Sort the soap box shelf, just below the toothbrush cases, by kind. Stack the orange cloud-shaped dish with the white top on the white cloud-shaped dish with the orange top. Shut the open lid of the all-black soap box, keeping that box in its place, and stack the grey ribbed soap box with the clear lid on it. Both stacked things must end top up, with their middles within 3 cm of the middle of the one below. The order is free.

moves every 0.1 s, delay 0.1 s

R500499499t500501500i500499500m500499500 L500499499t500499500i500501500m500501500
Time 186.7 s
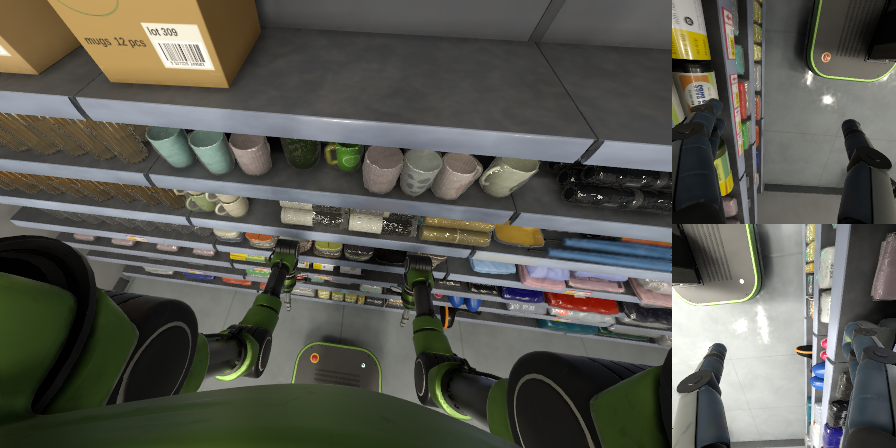C559 R568747312500600500513500599126t500425646i512574647m488574647e559659251 L458747327500600500487500401126t500575645i512426647m488426647e450659265

R499498501504500499500t500509500i500491500m500491500 L500497499503498496500t500498501
R497494503510500498500t500512500i500488500m500488500 L500494500507495491500t500490504i500508503m500508503
R495491505515500497500t500511500i500489500m500489500 L499490499510491486500t500496500i500504500m500504500
R493488505519500496500t500510499i500490499m500490499 L498487499512489483500t500492502i500507502m500507502
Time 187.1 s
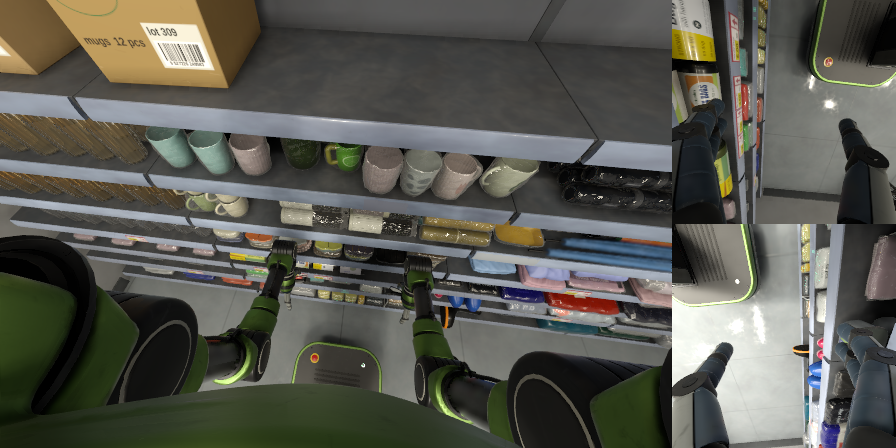C559 R567746313502600507513492599108t500436646i512562647m488562647e559659246 L458746327507600505491506401120t500569648i512431648m488431648e449659261

R493485505520500496500t500511500i500489500m500489500 L497484498512488482500t500481503i500515503m500515503
R493484505521500496500t500511500i500489500m500489500 L497482498512487482500t500499500i500501500m500501500
R493482506521500496500t500501500i500499500m500499500 L497480497512487482500t500493501i500506501m500506501
R493481506521500496500t500509500i500493500m500493500 L498479497512487482500t500512496i500491497m500491497
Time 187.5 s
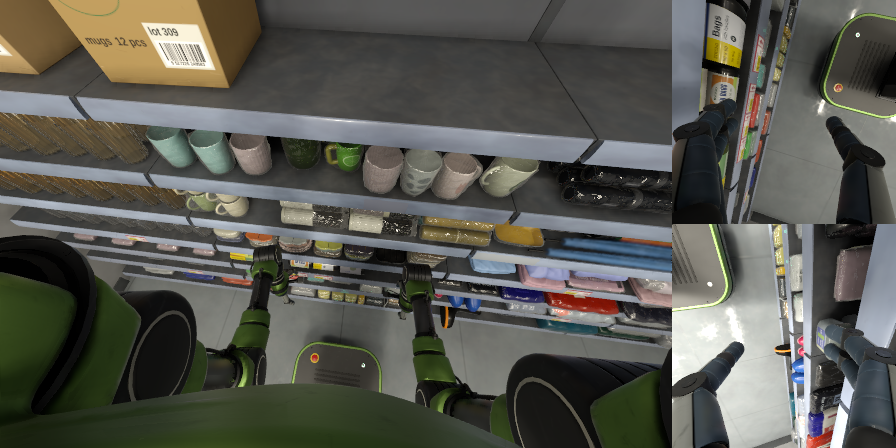C558 R565741316506596529512471595087t500447646i512551647m488551647e558659234 L458741327525595520507518402106t500561649i512438649m488438649e449659252

R493480506520500496500t500503500i500497500m500497500 L498479497511486482500
R494479505521500496500t500504500i500496500m500496500 L498478497511486482500
R494477505521500496500t500506500i500495500m500495500 L499478498511486481500
R495476505521500496500t500517498i500487499m500487499 L499477498511486481500t500502499
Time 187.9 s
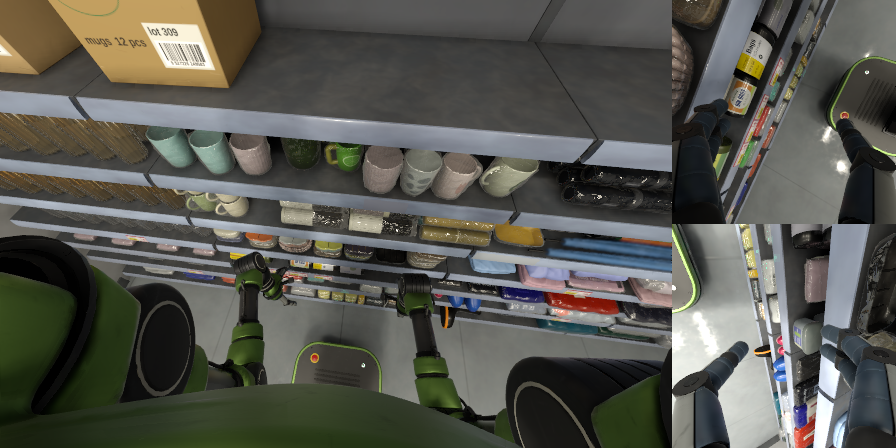C559 R563736319510588546510453588080t500451646i512548647m488548647e558658226 L458735327537587533524526406120t500569646i512432647m488432647e451658245

R495475506521500496500t500505500i500496500m500496500 L499477500511486481500
R495474506521500496500t500495500i500503500m500503500 L499476501511486482500
R495473506521500497500i500506500m500506500 L499476503511486482500
R496471507521499497500t500494500 L500475505512486482500
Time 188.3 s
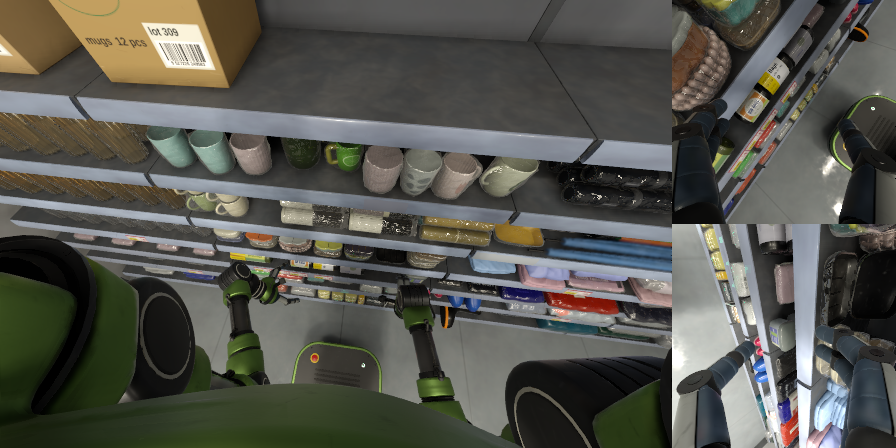C558 R562727321514573567508432573073t500455646i512545647m488545647e560654213 L458726328548572551545530416122t500570645i512431647m488431647e457657239

R496471507521499497500 L500475507512486482500
R497470508521499498500 L499474509513486482500
R497470509521499498500 L498473510513486483500
R497469509521499498500 L498472512513486483500
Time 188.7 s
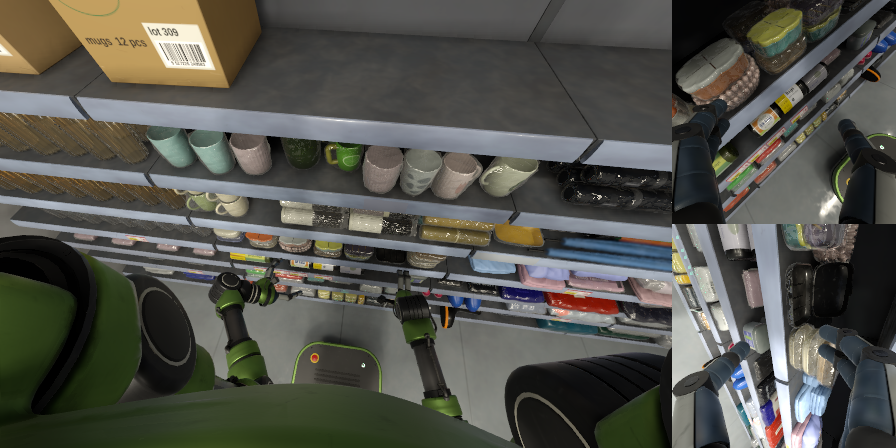C558 R561717325515556581505418556076t500453646i512546647m488546647e562651206 L458718331551554567563529428122t500571645i512431647m488431647e462656237

R497469510521499498500 L497471514514486483500
R497468511521499498500 L497470516514487483500
R497468512521499498500 L496469516514487483500
R497467513521499498500 L496467518514487483500
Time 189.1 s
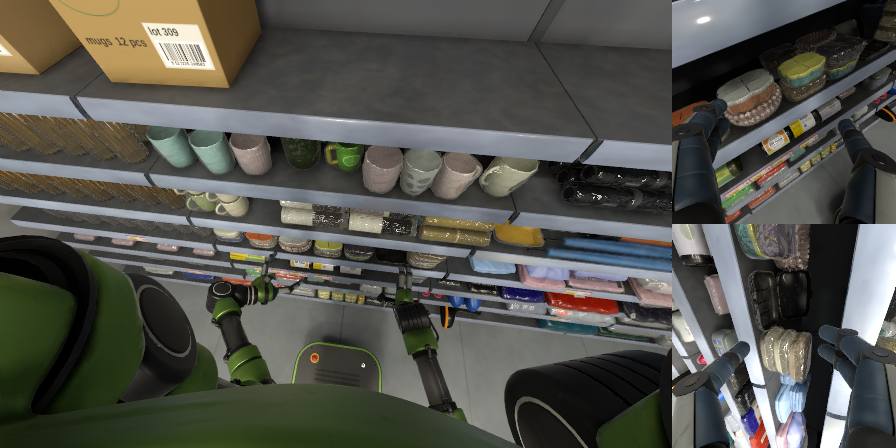C558 R560707328515537592503407537076t500453646i512546647m488546647e565649201 L457708336549535580577526442122t500571645i512431647m488431647e464655236

R497467514521499499500 L496465519514487483500
R497467514521499499500 L497464521514487483500
R497466516521498499500 L498462522514487483500
R497466517521498498500 L500460523513487482500
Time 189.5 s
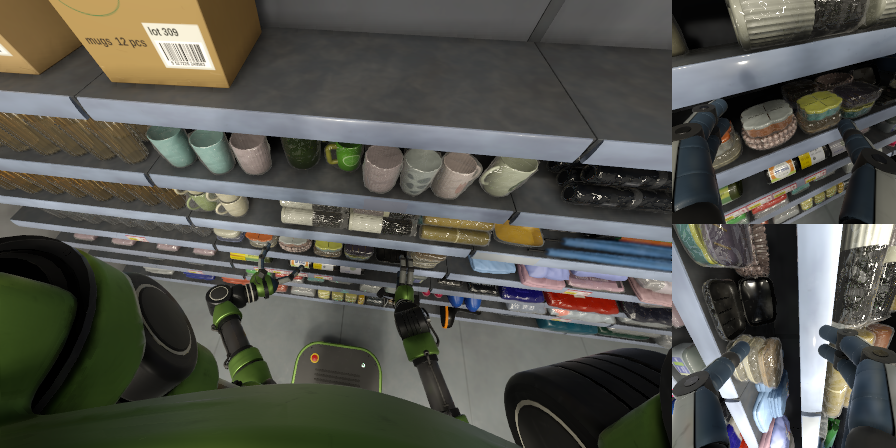C558 R559696333514515598501401515076t500453646i512546647m488546647e567648200 L456697343541514590588518457122t500571645i512431647m488431647e465655235

R498472514517499499500 L501466519511490485500
R498482509511499499500 L500478512507493490500
L500489505
hold
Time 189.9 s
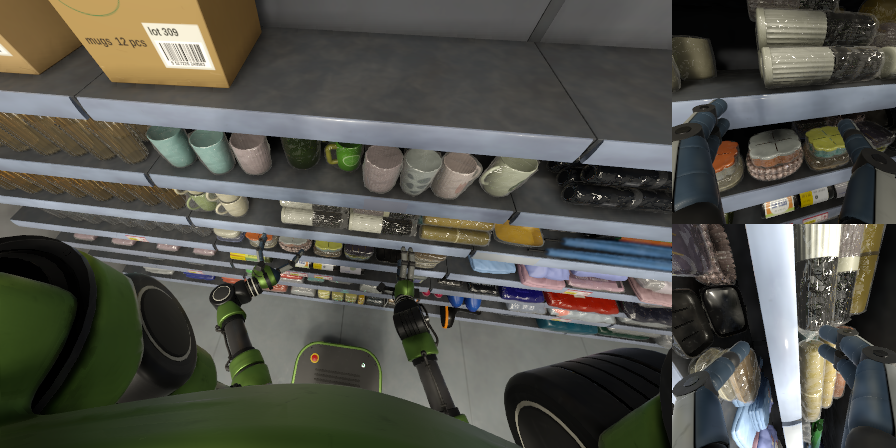C558 R558689337513501599500400501076t500453646i512546647m488546647e567648200 L456688348534501594594510466122t500571645i512431647m488431647e464655234

L500498500501500499500
hold
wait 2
R500502500 L500502499
R500507500e500508500 L500508499e500507500
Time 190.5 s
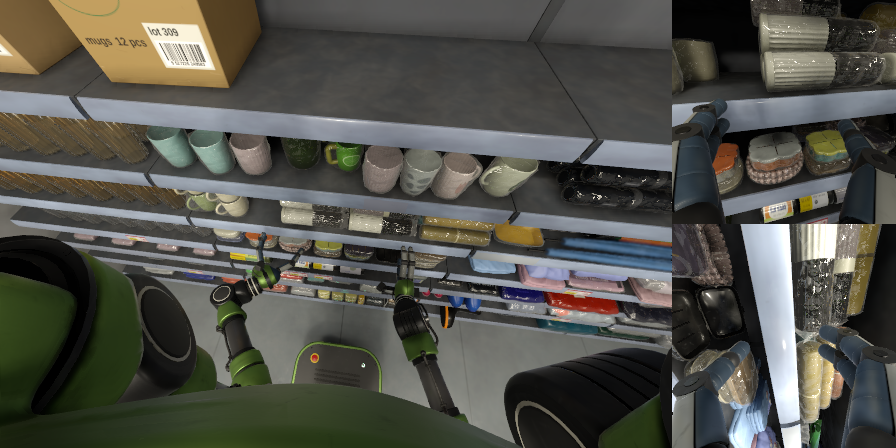C558 R558689337513500599500400500076t500453646i512546647m488546647e567648200 L456688348533500594594509467122t500571645i512431647m488431647e464655234

R500515500e500516500 L500516499e500516500
R500524499e500524500 L500524500e500524500
R500531499e500528501 L500531500e499528501
R500533499e500529501 L500533500e499529501
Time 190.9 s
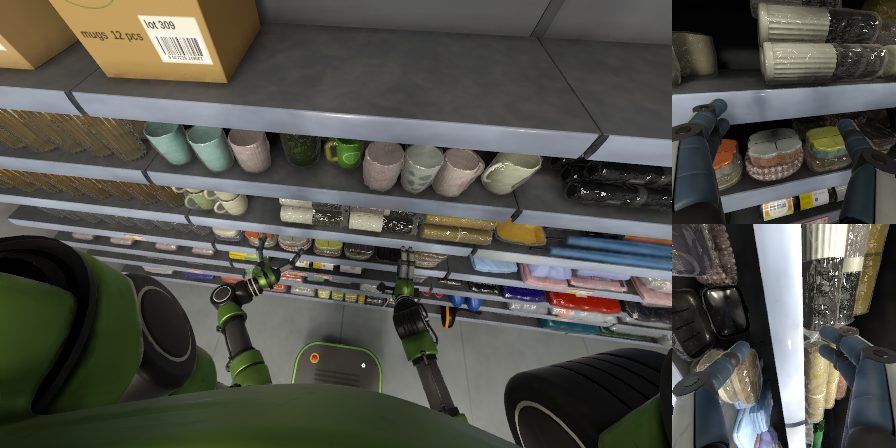C558 R558689337513500599500400500076t500453646i512546647m488546647e567650200 L456688348533500594594510467122t500571645i512431647m488431647e464656234

R500532500e500529501 L500532500e499529501
R500529500e500529501 L500530500e500529500
R500530500e500529501 L500530500e500529500
R500529499e500529500 L500529499e500529500
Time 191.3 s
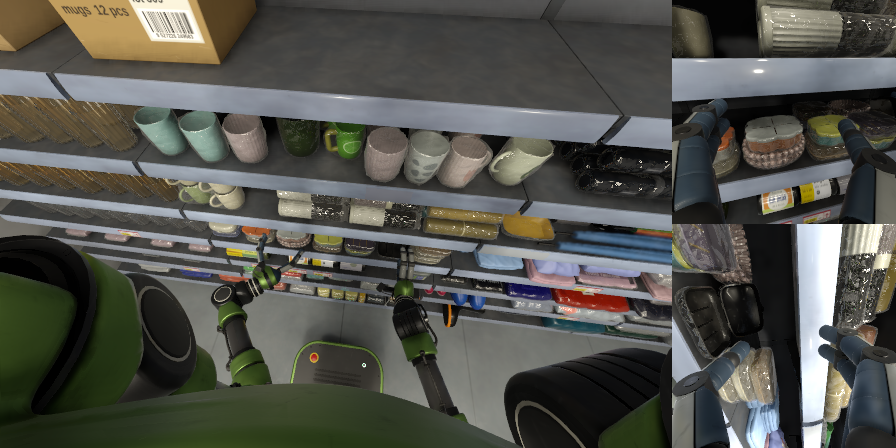C558 R558690337513500599500400500076t500453646i512546647m488546647e566650200 L456690348533500594594510467122t500571645i512431647m488431647e464656234

R500529499e501529500 L500528499e500529500
R500528500e501529500 L500528499e500529500
R500528500e501529500 L500528500e500529500
R500525500e501529499 L500526500e501529499
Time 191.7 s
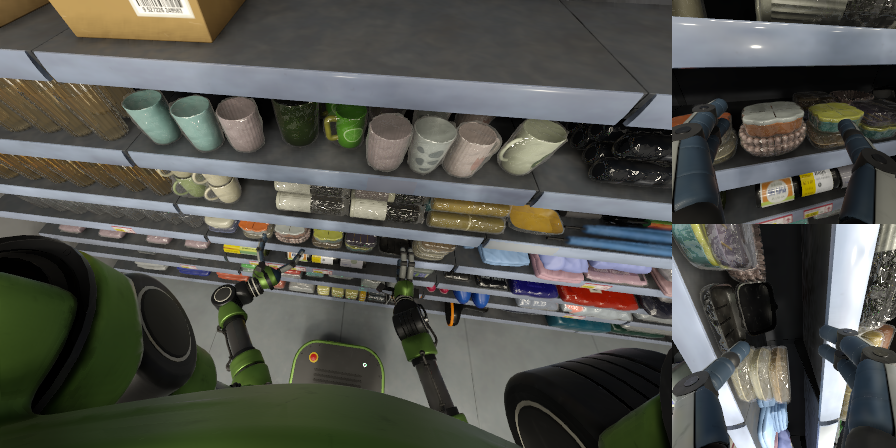C558 R558690337513500599500400500076t500453646i512546647m488546647e566650200 L456690348533500594594510467122t500571645i512431647m488431647e464656234

R500520500e501527498 L500520500e501527498
L500512500
hold
hold
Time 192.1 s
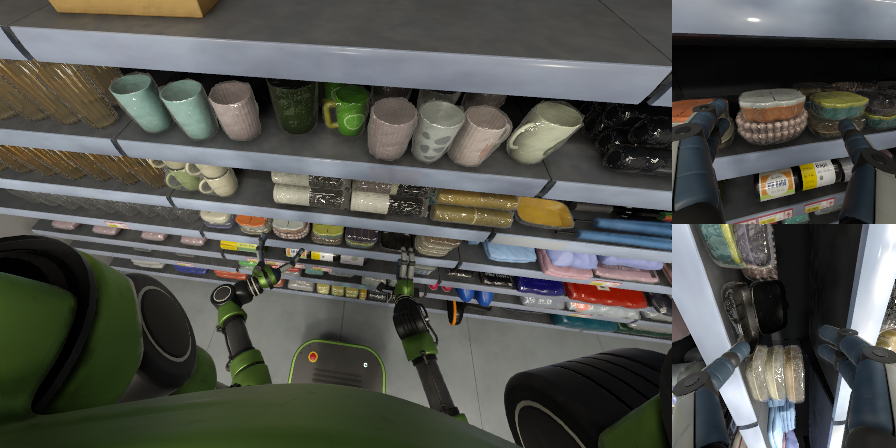C558 R558688337513500599500400500076t500453646i512546647m488546647e567649200 L456688348533500594594509467122t500571645i512431647m488431647e464655234

hold
hold
hold
L503504514500496500500
L507507529500492500500
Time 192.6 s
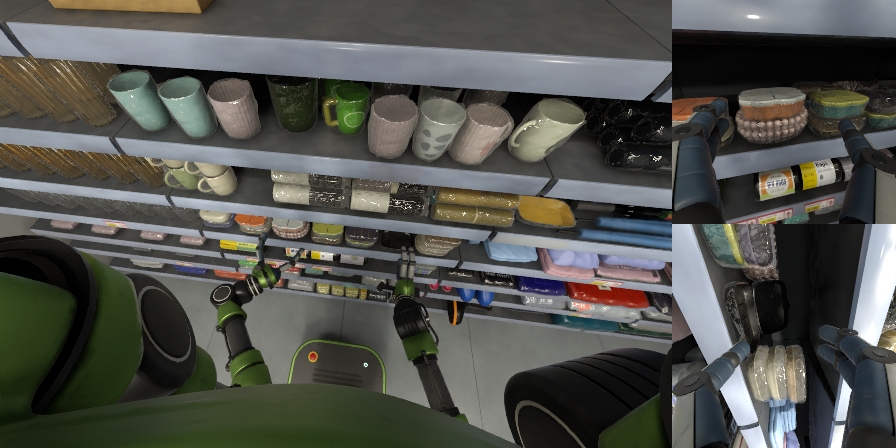C558 R558688337513500599500400500076t500453646i512546647m488546647e566648200 L456688348533500594594510467122t500571645i512431647m488431647e464655234

L509507542500487500500
L508505546500485500500
L506503542500485499500
L504501536500486499500
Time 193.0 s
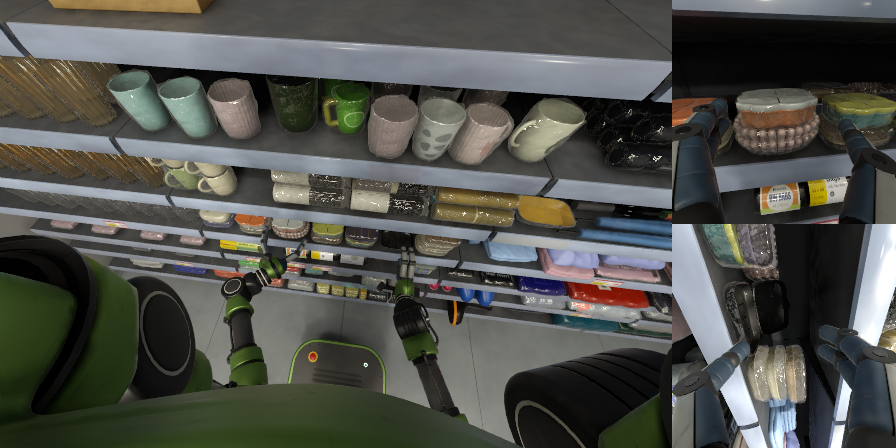C558 R558688337513500599500400500076t500453646i512546647m488546647e567648200 L458690360521500598597510479122t500571645i512431647m488431647e457656235

R500500499 L503500529499488500500
L502500522499490500500
L502500514
hold
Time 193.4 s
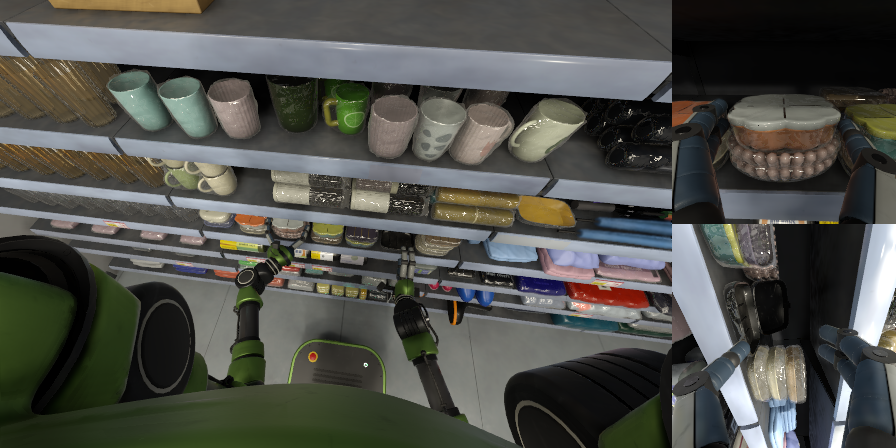C558 R558688337513500599500400500076t500453646i512546647m488546647e567648200 L459690369510500600599509490122t500571645i512431647m488431647e454657237

hold
hold
hold
Lt500493501m500503500
Lt500493500m500507501
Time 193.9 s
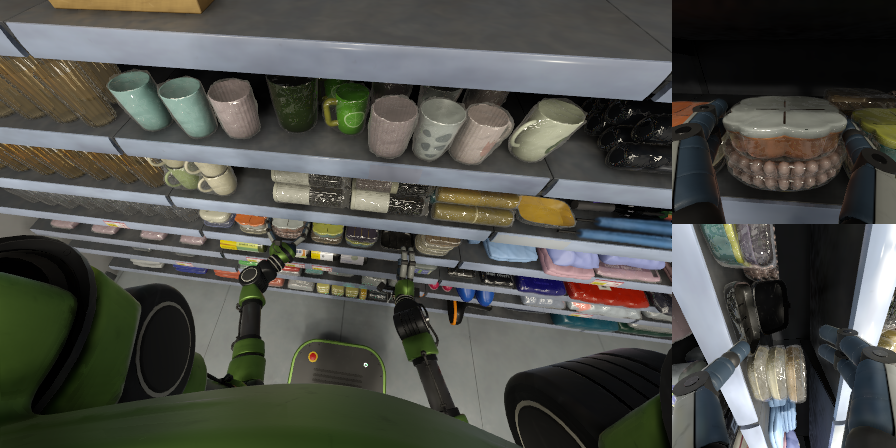C558 R558688337513500599500400500076t500453646i512546647m488546647e567648200 L459690371507500600599509493122t500570645i512431647m488431647e453657237

Lt500493500m500507501
Lm500507501
Lt500498500m500506500
Lt500498500m500506500
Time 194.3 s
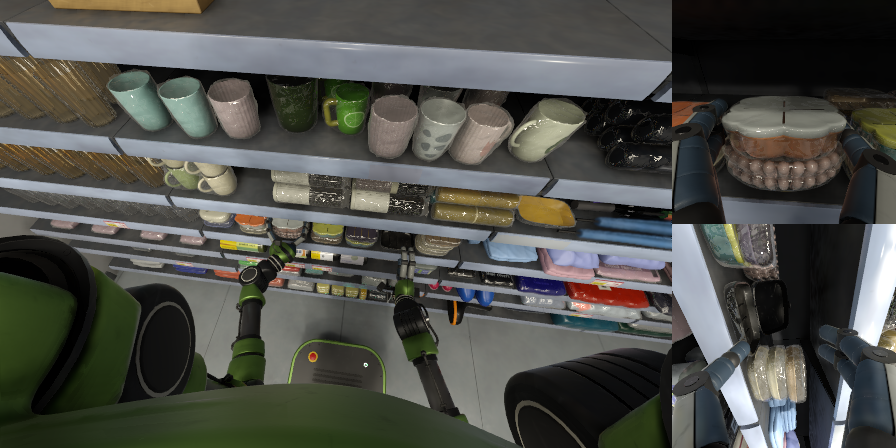C558 R558689337513500599500400500076t500453646i512546647m488546647e567648200 L459690371507500600599509493111t500563645i512431647m488439648e453657237

Lt500497500m500506500
Lt500496500m500508500
Lt500495501m500509501
hold
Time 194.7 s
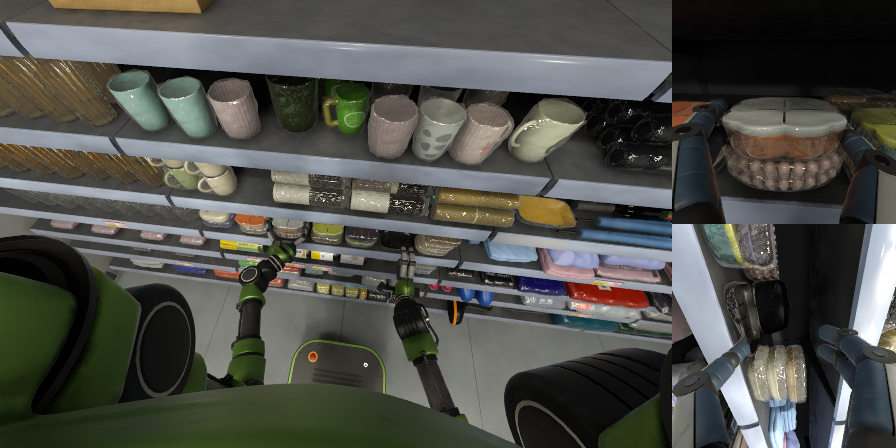C558 R558689337513500599500400500076t500453646i512546647m488546647e567648200 L459690371507500600599509493110t500563645i512431647m488441647e453657237

Lt500494502m500509501
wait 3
L500490500
L499480500
L496470500
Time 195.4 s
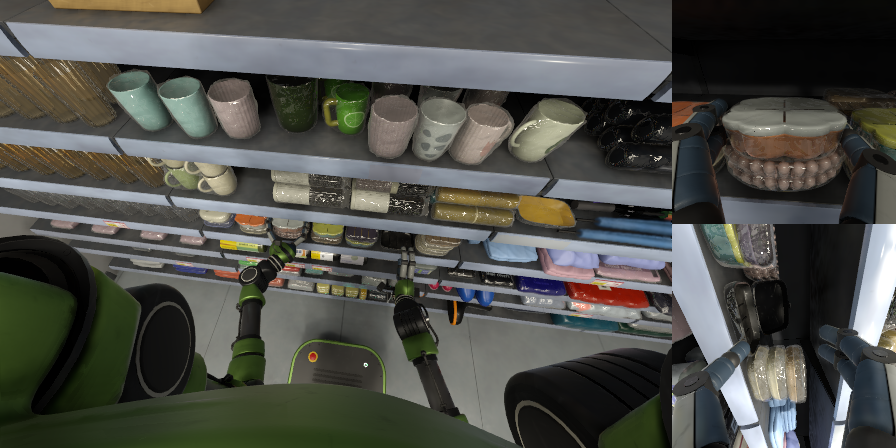C558 R558689337513500599500400500076t500453646i512546647m488546647e567648200 L459689371507500600599509493109t500562646i512431647m488441647e453657237

L490467501
L475474503501501500500
L458484506501502500500
L446493508501504500500
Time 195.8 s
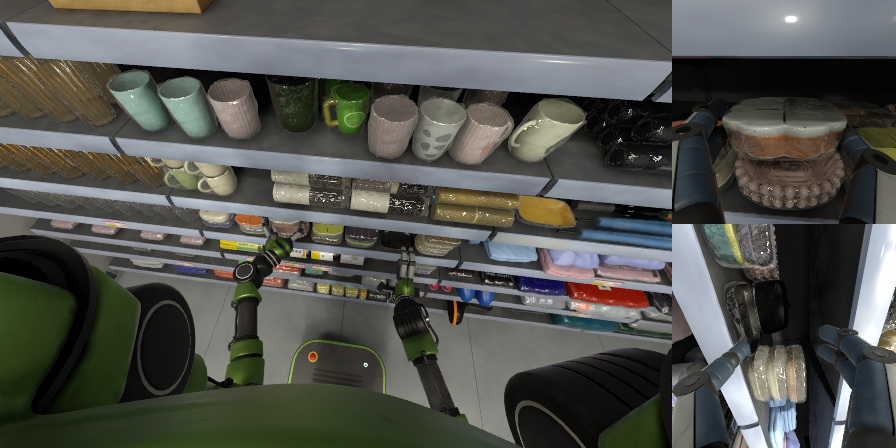C558 R558688337513500599500400500076t500453646i512546647m488546647e566648200 L456681371507500600599509493109t500562646i512431647m488441647e454657236

L440497509500504500500
L437499509500504500500
L438500508500503500500
L445503507500503500500
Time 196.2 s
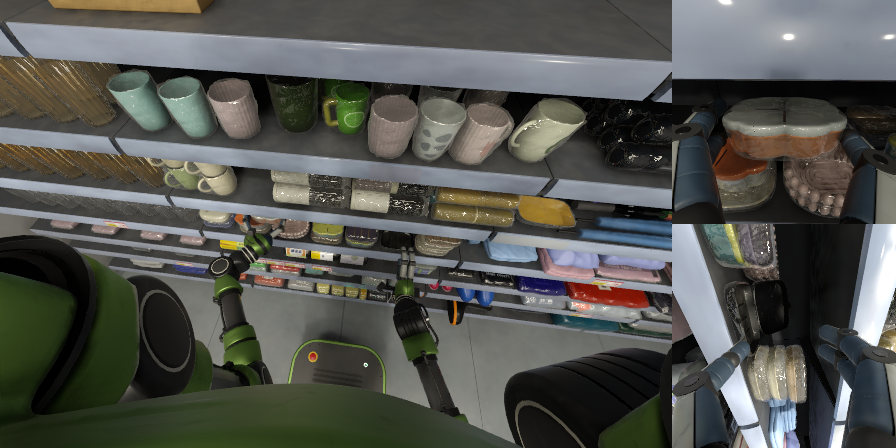C558 R558689337513500599500400500076t500453646i512546647m488546647e567648200 L439679374512500599599509488109t500562646i512431647m488441647e455658246

L455506505
L471506503
hold
L494501500
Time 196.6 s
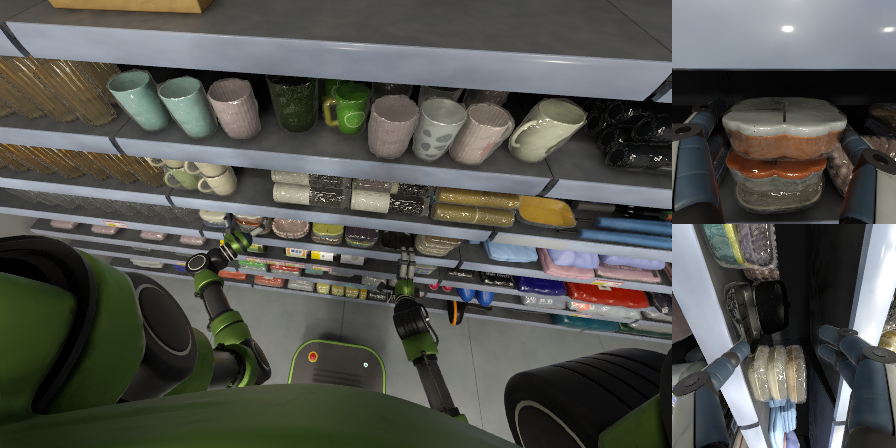C559 R558689337513500599500400500076t500453646i512546647m488546647e567648200 L424681376515500599599509485109t500562646i512431647m488441647e449659257

hold
hold
hold
L500503499499502500500
L501507498499503500500
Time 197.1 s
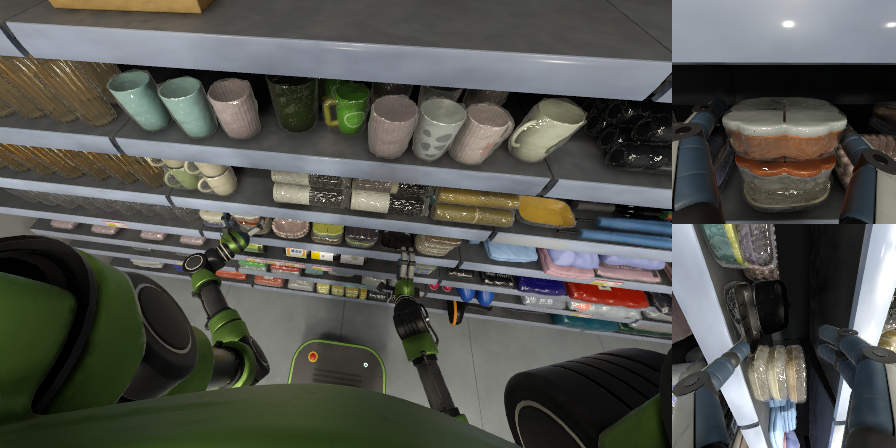C558 R558689337513500599500400500076t500453646i512546647m488546647e567648200 L423681376514500599599509486109t500562646i512431647m488441647e449659257

L501508498
L501508499
hold
L500502499
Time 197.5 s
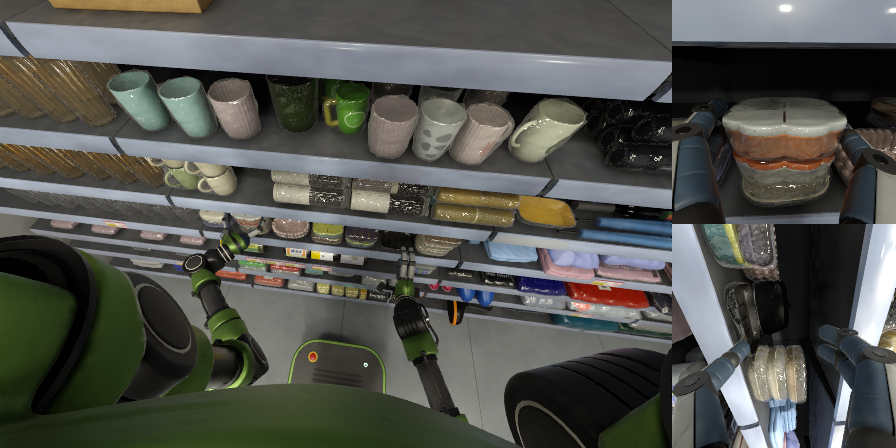C558 R558689337513500599500400500076t500453646i512546647m488546647e567648200 L423684376517501599598509483109t500562646i512431647m488441647e448659259

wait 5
L500499499
hold
hold
Lt500499500m500505501
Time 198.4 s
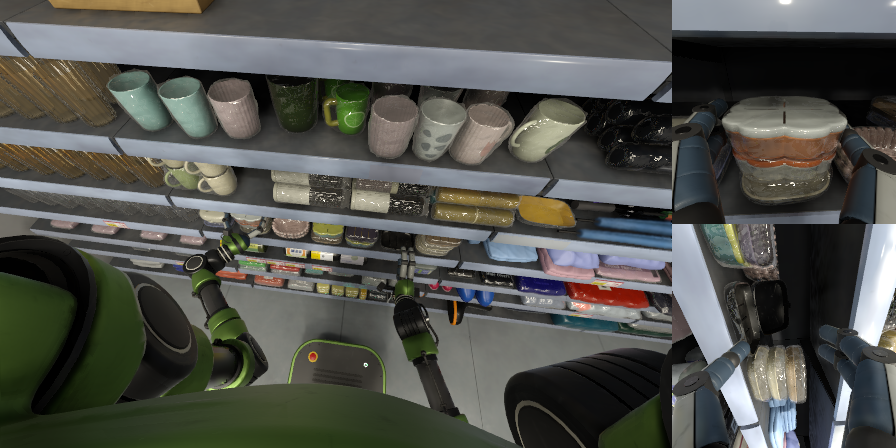C558 R558689337513500599500400500076t500453646i512546647m488546647e567648200 L423684376517501599598509483109t500562646i512431647m488441647e448659259

Lt500501500m500500501
Lt500501500i500498500m500498500
Lt500502500i500497500m500497500
Lt500504500i500496500m500496500
Lt500509500m500489500
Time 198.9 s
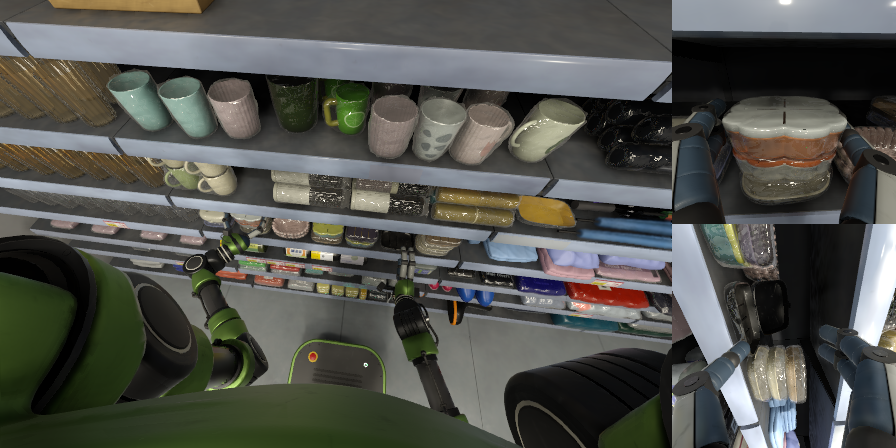C558 R558689337513500599500400500076t500453646i512546647m488546647e567648200 L423684376517501599598509483114t500565645i512428647m488438647e448659259

Lt500508500
Lm500493499
Lt500502500i500501500
hold
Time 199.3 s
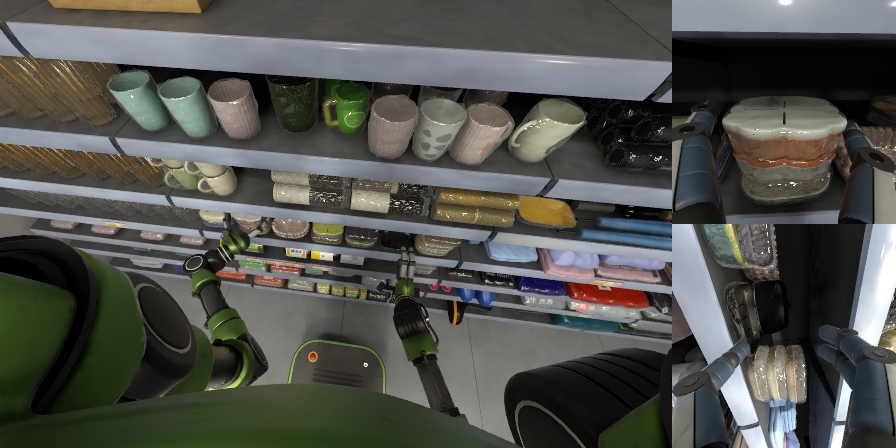C558 R558689337513500599500400500076t500453646i512546647m488546647e567648200 L423684376517501599598509483126t500574645i512427647m488428647e448659259

L500499495
L499499488
L497499479
L495499469
L494499461
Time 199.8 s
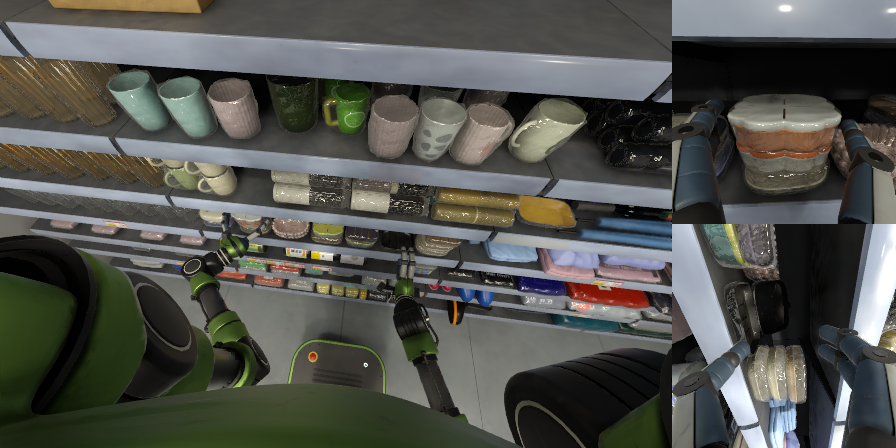C558 R558689337513500599500400500076t500453646i512546647m488546647e567648200 L422684371517501599598509483126t500574645i512427647m488427646e450659256

L492499454
L493499459
L496500472
hold
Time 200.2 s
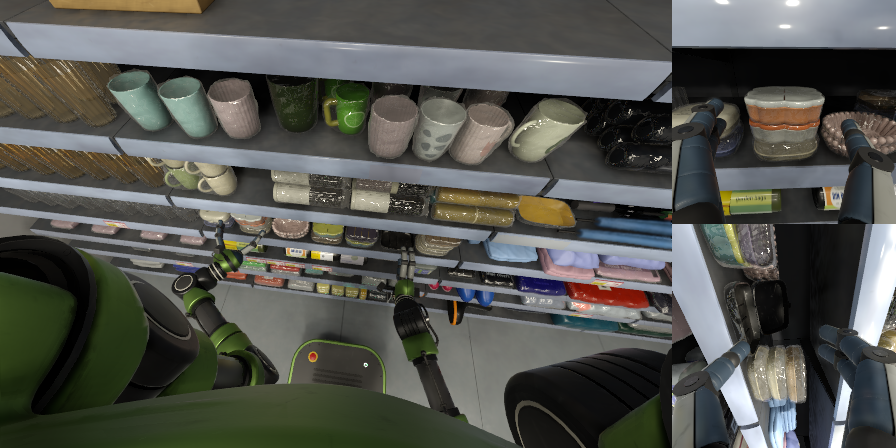C558 R558688337513500599500400500076t500453646i512546647m488546647e567648200 L420684359517501599598509483126t500574645i512427647m488427646e454659252

L500500495
hold
hold
Rt500510500
Rt500521501
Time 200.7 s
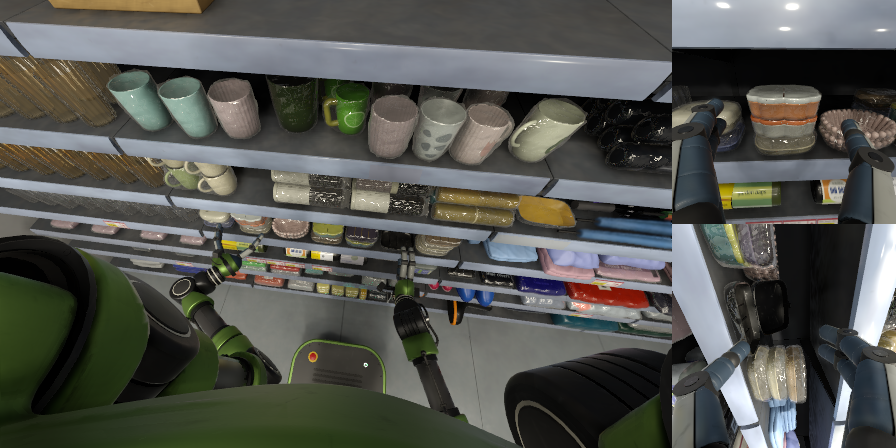C558 R558689337513500599500400500076t500453646i512546647m488546647e567648200 L420684357517501599598509483126t500574645i512427647m488427646e456659251

Rt500522500
Rt500524496
Rt500523494
Rt500521494
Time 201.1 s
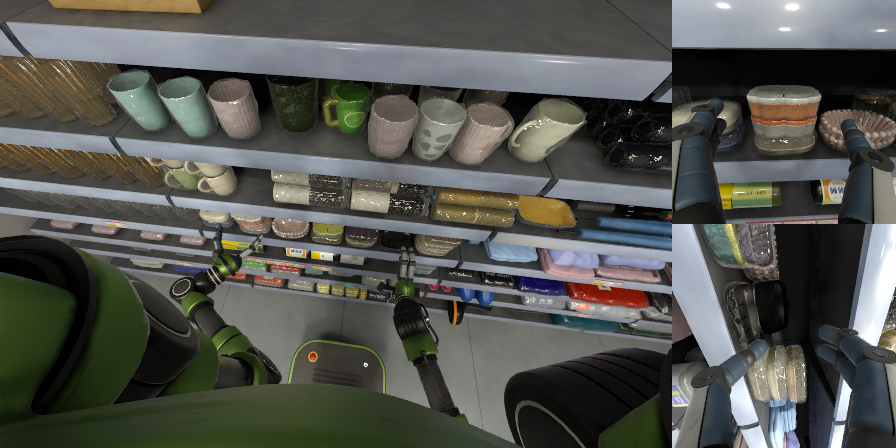C558 R558689337513500599500400500049t500480644i512546647m488546647e567648200 L420684357517501599598509483126t500574645i512427647m488427646e456659251

Rt500518495
Rt500517495
Rt500514495
hold
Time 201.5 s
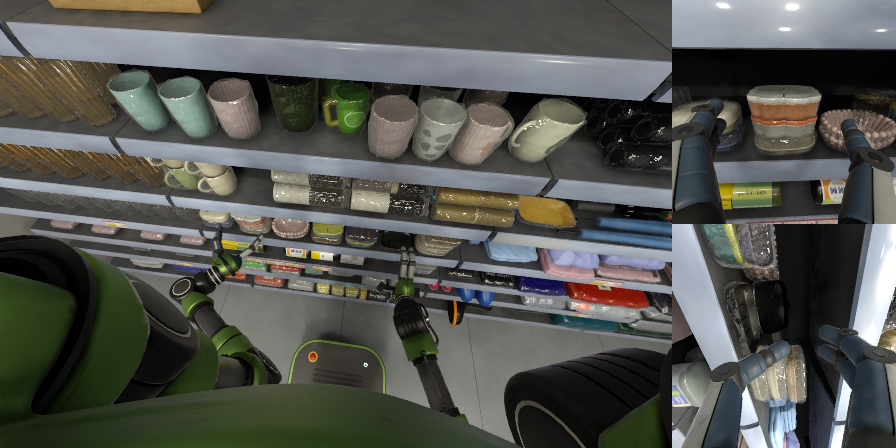C558 R558689337513500599500400500029t500500639i512546647m488546647e567648200 L420684357517501599598509483126t500574645i512427647m488427646e456659251

hold
hold
R502503520497500501500
R505507540494500501500
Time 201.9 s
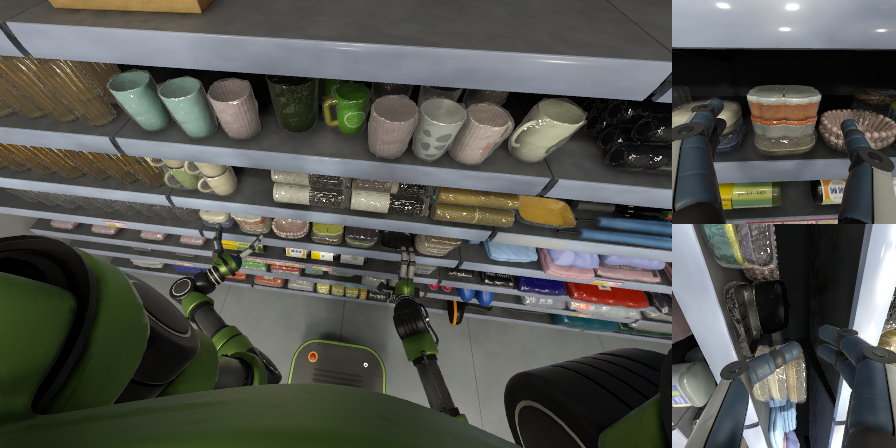C558 R558689337513500599500400500020t500509635i512546647m488546647e566649201 L420684357517501599598509483126t500574645i512427647m488427646e456659251

R507509557493500501500
R508508563493500501500
R508506565
R508503564496500501500
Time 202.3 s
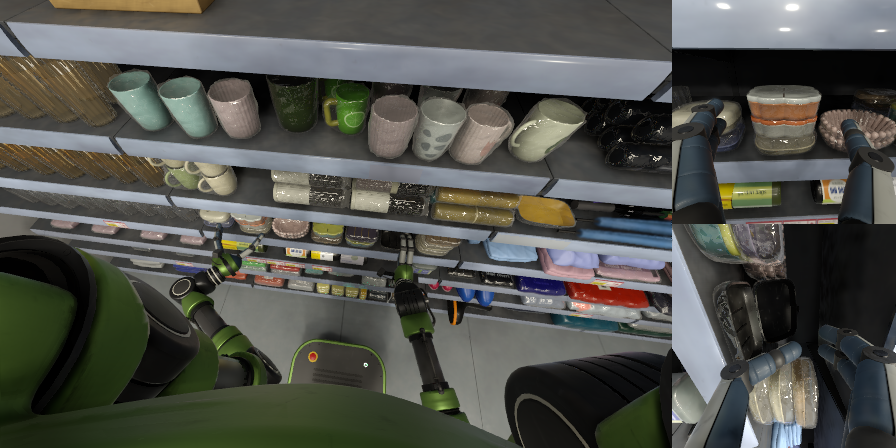C558 R560692353513507599501400507020t500509635i512546647m488546647e561656217 L420684357517501599598509483126t500574645i512427647m488427646e456659251

R508502563
R508500561
R508500553
R507499545
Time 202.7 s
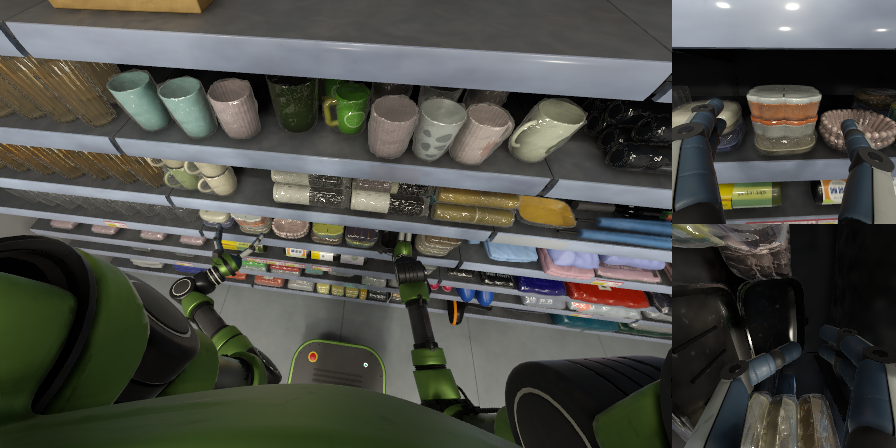C559 R562693373513509599501400509020t500509635i512546647m488546647e559659236 L420684357517501599598509483126t500574645i512427647m488427646e456659251

R505499535
R504499527
R502499517
hold
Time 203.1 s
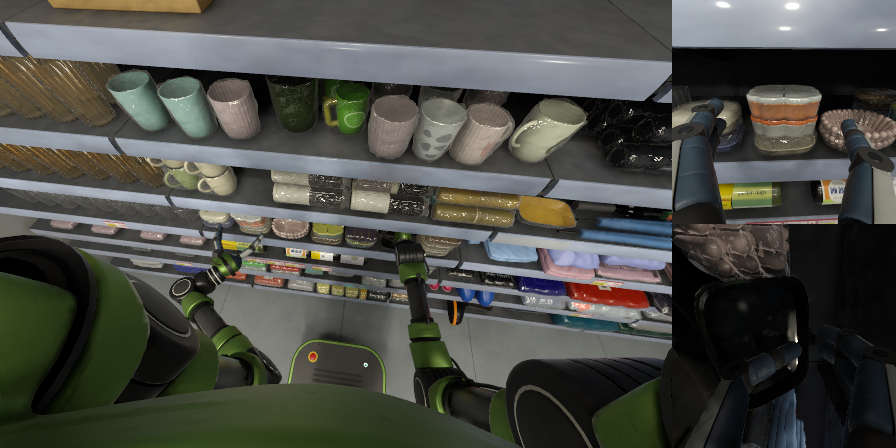C559 R564693384513510599501400510020t500509635i512546647m488546647e558659246 L420684357517501599598509483126t500574645i512427647m488427646e456659251

hold
hold
hold
hold
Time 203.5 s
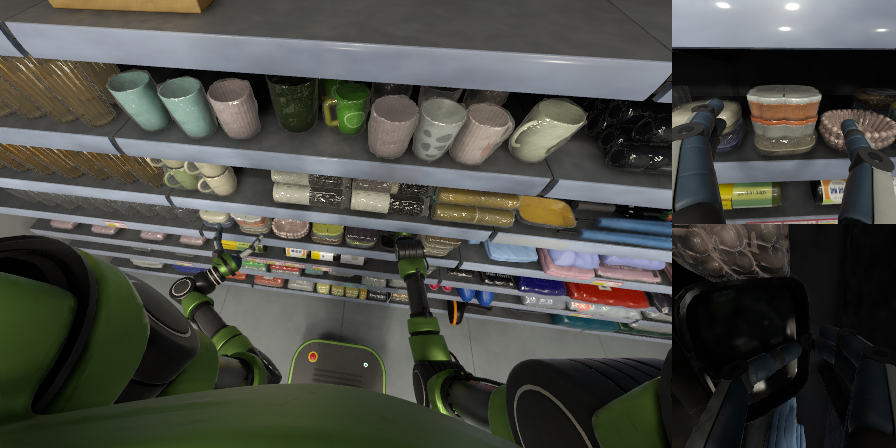C559 R564693386513510599501400510020t500509635i512546647m488546647e558659247 L420684357517501599598509483126t500574645i512427647m488427646e456659251

hold
R501498499
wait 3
Ri500492500m500492500
Ri500488501m500488501
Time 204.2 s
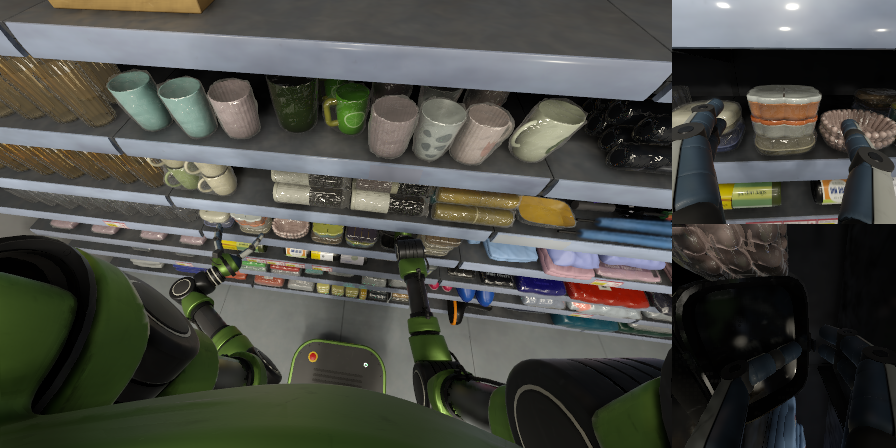C559 R564692386513510599501400510020t500509635i512546646m488546646e558659247 L420684357517501599598509483126t500574645i512427647m488427646e456659251

Ri500485499m500485499
Ri500486499m500486499
Ri500487499m500487499
Ri500488499m500488499
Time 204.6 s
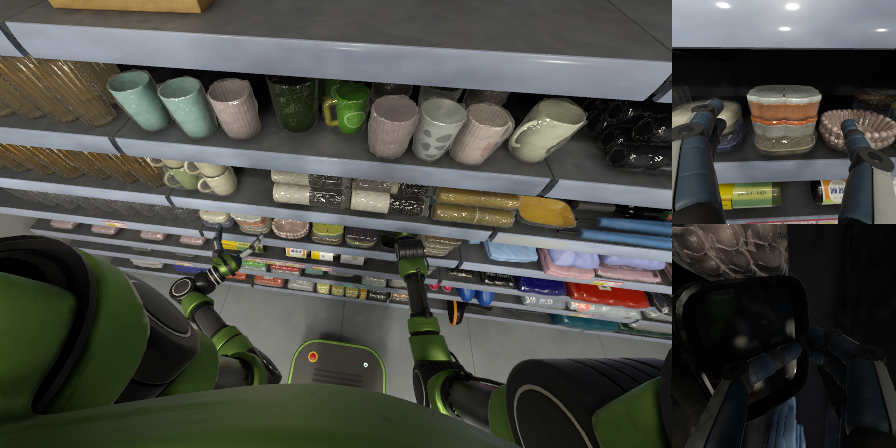C559 R564692386513510599501400510003t500509635i512530646m488528646e558659247 L420684357517501599598509483126t500574645i512427647m488427646e456659251

Ri500487498m500489499
Rt500502499i500487497m500488498
Rt500503498m500487497
Rt500505497m500487496
Rt500507496m500488496
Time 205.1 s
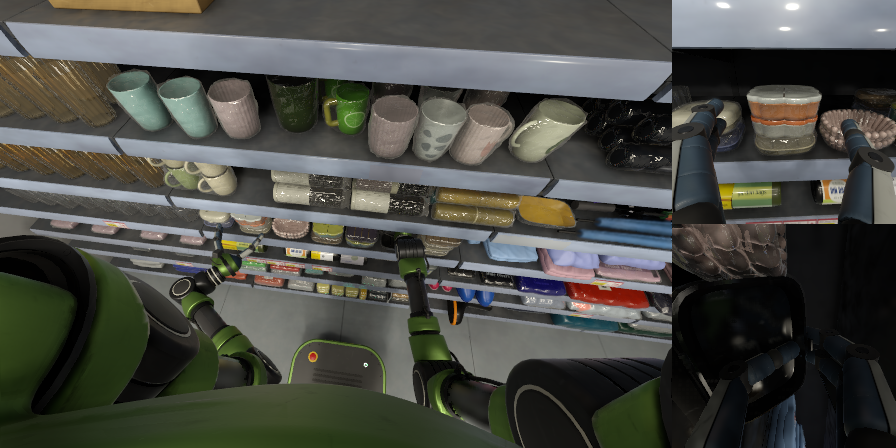C559 R564692386513510599502400510000t500507636i512527647m488522646e559659247 L420684357517501599598509483126t500574645i512427647m488427646e456659251

Rt500509495
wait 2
R500496494506499499500
R500492490511499498500
R500489485516499497500
R499489482518499497500
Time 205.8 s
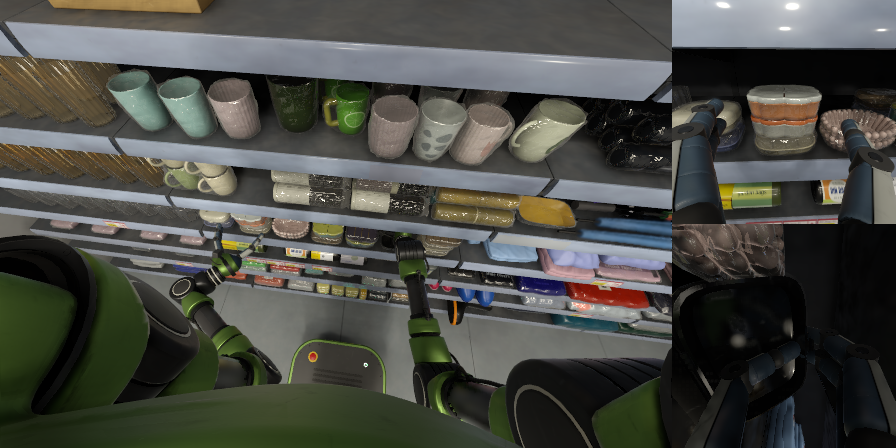C559 R564691385513504599501400504000t500508636i512527647m488523646e559659244 L420684357517501599598509483126t500574645i512427647m488427646e456659251

R498490480519499497500
R497492479518500498500
R497494478514500498500
R496495479510500499500
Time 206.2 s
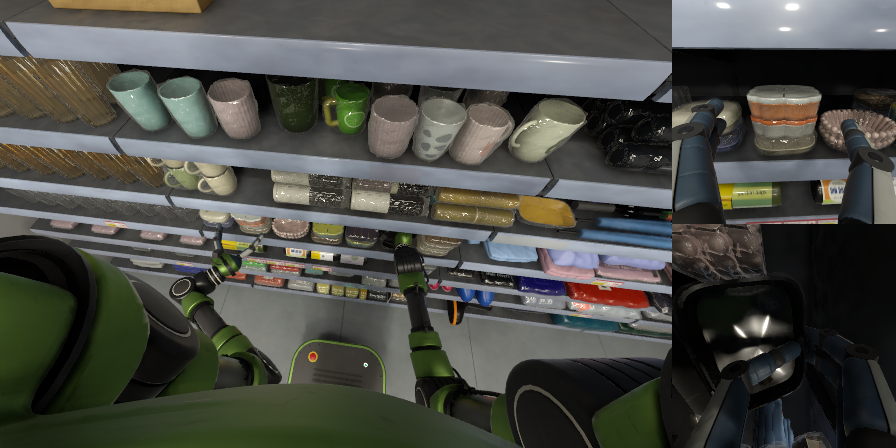C558 R564687379512485598498401485000t500509636i512526646m488522646e559659237 L420684357517501599598509483126t500574645i512427647m488427646e456659251

R497497483
hold
Rt500500498
Rt500501497i500492498
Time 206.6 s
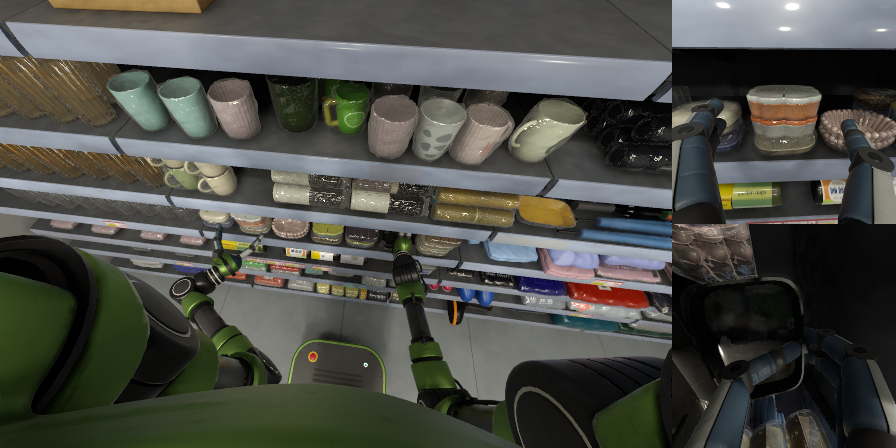C558 R563686375512479597497402479000t500509636i512524646m488522646e559659234 L420684357517501599598509483126t500574645i512427647m488427646e456659251

hold
Rt500504496i500494498
Rt500507496
Rt500492505i500501502m500502500
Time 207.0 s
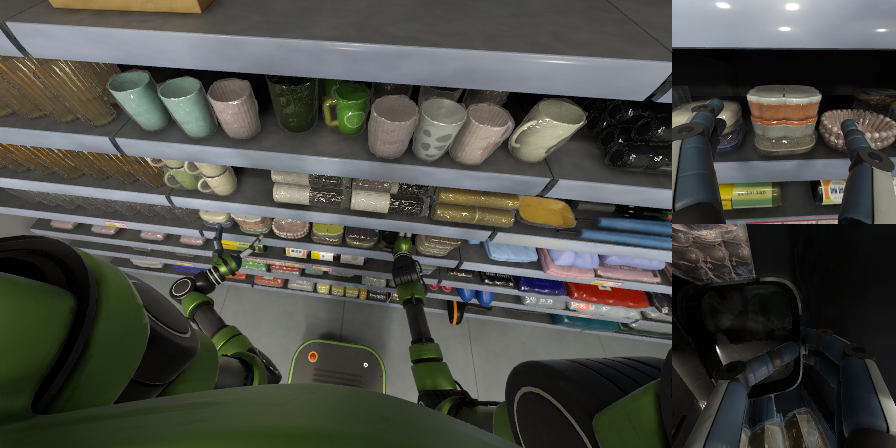C558 R563686375512478597497402479000t500507635i512522645m488520645e559659234 L420684357517501599598509483126t500574645i512427647m488427646e456659251

Rt500481510m500504500
Rt500480510i500501502m500505500
Rt500479508i500500501
Rt500479507i500496500m500500499
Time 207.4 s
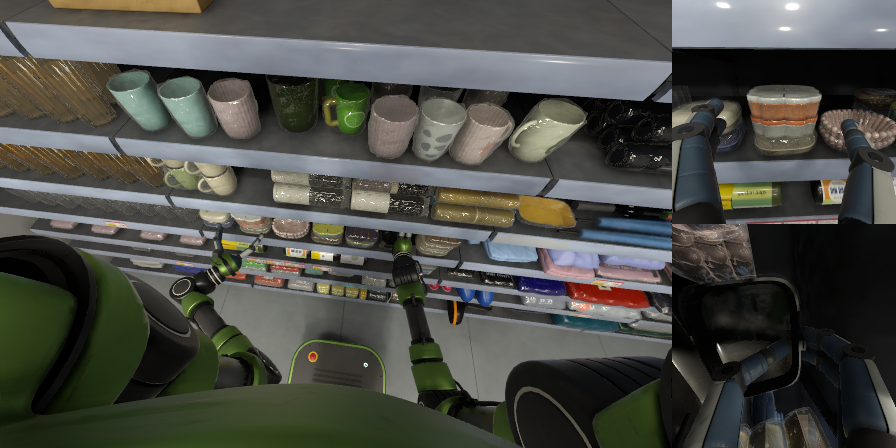C558 R563686375512479597497402479017t500491644i512526648m488524646e559659233 L420684357517501599598509483126t500574645i512427647m488427646e456659251

Rt500483505i500493498m500498500
Rt500493502i500493497m500497500
Ri500497497
Rt500502500i500501499
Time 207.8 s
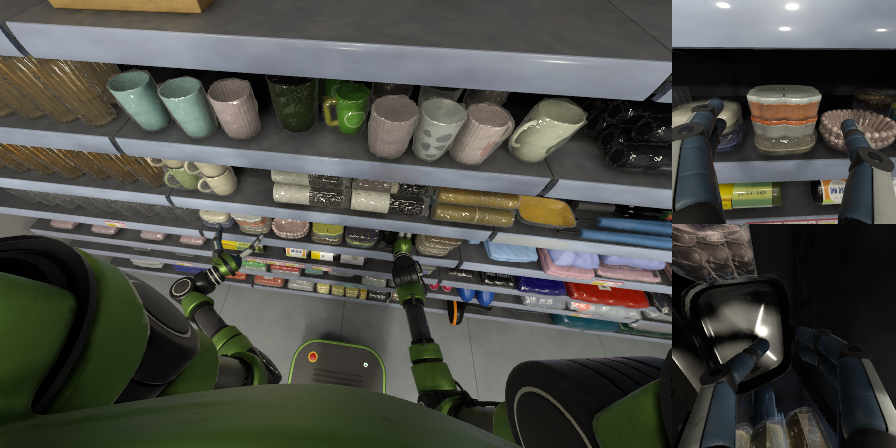C559 R563686374512479597497402479030t500474649i512519646m488523645e559659233 L420684357517501599598509483126t500574645i512427647m488427646e456659251

Ri500503501
Ri500503501
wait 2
R499500494
R499500488499500500500
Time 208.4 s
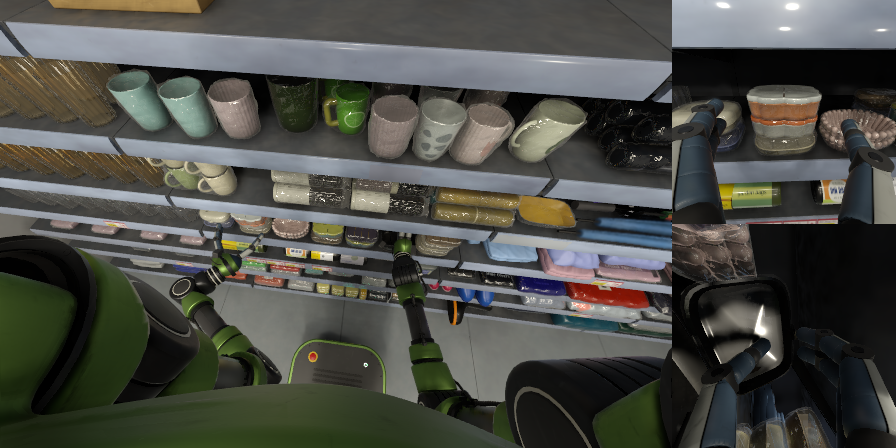C559 R563686374512479597497402479029t500476649i512522646m488522645e559659233 L420684357517501599598509483126t500574645i512427647m488427646e456659251

R498501483498500500500m500500501
R498500481497500500500
R498501481496500501500
R497501481494499501500
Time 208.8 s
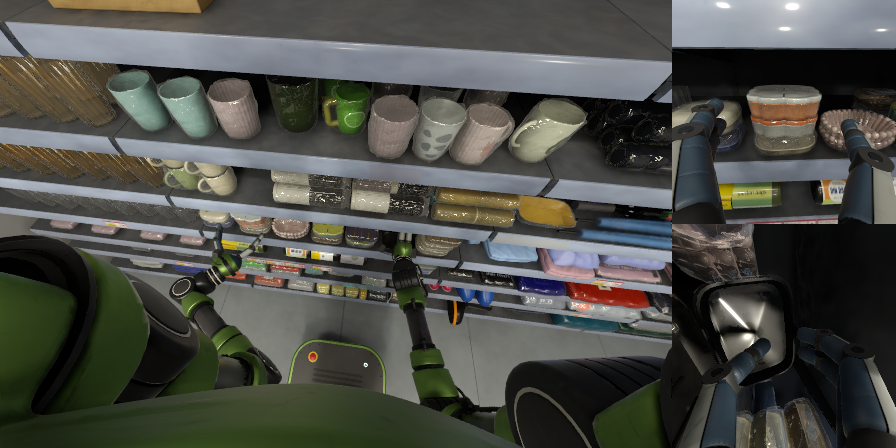C559 R562687370512481597497402481029t500476649i512522646m488522646e559658228 L420684357517501599598509483126t500574645i512427647m488427646e456659251

R497502481493499501500
R497502481493500501500m500501500
R498503482492500501500
R498503482492500501500
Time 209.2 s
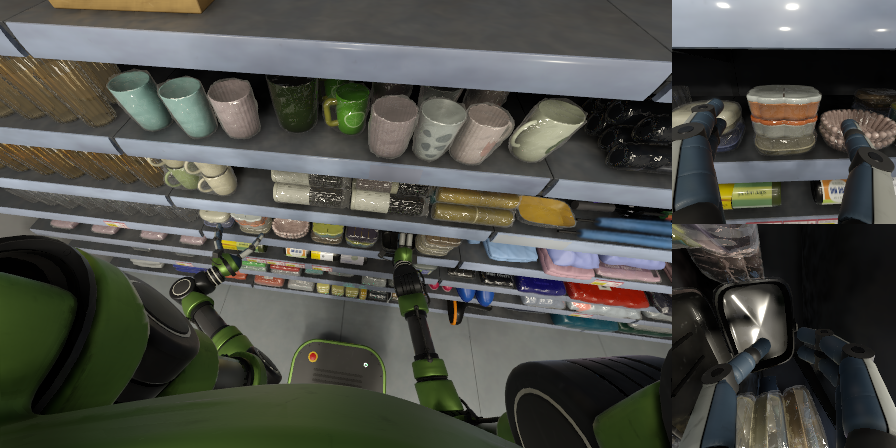C559 R562688365512487598498401488029t500476649i512522646m488522646e559657224 L420684357517501599598509483126t500574645i512427647m488427646e456659251

R498504482492500501500
R498505482493500501500
R498503484494500501500
R498502483
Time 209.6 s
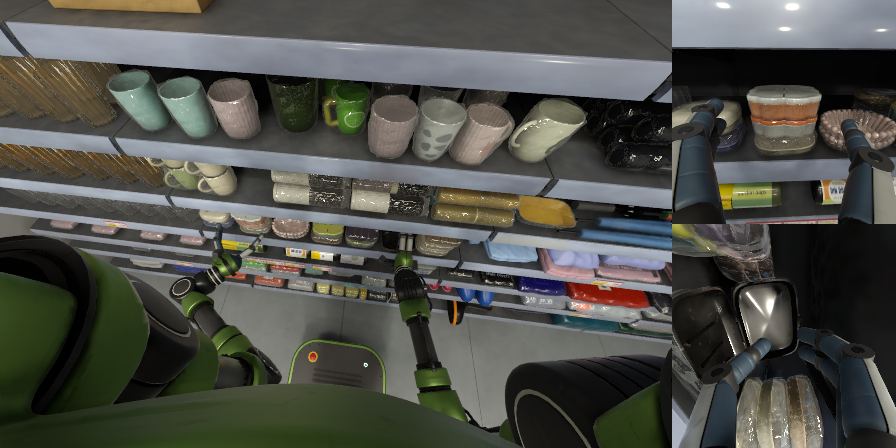C558 R561689359512497599500400497030t500476649i512522646m488523646e560656218 L420684357517501599598509483126t500574645i512427647m488427646e456659251

R497500477
R497500470499500500500
R497500474
hold
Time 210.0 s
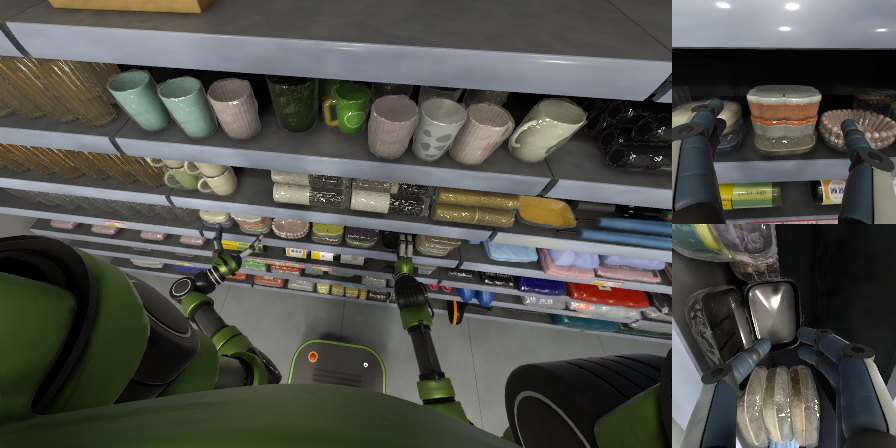C559 R560690353512500599500400500030t500476649i512522646m488523646e561655214 L420684357517501599598509483126t500574645i512427647m488427646e456659251

hold
hold
hold
hold
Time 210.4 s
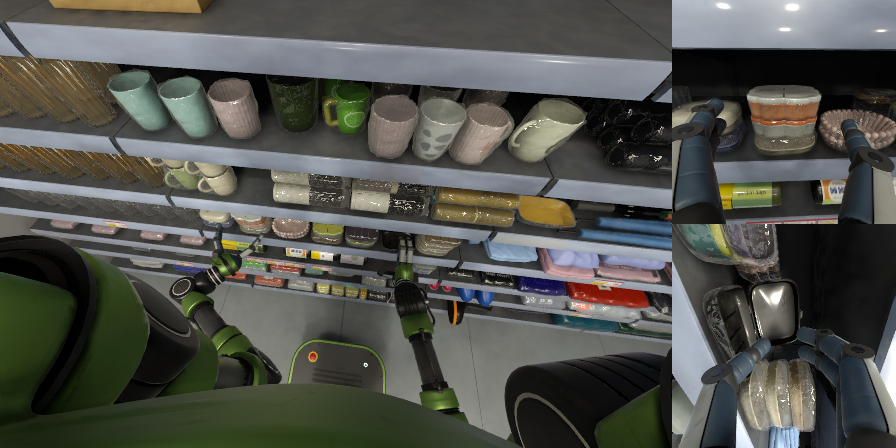C558 R560690350512500599500400500030t500476649i512522646m488523646e562653211 L420684357517501599598509483126t500574645i512427647m488427646e456659251

hold
Rt500520494i500512501m500513501
Rt500521493i500513502
Rt500521492i500513501m500513501
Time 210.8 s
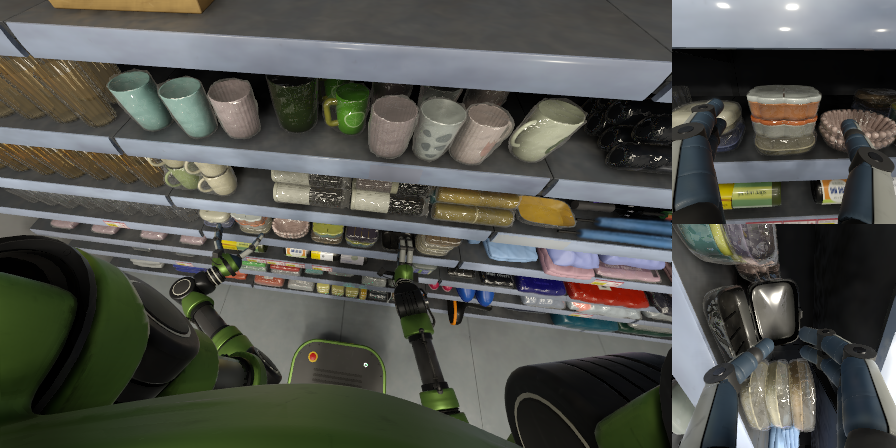C558 R560690349512500599500400500024t500490645i512530647m488531647e562653210 L420684357517501599598509483126t500574645i512427647m488427646e456659251

Rt500519490i500512500m500512500
Ri500511499m500511499
Ri500509499
hold
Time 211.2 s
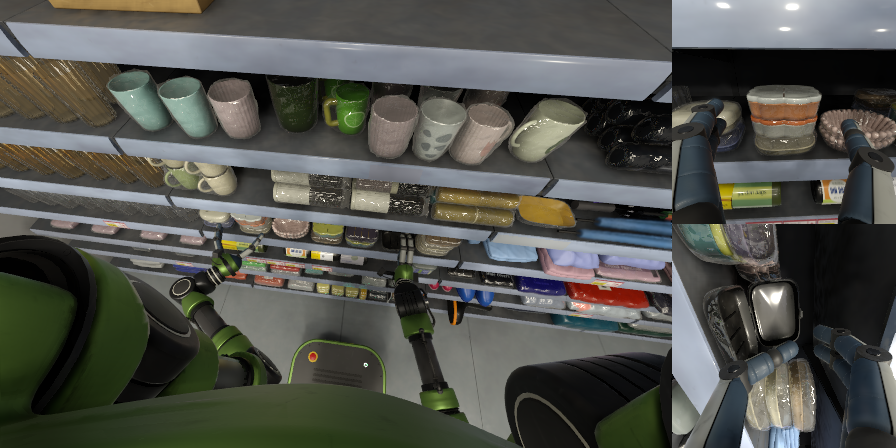C558 R560690349512500599500400500018t500508636i512543647m488544647e562653210 L420684357517501599598509483126t500574645i512427647m488427646e456659251

Rt500501499
hold
hold
R503498519502500500500
R505498539505499500500
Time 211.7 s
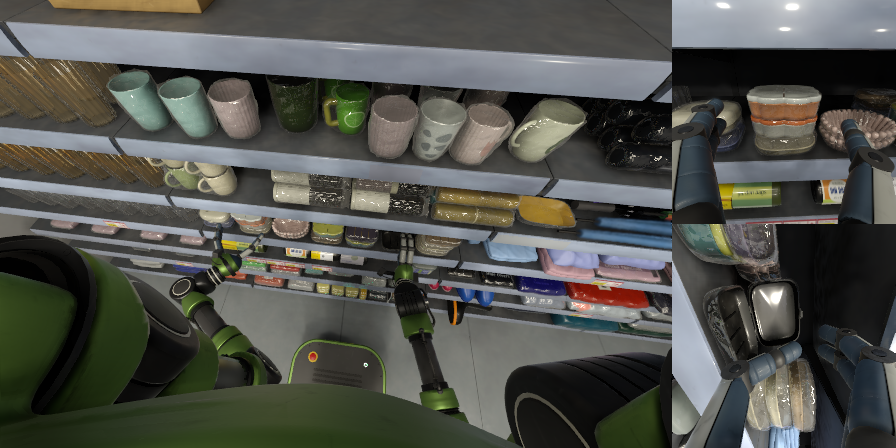C558 R560690350512500599500400500019t500509635i512545647m488546647e562653210 L420684357517501599598509483126t500574645i512427647m488427646e456659251

R508497557507499499500
R508497563507499499500
R508497558506499499500
R507497550
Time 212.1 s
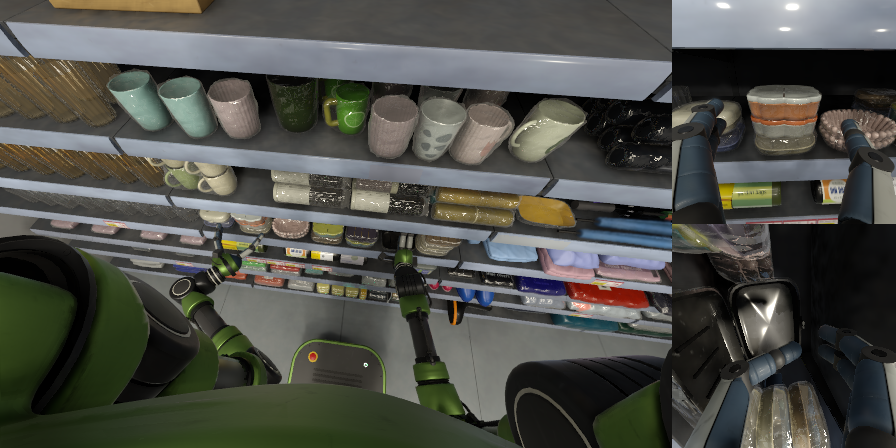C559 R562689368511492599499400492019t500509635i512545647m488546647e559658227 L420684357517501599598509483126t500574645i512427647m488427646e456659251

R506498539
R504498530501500500500
R502499519
hold
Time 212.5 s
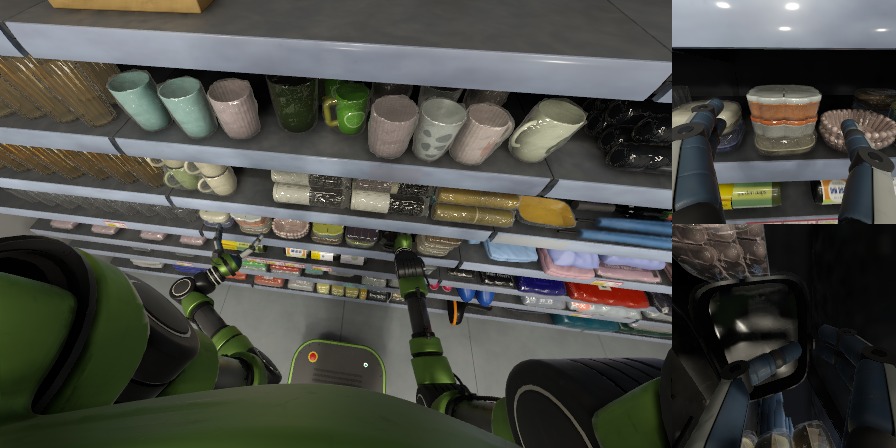C559 R563689379511490599499401490019t500509635i512545647m488546647e559659238 L420684357517501599598509483126t500574645i512427647m488427646e456659251

hold
hold
hold
Ri500491500m500490500
Ri500488501m500489501
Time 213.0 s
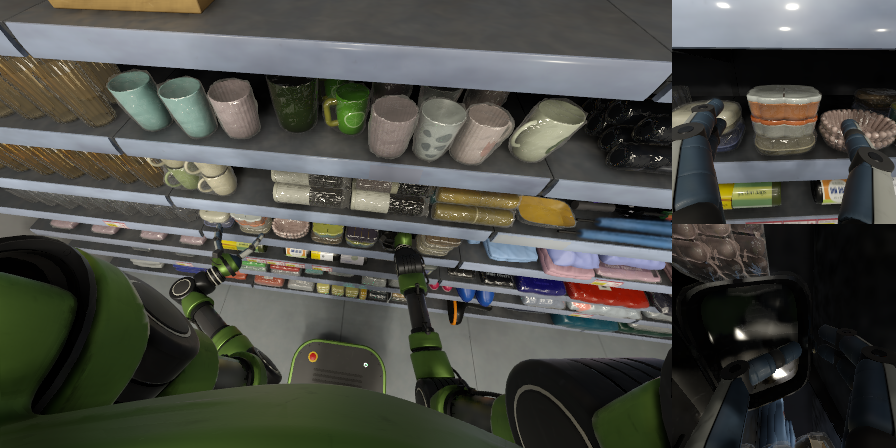C559 R563689380511490599499400490019t500509635i512545647m488545647e559659239 L420684357517501599598509483126t500574645i512427647m488427646e456659251

Ri500485499m500485499
Ri500486499m500486499
Ri500486498m500487498
Ri500488499m500488499
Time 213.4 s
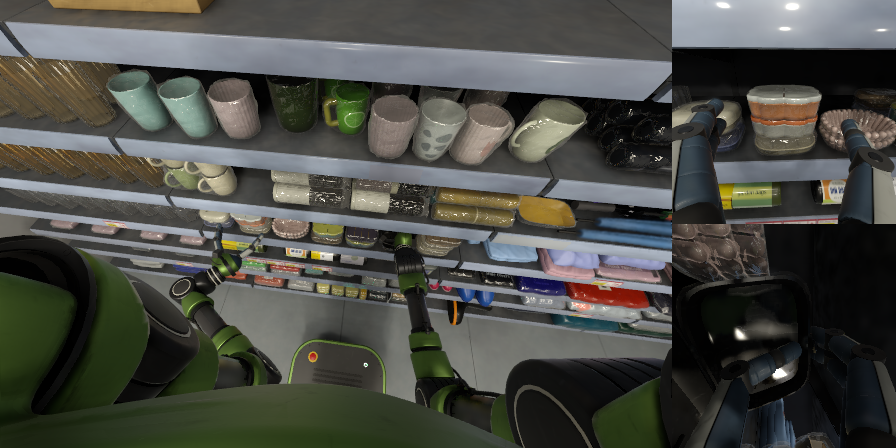C559 R563689380511490599499400490003t500509635i512529646m488529646e559659239 L420684357517501599598509483126t500574645i512427647m488427646e456659251

Ri500487497m500489499
Ri500486496m500489499
Rt500501499i500486495m500488497
Rt500502498i500486495
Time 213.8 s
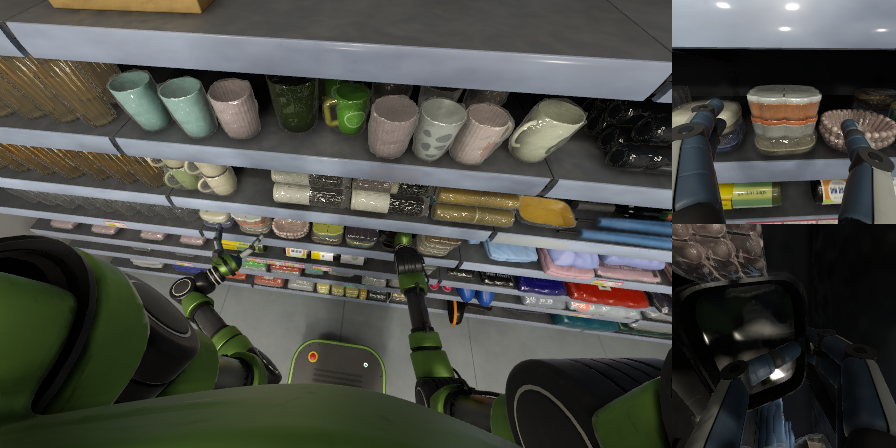C558 R563688381511490599499401490000t500508636i512524646m488522646e559659239 L420684357517501599598509483126t500574645i512427647m488427646e456659251

Rt500504498i500486496
Rt500506497i500486496
Rt500507497
hold
R501501497501500500500
R501500494504500499500
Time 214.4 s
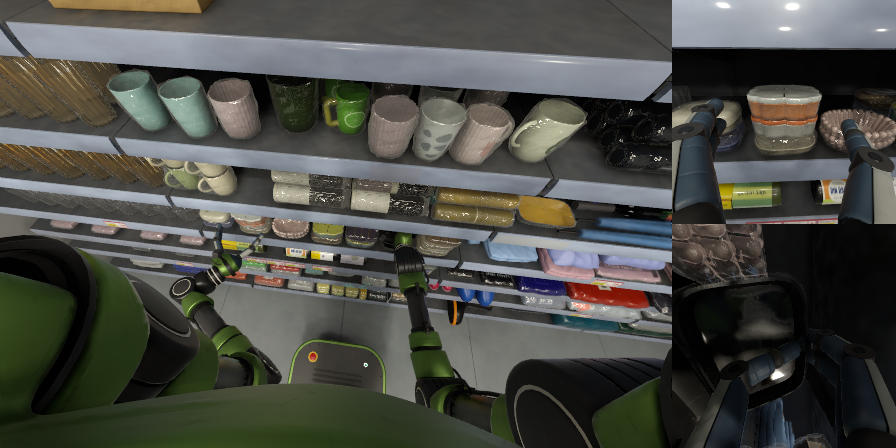C558 R563688381511490599499400490000t500508636i512523646m488522646e559659239 L420684357517501599598509483126t500574645i512427647m488427646e456659251

R501498490507500499500t500502499
R500498487508500499500t500502498
R500497485508500499500t500503497
R499498484507499499500t500505496
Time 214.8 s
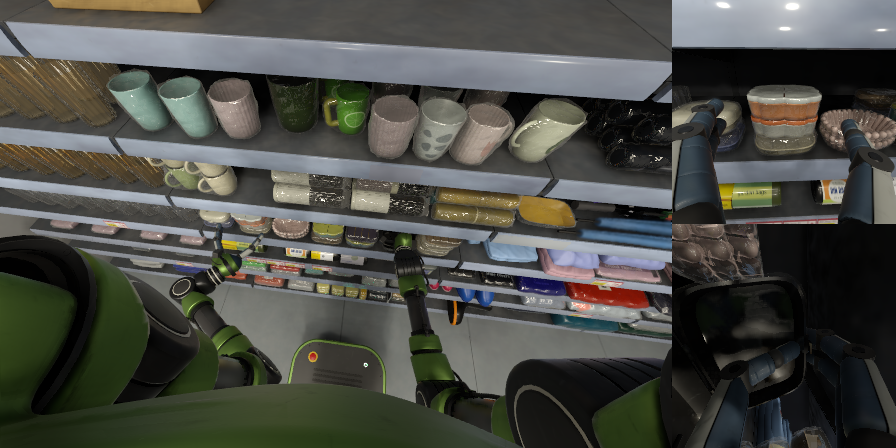C558 R563687378511484598498401484000t500507636i512522646m488521646e559659236 L420684357517501599598509483126t500574645i512427647m488427646e456659251

R499499484t500507495i500488496
R499500487t500508494
hold
R500501495
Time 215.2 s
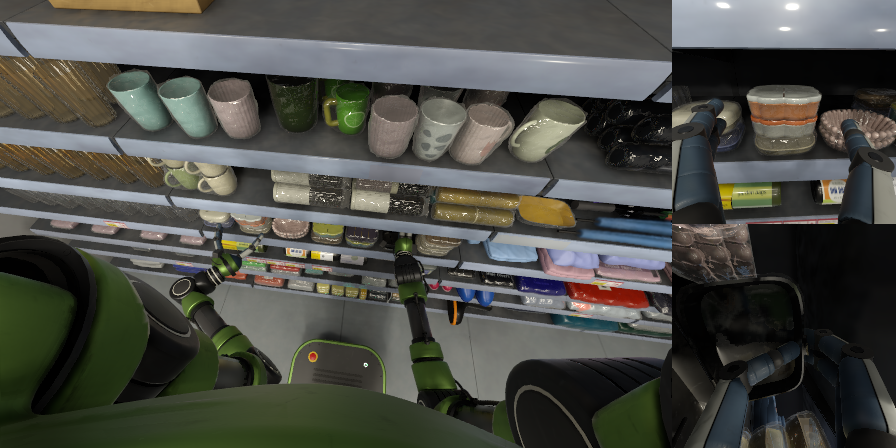C558 R563686375510479597498402479000t500508635i512521646m488521646e559659233 L420684357517501599598509483126t500574645i512427647m488427646e456659251

hold
hold
Rt500502499i500510500m500510500
Rt500504499i500509500m500509500
Rt500505499i500509499m500509499
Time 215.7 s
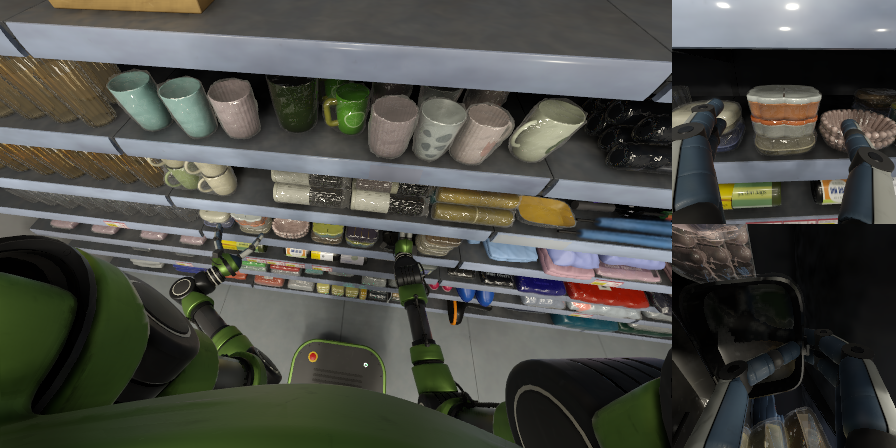C559 R563687374510479597498402479000t500508635i512525646m488525646e559659232 L420684357517501599598509483126t500574645i512427647m488427646e456659251

Ri500510499m500510499
Ri500505500m500505500
Rt500499501i500502501m500502501
Rt500496501i500499501m500499501
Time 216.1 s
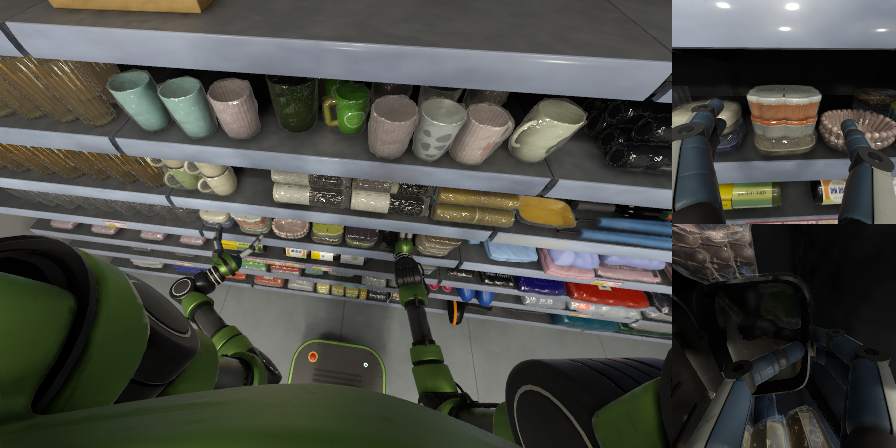C559 R563687374510479597498402479005t500512634i512534645m488534645e559659232 L420684357517501599598509483126t500574645i512427647m488427646e456659251

Rt500493501i500498500
hold
Rt500499500i500499500m500499500
Rt500502499
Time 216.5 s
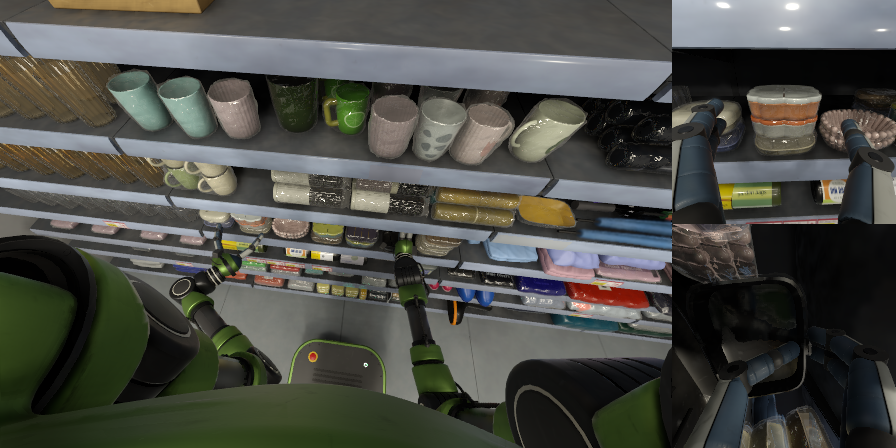C559 R563687374510479597498402479008t500507635i512532646m488533646e559659232 L420684357517501599598509483126t500574645i512427647m488427646e456659251

hold
Rt500502500i500500501
hold
R500500499
R500502499t500502499
R500504499t500502499
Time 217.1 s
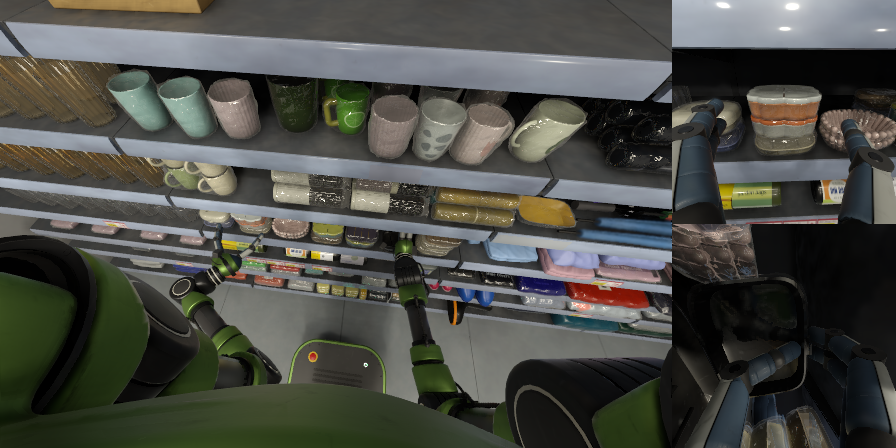C559 R563687374510479597498402479006t500509635i512532647m488532646e559659233 L420684357517501599598509483126t500574645i512427647m488427646e456659251

R499506499t500501499
R499506500
Rt500499500
R500503499500501500500
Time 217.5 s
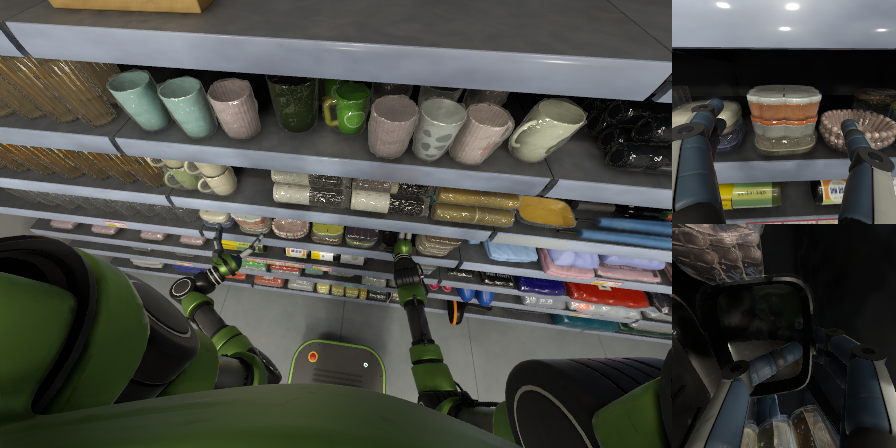C559 R563688374510479597498402479005t500510634i512533647m488532646e559659233 L420684357517501599598509483126t500574645i512427647m488427646e456659251

hold
Rm500500501
hold
Ri500498499m500500501
R501501498500500500500
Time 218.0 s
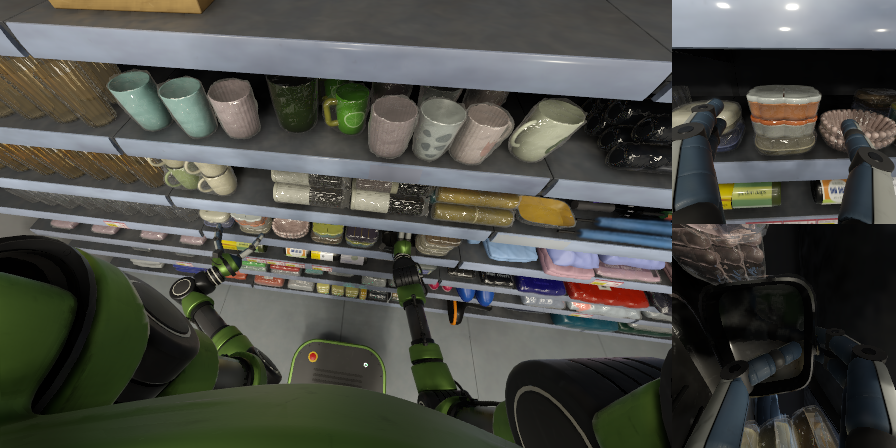C558 R563689374510480597498402480007t500509635i512534647m488533647e559659234 L420684357517501599598509483126t500574645i512427647m488427646e456659251

R501500495495500501500i500497499m500499500
R500499491490500502500i500496499
R499499486490500501500
R498499483493500501500i500495500m500499499
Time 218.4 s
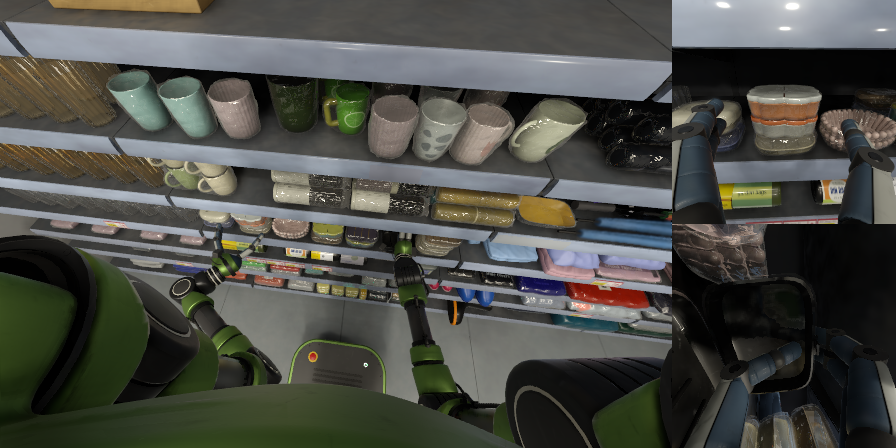C559 R563689372511487599499401487007t500509635i512533646m488533647e559658231 L420684357517501599598509483126t500574645i512427647m488427646e456659251

R498501482495500501500i500495501m500498498
R498501482495500501500
R498501482494500501500i500496501m500498498
R498502482494500500500i500498500
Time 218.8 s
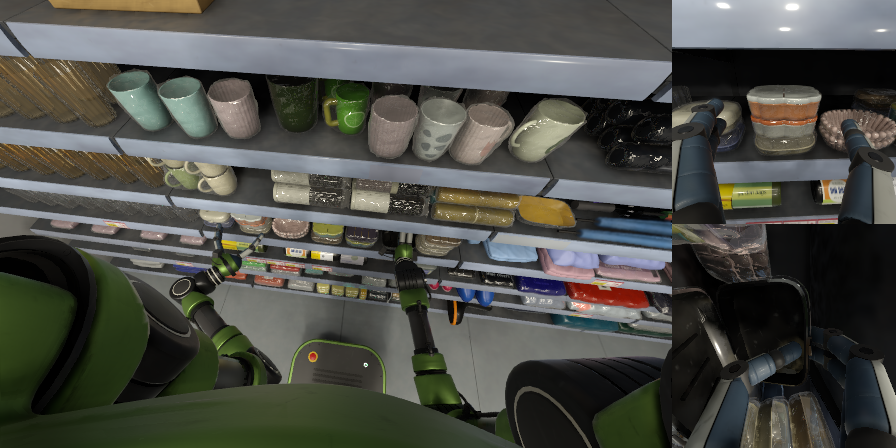C558 R562689367511493599500400493005t500509635i512531647m488532645e559658226 L420684357517501599598509483126t500574645i512427647m488427646e456659251

R498502482494500500500i500499499m500500501
R499503482493500501500i500501498m500501501
R499503483493500501500i500501498m500501502
R499502488494500501500i500501498
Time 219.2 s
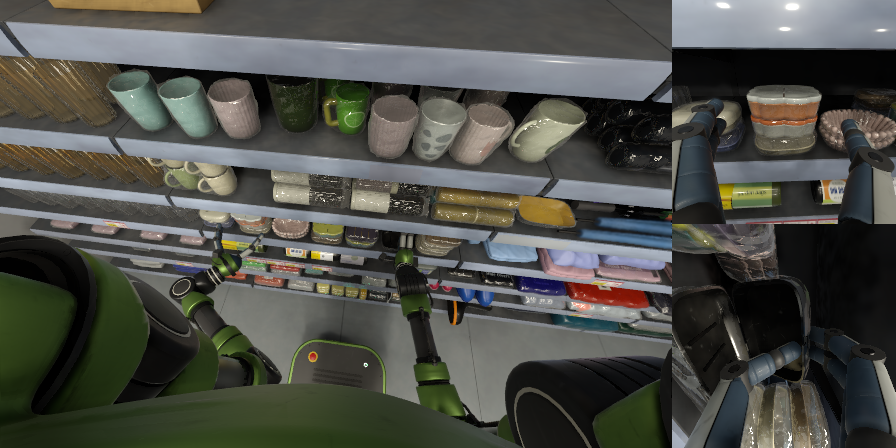C558 R562690362511501599500400501007t500509635i512533646m488533646e559657222 L420684357517501599598509483126t500574645i512427647m488427646e456659251

R499501493t500501500
Ri500501500
Ri500500501
hold
Ri500499501
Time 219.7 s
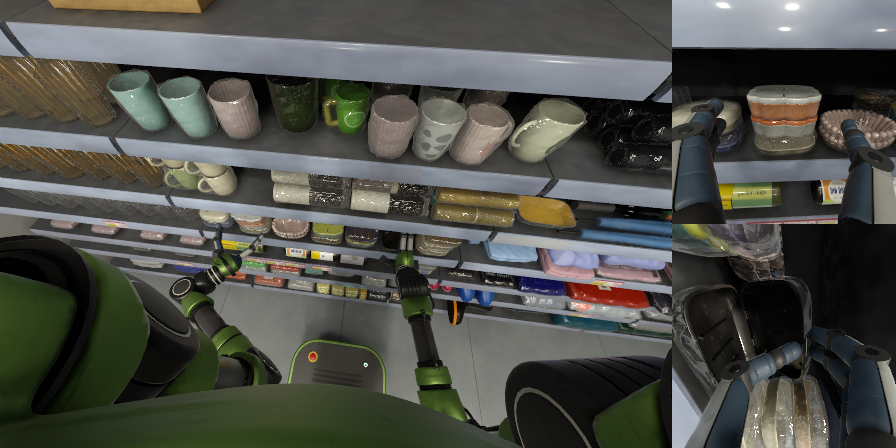C558 R561691360511504599501400504007t500509635i512533646m488533647e559656220 L420684357517501599598509483126t500574645i512427647m488427646e456659251

R500500496499500500500
R500502492497500500500
R499503488496500500500
R499504486495500500500
R498503485i500499500m500499499
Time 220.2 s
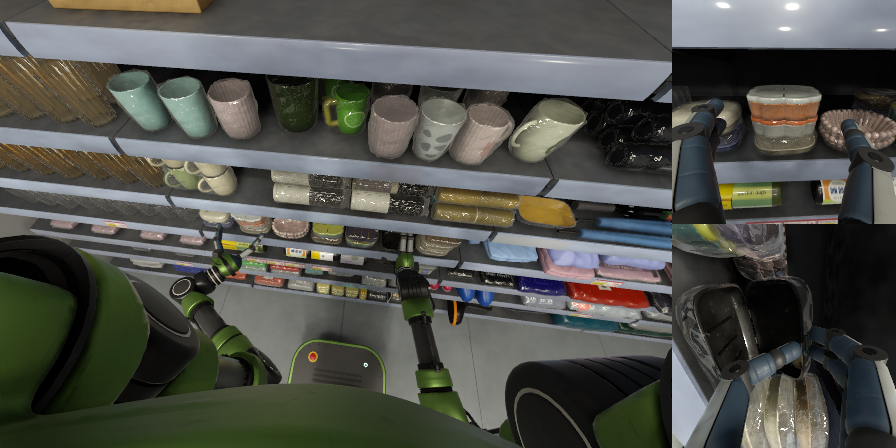C559 R561692357511508599501400508008t500509635i512534646m488533647e560656218 L420684357517501599598509483126t500574645i512427647m488427646e456659251

R499500486t500501499i500498501m500498499
R498496482503500500500t500501498i500497500m500497498
R498493476508500499500t500502497i500496500m500496498
R498493478510500499500t500503497i500496500
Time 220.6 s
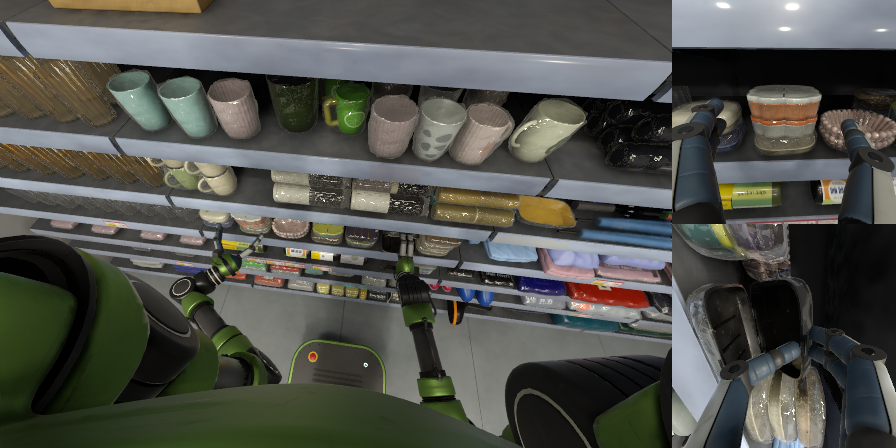C559 R560691352511507599500400507007t500508635i512532647m488532646e560654213 L420684357517501599598509483126t500574645i512427647m488427646e456659251

R499495484t500504497i500496499m500498500
hold
Rt500499502i500503500m500502502
Rt500498504i500505500m500503502
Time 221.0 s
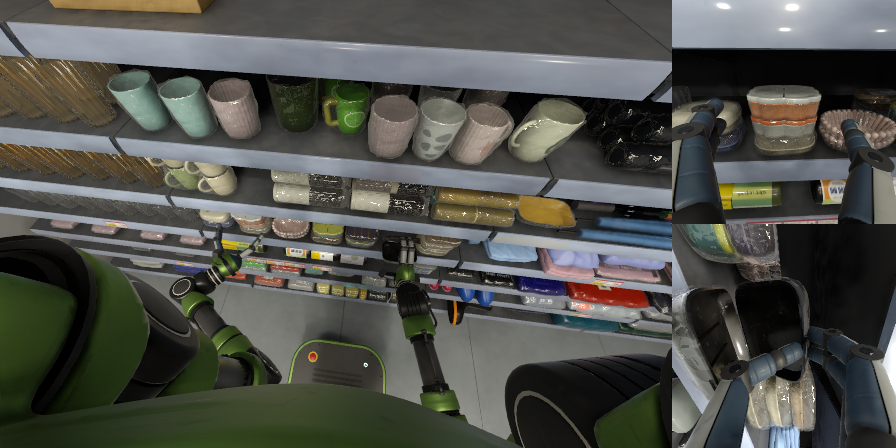C558 R560690349511500599500400500003t500510633i512531646m488531645e561653210 L420684357517501599598509483126t500574645i512427647m488427646e456659251

Rt500497505i500506500
Rt500499502i500507500m500506500
Rt500500499i500515500m500514500
Rt500501497
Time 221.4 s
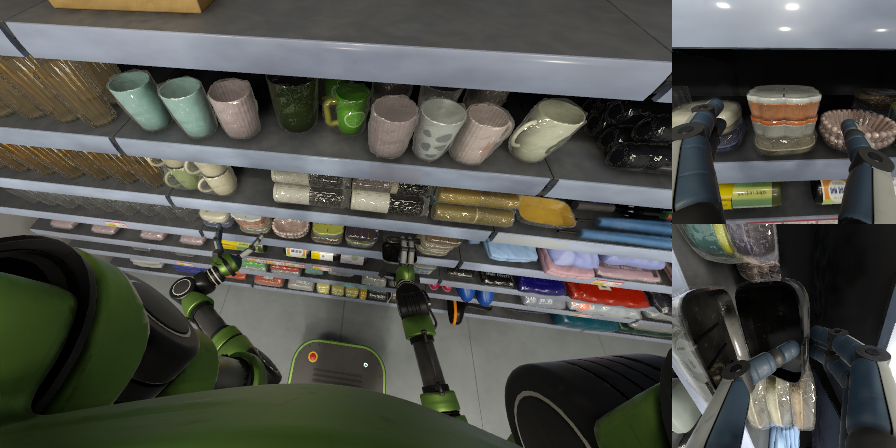C558 R560690349511500599500400500014t500508637i512540647m488538647e561653209 L420684357517501599598509483126t500574645i512427647m488427646e456659251

Rt500502497m500511500
hold
Rt500501498
hold
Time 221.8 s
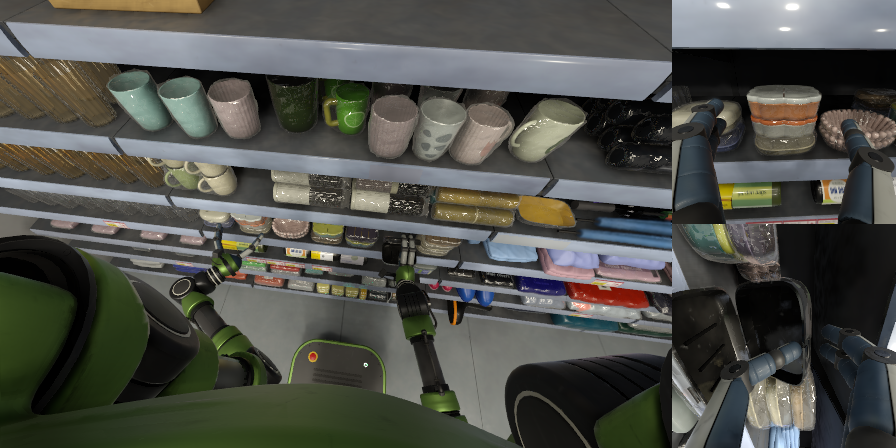C558 R560690349511500599500400500022t500509635i512549647m488548647e561653209 L420684357517501599598509483126t500574645i512427647m488427646e456659251

Rt500501499
Rt500500501
Rt500500502
Rt500500502
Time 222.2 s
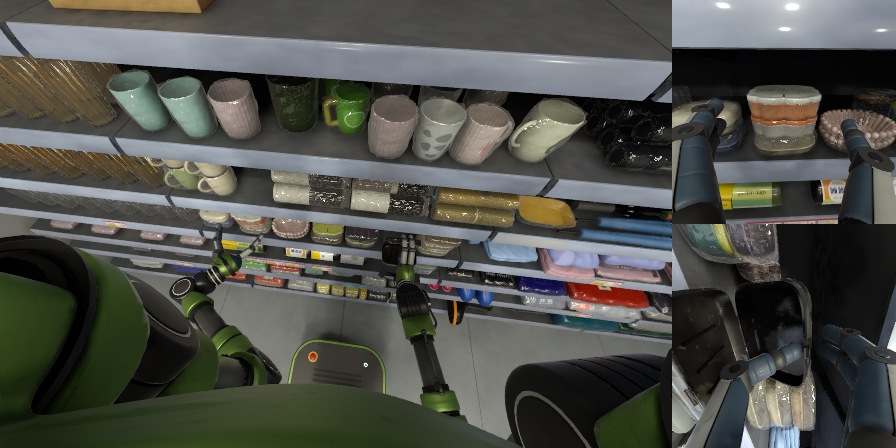C558 R560690349511500599500400500022t500509635i512549646m488549647e561653209 L420684357517501599598509483126t500574645i512427647m488427646e456659251

Rt500500501
hold
Rt500500499
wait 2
R500500499498500500500
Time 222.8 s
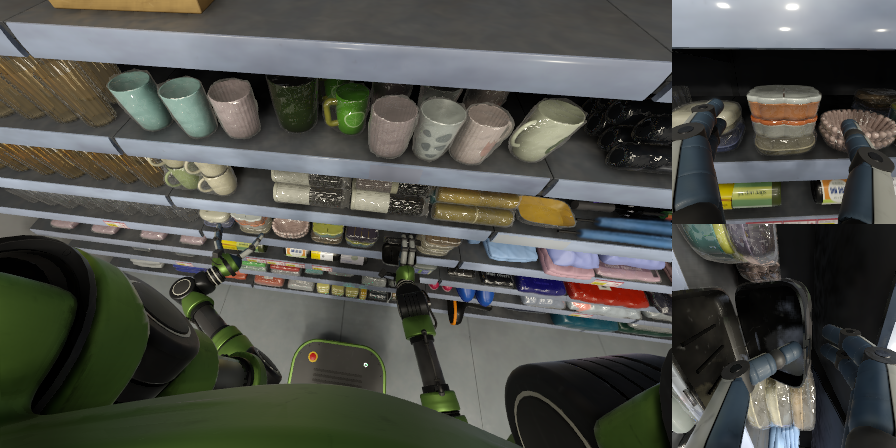C558 R560690349511500599500400500022t500510635i512549646m488549647e561653209 L420684357517501599598509483126t500574645i512427647m488427646e456659251

R500501498494500501500
R500502497491500501500
R499502496490500502500
R499502496492500501500
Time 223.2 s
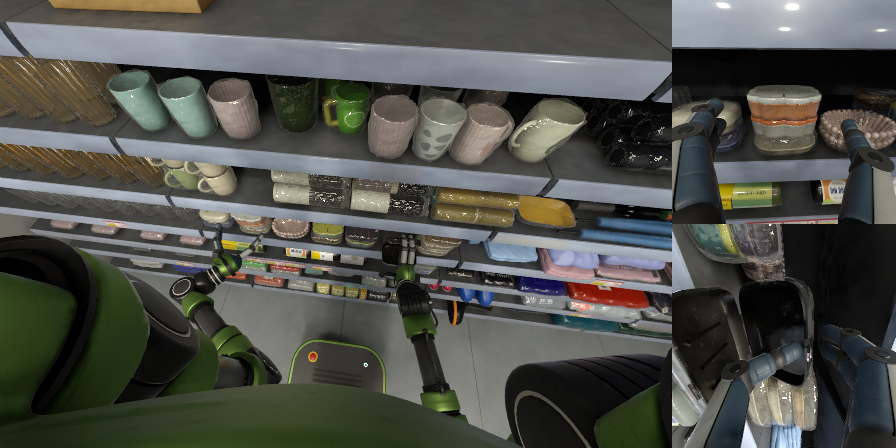C558 R560691348511508599501400507022t500510635i512549646m488549647e561653210 L420684357517501599598509483126t500574645i512427647m488427646e456659251

R499500498495500501500
R500500499
hold
hold
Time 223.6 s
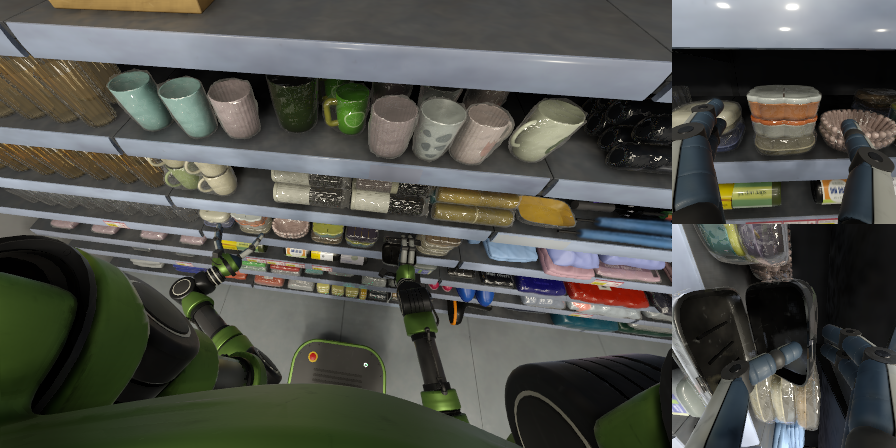C558 R560691348511512599501401512022t500510635i512549646m488549647e561653210 L420684357517501599598509483126t500574645i512427647m488427646e456659251

hold
R499498491
R498497482
R497495469
R496493460
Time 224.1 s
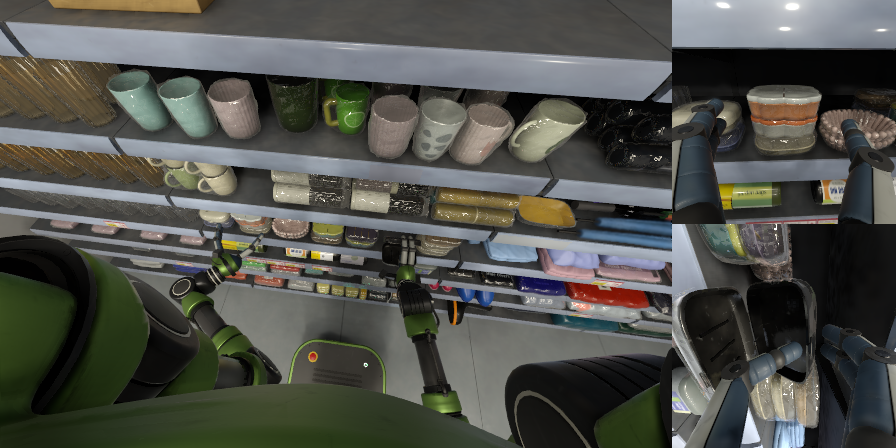C559 R560691345511512599502401512022t500510635i512549646m488549647e562652206 L420684357517501599598509483126t500574645i512427647m488427646e456659251

R495492454
R495491455
R497493466
hold
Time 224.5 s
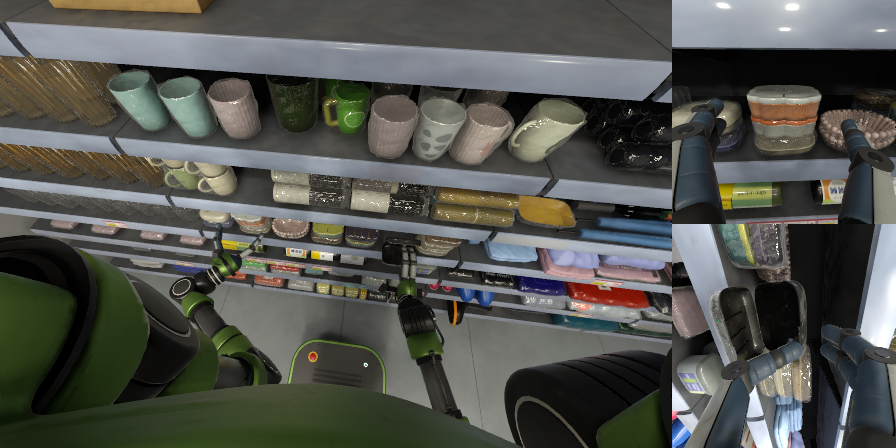C558 R558688332511512599502401512022t500510635i512549646m488549647e567645195 L420684357517501599598509483126t500574645i512427647m488427646e456659251

hold
hold
hold
hold
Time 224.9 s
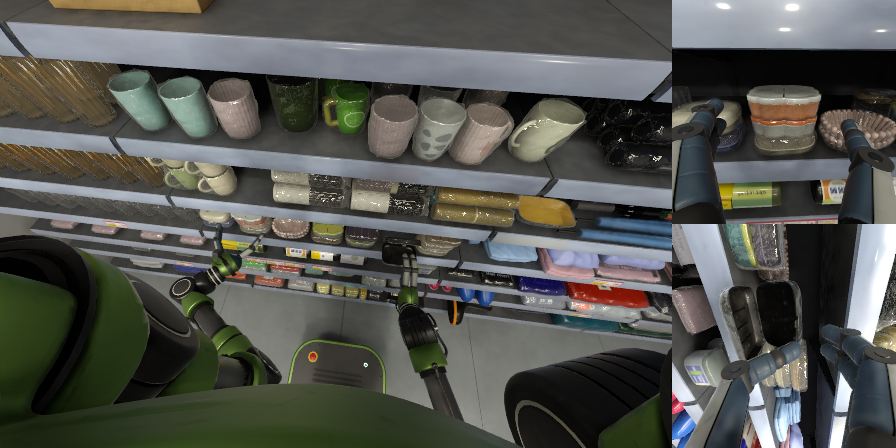C558 R558688328511512599502401512022t500510635i512549646m488549647e568644193 L420684357517501599598509483126t500574645i512427647m488427646e456659251

R500500499
hold
R499504499500501508500t500466510i500486500m500486499
R498510499502503523500t500459511
R498515499503505537500
R498517500505506545500t500478502
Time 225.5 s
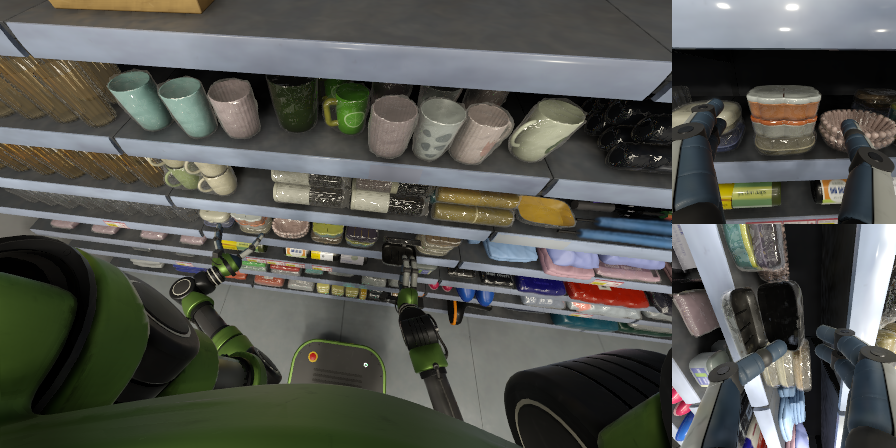C558 R557690328511513599514402511042t500479645i512538647m488538646e564644192 L420684357517501599598509483126t500574645i512427647m488427646e456659251

R499517500506507547500
R499516500506507548500
R499517500506507549500t500498500
R499517501507507550500
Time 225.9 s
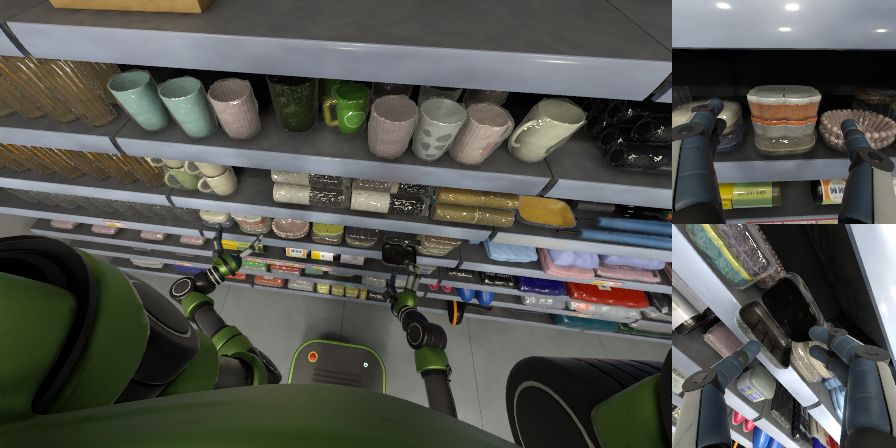C558 R557696328511514598561421505054t500464645i512536647m488535646e553645194 L420684357517501599598509483126t500574645i512427647m488427646e456659251

R499516501507507551500
R499516501507507551500
R500514500506507545500
R501509500505505531500
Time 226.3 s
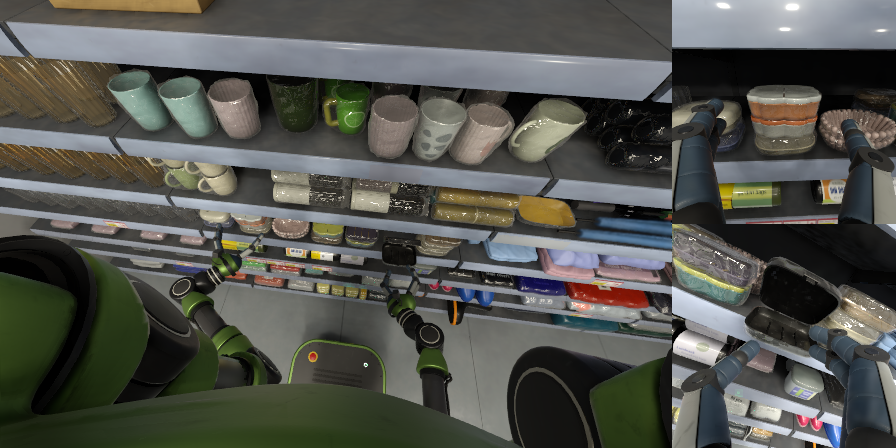C558 R556701328511515598590457496054t500464645i512535647m488535646e547647198 L420684357517501599598509483126t500574645i512427647m488427646e456659251

R501504500503503517500
hold
R500500500
hold
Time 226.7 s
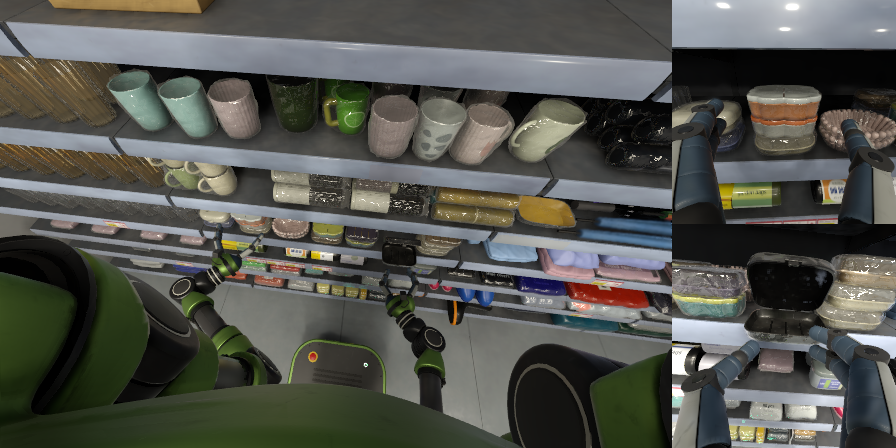C558 R556704328511514598598483491054t500464645i512535647m488535646e546648201 L420684357517501599598509483126t500574645i512427647m488427646e456659251

hold
R501500504
R501500508
R501501511
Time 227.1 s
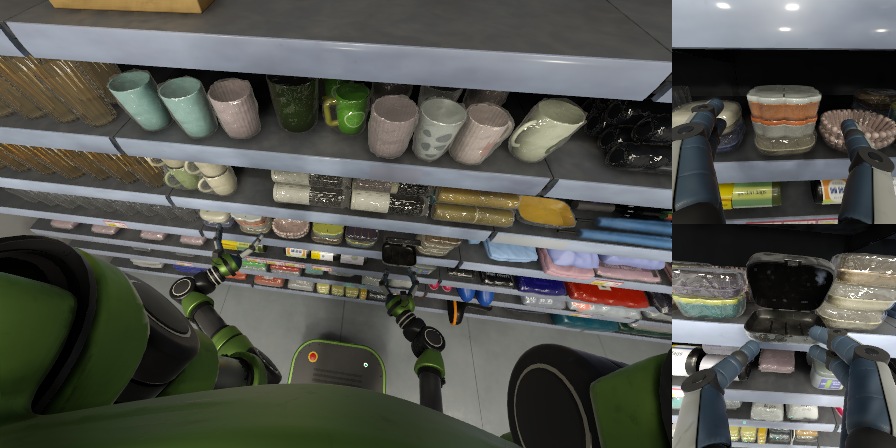C558 R556704329511514598598483491054t500464645i512535647m488535646e547649202 L420684357517501599598509483126t500574645i512427647m488427646e456659251

R502501513
R502501515500501501500
R502500518
R502500520
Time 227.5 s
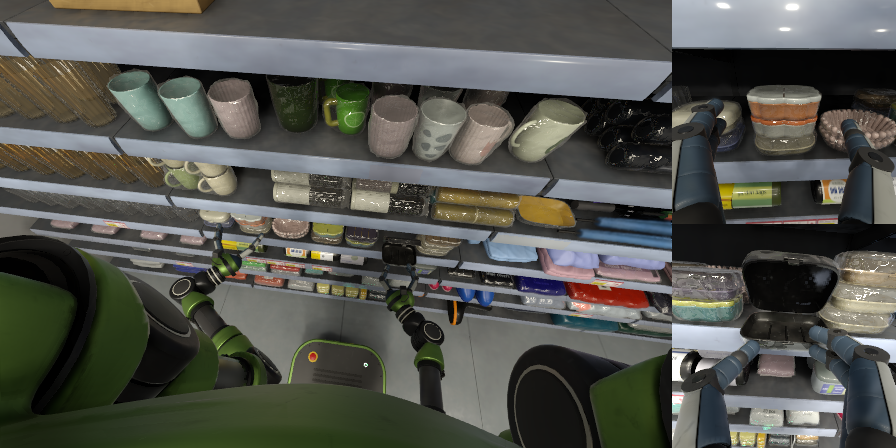C558 R557704333512514598598484491054t500464645i512535647m488535646e548650204 L420684357517501599598509483126t500574645i512427647m488427646e456659251

R502500522
R502499524
R502499524
R502499522500501500500
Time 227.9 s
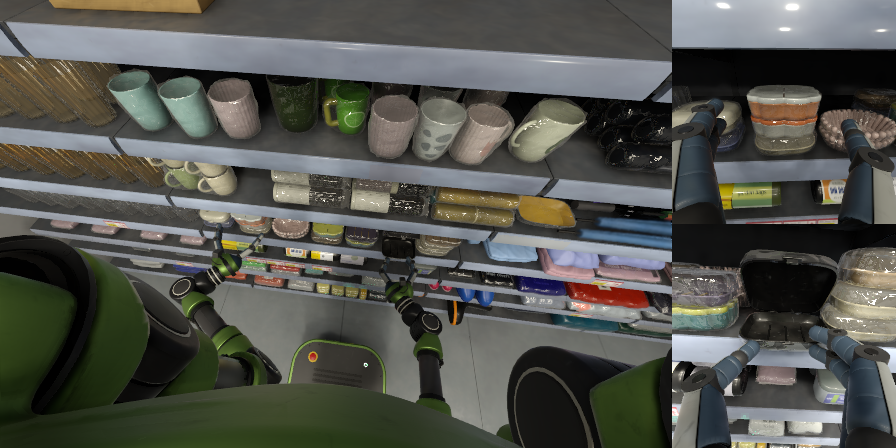C558 R557704341512514598598484490054t500464645i512535647m488535646e551653210 L420684357517501599598509483126t500574645i512427647m488427646e456659251

R501500519
R501500517
R501500516500501500500
R501499511
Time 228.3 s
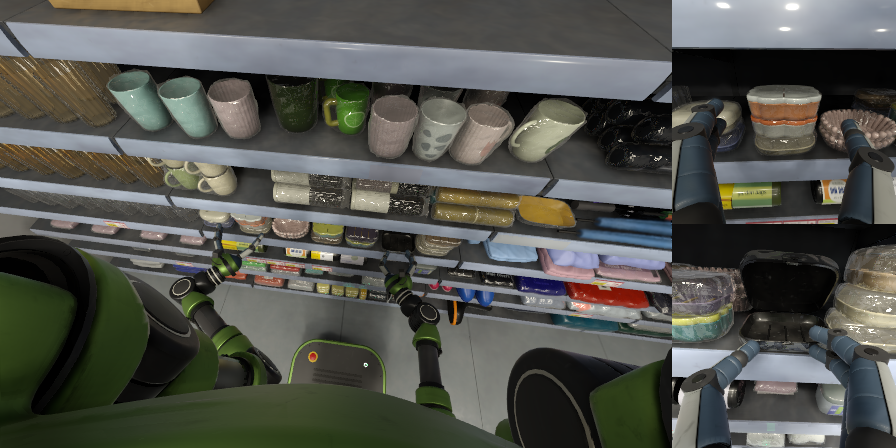C558 R558704347513514598598484489054t500464645i512535647m488535646e553655215 L420684357517501599598509483126t500574645i512427647m488427646e456659251

hold
R501499502
hold
hold
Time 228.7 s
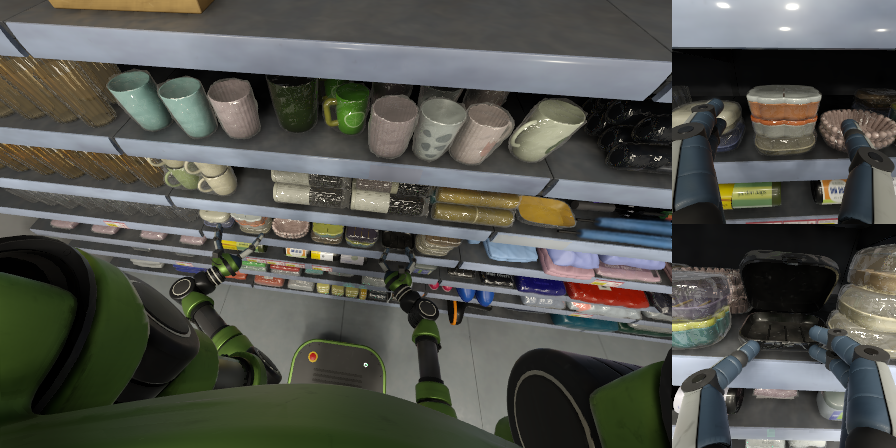C558 R558704349513514598598484489054t500464645i512535647m488535646e554655216 L420684357517501599598509483126t500574645i512427647m488427646e456659251

hold
R497487496503500502500
R494474493506500503500
R491457496510500506500
R489447502513500508500
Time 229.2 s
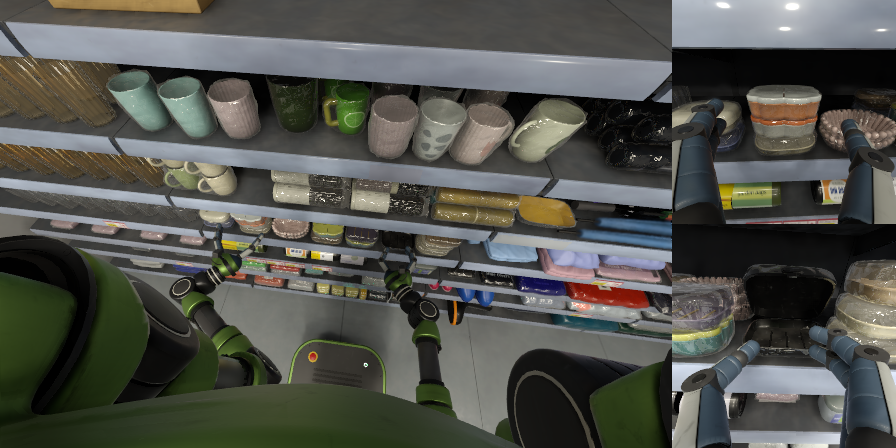C558 R556698347513509599598487488054t500464645i512535647m488535646e554654213 L420684357517501599598509483126t500574645i512427647m488427646e456659251

R489441511515499509500
R490442519515499508500
R493454533511499506500
R497469544507500504500
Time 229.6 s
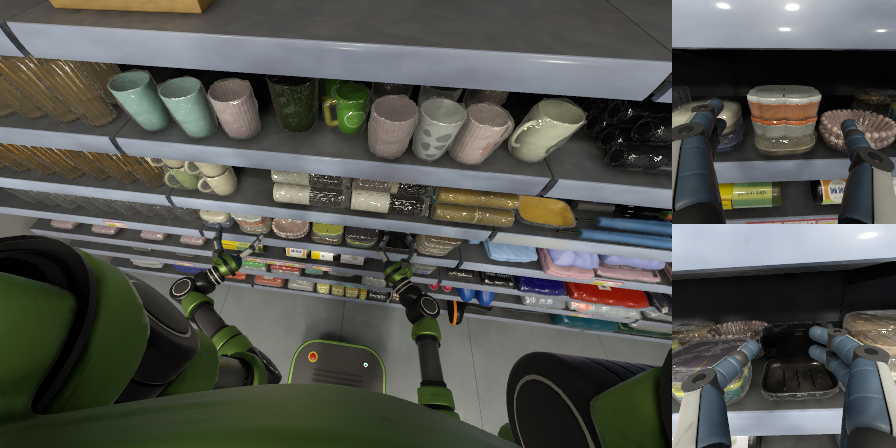C558 R553682351512497599599497487054t500464645i512535647m488535646e555654213 L420684357517501599598509483126t500574645i512427647m488427646e456659251

R499486546
R501498540
R500506525498500501500
R500509510494499501500
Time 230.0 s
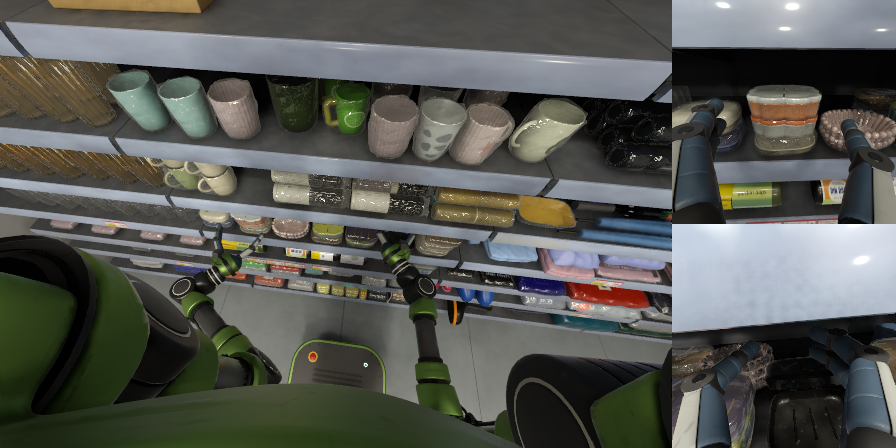C559 R553677366513494599599500487054t500464645i512535647m488535646e557657225 L420684357517501599598509483126t500574645i512427647m488427646e456659251

R499509497490499501500
R499508488488500501500
R499508484490500501500
R499508484m500500501
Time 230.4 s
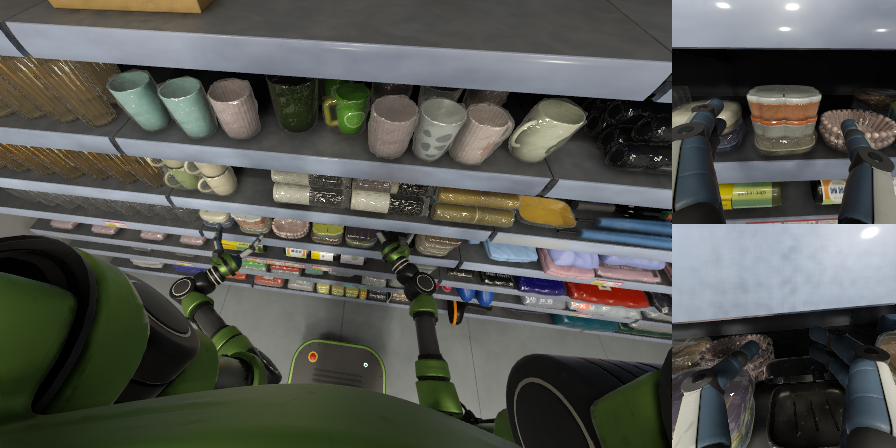C558 R552681364512505599599500488054t500464645i512535647m488535646e557657223 L420684357517501599598509483126t500574645i512427647m488427646e456659251

R499506488
hold
hold
hold
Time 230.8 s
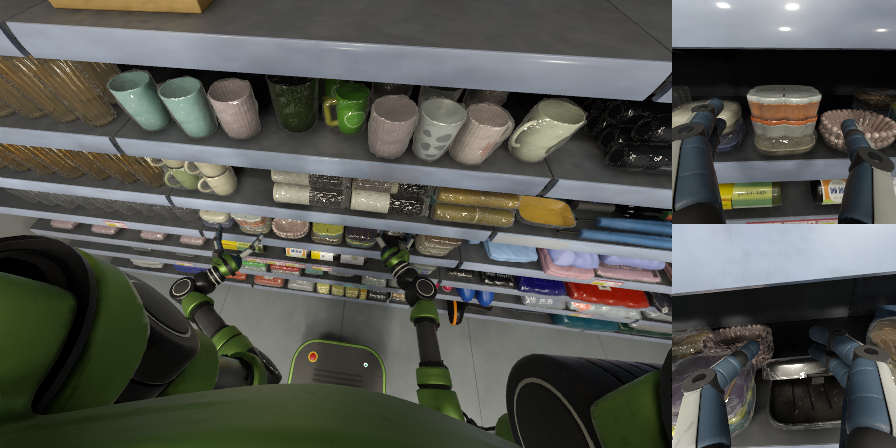C558 R552682361512507599599500488054t500464645i512535647m488535647e557657221 L420684357517501599598509483126t500574645i512427647m488427646e456659251

hold
R499505494
R499510489m500499499
R498516486
R498519485
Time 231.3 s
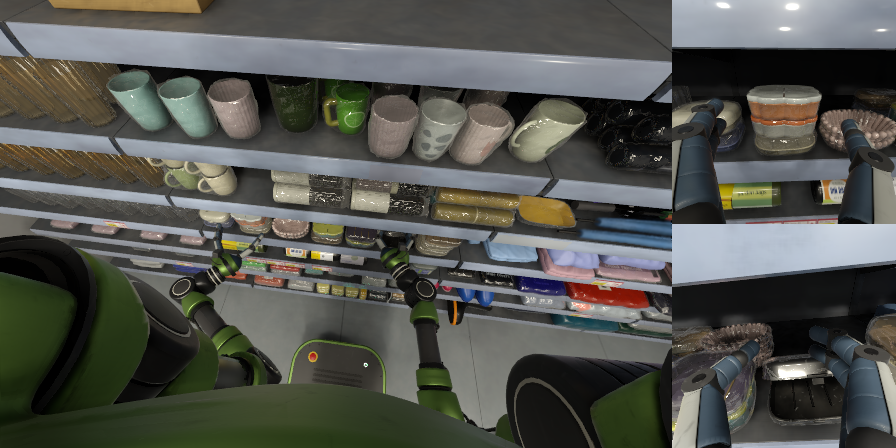C559 R552683360512507599599500488054t500464645i512535647m488535647e557656220 L420684357517501599598509483126t500574645i512427647m488427646e456659251

R499521487
R499520489m500501500
R500517492
R500514494
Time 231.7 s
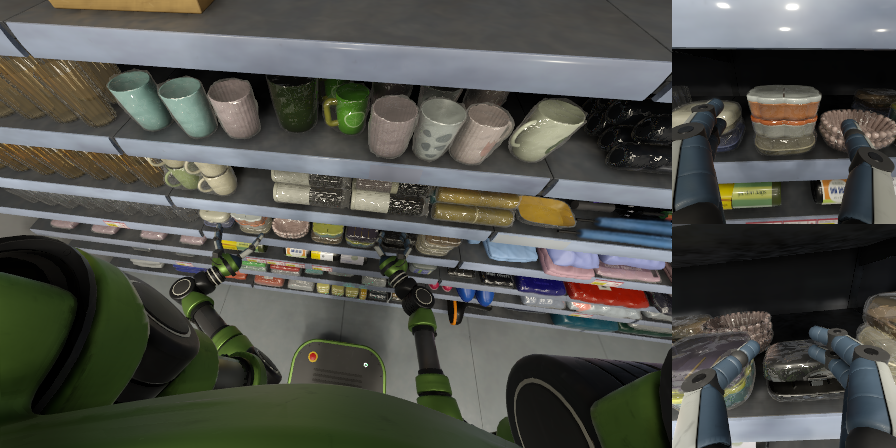C558 R551690356512507599599500488054t500464645i512535647m488534646e557656218 L420684357517501599598509483126t500574645i512427647m488427646e456659251

R500511495
R500509496
R500506497
R500505497500500501500
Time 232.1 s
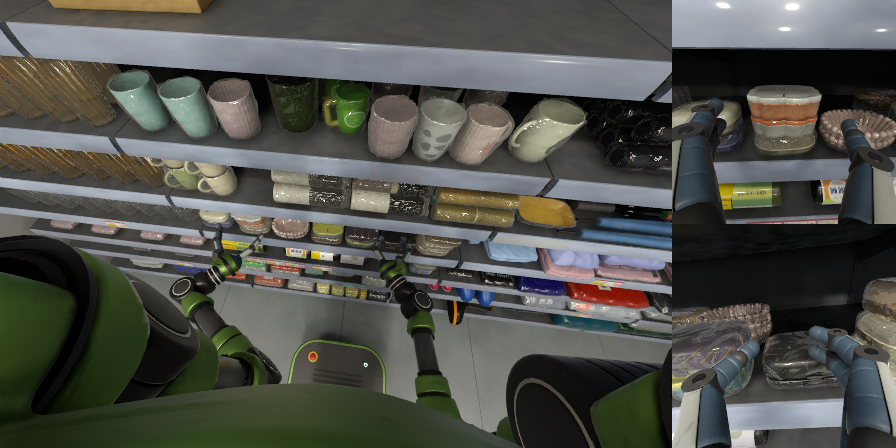C558 R551694355512507599599500488054t500464645i512535647m488535646e557656218 L420684357517501599598509483126t500574645i512427647m488427646e456659251

hold
R500500498m500500501
R499493495
R499486489
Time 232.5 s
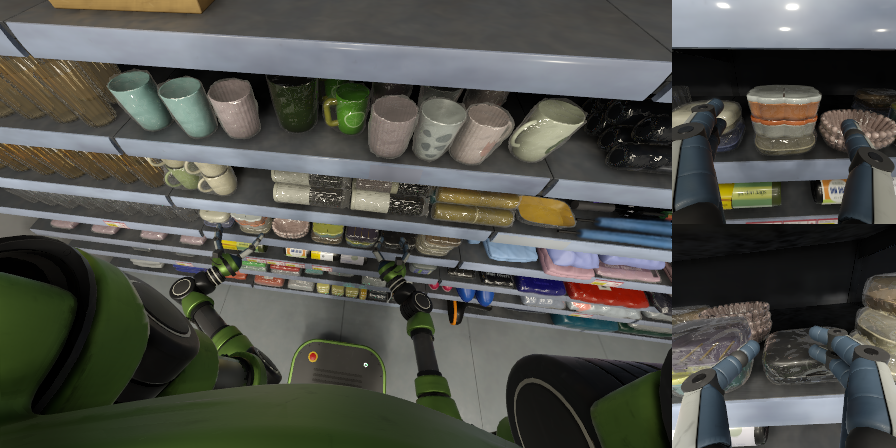C558 R551694354512507599599500488054t500464645i512535647m488535647e557656218 L420684357517501599598509483126t500574645i512427647m488427646e456659251

R497484476
R496487465
R496492469
R498496480
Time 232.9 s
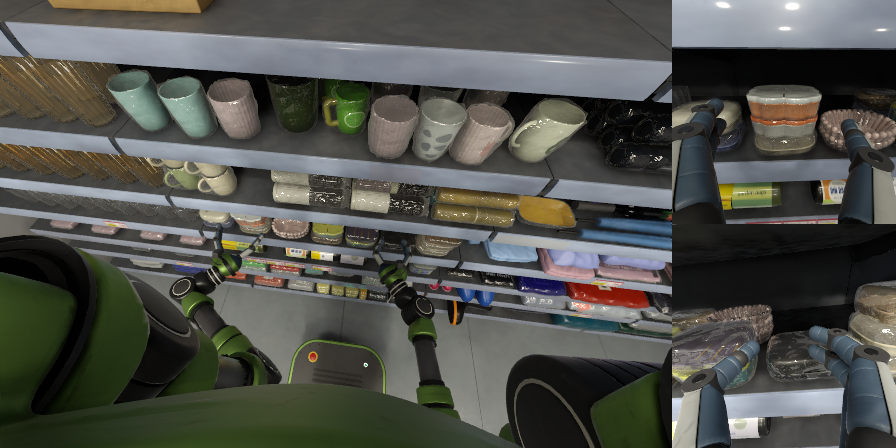C559 R550690347512507599599500488054t500464645i512535647m488535647e556653209 L420684357517501599598509483126t500574645i512427647m488427646e456659251

hold
hold
hold
hold
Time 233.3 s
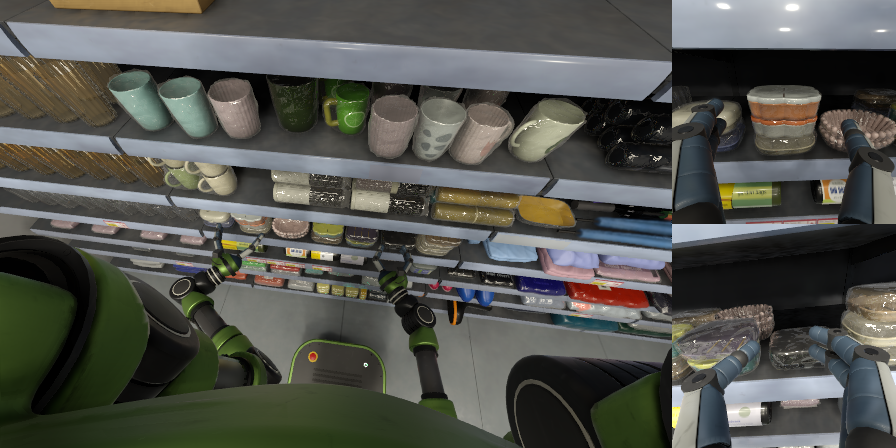C558 R550690344512507599599500488054t500464645i512535647m488535647e556652207 L420684357517501599598509483126t500574645i512427647m488427646e456659251

R485500499501499500500t500496500i500504500m500504499
R470502500502498500500t500487500i500512500m500513499
R456504501503497499500t500480500i500520500m500520500
R450506502504496499500t500475500i500525500m500525500
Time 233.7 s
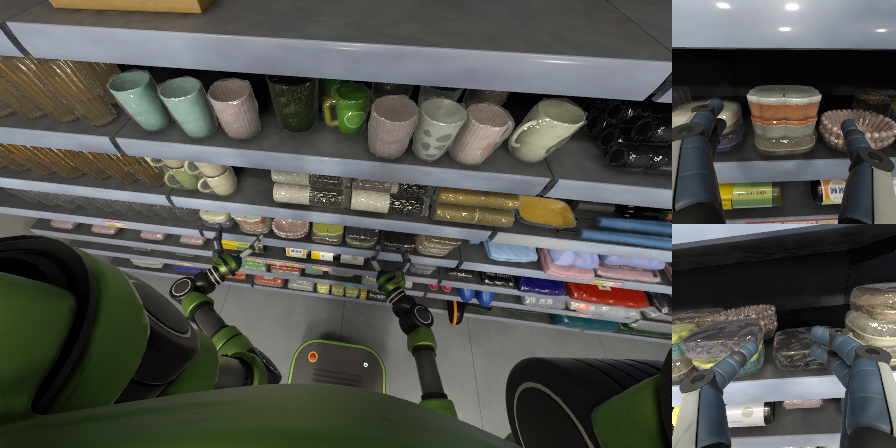C558 R545690344511505599599501489069t500456646i512542647m488542647e561653208 L420684357517501599598509483126t500574645i512427647m488427646e456659251

R448507503504495499500t500479500i500521500m500520500
R450507503504495499500m500513499
R463505503
R478503501
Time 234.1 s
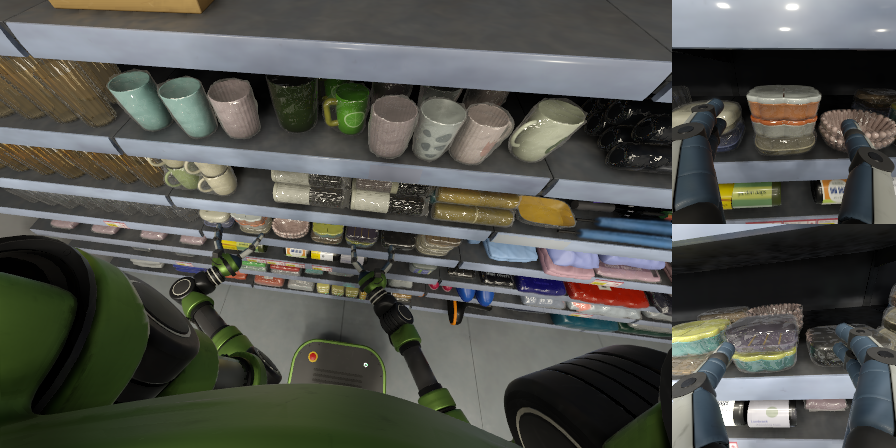C558 R529692345507501600600500493116t500433646i512566647m488565647e568655215 L420684357517501599598509483126t500574645i512427647m488427646e456659251

R490502500500498500500m500501500
hold
R499500499
hold
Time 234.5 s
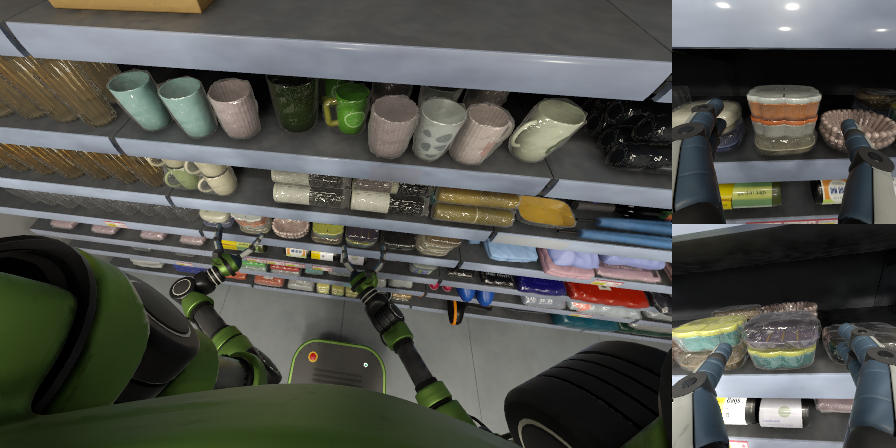C558 R525692346505500600600500495118t500432646i512566647m488567646e569655217 L420684357517501599598509483126t500574645i512427647m488427646e456659251

hold
R499502513501501500500
R498505525501502500500
R498506530
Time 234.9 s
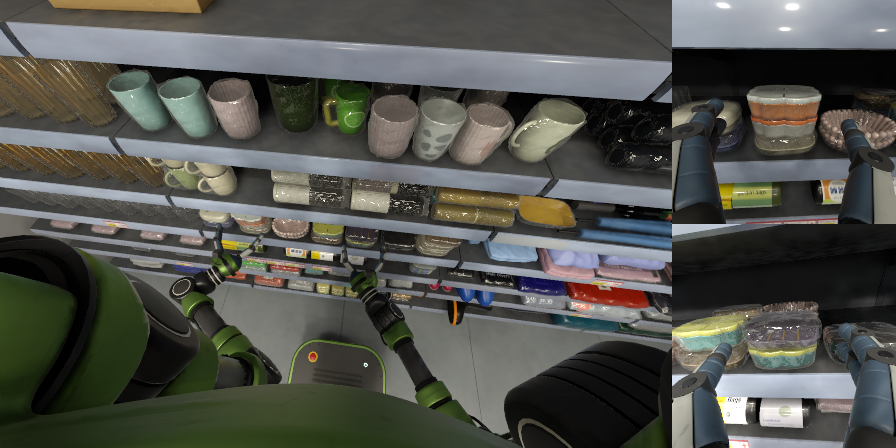C558 R525693347505500600600500495118t500432646i512566647m488567647e567656219 L420684357517501599598509483126t500574645i512427647m488427646e456659251

R499504527
R501502522500501500500
R502500518
R501500511
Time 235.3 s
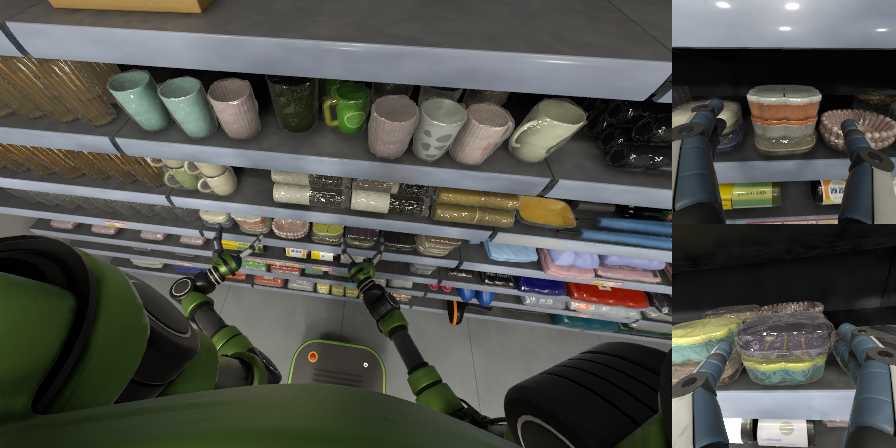C559 R525694356507499600600500493118t500432646i512566647m488567647e564657226 L420684357517501599598509483126t500574645i512427647m488427646e456659251

hold
hold
hold
hold
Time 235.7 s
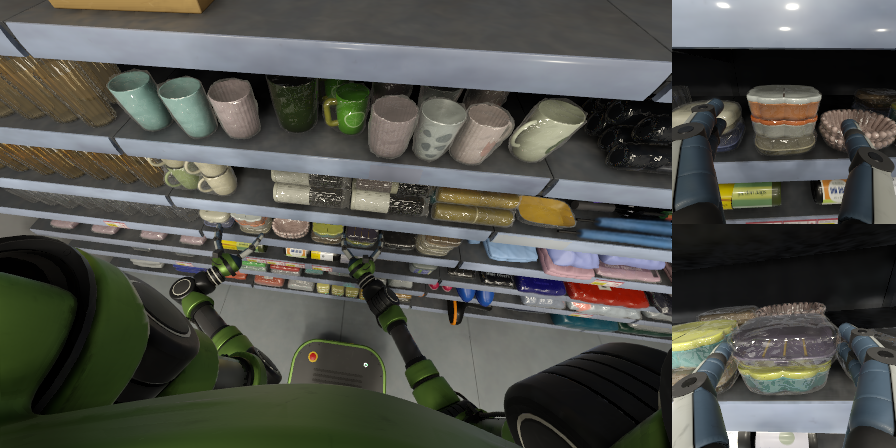C558 R525694358507500600600500493118t500432646i512566647m488567647e564658227 L420684357517501599598509483126t500574645i512427647m488427646e456659251

Rt500503500i500497500m500496500
Rt500504500i500496500m500495500
Rt500504500m500495500
Rt500504500i500496500m500495500
Rt500504500m500495500
Rt500499500i500496500m500499500
Rt500501501i500500499m500498501
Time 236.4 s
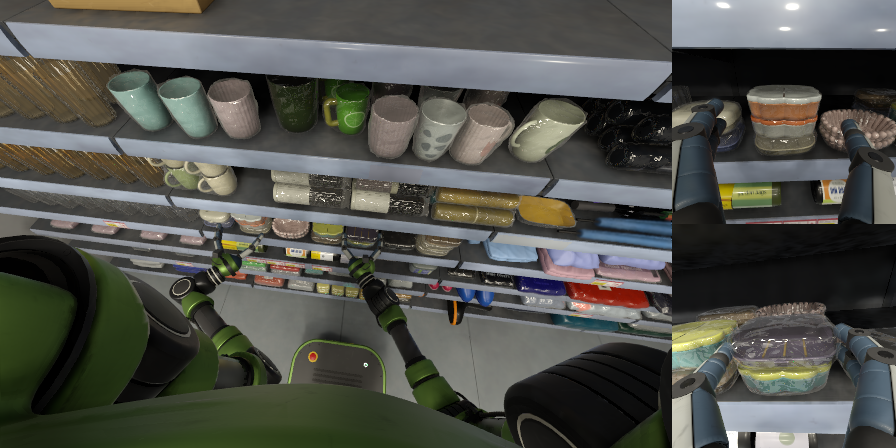C559 R525694358507500600600500493107t500436645i512561647m488561646e564658227 L420684357517501599598509483126t500574645i512427647m488427646e456659251

Rt500507501i500497500m500495501
Rt500513502i500495501m500492501
Rt500513501i500492501m500490501
Ri500490501m500489501
Rt500511501m500488501
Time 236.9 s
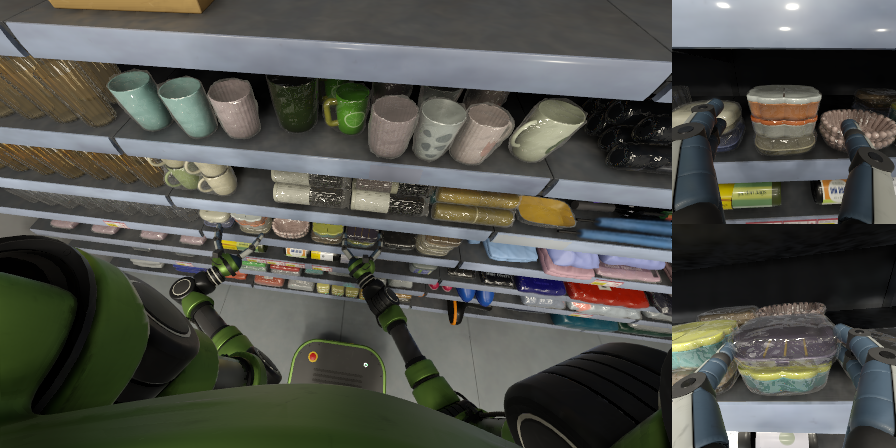C558 R525694358507500600600500493104t500438645i512560647m488560646e564658227 L420684357517501599598509483126t500574645i512427647m488427646e456659251

hold
Ri500491502
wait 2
R508492499
R517485498
R535484497
R550490495
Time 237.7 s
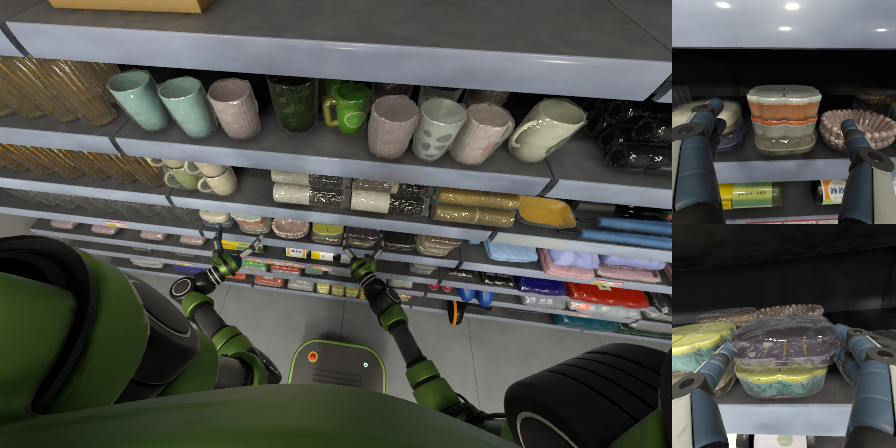C559 R528692358507500600600500493104t500438645i512559647m488560646e563657224 L420684357517501599598509483126t500574645i512427647m488427646e456659251

R562495494
R566499494500499500500
R562501494
R554503495
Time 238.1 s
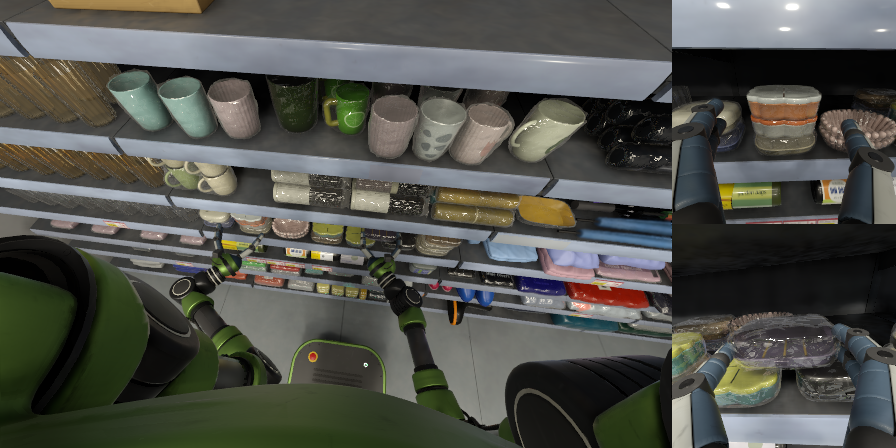C558 R544690357506500600600500494104t500438645i512559647m488560646e559657221 L420684357517501599598509483126t500574645i512427647m488427646e456659251

R537503496
hold
hold
hold
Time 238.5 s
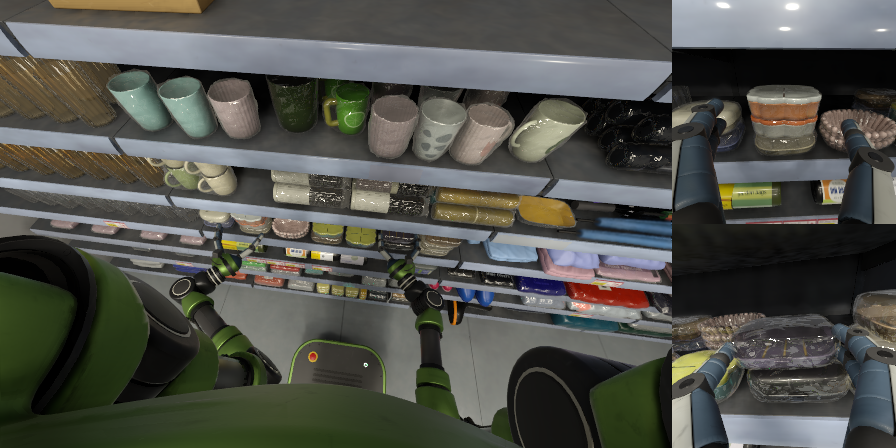C559 R557691356505500600600500495104t500438645i512559647m488560646e553657222 L420684357517501599598509483126t500574645i512427647m488427646e456659251

hold
hold
R501502499
R501505499
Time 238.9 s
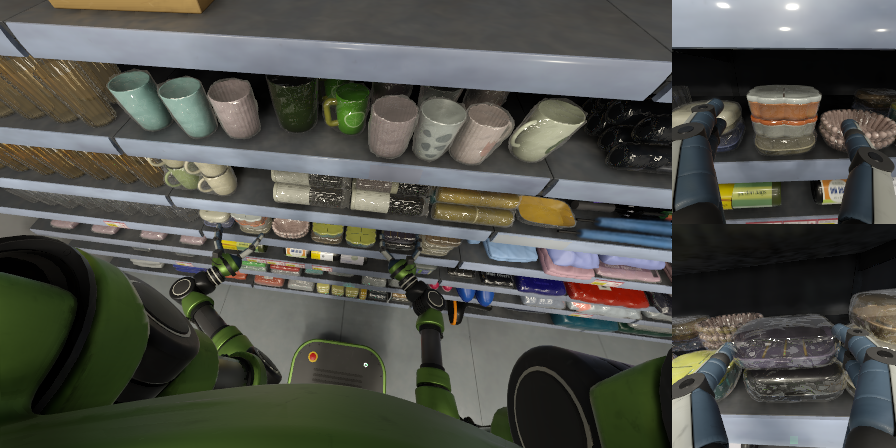C558 R558691356506500600600500494104t500438645i512559647m488560646e553657222 L420684357517501599598509483126t500574645i512427647m488427646e456659251

R501506499
R500506499
hold
hold
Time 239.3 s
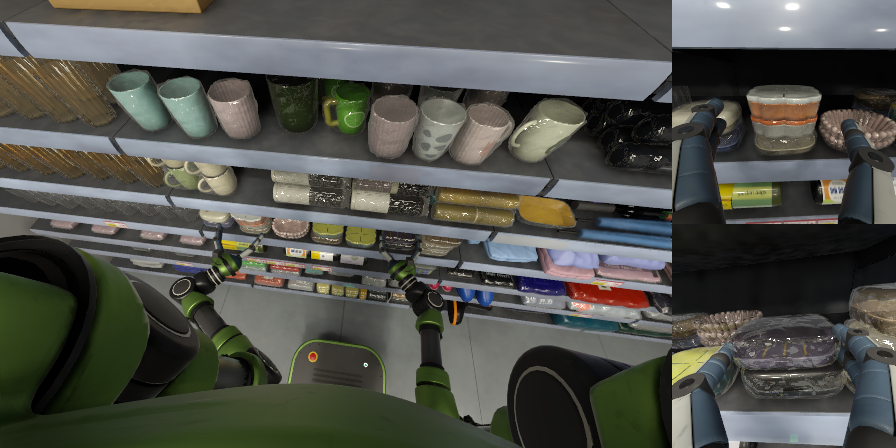C559 R558693356506500600600500494104t500438645i512559647m488560646e554657223 L420684357517501599598509483126t500574645i512427647m488427646e456659251

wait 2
Rt500509501i500494500m500492501
Rt500503500i500498500m500497500
Rt500499500i500501500m500501500
Rt500498500i500502500m500502500
Rt500497500i500503500m500503500
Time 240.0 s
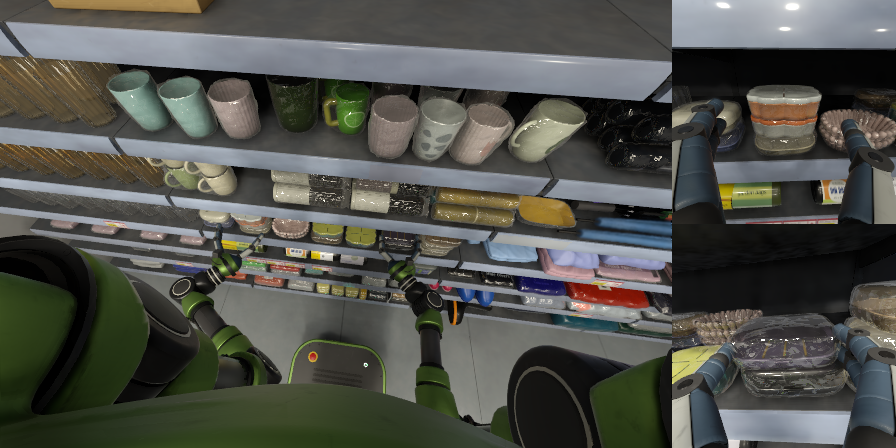C558 R558693356506500600600500494107t500437645i512561647m488561646e554657223 L420684357517501599598509483126t500574645i512427647m488427646e456659251

Rt500497500i500504500m500504500
Ri500502500m500504500
Ri500502500
R500500498
R500500493
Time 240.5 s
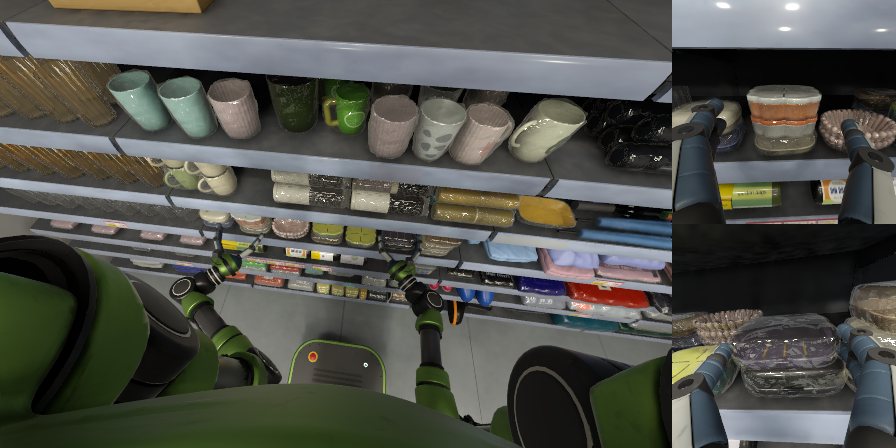C558 R558693356506500600600500494115t500433645i512565647m488566646e554657223 L420684357517501599598509483126t500574645i512427647m488427646e456659251

R500500486i500501500
R499499477
R498499470
R498499463
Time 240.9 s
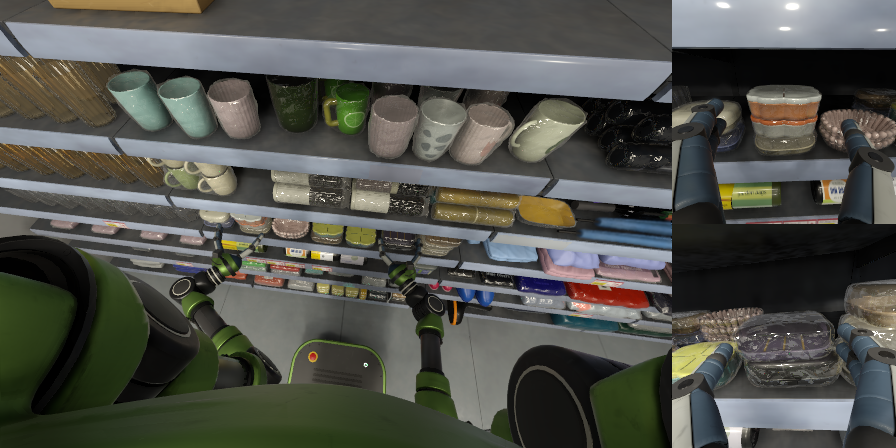C559 R558693350506500600600500494116t500433645i512566647m488566646e552656218 L420684357517501599598509483126t500574645i512427647m488427646e456659251

R498500460
R498499468
hold
hold
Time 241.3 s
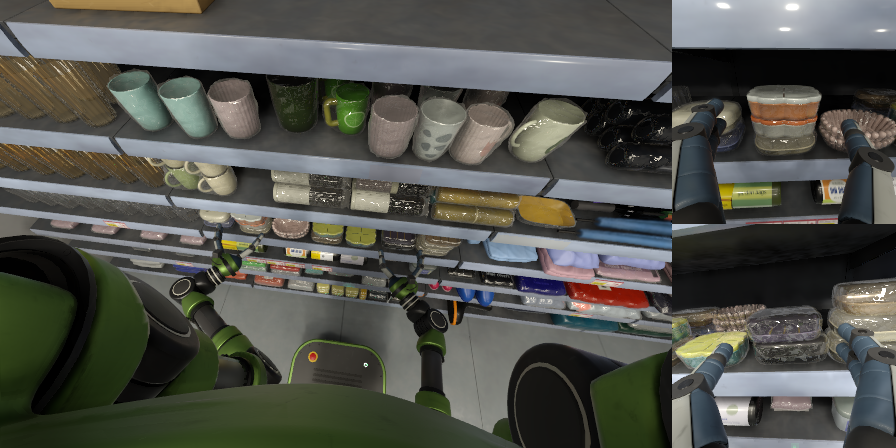C558 R557693340506500600600500494116t500433645i512566647m488566646e548653211 L420684357517501599598509483126t500574645i512427647m488427646e456659251

hold
hold
hold
hold
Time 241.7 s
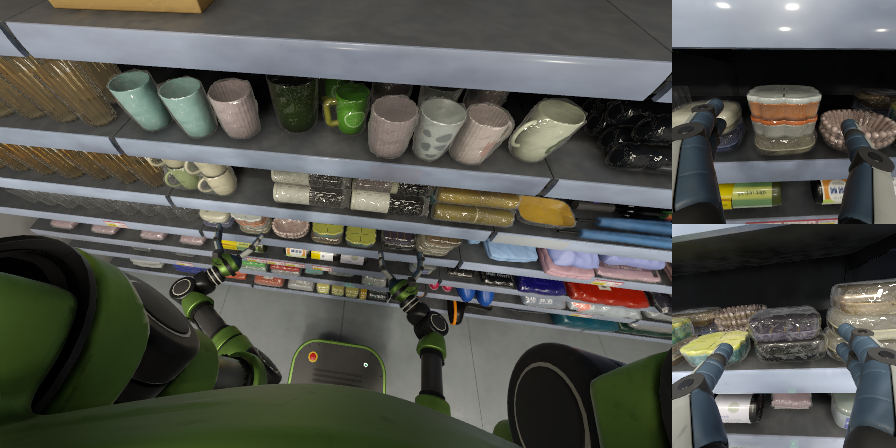C558 R557693340506500600600500494116t500433645i512566647m488566646e548653210 L420684357517501599598509483126t500574645i512427647m488427646e456659251

hold
hold
hold
hold
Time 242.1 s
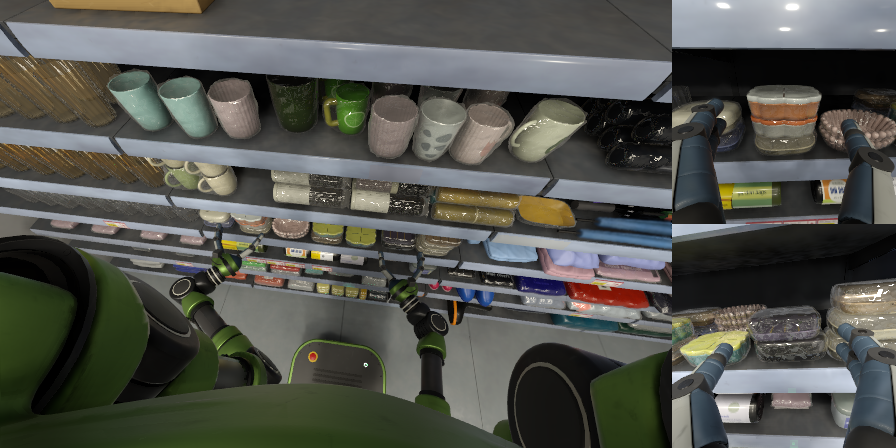C558 R557693340506500600600500494116t500433645i512566647m488566646e548653211 L420684357517501599598509483126t500574645i512427647m488427646e456659251

hold
hold
hold
hold
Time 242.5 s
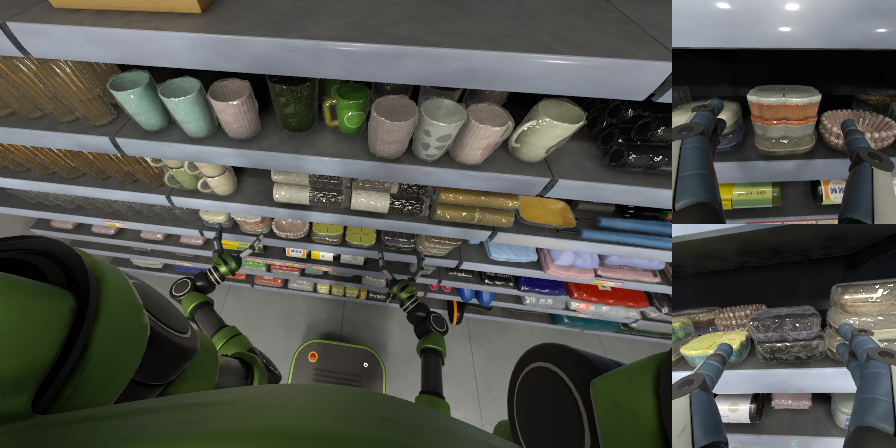C558 R557693340506500600600500494116t500433645i512566647m488566646e548653211 L420684357517501599598509483126t500574645i512427647m488427646e456659251

done
